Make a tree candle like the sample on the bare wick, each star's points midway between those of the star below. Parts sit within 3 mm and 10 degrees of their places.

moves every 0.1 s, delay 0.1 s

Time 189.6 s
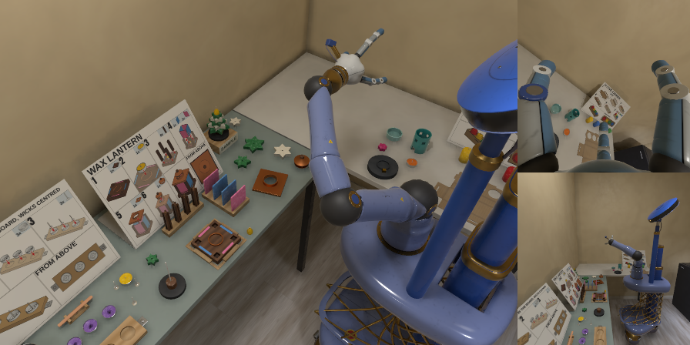C547 R576682535567507574571466439142t500418647i571541647m429541647e544703412

hold
R500497500
R500492500e500492500
R500484500e500484500
R500478500e500479500
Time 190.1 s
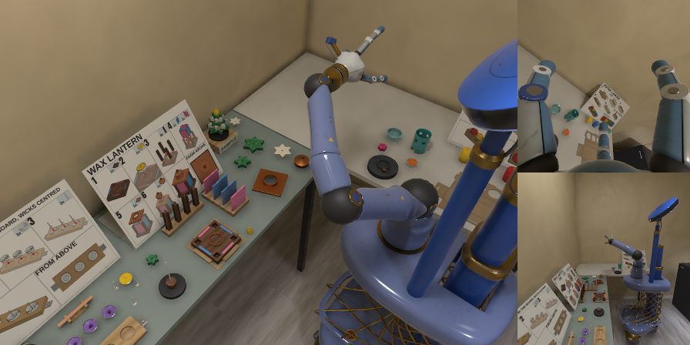C547 R576678535567507574571466439142t500418647i571541647m429541647e544699412

R500475500e501477501
R500476500e501478501
R500479500e500480500
R501481500e499480500
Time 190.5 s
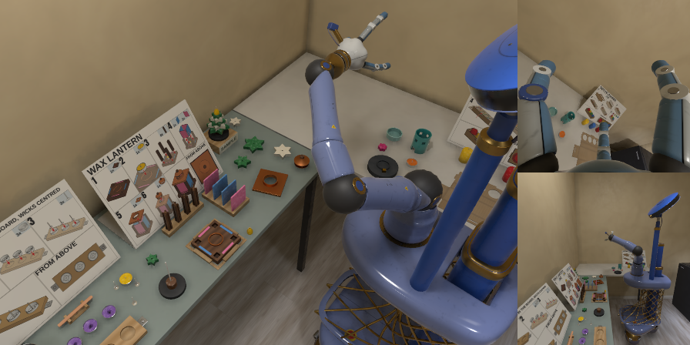C547 R576668535567507574571466439142t500418647i571541647m429541647e544690412

R501480501e500479500
R500480501e500480500
R500481500e500481500
R500485500e499484499
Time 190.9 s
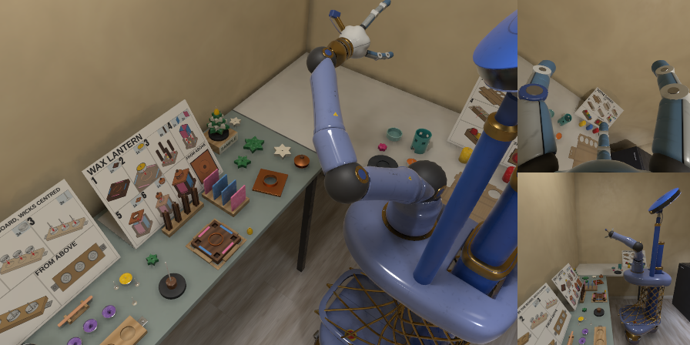C547 R577659535567507574571466439142t500418647i571541647m429541647e544681412

R500493500e498490499
hold
hold
hold
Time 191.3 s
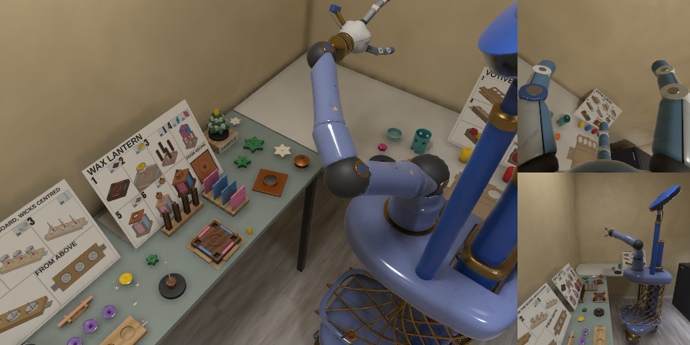C547 R576657535567507574571466439142t500418647i571541647m429541647e543678412

hold
hold
B503501500
B511504500
B520507500
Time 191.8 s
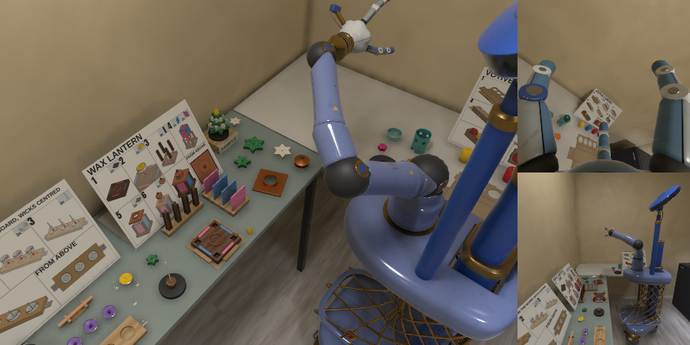C547 R575657535567507574571467439142t500418647i571541647m429541647e541678413

B527510500
B532512500
B537513500
B540514500
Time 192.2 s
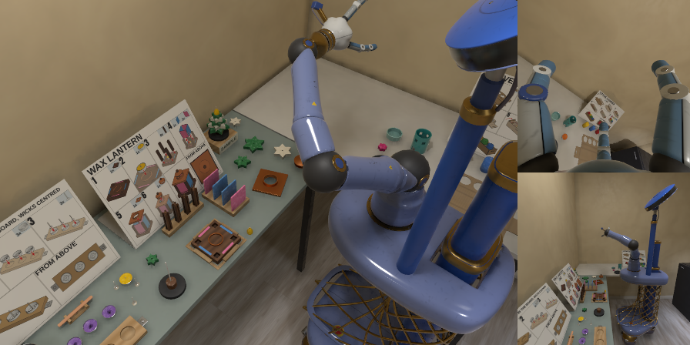C547 R561657540567507574571466439142t500418647i571541647m429541647e527678418

B541515499
B539514499
B535513500
B530511500
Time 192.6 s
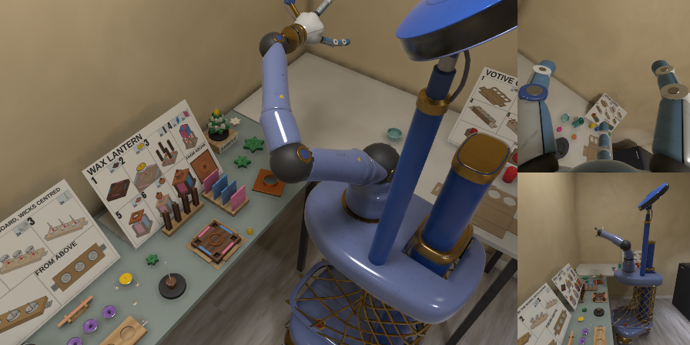C547 R543657547567507574571466438142t500418647i571541647m429541647e510678424

B523508500
B515505500
hold
hold
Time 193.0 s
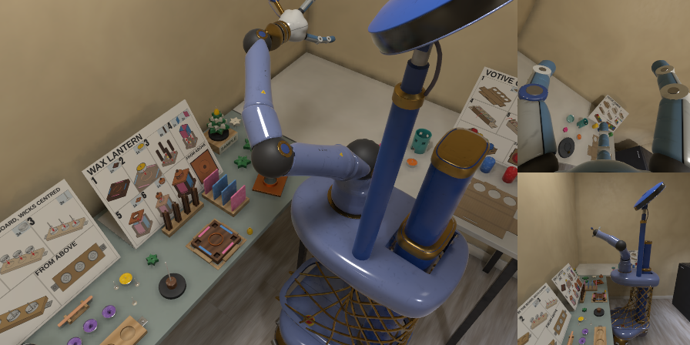C547 R536657550567507574571466438142t500418647i571541647m429541647e503678427

hold
hold
hold
hold
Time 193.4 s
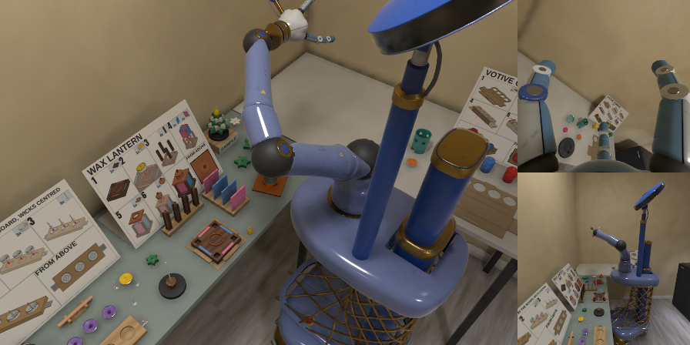C547 R537657550567507574571466438142t500418647i571541647m429541647e503678427

hold
Re491512503
Re483523508
Re481527510
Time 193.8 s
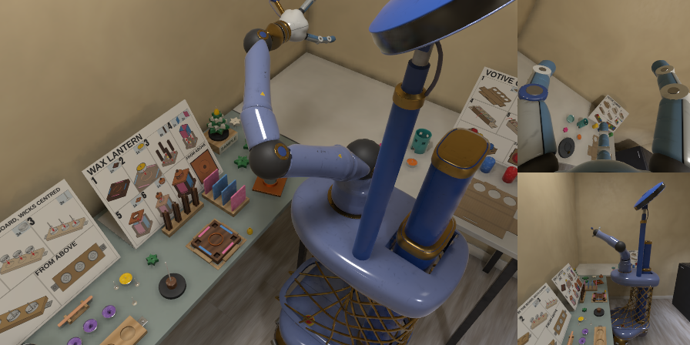C547 R537657550567507574571466438142t500418647i571541647m429541647e500683428

Re482527512
R500499500498499499500t500505500i495497500m505497500e490516507
R500499501496496498500t500511500i491495500m509495500e502498498
R501497501493493498500t500511500i490494500m510494500
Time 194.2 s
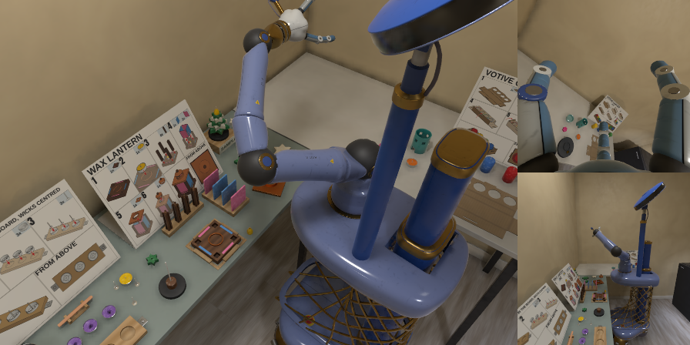C547 R537657550565508575572463441136t500424647i566538647m434538647e496689431

R500497501490491497500t500510500i491495500m509495500
R500497502488489495500t500507500i491495500m509495500
R500497503487488494500t500505500i491495500m509495500
R500498503487488494500t500505500i491495500m509495500
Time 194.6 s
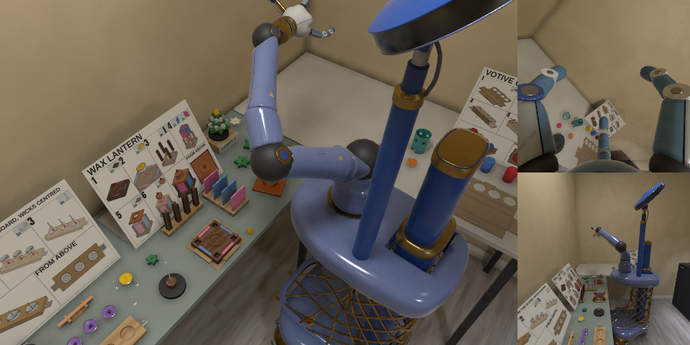C547 R536656551554518582577449461111t500435647i554531647m446531647e506677425

R499499503488488495500t500506500i491495500m509495500
R499499504488488495500t500507500i491494500m509495500
R499500505488488494500t500508500i490494500m510494500
R499502506488488493500t500508500i491494500m510494500
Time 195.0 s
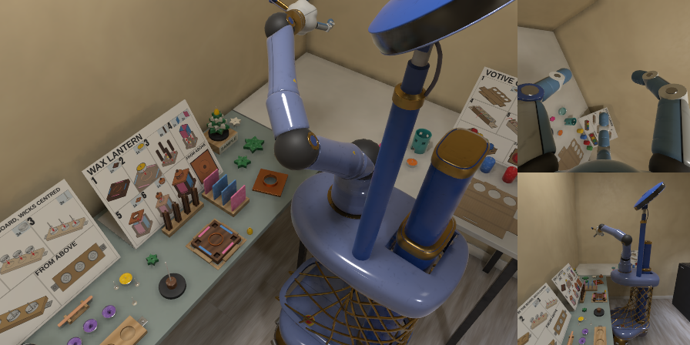C547 R535656553540530587577437486089t500443647i544525647m456525647e519664422

R499503506489487493500t500508500i496498500m504498500
R499505507490487494500t500508500i496498500m504498500
R498507508490487493500t500508500
R496508509490487493500t500502500i494496499m506496499
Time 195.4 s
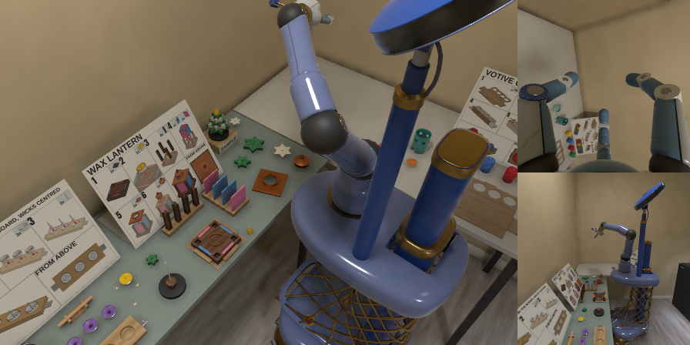C547 R534659556527541587569429512074t500453647i538522647m462522647e533653424

R496509509490486493500t500513498i481489495m519489495e524483510
R496510509491486492500t500502499i499500499m501499499
R494511509492486492500t500502500i505503501m495503501
R494512509492486492500
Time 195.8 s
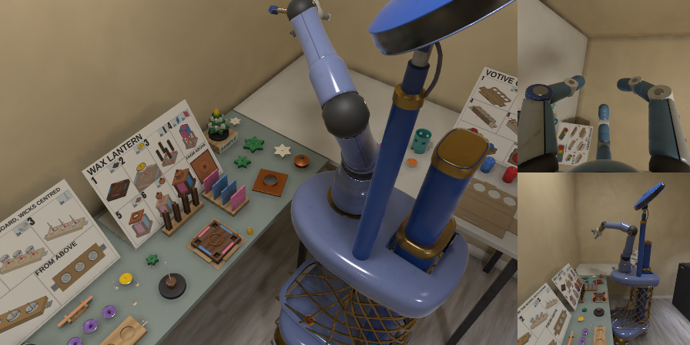C547 R531664560514550585555425536060t500458646i532518646m469518646e543646429

R494514510492485492500e519487515
R493515510492485492500m498501500e518488516
R492516509493485492500
R491517508493486492500
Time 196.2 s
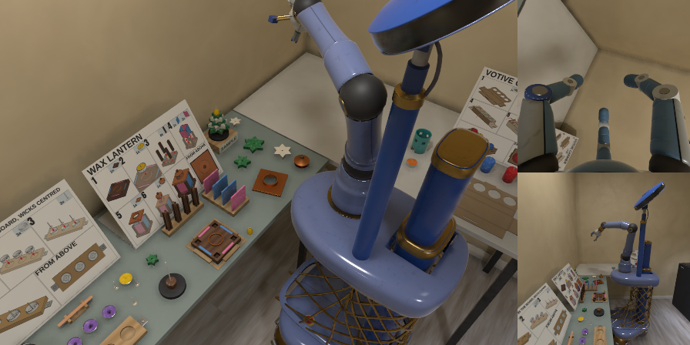C547 R528671564502559581534424555068t500458647i536521647m464521647e552641436

R490518508493485492500
R490518508494485492500
R490519508494485492500
R488521507494485492500
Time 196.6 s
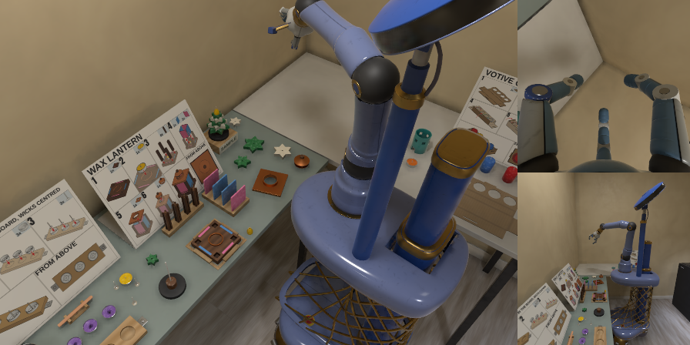C547 R523679567492567574510427568068t500458647i536521647m463521647e558637445

R488522507495485492500
R488522505495484492500
R488523504495484492500
R487523504495485492500
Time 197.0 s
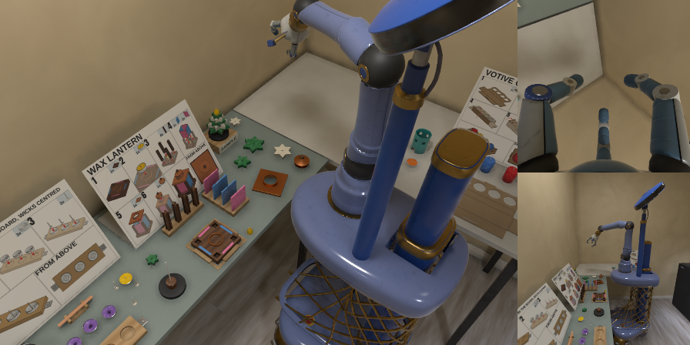C547 R518688569486573566487432572068t500458647i536521647m463521647e561635453

R486524504496485492500
R486525503496484493500
R487525502496484493500
R486525501496484492500
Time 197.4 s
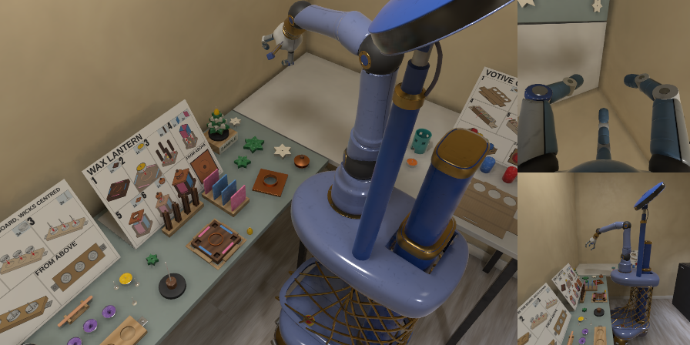C547 R511701570480580556459441570068t500458647i536521647m463521647e563634465

R485526499496484492500
R486527498497484492500
R487528498497484492500
R486528497497483493500
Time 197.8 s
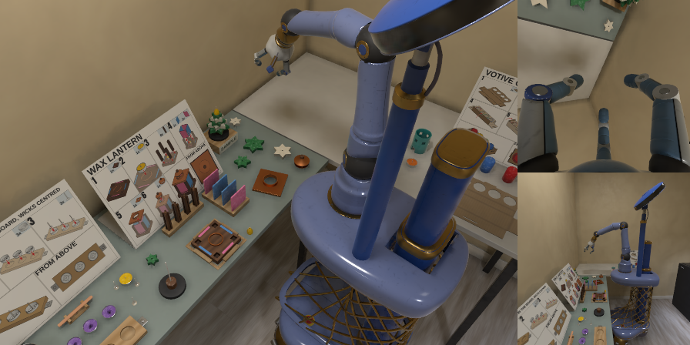C547 R504713569478586547436451559068t500458647i536521647m463521647e562635476

R487527497497484493500
R487527495497484493500
R487528494497484493500
R488529494498483493500
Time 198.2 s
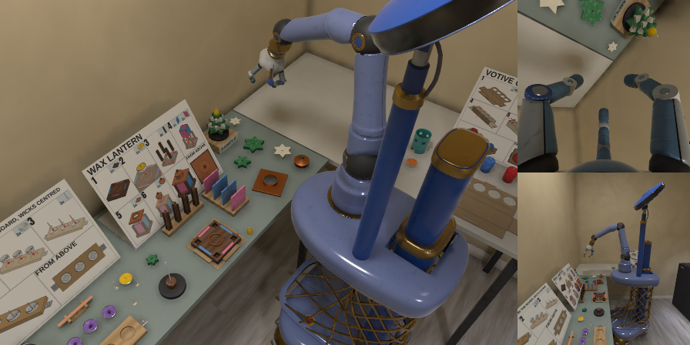C547 R499726566477590537418462542068t500458647i536521647m463521647e561637486

R488529493498483493500
R488530492497484492500
R488532493495485492500e494512531
R489536494493486491500e492516536
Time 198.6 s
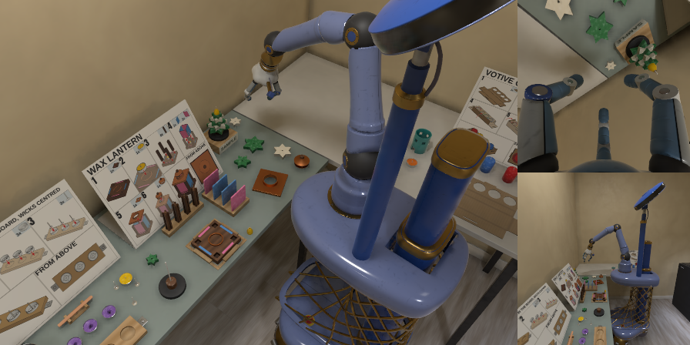C547 R494738563479594528407472524068t500458647i536521647m463521647e559640494

R492540495492488490500e488521538
R493542496490491490500e484526538
R495542498488494490500
R497537500489497491500
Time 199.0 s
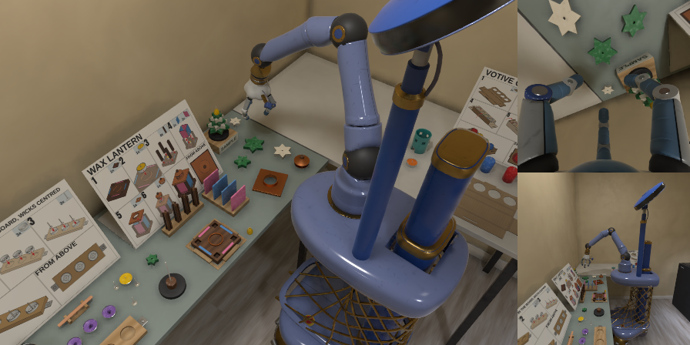C547 R491758561492599509401492510068t500458647i536521647m463521647e551652515

R498528501491499493500
R500516500494500495500
R500506500
hold
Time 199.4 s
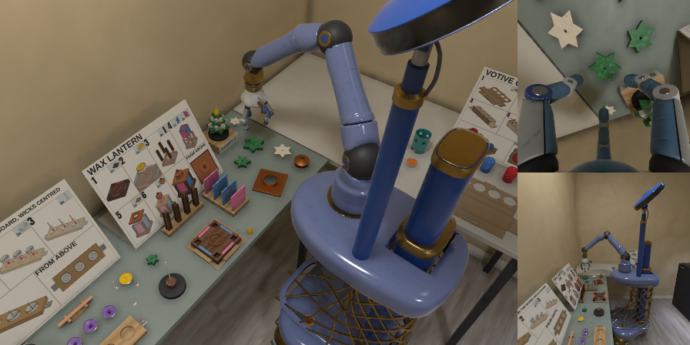C547 R490767561500600500400500509068t500458647i536521647m463521647e547660522

hold
hold
hold
R500509499500501500500
R500518498
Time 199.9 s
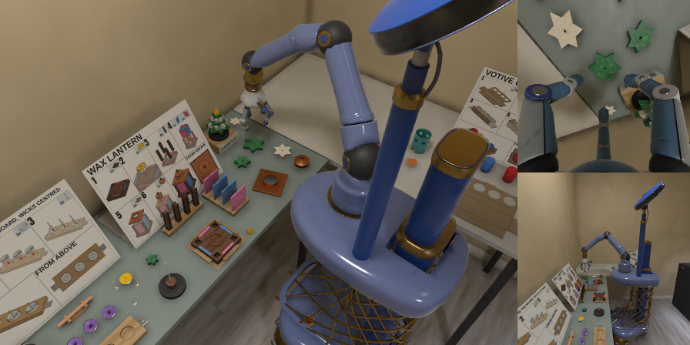C547 R490768560500600500400500510068t500458647i536521647m463521647e546660523

R499527498500501500500
R500533498
R500535499
R500534500
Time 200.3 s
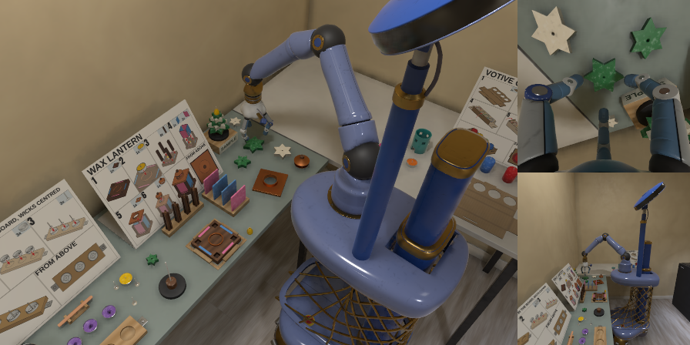C547 R490782560500600499401501511068t500458647i536521647m463521647e542667527

R500528500
R500521499
R500515500
R500510500
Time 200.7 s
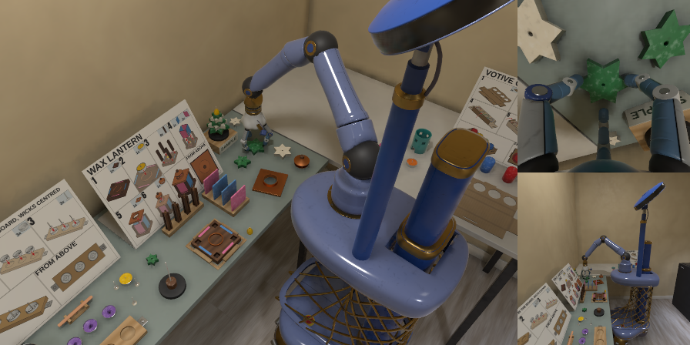C547 R490792560501600499401501511069t500457647i538521647m463521647e539672530

R500508500m502499500
Rm507496500
Rm510494500
Rt500502500i497499500m501499500
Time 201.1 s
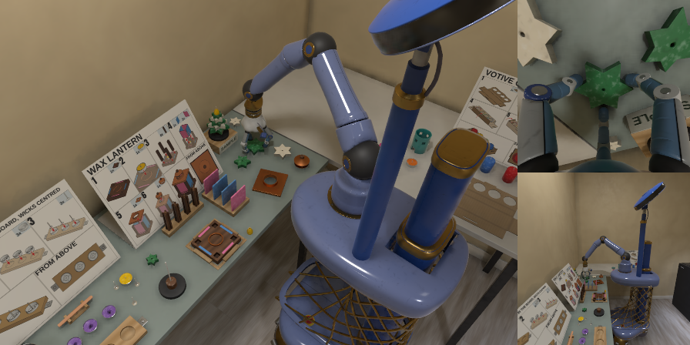C547 R490794559500600500401500511066t500457647i538521647m469518647e539673530

Rt500507499i492496499m503498499
Rt500511498i486493497m507496497
Rt500511497i485492496m510494496
Rt500511497i486492496m511494496
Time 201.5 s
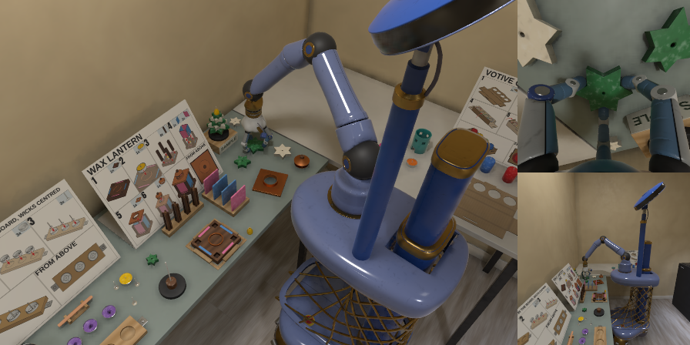C547 R490794560500600500401500511053t500464646i530517645m473515645e539673530

Rt500511498m511494497
hold
Ri489493497m512494497
R500497500
R500488500m512493496
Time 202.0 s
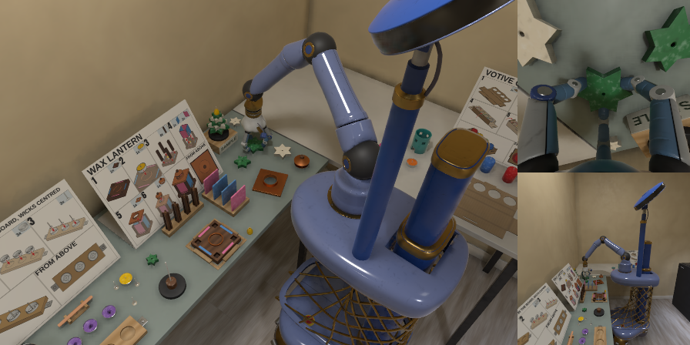C547 R490794560500600500401500511051t500465646i530517645m473516646e539673530

R500477500
R500463500502500502500
R501452500504500504500e519469481
R501447499505500504500e521467477
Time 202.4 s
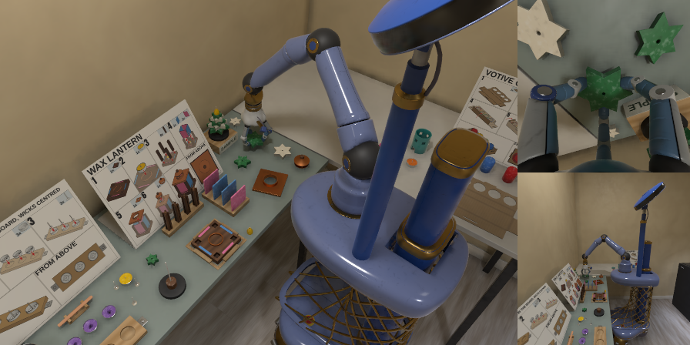C547 R490781560498600502401498511051t500465646i530517646m473516646e544663524

R501447498506500505500
R498447495507500506500
R496448490507499506500
R492453481506498507500
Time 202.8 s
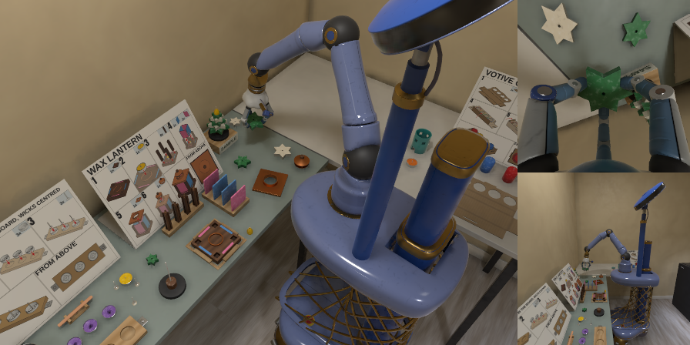C547 R489757558489599513401488510051t500465646i530517646m473516646e552648510

R488461471506497508500
R483474461505496508500
R480487455503495508500
R478495452502495507500
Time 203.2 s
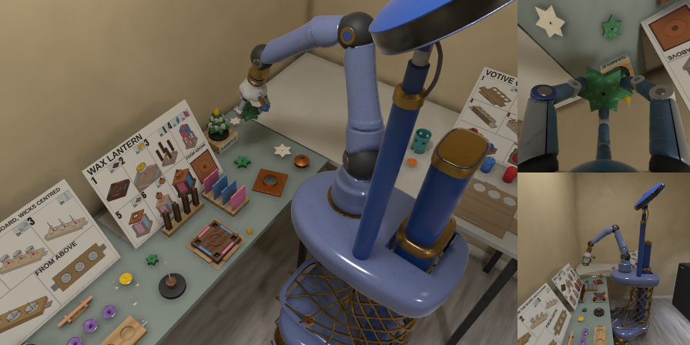C547 R483742544477595521403475503051t500465646i530517646m473516646e556639492

R477498451501495506500
R477500451500494505500i488494497m511492495
R478501452499494504500
R478500451498494503500
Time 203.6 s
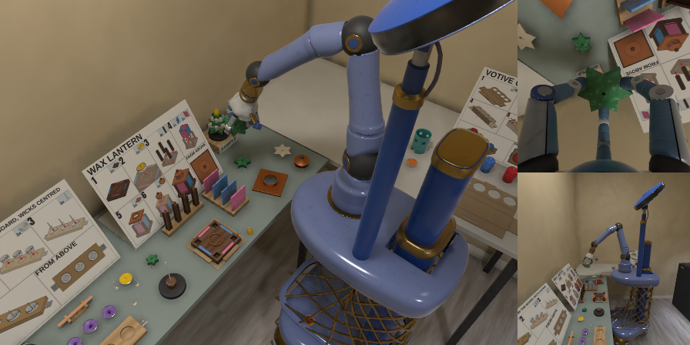C547 R473742522467592520406467495051t500465646i530517646m473515645e555637483

R477500451497494502500
R477500452497494502500
R477500452496494502500
R477500451496494501500
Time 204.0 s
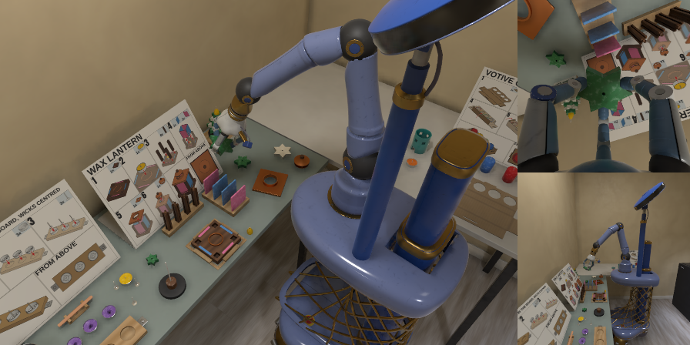C547 R463742500462592514408464488051t500465646i530517646m473515645e551637480

R477500451496494501500e486504505
R477500451496494502500
R478500452496494502500
R478500452496494501500
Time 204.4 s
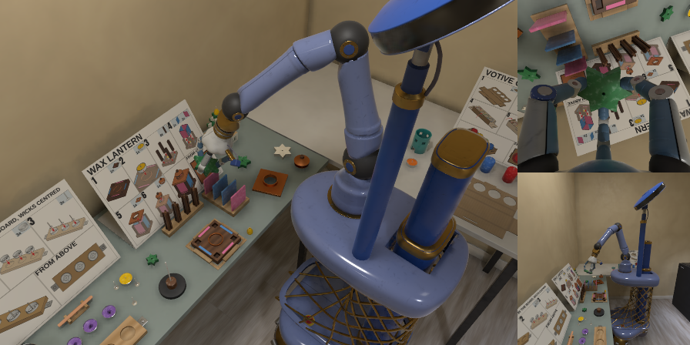C547 R454742478460591506409462482051t500465646i530517646m473515645e544639480

R477500452497494500500
R477500451497494499500
R477500451498494497500
R477500452499495494500
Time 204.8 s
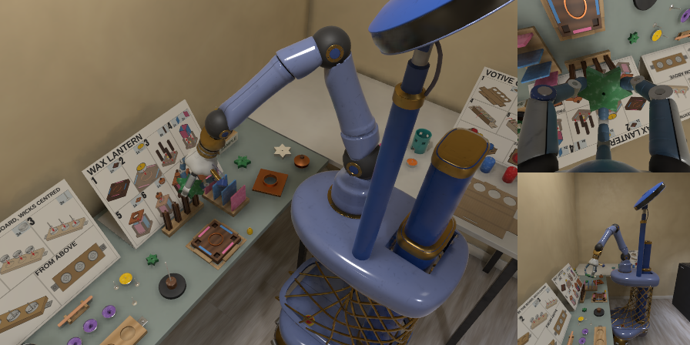C547 R444742456462592499411462476051t500465646i530517646m473515645e532643480

R476499452499495492500
R476499451500495489500
R476500451501495487500
R476502452502495485500
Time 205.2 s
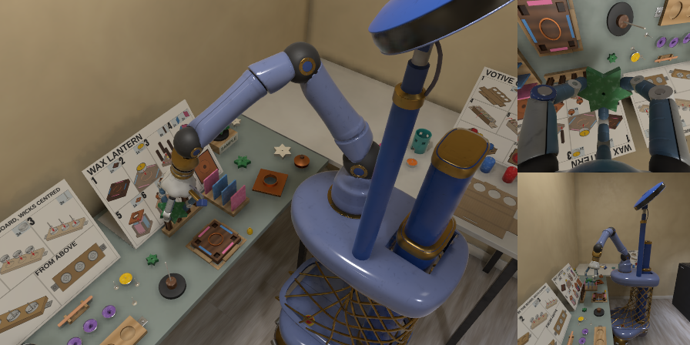C547 R434742434477597497408477469051t500465646i530517646m473515645e512655474

R477503455503495485500
R483506466502496488500
R490508478502498492500
R495505491501499496500
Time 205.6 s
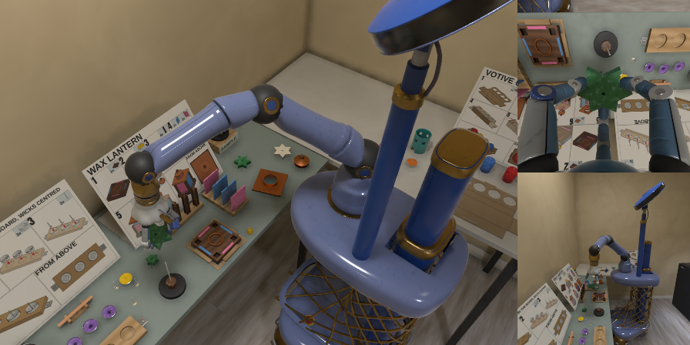C547 R426744417498600499407498462051t500465646i530517646m473515645e496674458

Ri489493497
hold
R500499500
R501500499
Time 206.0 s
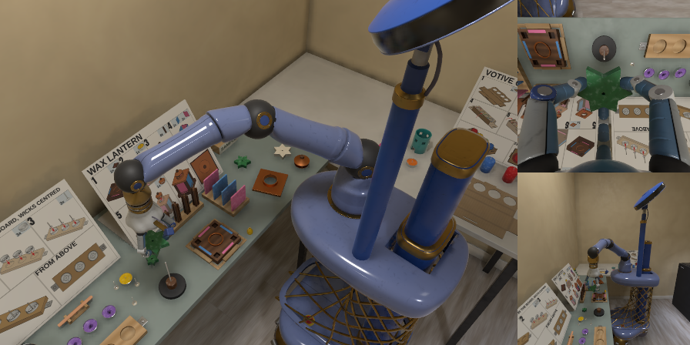C547 R426745415500600500408500462051t500465646i530517646m473515645e495676457

R505506496
R510512492e501498504
R513520489
R514525488
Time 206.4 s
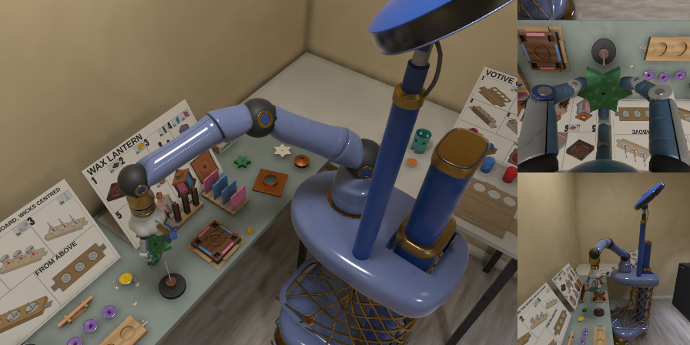C547 R429749413500600500408500462051t500465646i530517646m473515645e495675458

R509522492
R504517498
R501512500
R500509500
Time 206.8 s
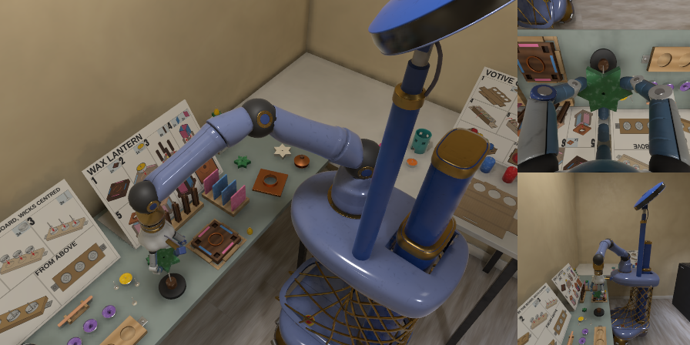C547 R432758410500600500408500462051t500465646i530517646m473515645e495676458

R500509500
R500511500
R500519500
R500527500
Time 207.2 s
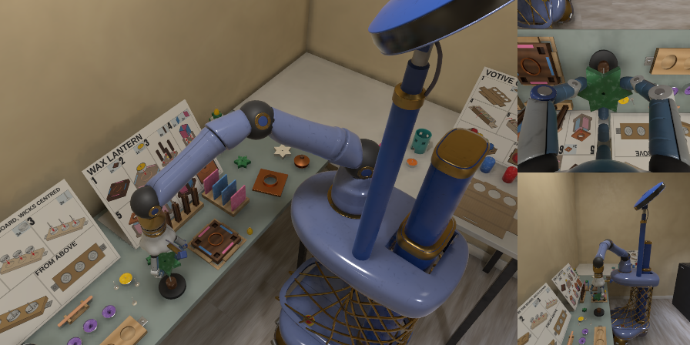C547 R432763410500600500408500462051t500465646i530517646m473515645e493679458

R501530500
R501530500
R500529501
R500528501
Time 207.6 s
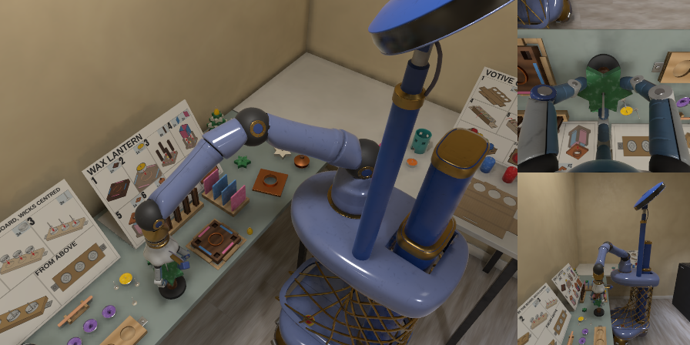C547 R432777410500600500408500462051t500465646i530517646m473515645e490685457

R500521500
R500513500t500508498i492495498m509494497
R500506500t500503499i497498499m503498499
Rt500499500i501500500m499500500
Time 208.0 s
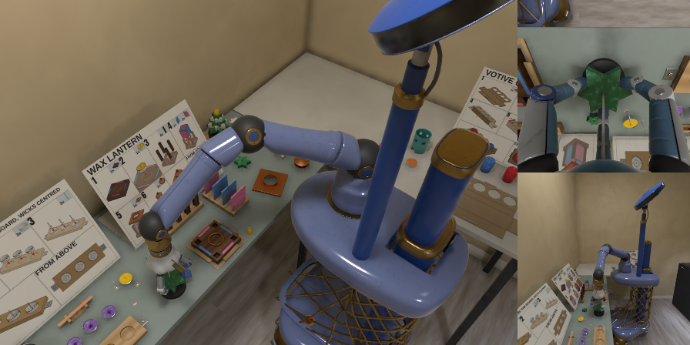C547 R432785410500600500408500462051t500465646i530517646m473515645e489688456

Rt500499500i501501500m499501500
Rt500498500i502501500m499501500
Rt500498500i502501500m498501500
Rt500498500
Rt500499500
Rm497502500
Ri500501500m497502501
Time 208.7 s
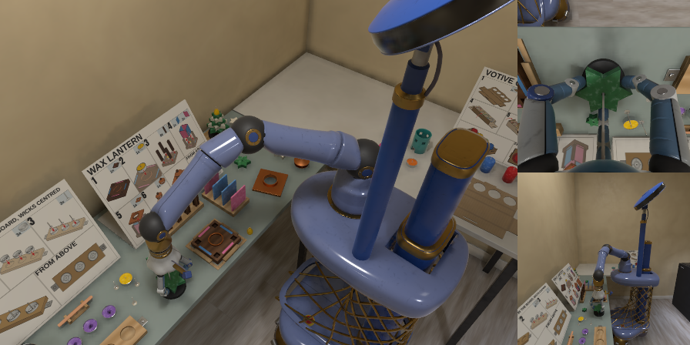C547 R432785410500600500408500462059t500461646i533518646m469517646e489688456

hold
Ri501501500
hold
R500498500
R500487500e502495504
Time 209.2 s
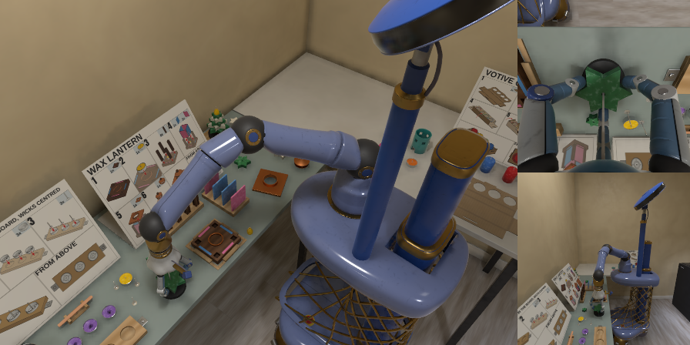C547 R432785410500600500408500462061t500461646i534520646m467519646e489688456

R500475500e504489505
R501463501e507482504
R501455500e510479503
R500451500500500501500m499501500e511479502
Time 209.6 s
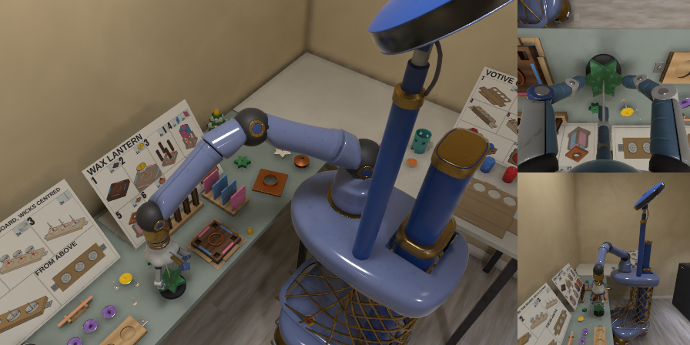C547 R432770410500600500408500462061t500461646i534520646m467519646e492680458

R501451502499500502500
R509457514498501507500
R518465527497502512500
R525479538496503514500
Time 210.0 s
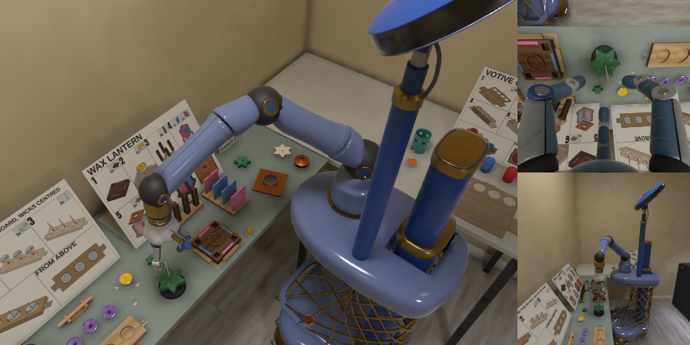C547 R435751416488599497408488463062t500461646i534520646m466520646e503663466

R529493544497504514500
R531500547498504513500
R532501547498504510500
R531500546499504507500
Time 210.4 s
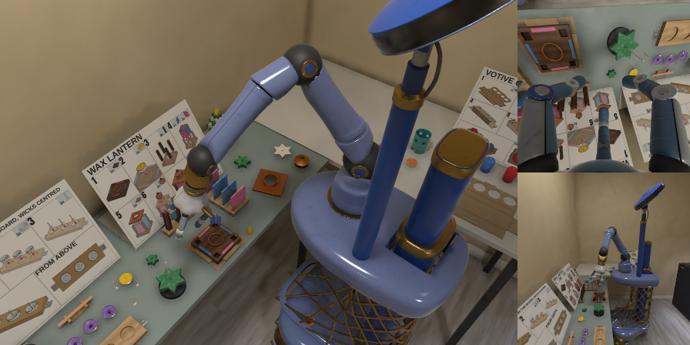C547 R448749436468594494410467470062t500461646i534520646m466520646e526645475

R530500546501504505500
R530501546502504503500e536485503
R529501546503504501500e532488502
R529500546503505499500
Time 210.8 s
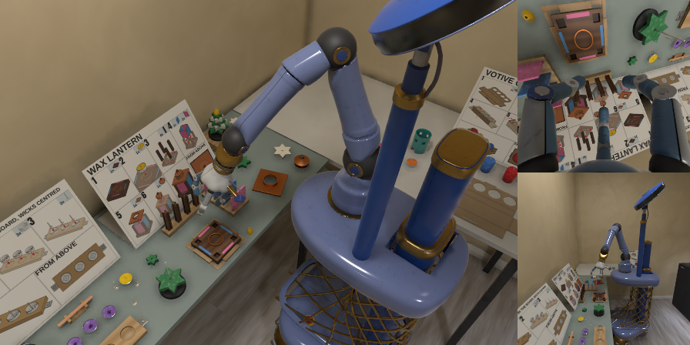C547 R461750457461592498411462475062t500461646i534520646m466520646e543638476

R529499546504505498500
R528499546504505497500
R529500546504505497500
R529500546504505497500
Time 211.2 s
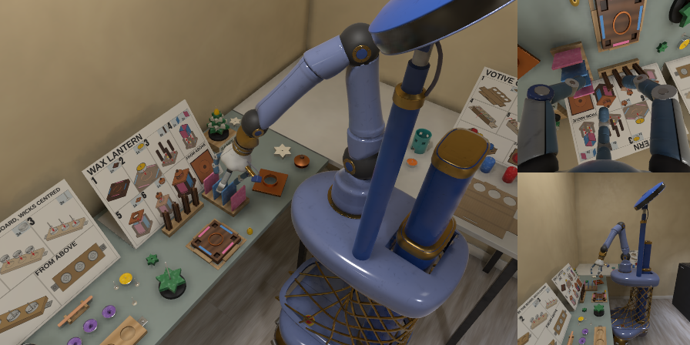C547 R473750478464593506408465480062t500461646i534520646m466520646e555635473

R529499546504504497500
R529499546505504497500
R529499546505505497500
R529498546504505497500
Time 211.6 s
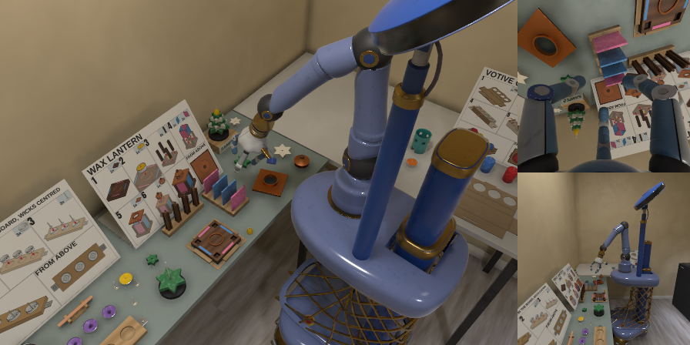C547 R486750499468594514406470484062t500461646i534520646m466520646e559634468

R530498546503505496500
R530499546503505496500
R529499546502505495500
R529499546501505495500
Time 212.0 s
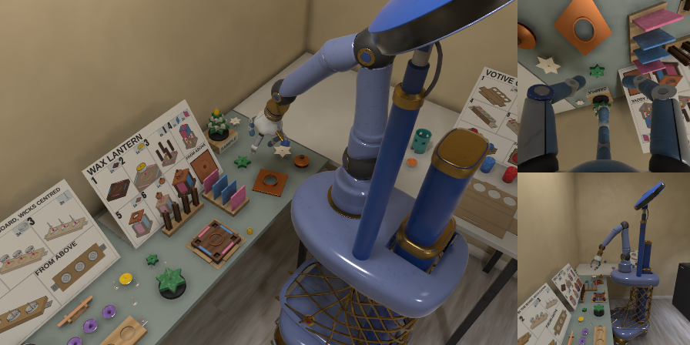C547 R497750517473594518404474489062t500461646i534520646m466520646e561634469

R529500547501505494500
R528503547500504493500
R527509545498504493500
R524523539495504492500
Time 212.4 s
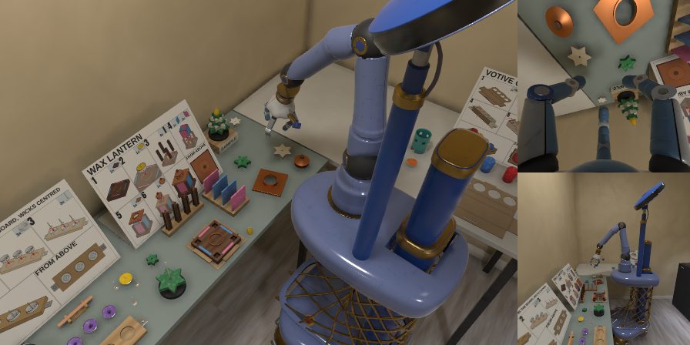C547 R511752540483597518401484496062t500461646i534520646m466520646e561636483

R518536532492503491500e497520560
R510546522491502491500e492526561
R505549512491501492500
R501541505493500494500
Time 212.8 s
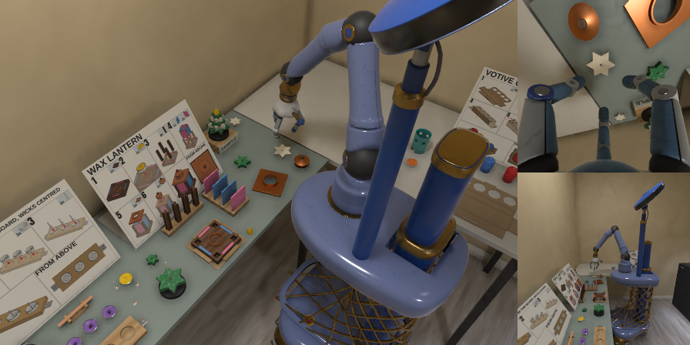C547 R517770550496600505400496500062t500461646i534520646m466520646e558647509

R500530502495500495500
R500516500
hold
R500500500500500500500
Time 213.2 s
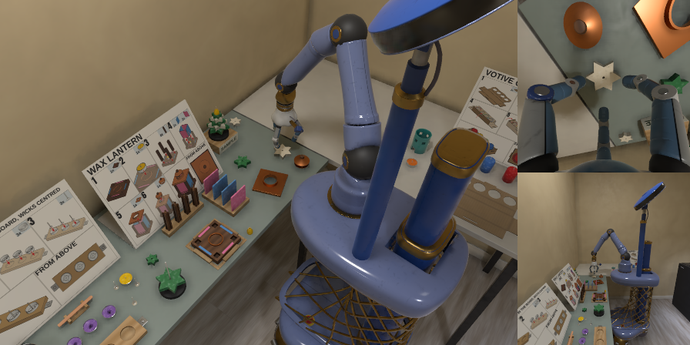C547 R517779550500600500400500501062t500461646i534520646m466520646e555652516

R500500500
R499502500
R499511500
R500521500
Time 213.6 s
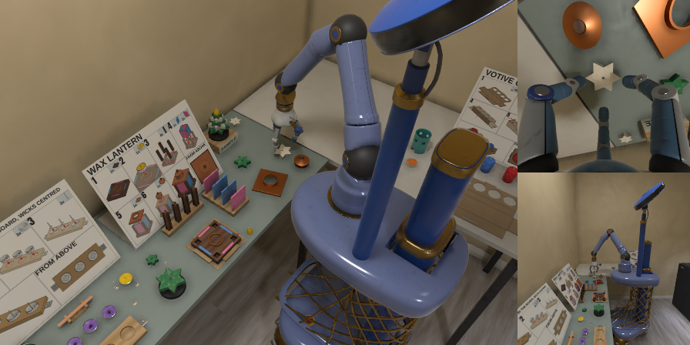C547 R517781550500600500400500501062t500461646i534520646m466520646e554653517

R500527501
R500527500
R501521500
R500514500
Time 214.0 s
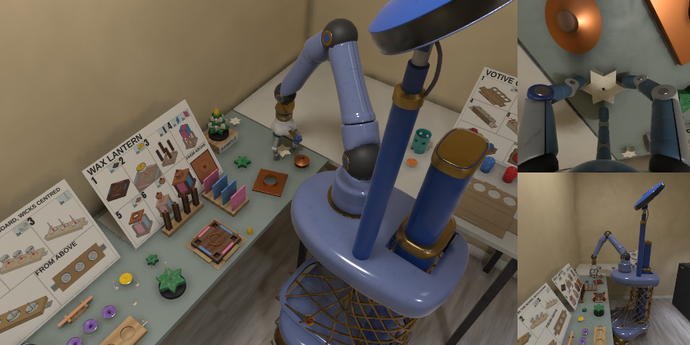C547 R517792550500600499400500501062t500461646i534520646m466520646e550660523

R500507500
hold
hold
Rt500502500i498499500m502499500
Rt500508500i493496500m507496500
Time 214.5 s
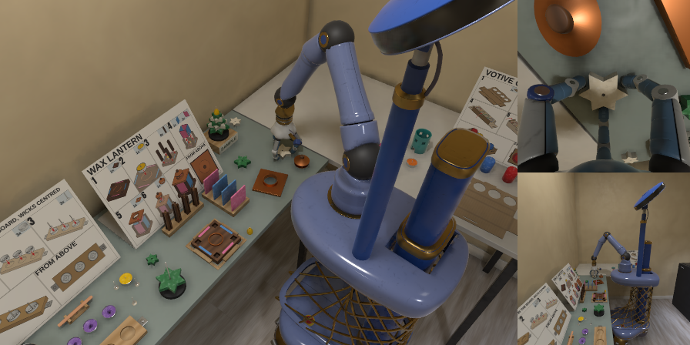C547 R517794550500600500400500501062t500461646i534520646m466520646e549661524

Rt500511500i490494500m510494500
Rt500510500i490494500m510494500
Rt500503499i496498499m504498499
Rt500506498i493496497m508495497
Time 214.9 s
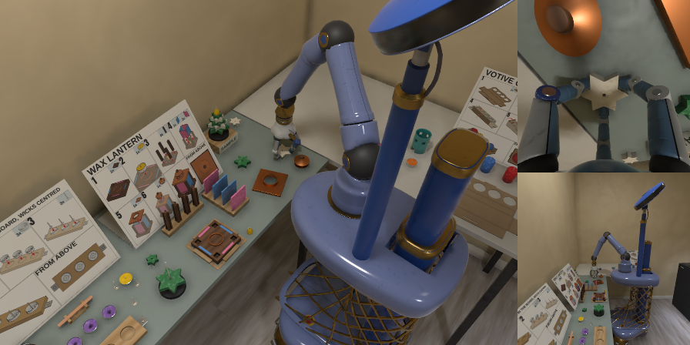C547 R517794550500600500400500501045t500470647i527515647m473516647e549661524

Rt500510496i488493494m513492494
hold
hold
Ri489494496
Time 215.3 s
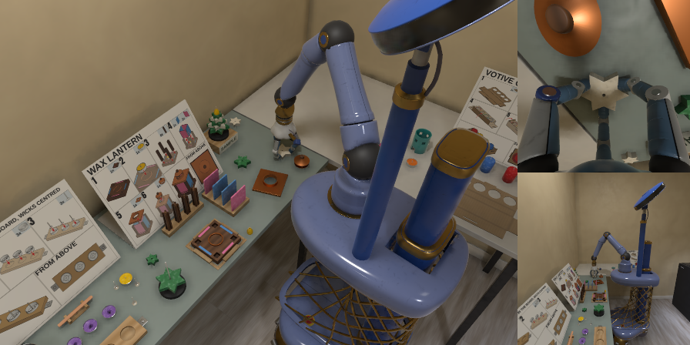C547 R517794550500600500400500501043t500471646i526515645m474515646e549661524

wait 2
R500488500
R500475500
R500463499502500501500
R500453499504500502500
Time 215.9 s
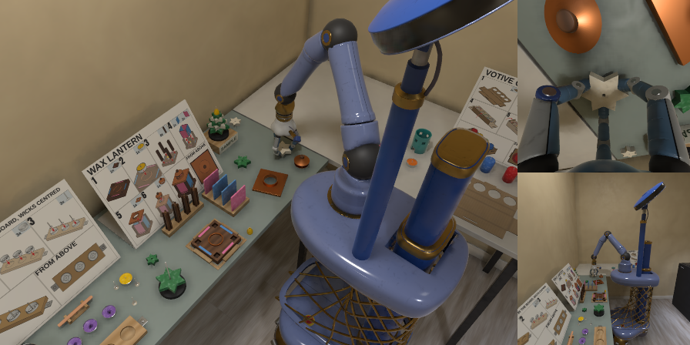C547 R517786550500600501400500501043t500471646i526515645m474515646e552654518

R500447497506500504500
R498447494506500505500
R493449488506500506500
R488454480506501507500
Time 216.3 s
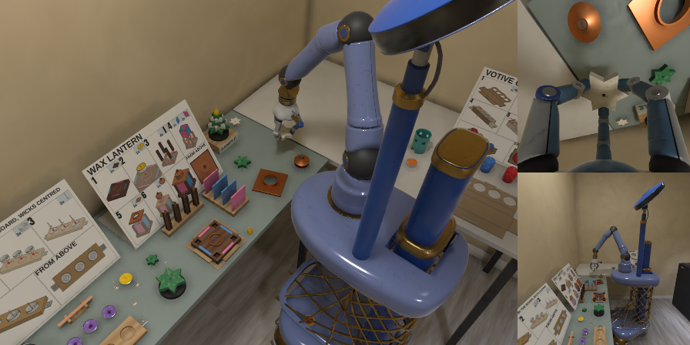C547 R516763548493599510400493500043t500471646i526515645m474515646e560641498

R482465469506501508500
R476478461504500508500
R473490457502500508500
R471497455501501508500
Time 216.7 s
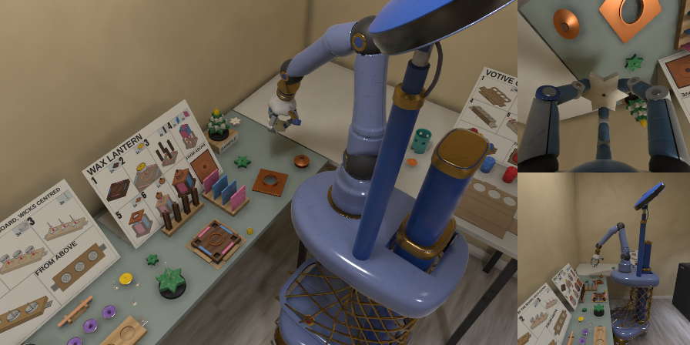C547 R507750534482597519402482500043t500471646i525515645m474515646e561635477

R471500454499500507500
R471500453498500506500
R470500453496500505500
R470501453495500505500
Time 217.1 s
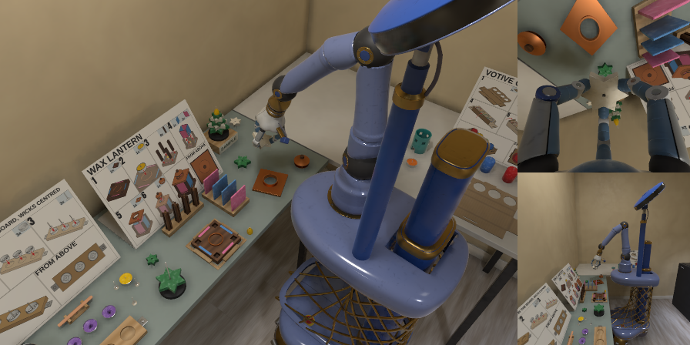C547 R495749513473595519404473502043t500471646i526515645m474515646e560634468

R470501454495500504500
R470501454494500504500i490493496
R470501453493500504500
R469501453493499503500
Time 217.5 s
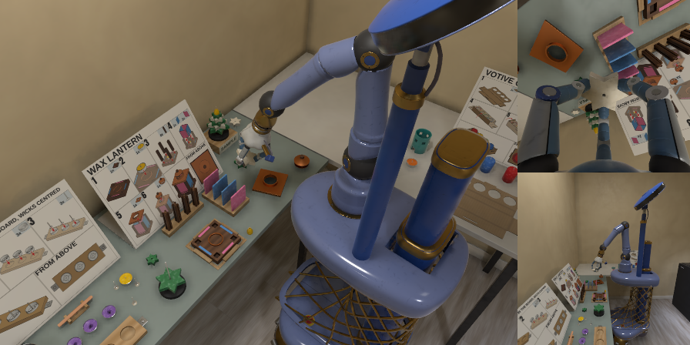C547 R483750493469594512405468504043t500471646i526514645m474515646e558634468

R469500453493499503500
R469501453493500503500
R470501453494500503500
R470501453494500503500e475507513
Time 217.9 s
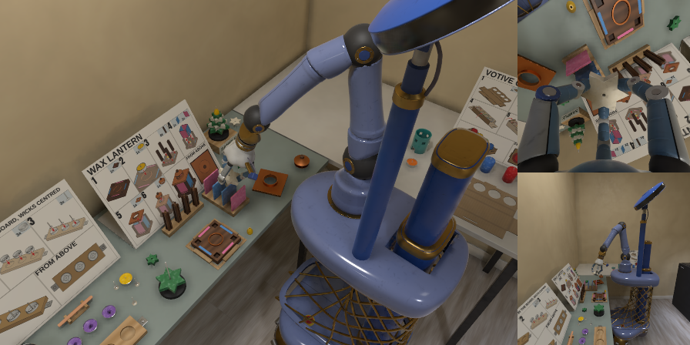C547 R470749472465594504407465507043t500471646i526514645m474515646e551636474

R470501453494500503500
R470500453494500502500
R471500453495500500500
R471500454496500498500m511492496
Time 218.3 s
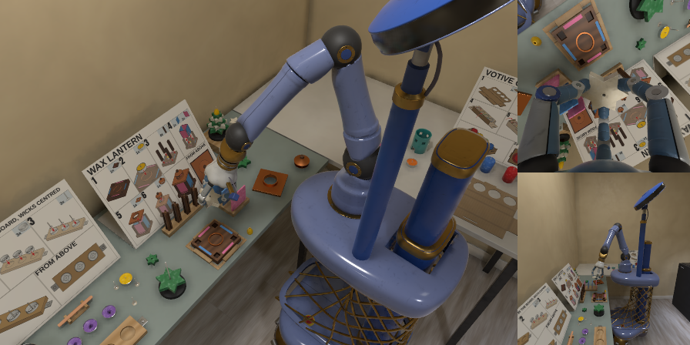C547 R457749451463593497407464510043t500471646i526514645m474515646e537640476

R470500454497500495500
R470500454498500493500
R470500453499501490500
R470501454501501488500
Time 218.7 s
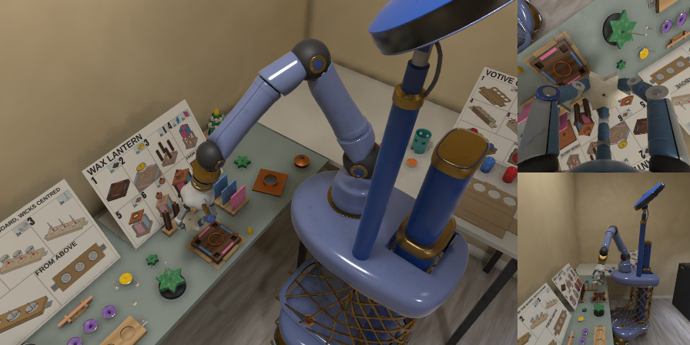C547 R445750431473596495404473512043t500471646i526514645m474514646e518651473

R471506456502501486500
R474512460502501486500
R482517472502501488500
R490519486502500492500
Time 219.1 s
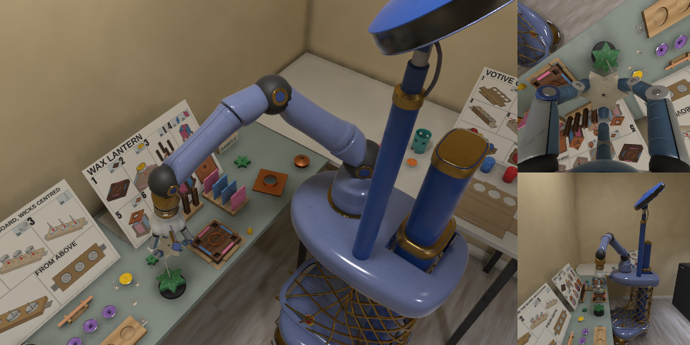C547 R435752414492600498401493513043t500471646i526514645m474514646e501666463

R496512495501500497500
R499503499
R500499500500500501500
hold
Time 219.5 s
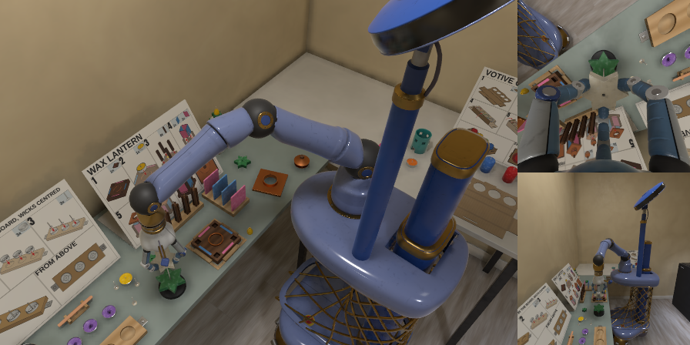C547 R432758410500600500401500513043t500471646i526514645m474514646e496675457

hold
R500502501500499500500
R500505501
R500506500500499500500
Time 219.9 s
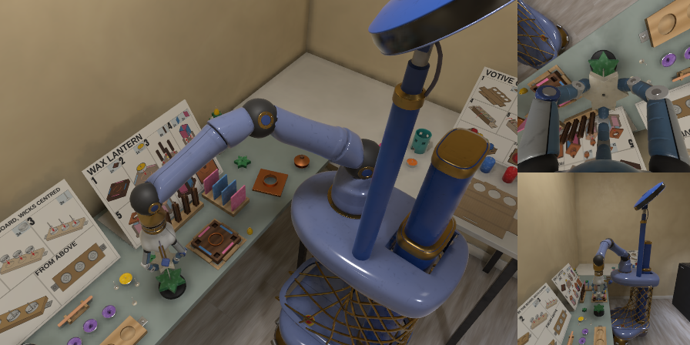C547 R432759410500600500401500512043t500471646i526514645m474514646e495675457

R500508500
R500514500e495507503
R500521500
R500527500
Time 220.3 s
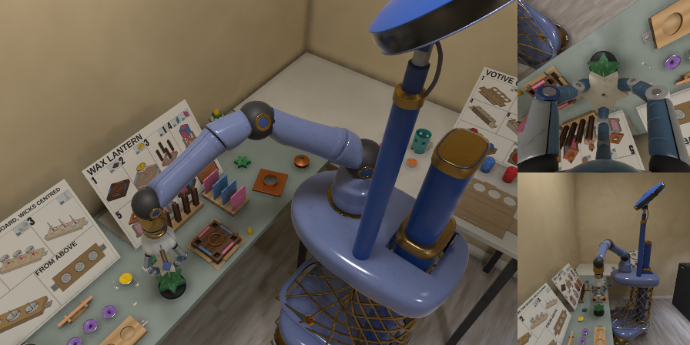C547 R432765410500600500401500512043t500470646i526514645m474514646e493678458

R501530500
R500529500
R500526500
R500519500t500511496i490494497m510492496
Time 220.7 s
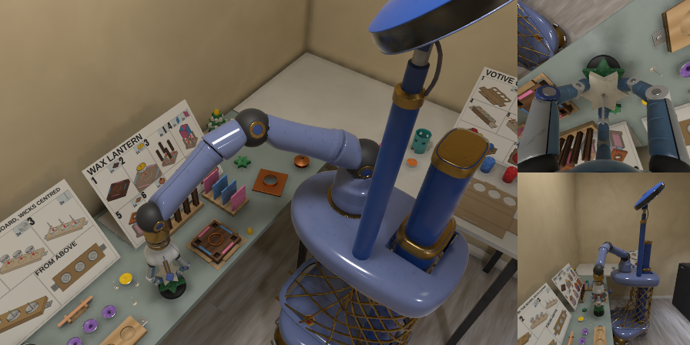C547 R432778410500600500401500512043t500470646i526514645m474514646e491684457

R501513500t500508497i492495498m508494497
R501506500t500503499i497498499m503498499
R500502500t500499500i501500500m499500500
Rt500499500m499501500
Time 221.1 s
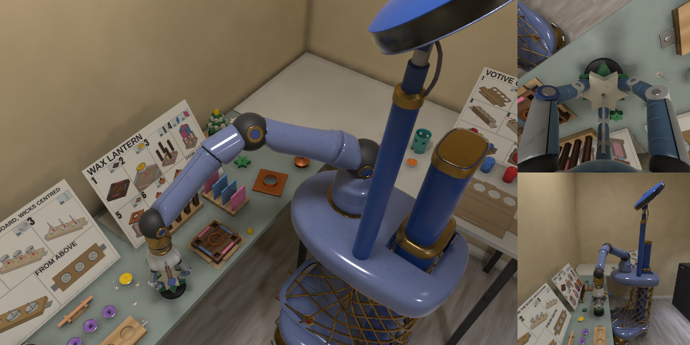C547 R432782410500600500401500512045t500469646i527515646m473515646e490686456

Rt500498500i502501500m499501500
Rt500498500m498501500
Rt500497500i502501500m498501500
Rt500498500m498501500
Rt500499500
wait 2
R500488500
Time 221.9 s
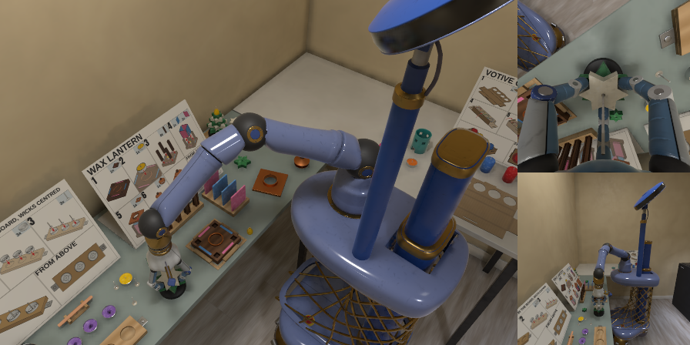C547 R432782410500600500401500512052t500466646i529516646m471516646e490686456

R500475500
R501464501i500501500m499501500
R500457501t500499500i501501500
R501453501500500501500e511480506
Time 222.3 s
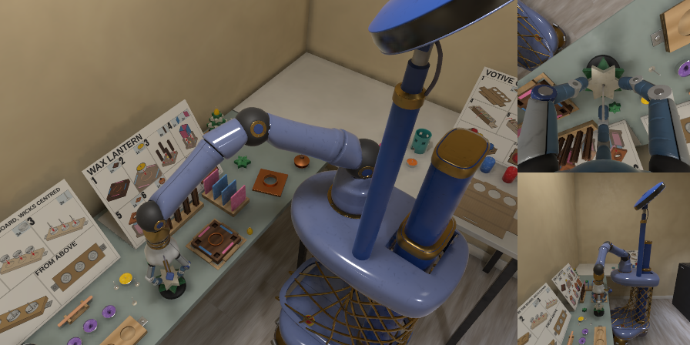C547 R432770410500600500401500512052t500466646i529516646m470517646e494678457

R502453504499499504500
R507462519498497509500
R514473534499496513500
R519486544499494515500
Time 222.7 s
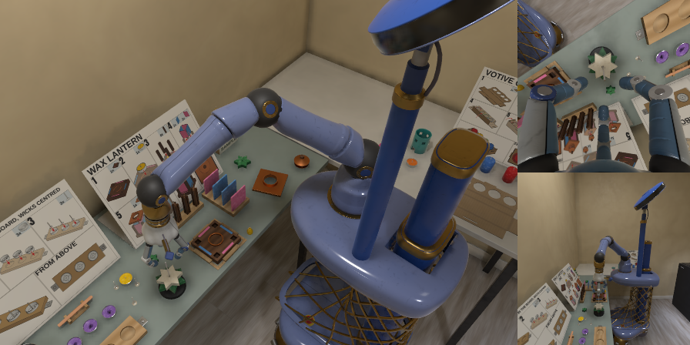C547 R434752416489599498401489509054t500465646i530517646m470517646e505662467

R521496548500493515500
R521500550501493512500
R521500549502494510500
R520500548503494508500
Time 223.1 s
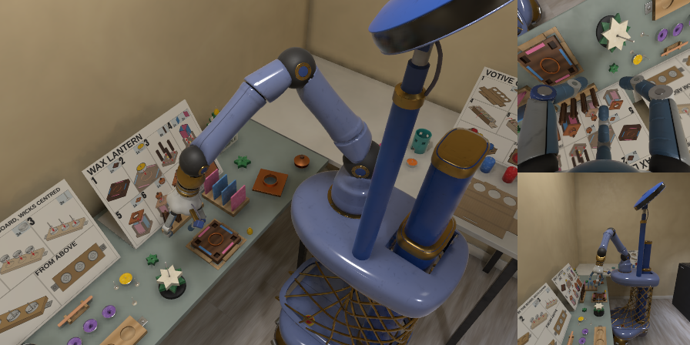C547 R442750437468595496405468499054t500465646i530517646m470517646e524647477

R520500548504494505500e531486515
R520501549505494503500e527490514
R519501550507494502500e525491510
R519500548508494500500
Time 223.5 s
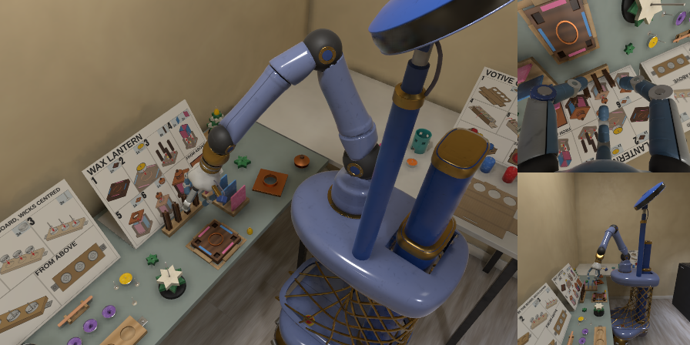C547 R451750459460592498409460488054t500465646i530517646m470517646e537641482

R519500548508495499500
R519500549508495498500
R519499549508495498500
R519499548507495497500
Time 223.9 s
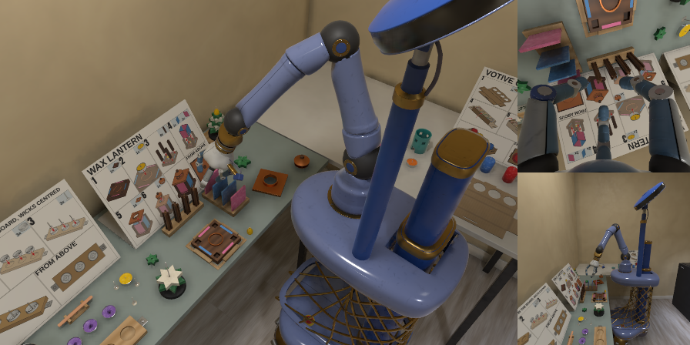C547 R459750481461592505410463475054t500465646i530517646m470517646e546639486

R519500548507495496500
R519500549507495496500
R519500549506494495500
R519500549505494494500e512506522
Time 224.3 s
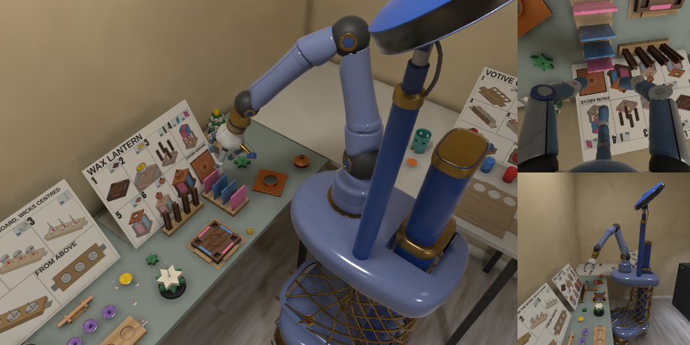C547 R467750503465593511411471464054t500465646i530517646m470517646e552640492

R518500549504495492500e511508525
R518505548503495491500e506512528
R517513545501495489500
R514526539499495488500
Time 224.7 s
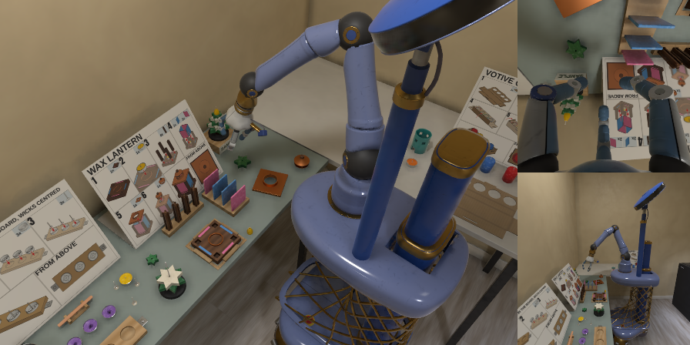C547 R475752524475596513412483455054t500465646i530517646m470517646e555645505

R509537530496496488500
R505545519495498488500
R503547510494499489500
R500539503495500491500
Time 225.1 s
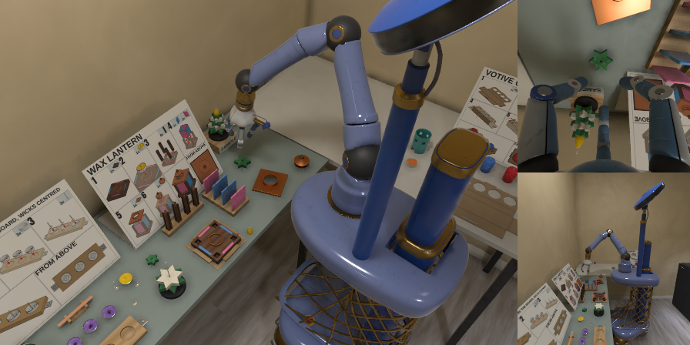C547 R479766535490599506413495451054t500465646i530517646m470517646e549655518

R500528500497500494500
R500514499
R500504500500500500500
hold
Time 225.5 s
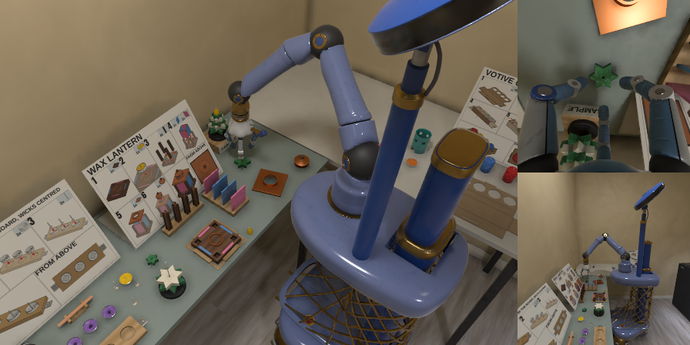C547 R480779536500600500413500450054t500465646i530517646m470517646e542665526

hold
hold
hold
R500511500
R500522500500499500500e493514509
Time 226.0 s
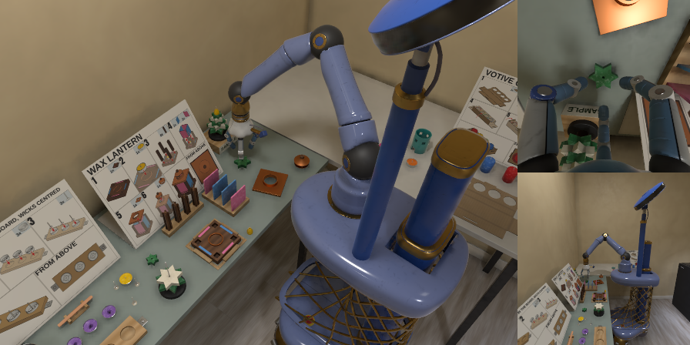C547 R480779536500600500413500451054t500465646i530517646m470517646e542666526

R500526500
R501526500
R500521499500500500500
R500514500
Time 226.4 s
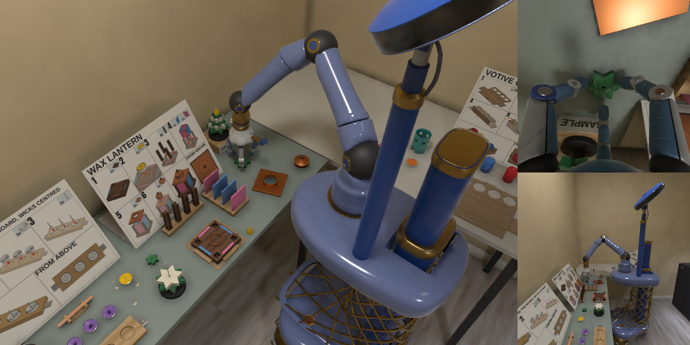C547 R480791536500600500414500450054t500465646i530517646m470517646e538672530

R500506500
hold
R500500500
Rt500502500i498499500m502499500
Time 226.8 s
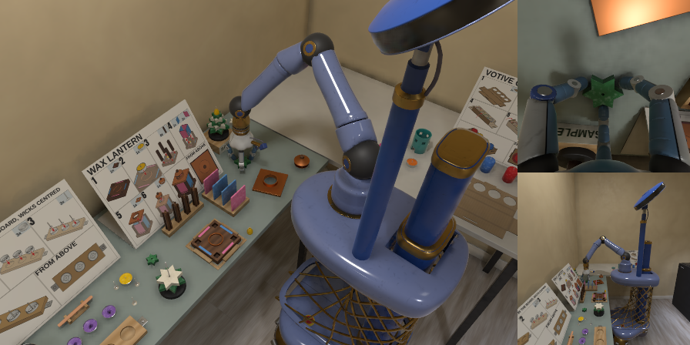C547 R480793536500600500414500450054t500465646i530517646m470517646e537673530

Rt500508500i493497500m506496500
Rt500511500i490495500m510495500
Rt500508500i493496500m507496500
Rt500503499i496497499m505498499
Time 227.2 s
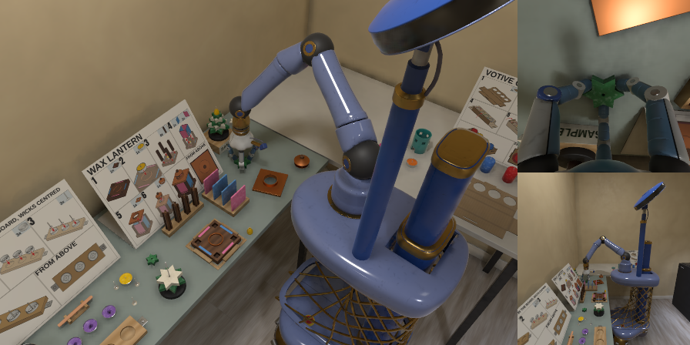C547 R480794536500600500414500450039t500473647i523514647m476514647e537673530

Rt500506497i492495496m509495496
Rt500510496i487492494m513492494
hold
Ri488494495
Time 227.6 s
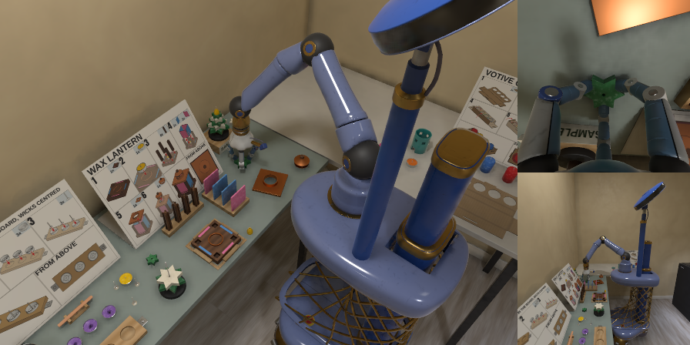C547 R480794536500600500414500450036t500474646i522513646m477513646e537673530

hold
hold
R500489500
R500476500
R501463499502500502500
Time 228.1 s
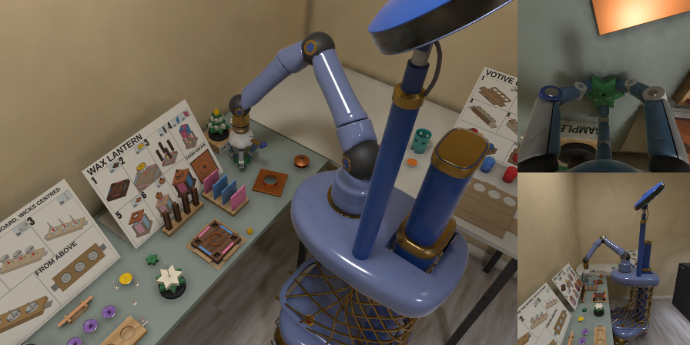C547 R480788536500600500414500450036t500474646i522513646m477513646e539670528

R501454500503500504500
R500449498504500505500e524469480
R499448495504500506500
R496450488504500508500
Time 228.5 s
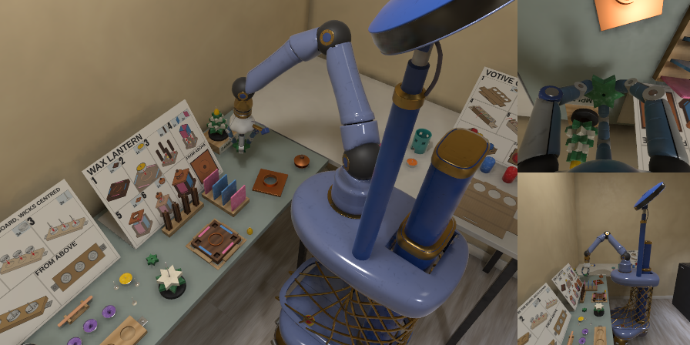C547 R479767535492599506414496450036t500474646i522513646m477513646e549656519

R493454480504500509500
R489464469504501510500
R485476460503501511500
R482487454501500511500
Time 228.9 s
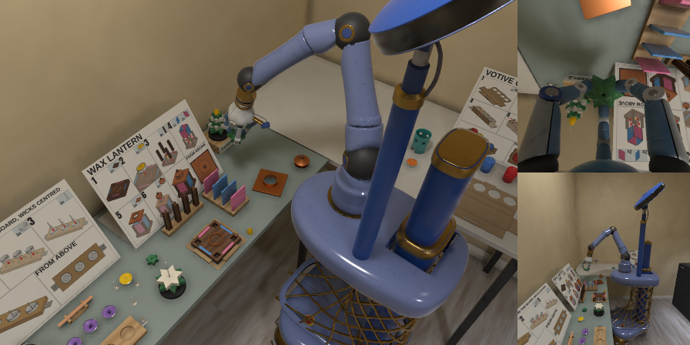C547 R474751522477596513414486450036t500474646i522513646m477513646e555643502

R482496451499500509500
R482500451498501507500
R481500451497501507500
R481500451496500506500
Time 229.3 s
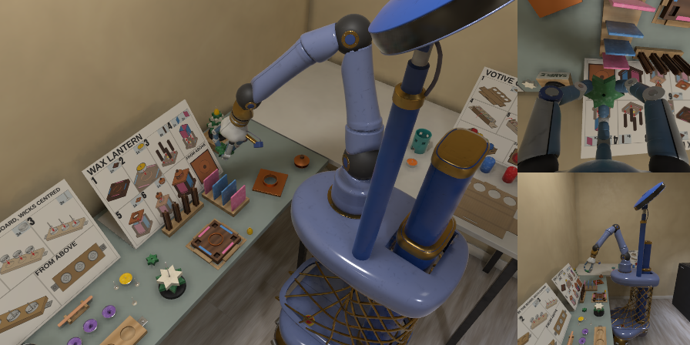C547 R466750501465593512416475452036t500474646i522513646m477513646e551639490

R481500451495500504500
R480500451495500503500e484502495
R481500451495500502500
R481500451494500502500
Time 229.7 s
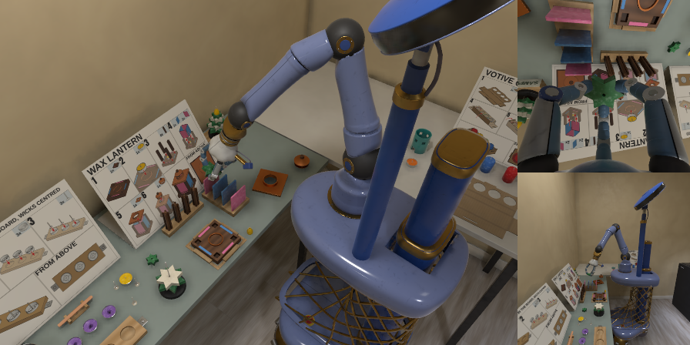C547 R458750478461592506417468454036t500474646i522513646m477513646e544640486

R480500451494500501500
R481500451494500500500
R481500452494500500500
R481500452495500498500
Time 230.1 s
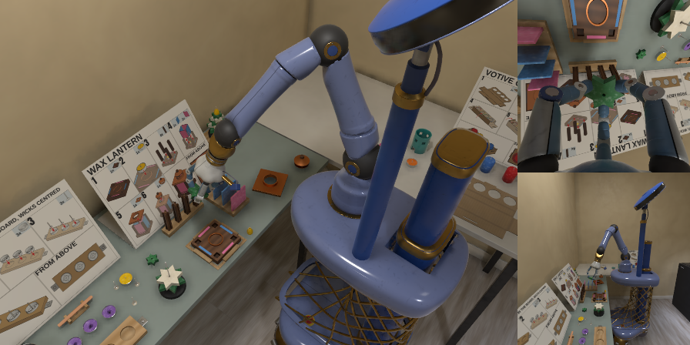C547 R450750456461592498417464458036t500474646i522513646m477513646e534643483

R481500451496500496500
R480500451497501494500
R480499451498501492500e461523490
R479499451500501489500e457529486
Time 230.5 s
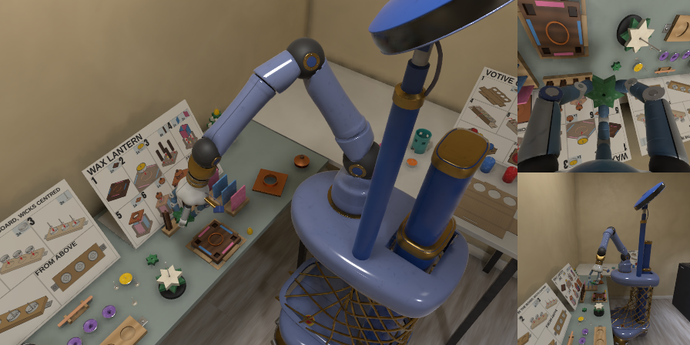C547 R441750434470595495413471460036t500474646i522513646m477513646e518651479

R479501451501501487500
R481507453501501486500
R483512458501501486500
R487517472502501488500
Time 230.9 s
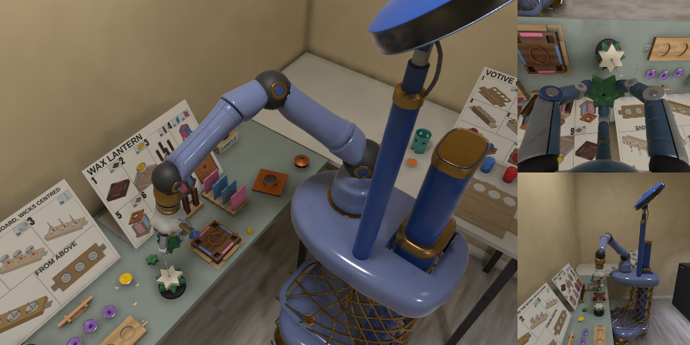C547 R434753414492600498408492461036t500474646i522513646m477513646e499669466

R493518485502500492500i489493495m511493495
R497511494501500497500
hold
hold
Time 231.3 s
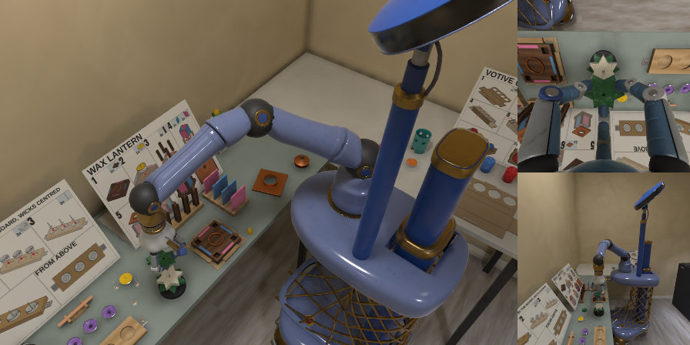C547 R432758409500600500408500461036t500474646i522513646m477513646e494677459

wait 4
R500499501
hold
hold
hold
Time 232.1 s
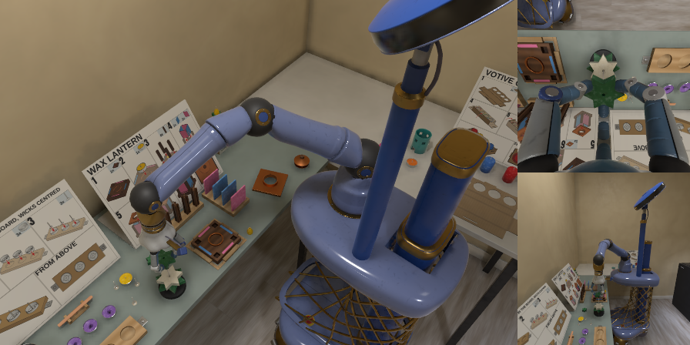C547 R432757410500600500408500461036t500474646i522513646m477513646e494677460

R501502500
R501505501500499500500
R501506501
R501507500
R500510500
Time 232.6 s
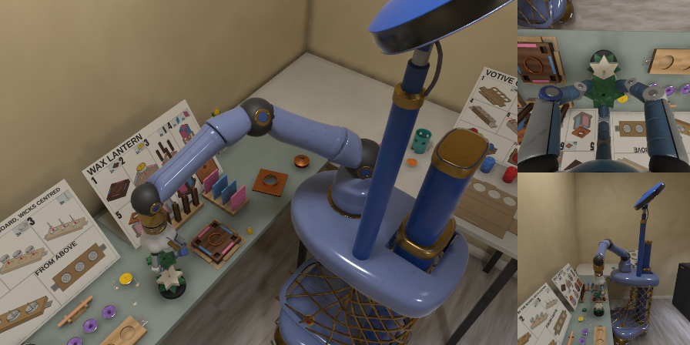C547 R432760410500600500408500460036t500474646i522513646m477513646e494677460

R500515500
R500521500
R500526500
R501527500
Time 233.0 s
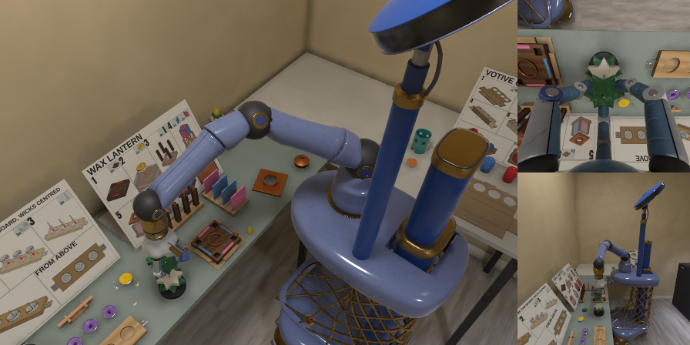C547 R432768410500600500408500460036t500474646i522513646m477513646e492681460

R500525500e494514501
R500518501
R500511501500500500500t500507498i492495497m508494497
R500506500t500502499i497498499m503498499
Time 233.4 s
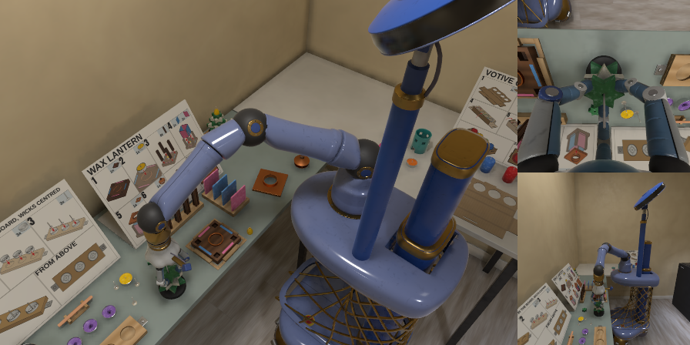C547 R432777410500600500408500460036t500474646i522513646m477513646e490685460

Rt500499500i501500500m499500500
Rt500499500i501501500m499501500
Rt500498500i501501500m498501500
Rt500498500i502501500m498501500
Rt500498500i502501500
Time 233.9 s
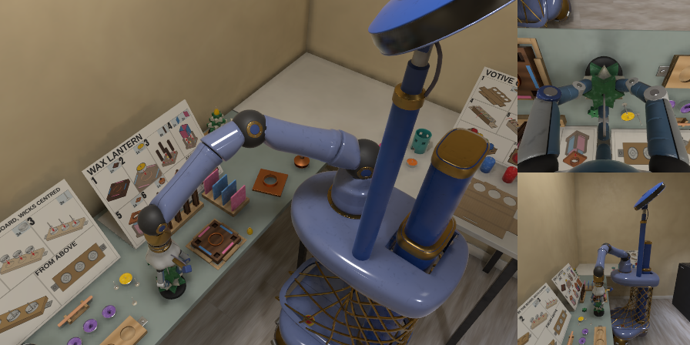C547 R432778410500600500408500460041t500472646i524514646m475514646e490686459

Rt500498500
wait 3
R501488500
R501475500
R500463500m499501500
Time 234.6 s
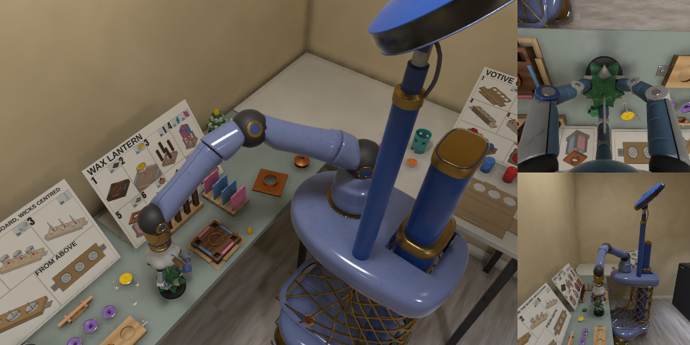C547 R432775410500600500408500460044t500470646i526515646m474514646e491683460

R500455501t500499501i501501501
R503452507499499504500m499501501
R507455516498499509500i501501501m499501501
R512470532498498513500e533456534
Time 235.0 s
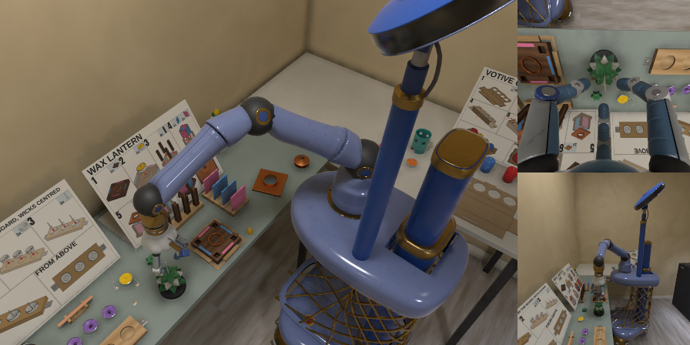C547 R433758411497600499409497460046t500469647i527515647m473515646e496674462

R517488545499497515500i501500500e540457539
R520497551499496515500e544461534
R521500551500496513500e543467525
R521502551501497510500e540474519
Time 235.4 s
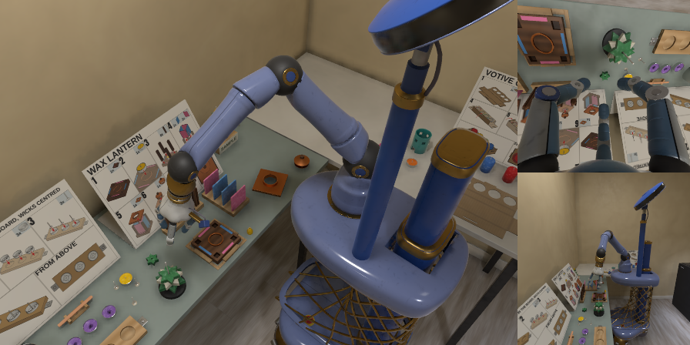C547 R438750429474597496414475456047t500469647i527516647m473516647e513655477

R519502551502497507500
R519502552503497505500
R519501552504497503500
R518501551505497500500
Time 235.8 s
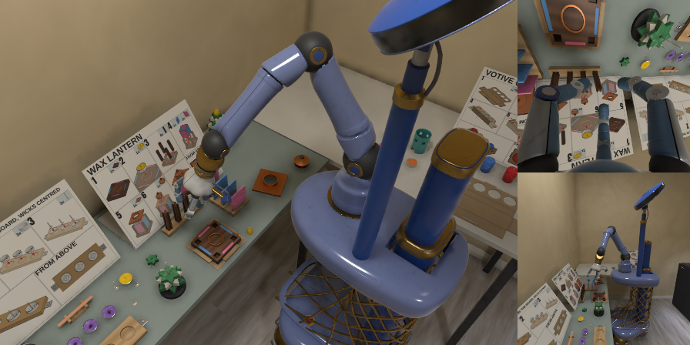C547 R448751455461592497420465451047t500469647i528516647m473516647e533644486

R517501551506498499500
R518501551507498498500
R519501550507498497500
R518501550507498497500e516500514
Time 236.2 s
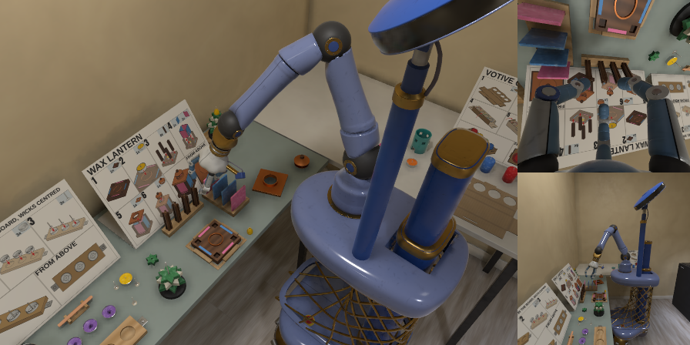C547 R456751478462593504422470444047t500469647i528516647m473516647e542642490

R518501551507498497500e516501515
R518501551506498497500e515500512
R518501551506498497500
R518501551507498497500
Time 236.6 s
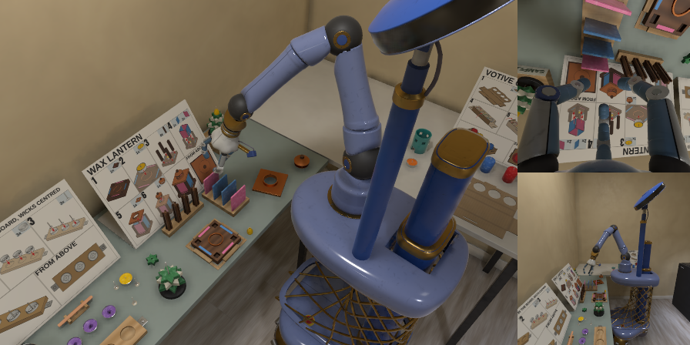C547 R463752501466593511423479439047t500469647i528516647m473516647e549642497

R518501551507498498500
R518501551507498498500
R518501551507498497500
R518501550507498497500
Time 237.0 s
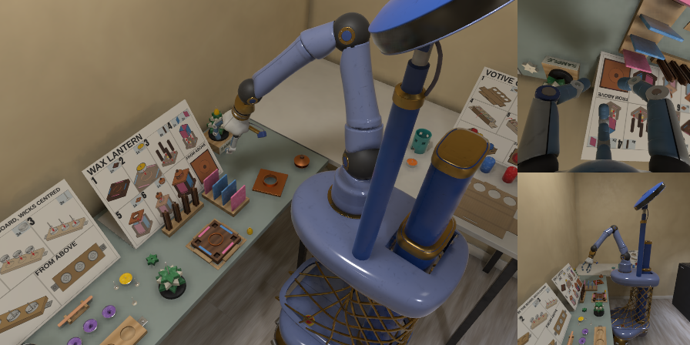C547 R471753524468593519425488435047t500469647i528516647m473516647e554644502

R518501551507498498500e511507516
R516502551506497497500
R514503552505497497500
R511504553504498496500
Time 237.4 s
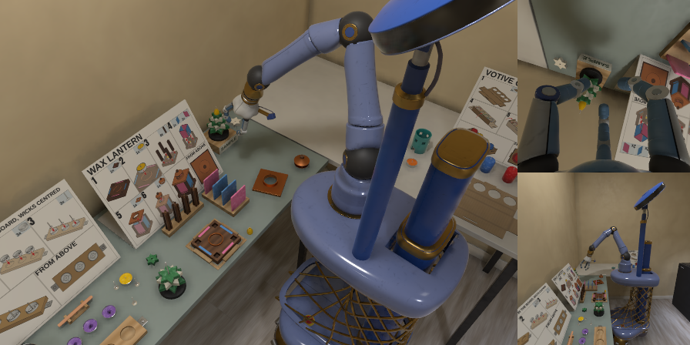C547 R478753547471592525428497431047t500469647i528516647m473516647e559648511

R507506553503498495500
R499509553500497494500
R492512552497497493500
R485517549494497491500
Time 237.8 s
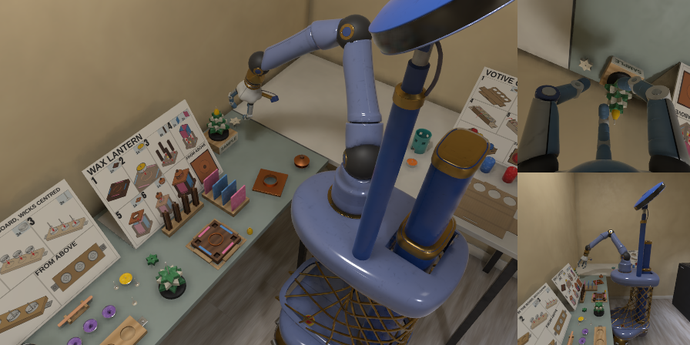C547 R480757571478594525431503427047t500469647i528516647m473516647e558661527

R479523545491497490500
R479533537489498490500
R483539528489499490500
R488536517491500491500
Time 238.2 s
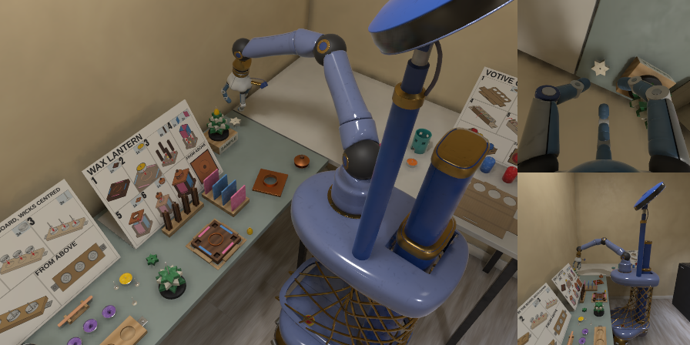C547 R473769589492599508435501424047t500469647i528516647m473516647e539690539

R493528508494500494500
R496515502497500497500
hold
hold
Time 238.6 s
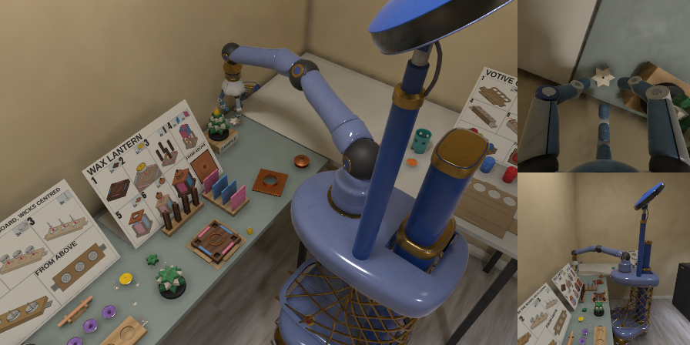C547 R471779593500600499435500424047t500469647i528516647m473516647e530702539

hold
hold
hold
R500511500500499500500
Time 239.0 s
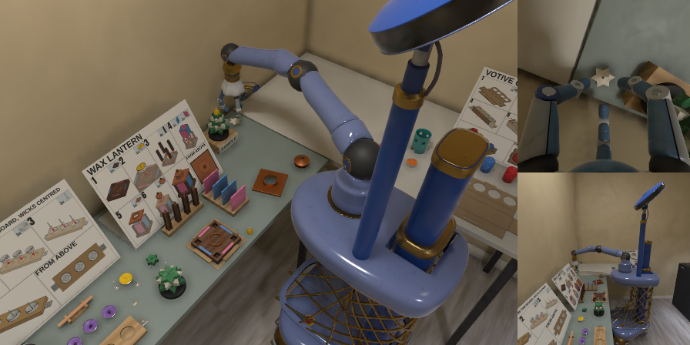C547 R470779592500600500435500424047t500469647i528516647m473516647e530702539

R500522501500498500500
R500527501500498500500
R500526500500498500500
R500521500
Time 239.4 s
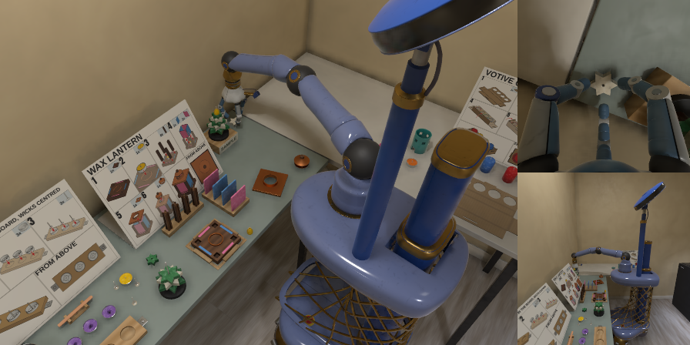C547 R470790593501600500438500422047t500469647i528516647m473516647e529708539

R500515501
R500507500
R500502500
hold
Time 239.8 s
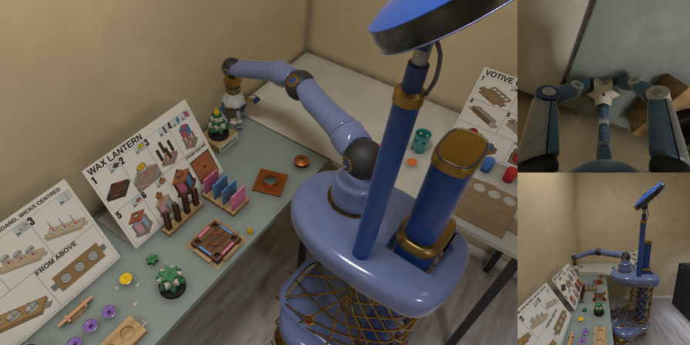C547 R470794593500600500438500422047t500469647i528516647m473516647e528711539

Rt500503500i497499500m503498500
Rt500509500i492496500m508496500
Rt500512500i489494500m511494500
Rt500503499i496498499m504498499
Rt500506498i492495497m508495497
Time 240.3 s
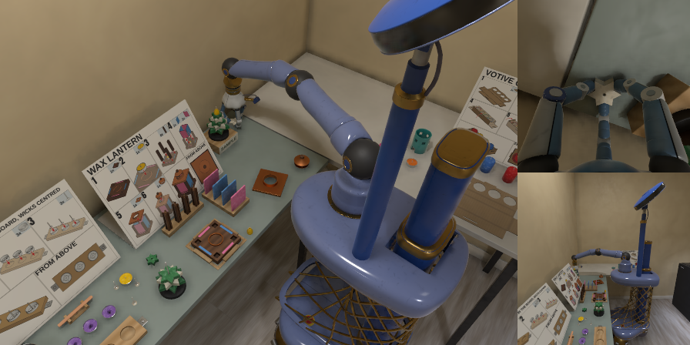C547 R470794593500600500438500422032t500477647i521512647m479512647e528711539

Rt500508496i490494495m510494495
hold
hold
R500489500
R500476499501500501500
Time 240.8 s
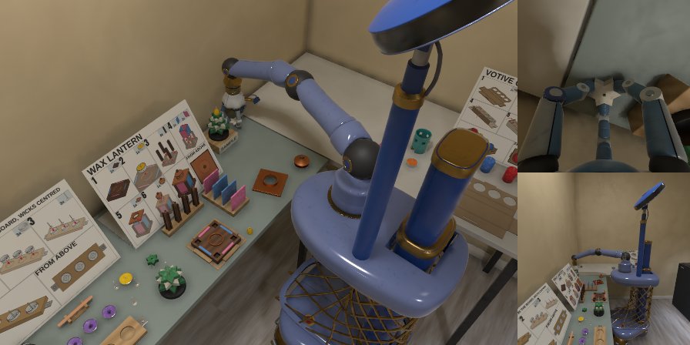C547 R470792593500600500438500422029t500478646i520511646m481512646e528710539

R502464496503500503500e520466504
R505455493505500504500e530455503
R507451487508500506500
R510453479510500508500
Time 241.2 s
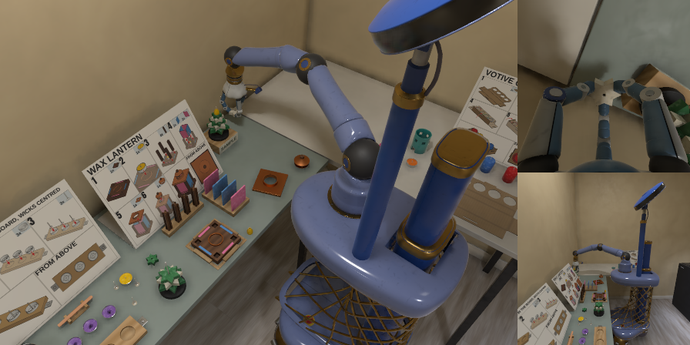C547 R472774590494599509437503422029t500478646i520511646m481512646e540690540

R515460470511500509500
R518467462510500510500
R518475456508499509500
R514481452506499508500
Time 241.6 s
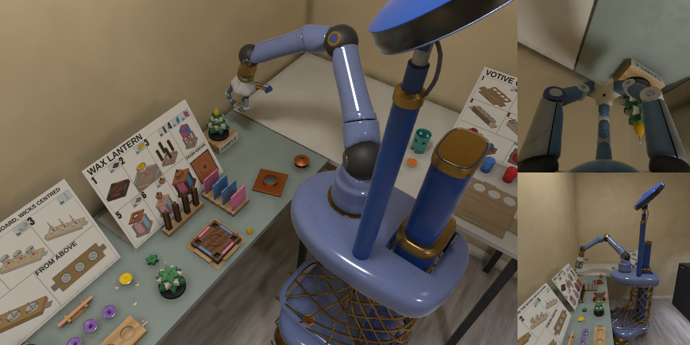C547 R479759575480595525437507423029t500478646i520511646m481512646e557662527

R506486449504499506500
R499490447501499505500e505473468
R493493448498499504500
R489494449497499503500
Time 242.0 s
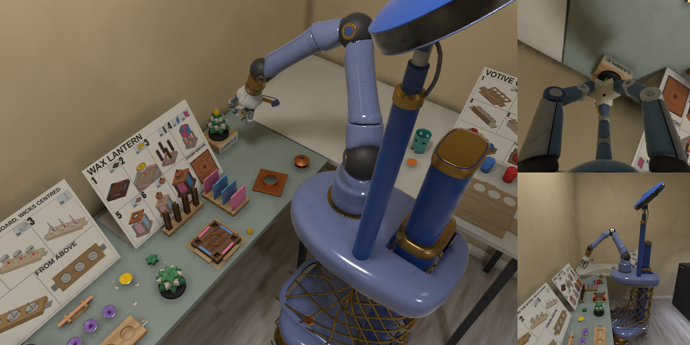C547 R480754555472592529437505422029t500478646i520511646m481512646e559650515

R485496449496498503500
R483498449495498502500
R482498451494499502500
R481498451494499502500
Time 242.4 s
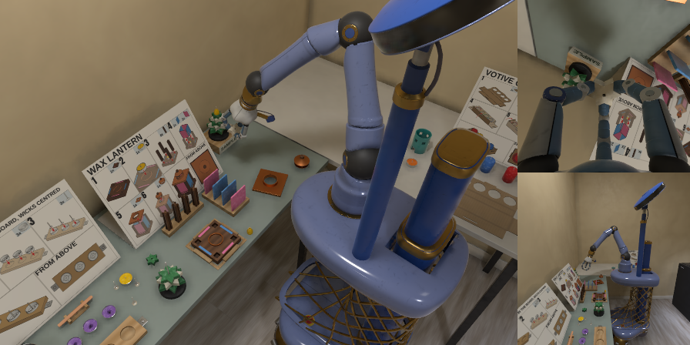C547 R473753529468592522438498421029t500478646i520511646m481512646e555644503

R481499450494498502500
R482499450495498502500
R482499450495498502500
R482498450494498502500m508494496e488501495
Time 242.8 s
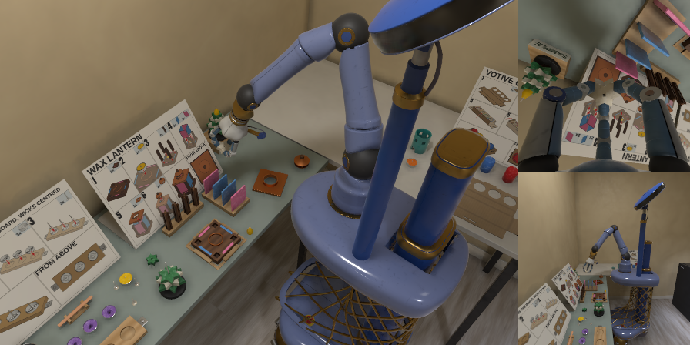C547 R465752507465593515441490420029t500478646i520511646m481512646e550642497

R482498451494499502500e487502496
R482499452495499502500
R482499450495498502500
R483499450495498502500
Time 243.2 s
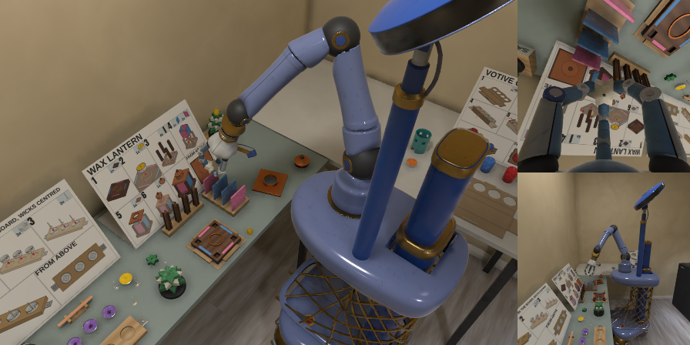C547 R458752484462592507442483420029t500478646i520511646m480511646e543642493

R483499451494498502500
R482498451494498501500
R482498451495499500500
R482499451496499500500
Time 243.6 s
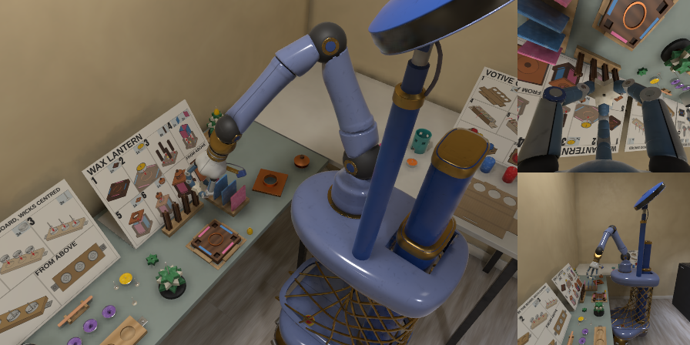C547 R450751462461592499444476421029t500478646i520511646m480511646e534645489

R482499450497499499500e473512493
R482498450497499496500e469515494
R482498451498499494500e466518490
R482498451499499492500
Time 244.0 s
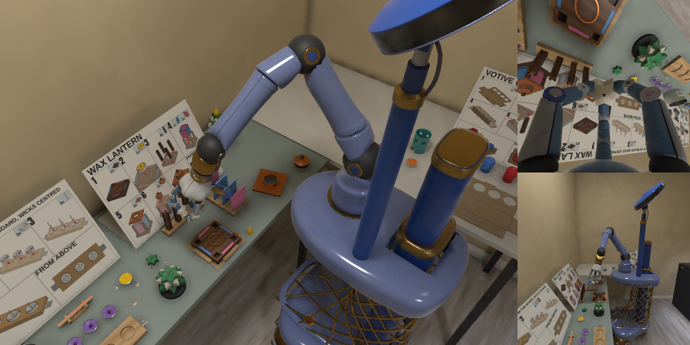C547 R443750442466594496444476421029t500478646i520511646m480511646e524649486

R481498450500499489500
R481499451500500487500
R482505453501500486500
R484510458502499486500
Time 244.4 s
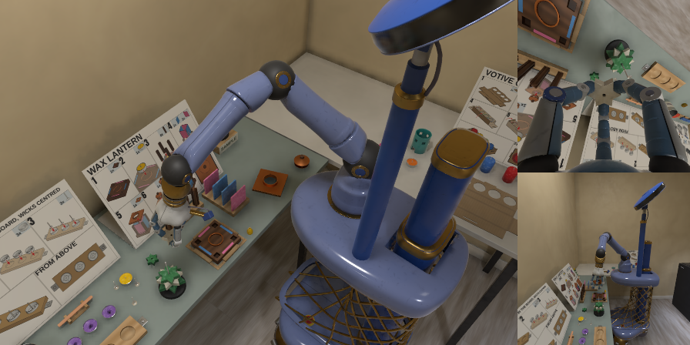C547 R435751418487599497440489420029t500478646i520511646m480511646e502666472

R489517472503500489500
R494519487502500493500
R498512496501500497500
hold
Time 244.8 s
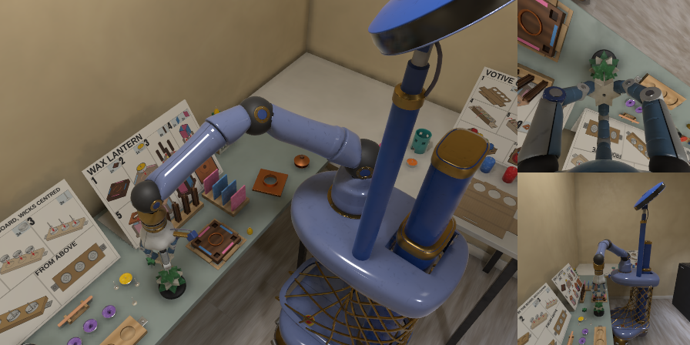C547 R432758410500600500440500420029t500478646i520511646m480511646e493679462

Ri492494496
hold
hold
R499502500
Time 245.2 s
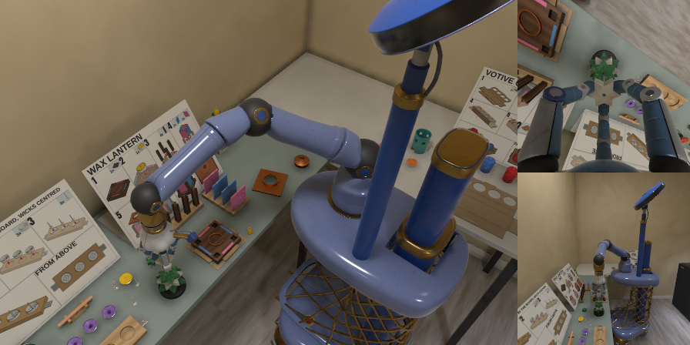C547 R432758410500600500440500420029t500478646i520511646m481511646e493678462

R499505501
R499507501
R500509500
R501514500
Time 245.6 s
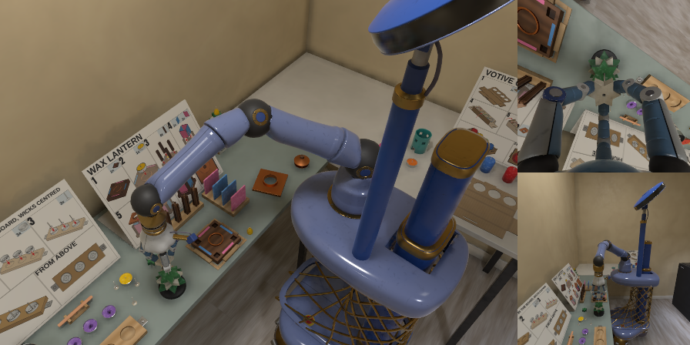C547 R432761410500600500440500420029t500478646i520511646m481511646e492680462

R500521500
R499524500
R500525500e494513502
R500520501
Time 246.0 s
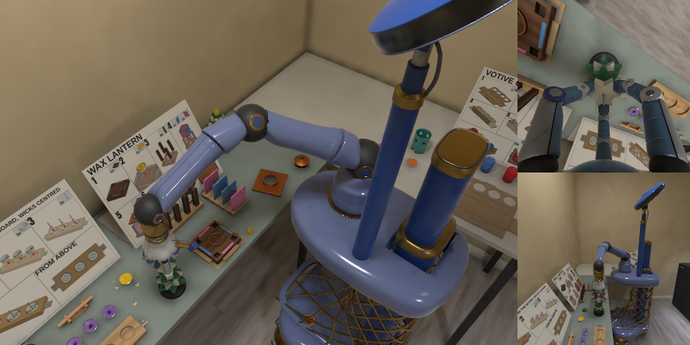C547 R432771410500600500440500420029t500478646i520511646m481511646e490684462

R500512501t500505498i494496497m506495497
R500505500t500502499i498499499m502498499
R500502500t500499500i501500500m499500500
Rt500499500i501501500m499501500
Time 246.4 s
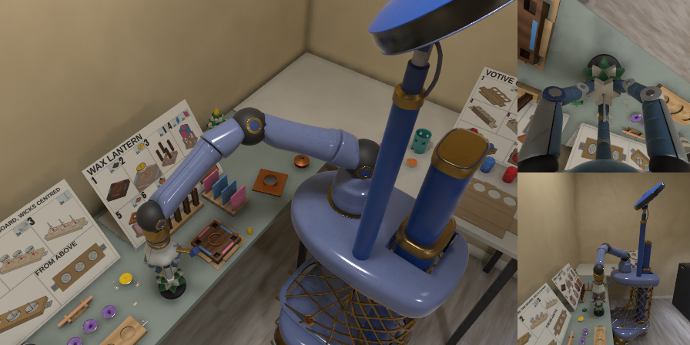C547 R432775410500600500440500420031t500477646i521511646m480511646e490686462

Rt500498500i501501500m498501500
Rt500498500i502501500m498501500
Rt500497500i502501500m498501500
Ri502502500m498501500
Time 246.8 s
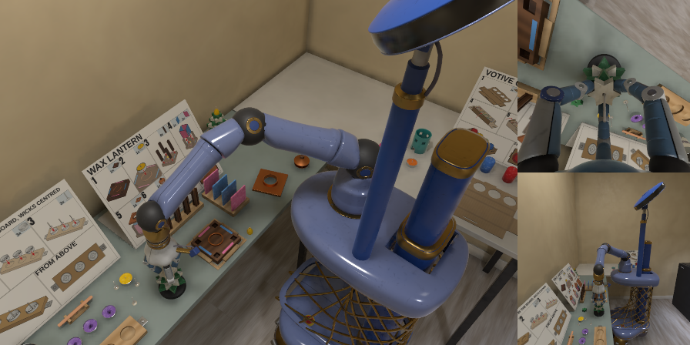C547 R432775410500600500440500420035t500475646i522512646m478513646e490686462

Ri501501500
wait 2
R501489500
R501477500
R500466500
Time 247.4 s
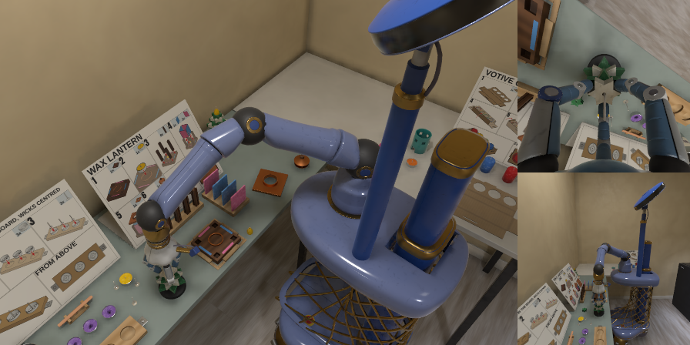C547 R432771410499600500440500420038t500473646i524513646m477513646e491683462

R499459501m499500500
R497457505498503503500t500499500i501501500
R492461511497507507500m499501500
R488476517496511508500
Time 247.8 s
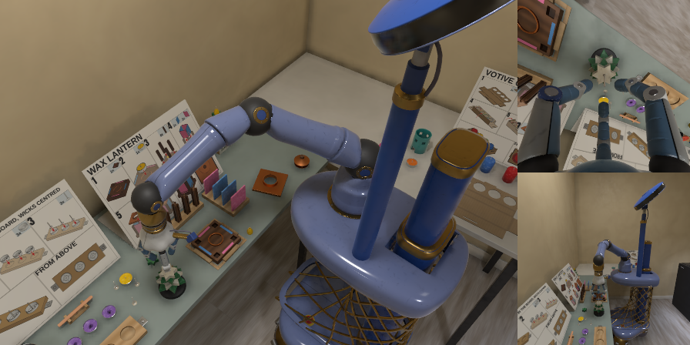C547 R431754412495600498437496422039t500472646i524513646m476513646e496674465

R485491520496513508500e508489518
R483498523497515507500e504495516
R481499525497516504500
R480503525498517500500
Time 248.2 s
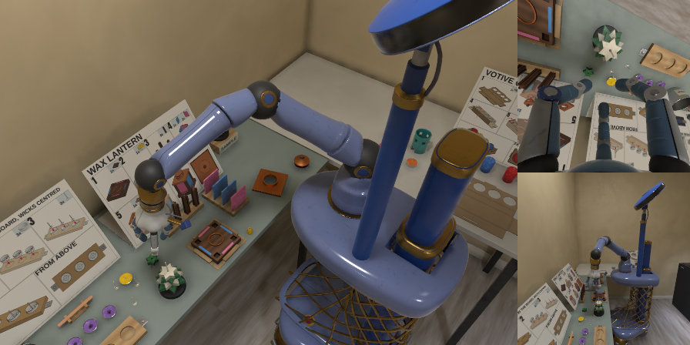C547 R423750421484599495423484438040t500472646i524514646m476514646e498671471

R480510524500516496500
R485526518501512493500
R489542512501508493500
R493548507501505493500
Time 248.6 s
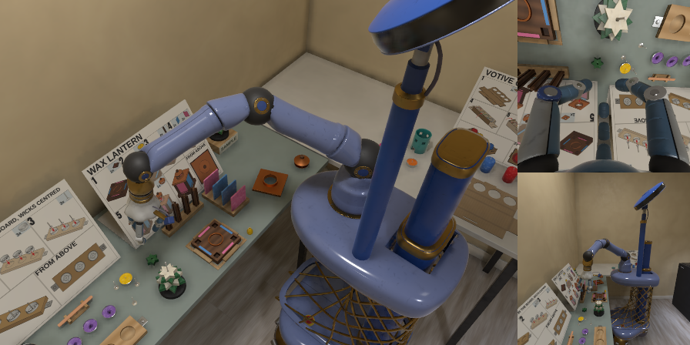C547 R416758430491600498411491455040t500472646i524514646m476514646e491683469

R497546503502502494500
R499538501502501496500
R500527500501500497500
R501514500
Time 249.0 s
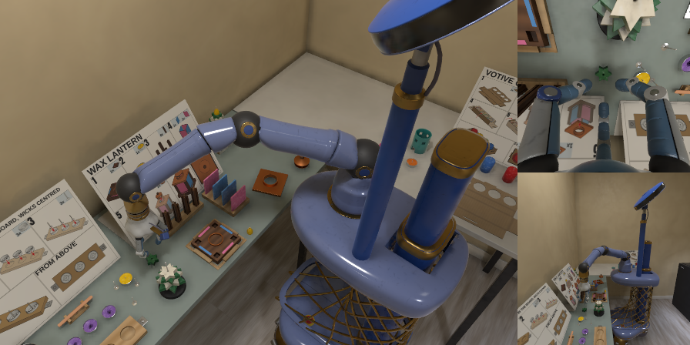C547 R415776431500600500409500458040t500472646i524514646m476514646e486695465

hold
hold
hold
R498511501
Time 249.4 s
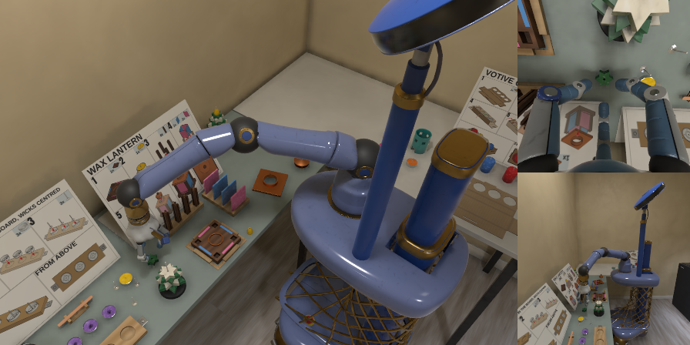C547 R415779431500600500409500458040t500472646i524514646m476514646e486696465

R497522501
R498526500
R499525501
R500521501
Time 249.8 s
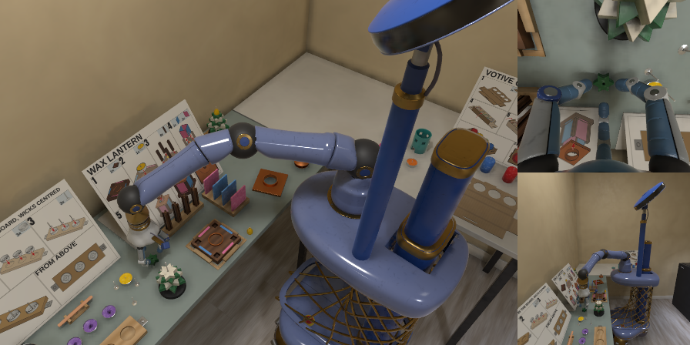C547 R414788431500600500409500458040t500472646i524514646m476514646e484702464

R500515500
R500507499
hold
hold
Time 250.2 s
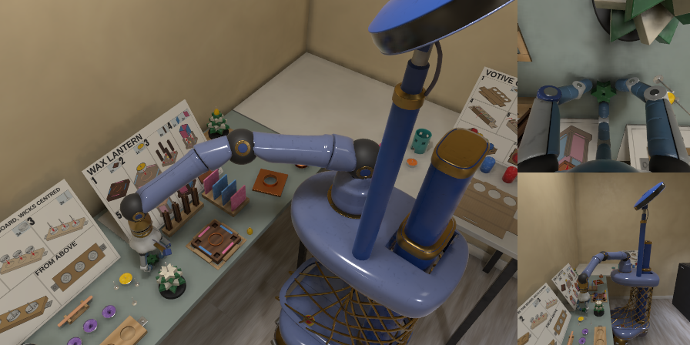C547 R414793431500600500409500458040t500472646i524514646m476514646e484705463

R500500501t500502500i498499500m502499500
Rt500508500i494496500m506496500
Rt500511500i490495500m510494500
Rt500511500i490495500m510494500
Rt500502499i496498499m504498499
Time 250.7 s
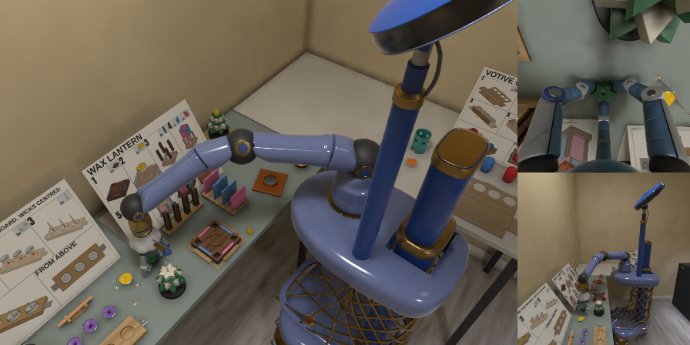C547 R414794432500600500409500458025t500480647i518511647m482510647e484705463

Rt500504497i494496496m507496496
Rt500506496i491495494m509495494
Ri492495496m508495496
hold
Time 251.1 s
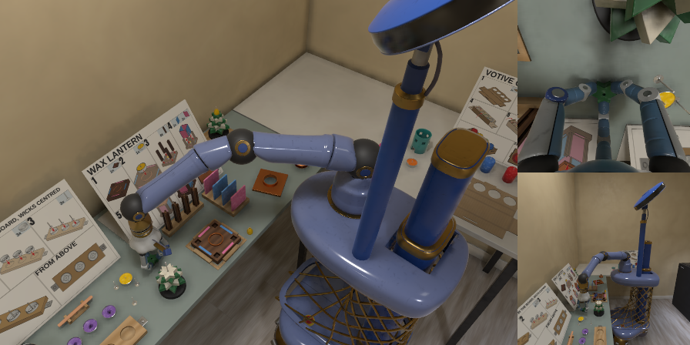C547 R414794432500600500409500458022t500481646i517509645m484509646e484705463

Ri493496497
hold
R500498500
R500490500
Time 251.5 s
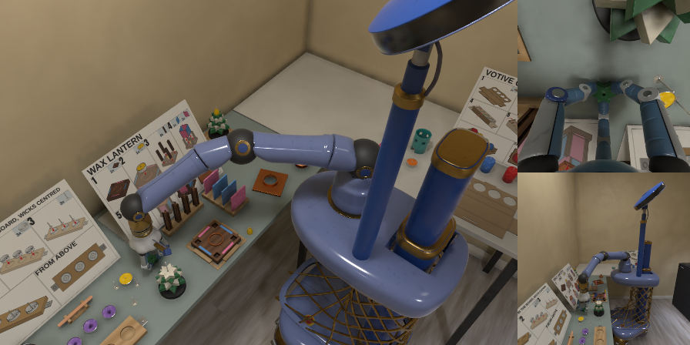C547 R414793432500600500409500458022t500481646i517509646m483509646e484705463

R501479500e502489505
R501467500500500501500
R500459500499500502500
R501454500499500503500
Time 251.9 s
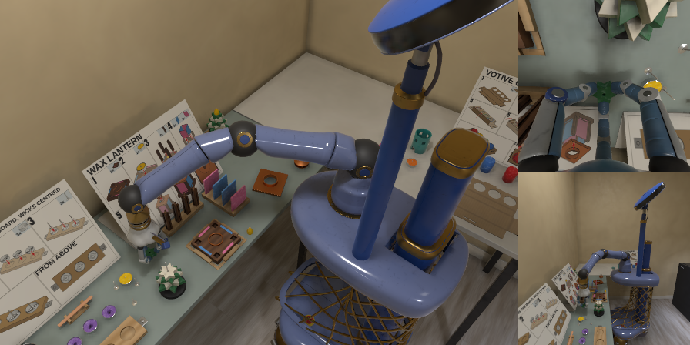C547 R414780431498600500409498458022t500481646i517509646m483509646e486696466

R502452499499500503500
R502451498499500504500
R505452495499500505500
R512459487498500507500e518466509
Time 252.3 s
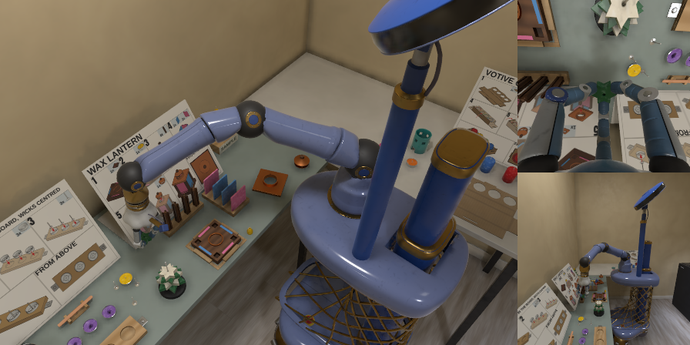C547 R415758430491600498410491458022t500481646i517509646m483509646e492681468

R518468479497501507500
R525482471
R528495466499502498500
R526505466501502492500
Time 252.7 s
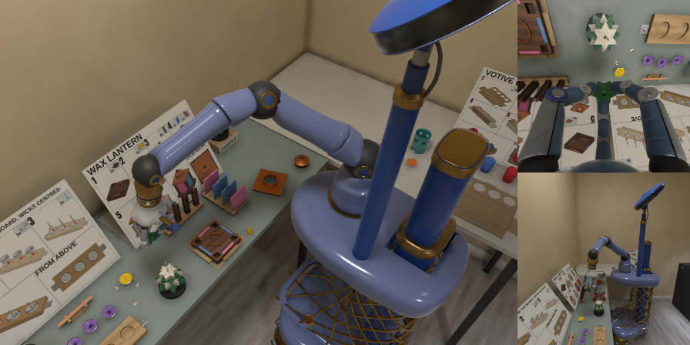C547 R425750418485599496409485460022t500481646i517509646m483509646e498670468

R522512471503501488500
R513518482503501490500
R506519493502500494500
R502512499
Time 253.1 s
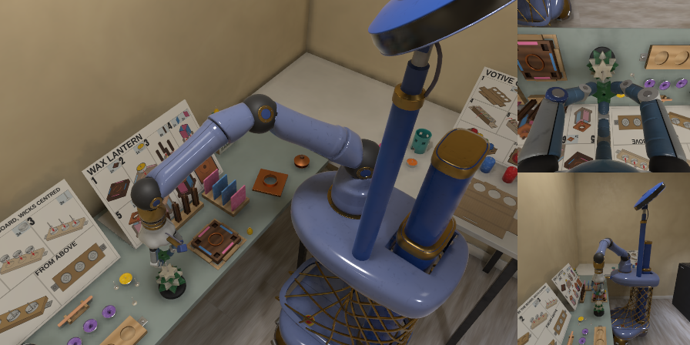C547 R432757410499600500408499461022t500481646i517509646m483509646e495676460

R501504500500500499500
hold
R500499500
R500500500
R500502500500499500500
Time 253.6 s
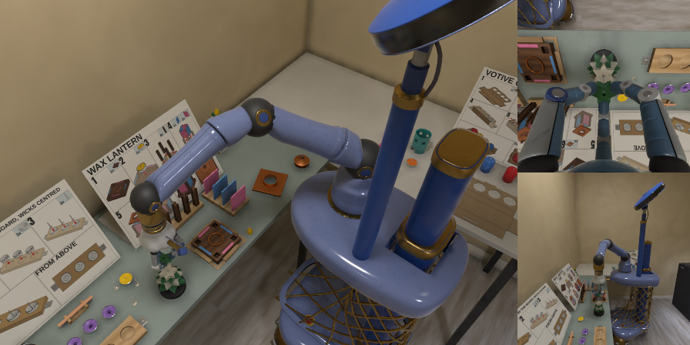C547 R432758410500600500408500461022t500481646i517509646m483509646e494677460

R500504500
R500506500500499500500
R500507501
R500511501
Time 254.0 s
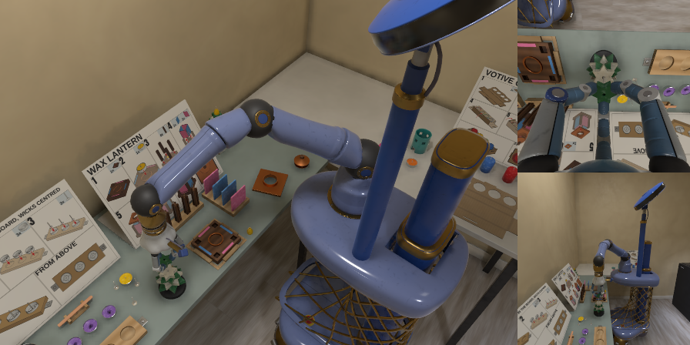C547 R432760410500600500409500460022t500481646i517509646m483509646e494678460

R500515500
R500518500
R500520500
R501516500i493495497m507495497
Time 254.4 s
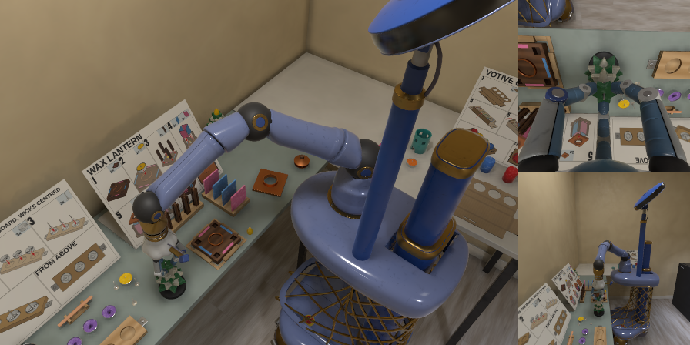C547 R432768410500600500408500460022t500481646i517509646m483509646e492681459

R500511500t500504498i495496497m505496497e496507503
R500505500t500502499i498499499m502499499
Rt500499500i500501500m500501500
R501500500t500499500i501501500m499501500
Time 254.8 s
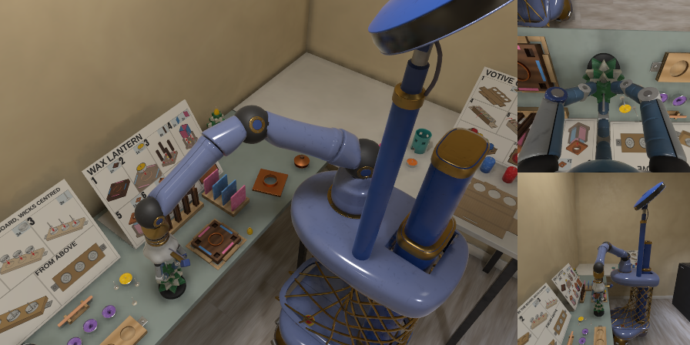C547 R432771410500600500408500460024t500480646i517510646m483510646e491683460

Rt500498500i502501500m498501500
Rt500498500i502501500m498501500
Rt500498500
Rt500498500m498501500
Ri501501500
Rt500498501i501501501
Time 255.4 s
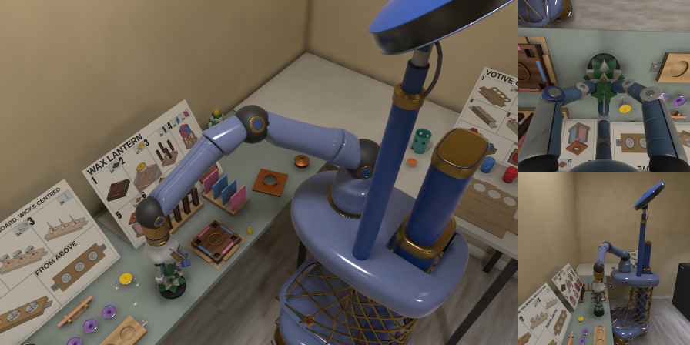C547 R432771410500600500408500460032t500476647i521512646m480512646e491682460

Ri501501501m499501501
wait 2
R500489500i501501500
R500477500
R501465501499500501500
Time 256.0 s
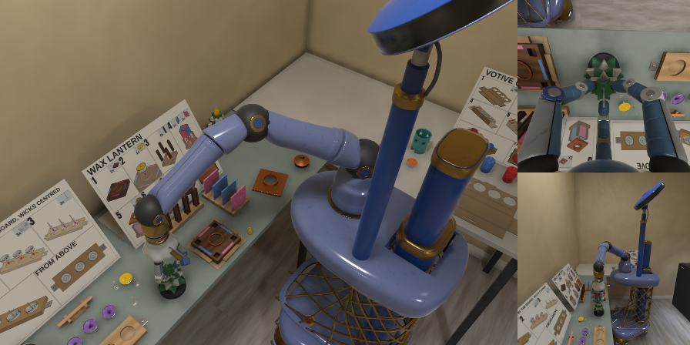C547 R432766410500600500408500460033t500475647i521512647m479512647e492680460

R504458503499499503500
R514461512498497509500
R526471522497495513500
R536484530498493514500
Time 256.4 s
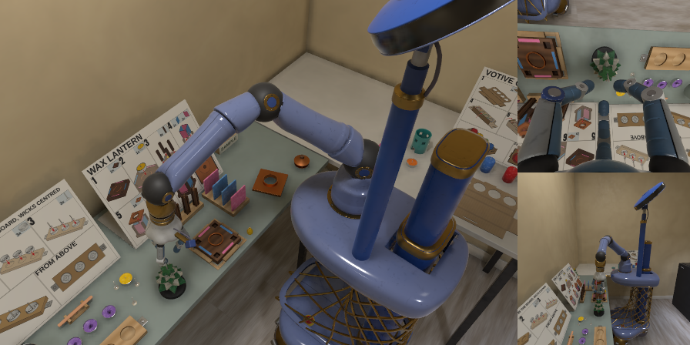C547 R438751415487599496411487456034t500475647i522513647m479512647e504663469

R540495533499492513500e551456528
R542500533499491511500e551464522
R542501534499491508500e551470515
R541500534501491504500e547476511
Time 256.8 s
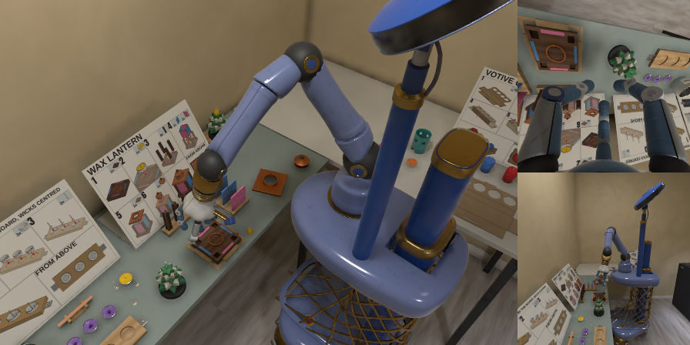C547 R456750430469595492422470445034t500475647i522513647m479512647e527645478

R540500534502492501500e542482509
R539500533503492496500
R538501533505491492500
R537506532505491490500
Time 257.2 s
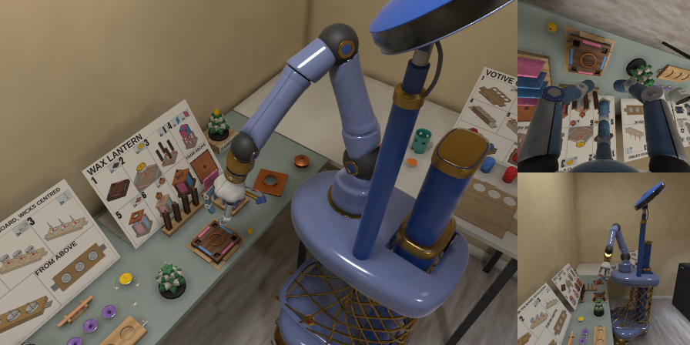C547 R473750445473596493429475434034t500475647i522513647m479512647e545639482

R535513530505492488500
R529525526505494487500
R521537519504495488500
R512544512503497490500e459520519
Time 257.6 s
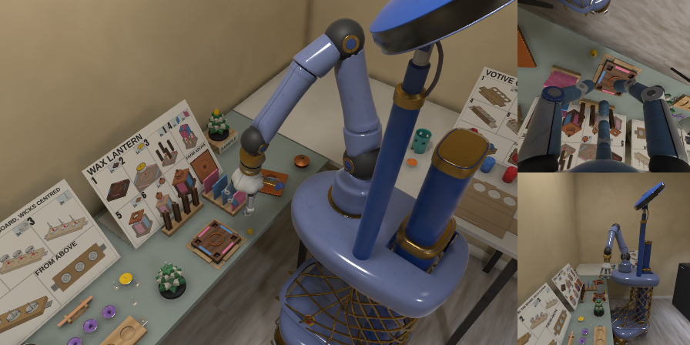C547 R487761457490600498433492426034t500475647i522513647m479512647e542641488

R507545506502498492500e455524515
R503537502502499494500e462521507
R500527501
R500514500501500499500
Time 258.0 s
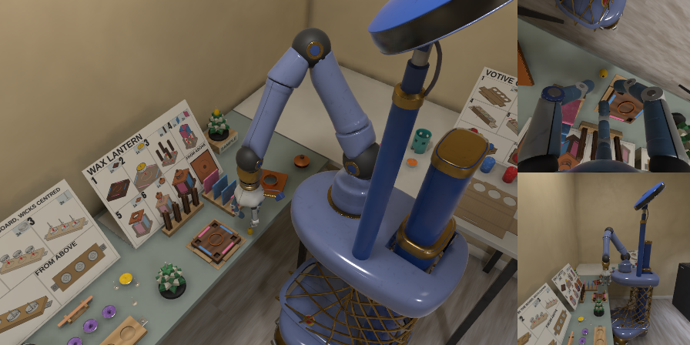C547 R489778459499600500434499425034t500475647i522513647m479512647e526650492

hold
hold
hold
R499511501
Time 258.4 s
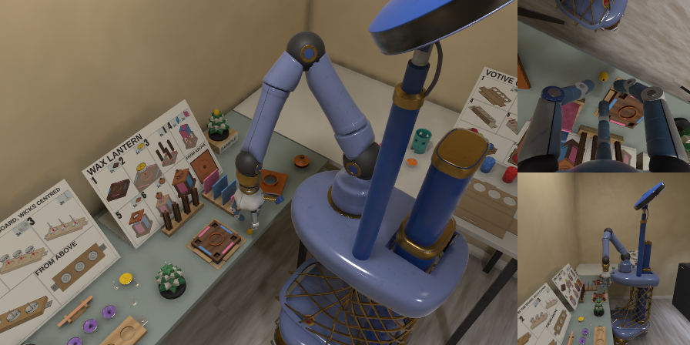C547 R489779459500600500434500425034t500475647i522513647m479512647e525651492

R498523501
R498528500
R500527500
R501521500
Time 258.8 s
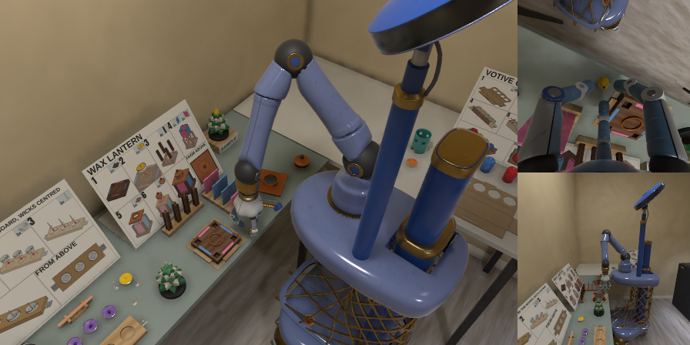C547 R488790459500600500434500425034t500475647i522513647m479512647e515657490

R500514500
R500506500
R500501500
hold
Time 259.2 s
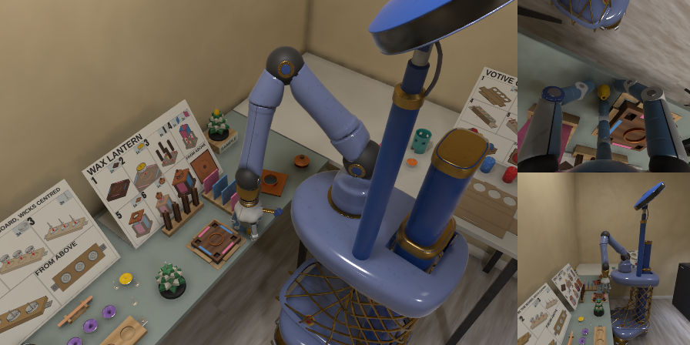C547 R488794459500600500434500425033t500475647i522513647m479512647e512659489

Rt500503500i498498500m503498500
Rt500509500i493496500m508495500
Rt500512500i490494500m510494500
Rt500502499i498499499m502498499
R500501500t500505498i493496497m507496497
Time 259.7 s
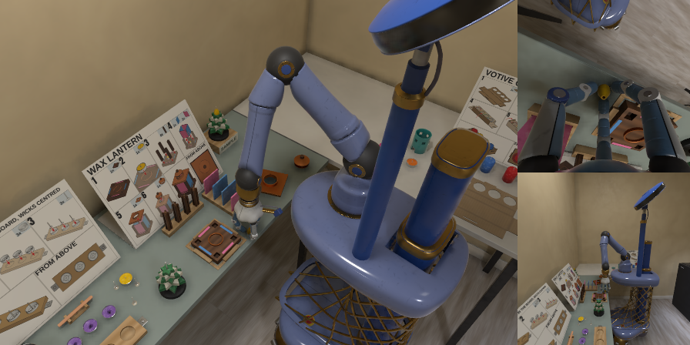C547 R488794459500600500434500425018t500484647i516509647m486508647e512659489

Rt500505497m507496496
hold
Ri494497498
hold
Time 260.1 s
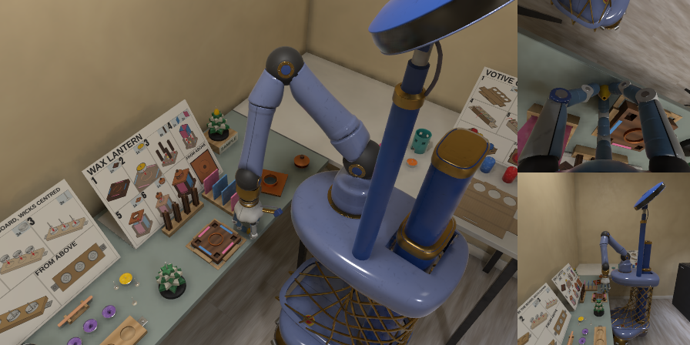C547 R488794459500600500434500425016t500484646i515508646m487508646e512659489

hold
R500489500
R500477500
R501464500500500501500
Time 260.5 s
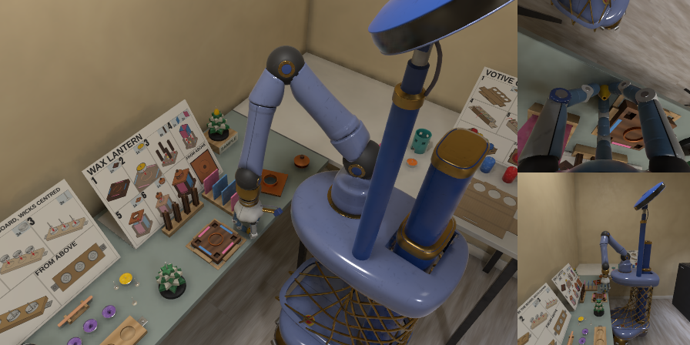C547 R488790459500600500434500425016t500485646i515508646m487508646e516656490

R500455500499500502500
R499450500499500503500e545474504
R497449498499500504500e547476498
R493450493499500506500e544478491
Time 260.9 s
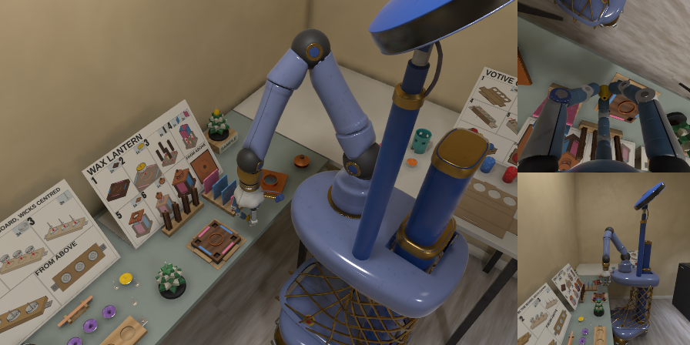C547 R488770459495600500434497425016t500485646i515508646m487508646e536644490

R487454488498500508500
R478463480497500510500
R470474473496501511500
R464485469495501511500
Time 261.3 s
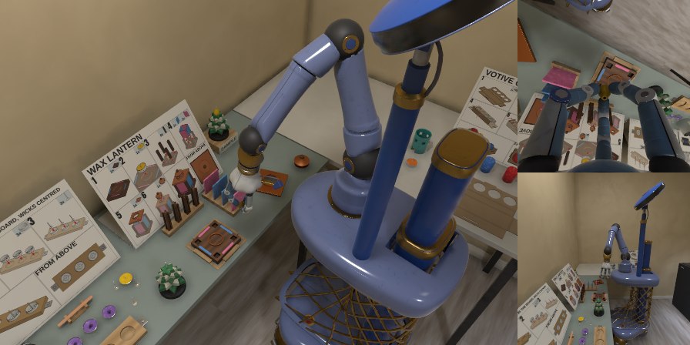C547 R480752452482598497435486426016t500485646i515508646m487508646e546639483

R461495467495500510500
R460499466497500508500
R460499465498500505500
R460499465499501500500
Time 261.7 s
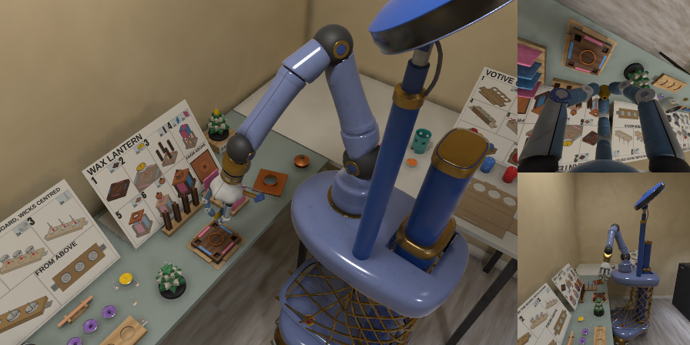C547 R463750437470595492437474427016t500485646i515508646m487508646e533643480

R459500466500501496500
R458501466502501493500e447534491
R459502466503501490500t500504499i493497497m505497498
R461507467503501487500
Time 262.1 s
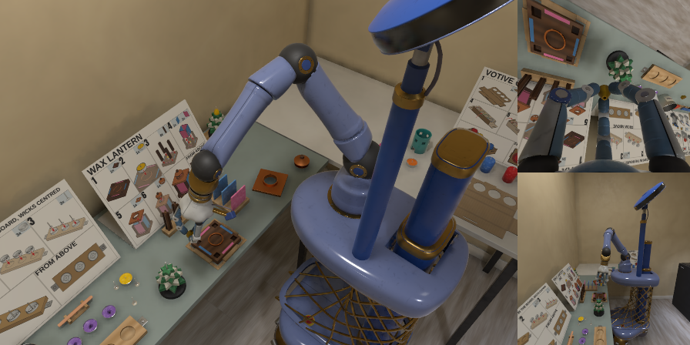C547 R445750421479598494434481428016t500485646i515508646m487508646e509658475

R465513470504500486500
R476518480504500489500
R488519490503500493500
R496512496501500497500
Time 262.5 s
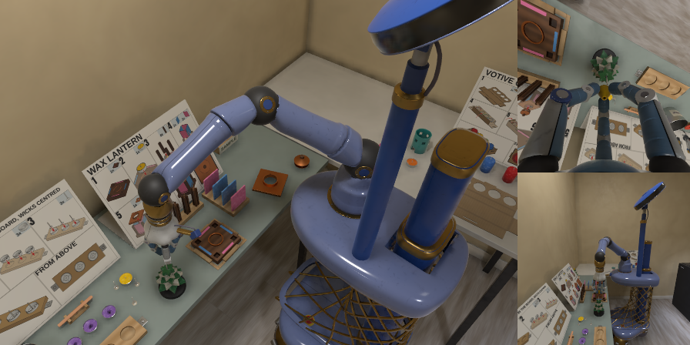C547 R433756410498600499431498427016t500485646i514509646m486508646e494677462

hold
hold
hold
R500502501
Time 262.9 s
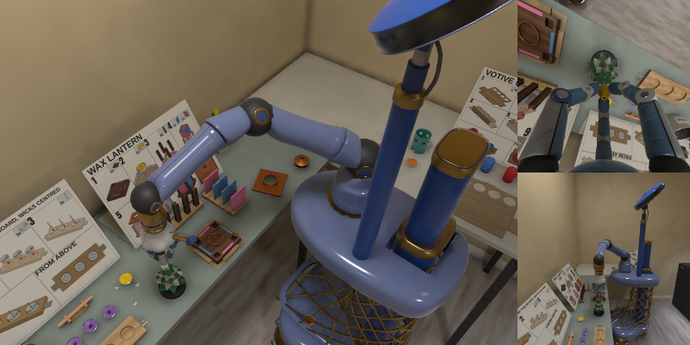C547 R433758410500600500431500427016t500485646i514509646m486508646e493678461

R500505502
R500507501
R500508500
R500513500
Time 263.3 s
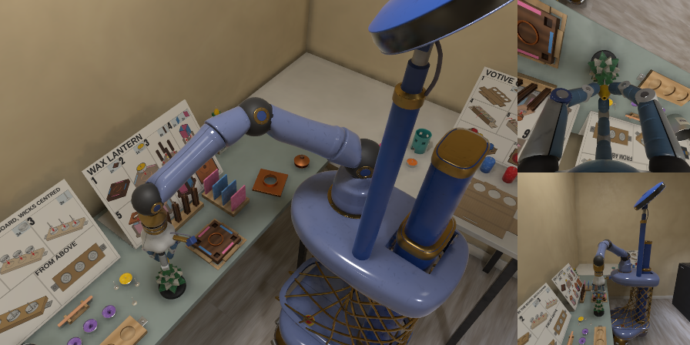C547 R433760410500600500431500427016t500485646i514509646m486508646e493679462

R500517500
R500515500
R500511500t500503498i495497497m504498498
R500506500t500501499i498499499m501499499
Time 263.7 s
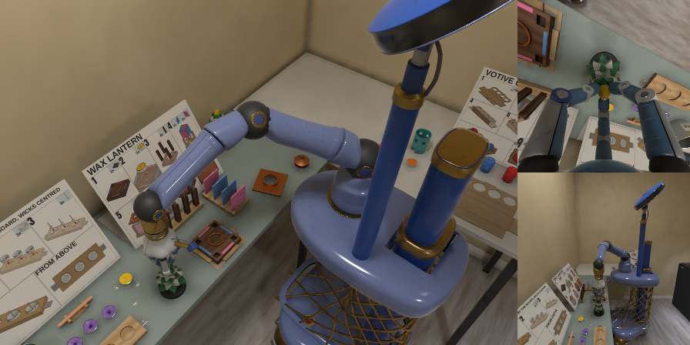C547 R432767410500600500431500427016t500485646i514509646m486508646e492681461

Rt500499500i501500500m499500500
Rt500499500i501501500m499501500
Rt500498500i502501500m499501500
Rt500497500i502501500m498501500
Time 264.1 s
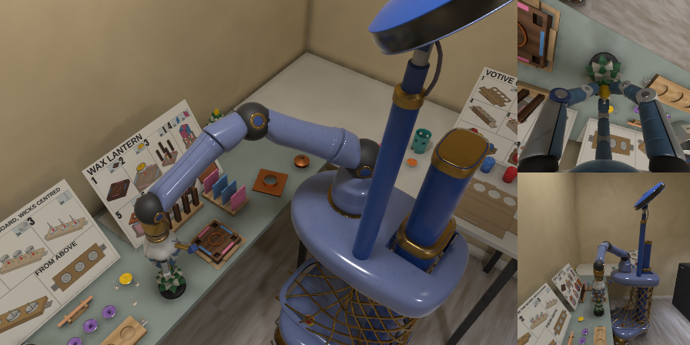C547 R432768410500600500431499427019t500483646i516509646m485509646e492681461

Rt500494500i505503500m495503500
Rt500493500m494503500
Ri504502500m495503500
hold
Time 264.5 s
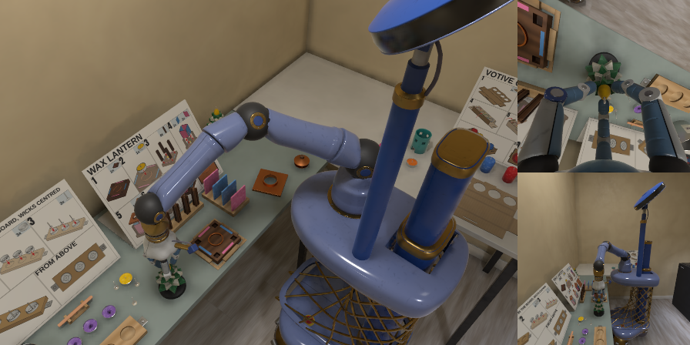C547 R432768410500600500431499427029t500478646i519511646m481511646e492681461

hold
hold
R500488500
R501475501t500497500i503502500m497502500
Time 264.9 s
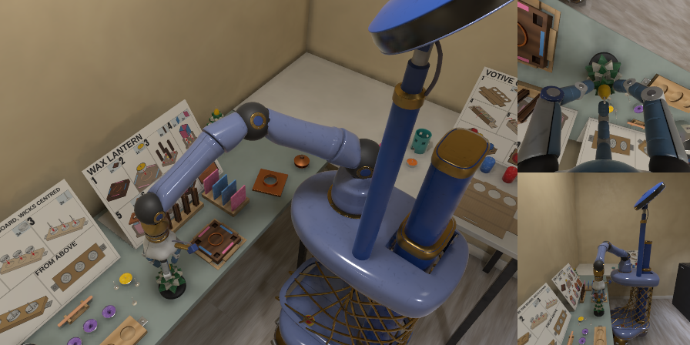C547 R432766410500600500431500427034t500475646i521512646m478512646e492680461

R503463501499500504500t500491500i508505500m492505500
R505456502497500509500t500488500i511506500m489506500e520467517
R514456506495500513500i509505500
R522461509493500516500t500495500m495503500
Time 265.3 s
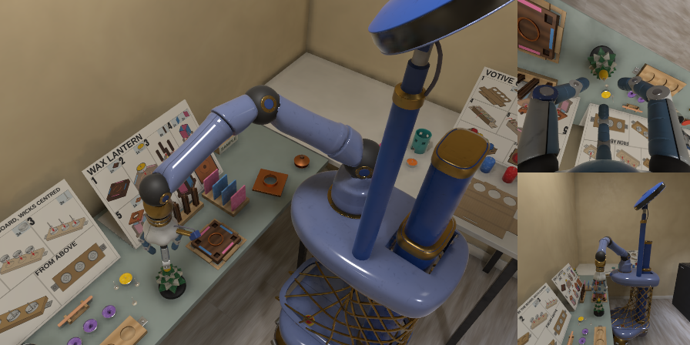C547 R435748411487599495432487428056t500464646i531518646m469518647e501666468

R528467511493500516500
R530475512494500515500
R525482510495500512500
R518487507496500509500
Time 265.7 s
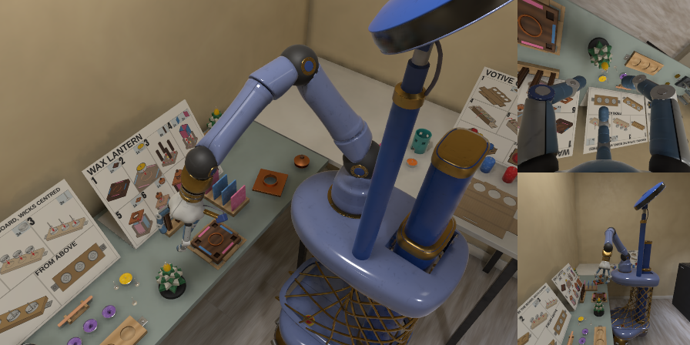C547 R446736416464592486438465430060t500462646i533519646m467519647e524647476

R509494503
R503499501
R500500500
hold
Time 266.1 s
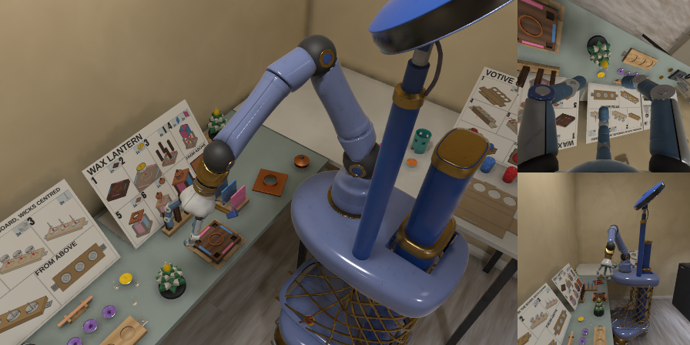C547 R449735417460591484439461431060t500462646i533519646m467519647e529644476

hold
hold
hold
hold
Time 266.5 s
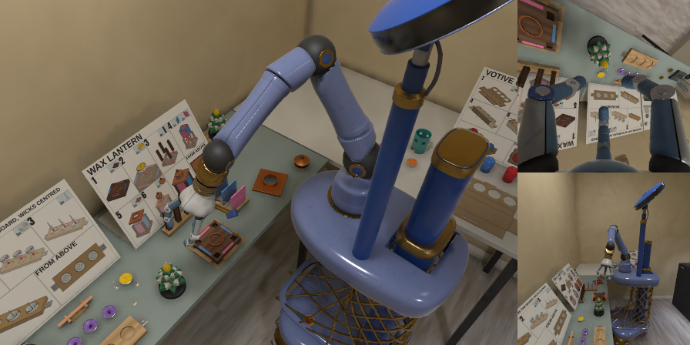C547 R449735417461591484439462431060t500462646i533519646m467519647e529644476

hold
hold
hold
hold
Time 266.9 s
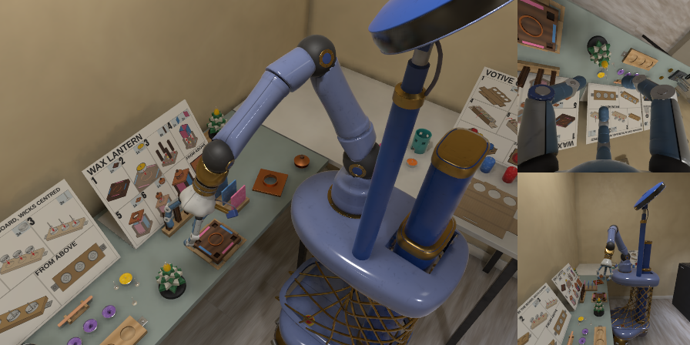C547 R449735417461591484439462431060t500462646i533519646m467519647e529644476

done
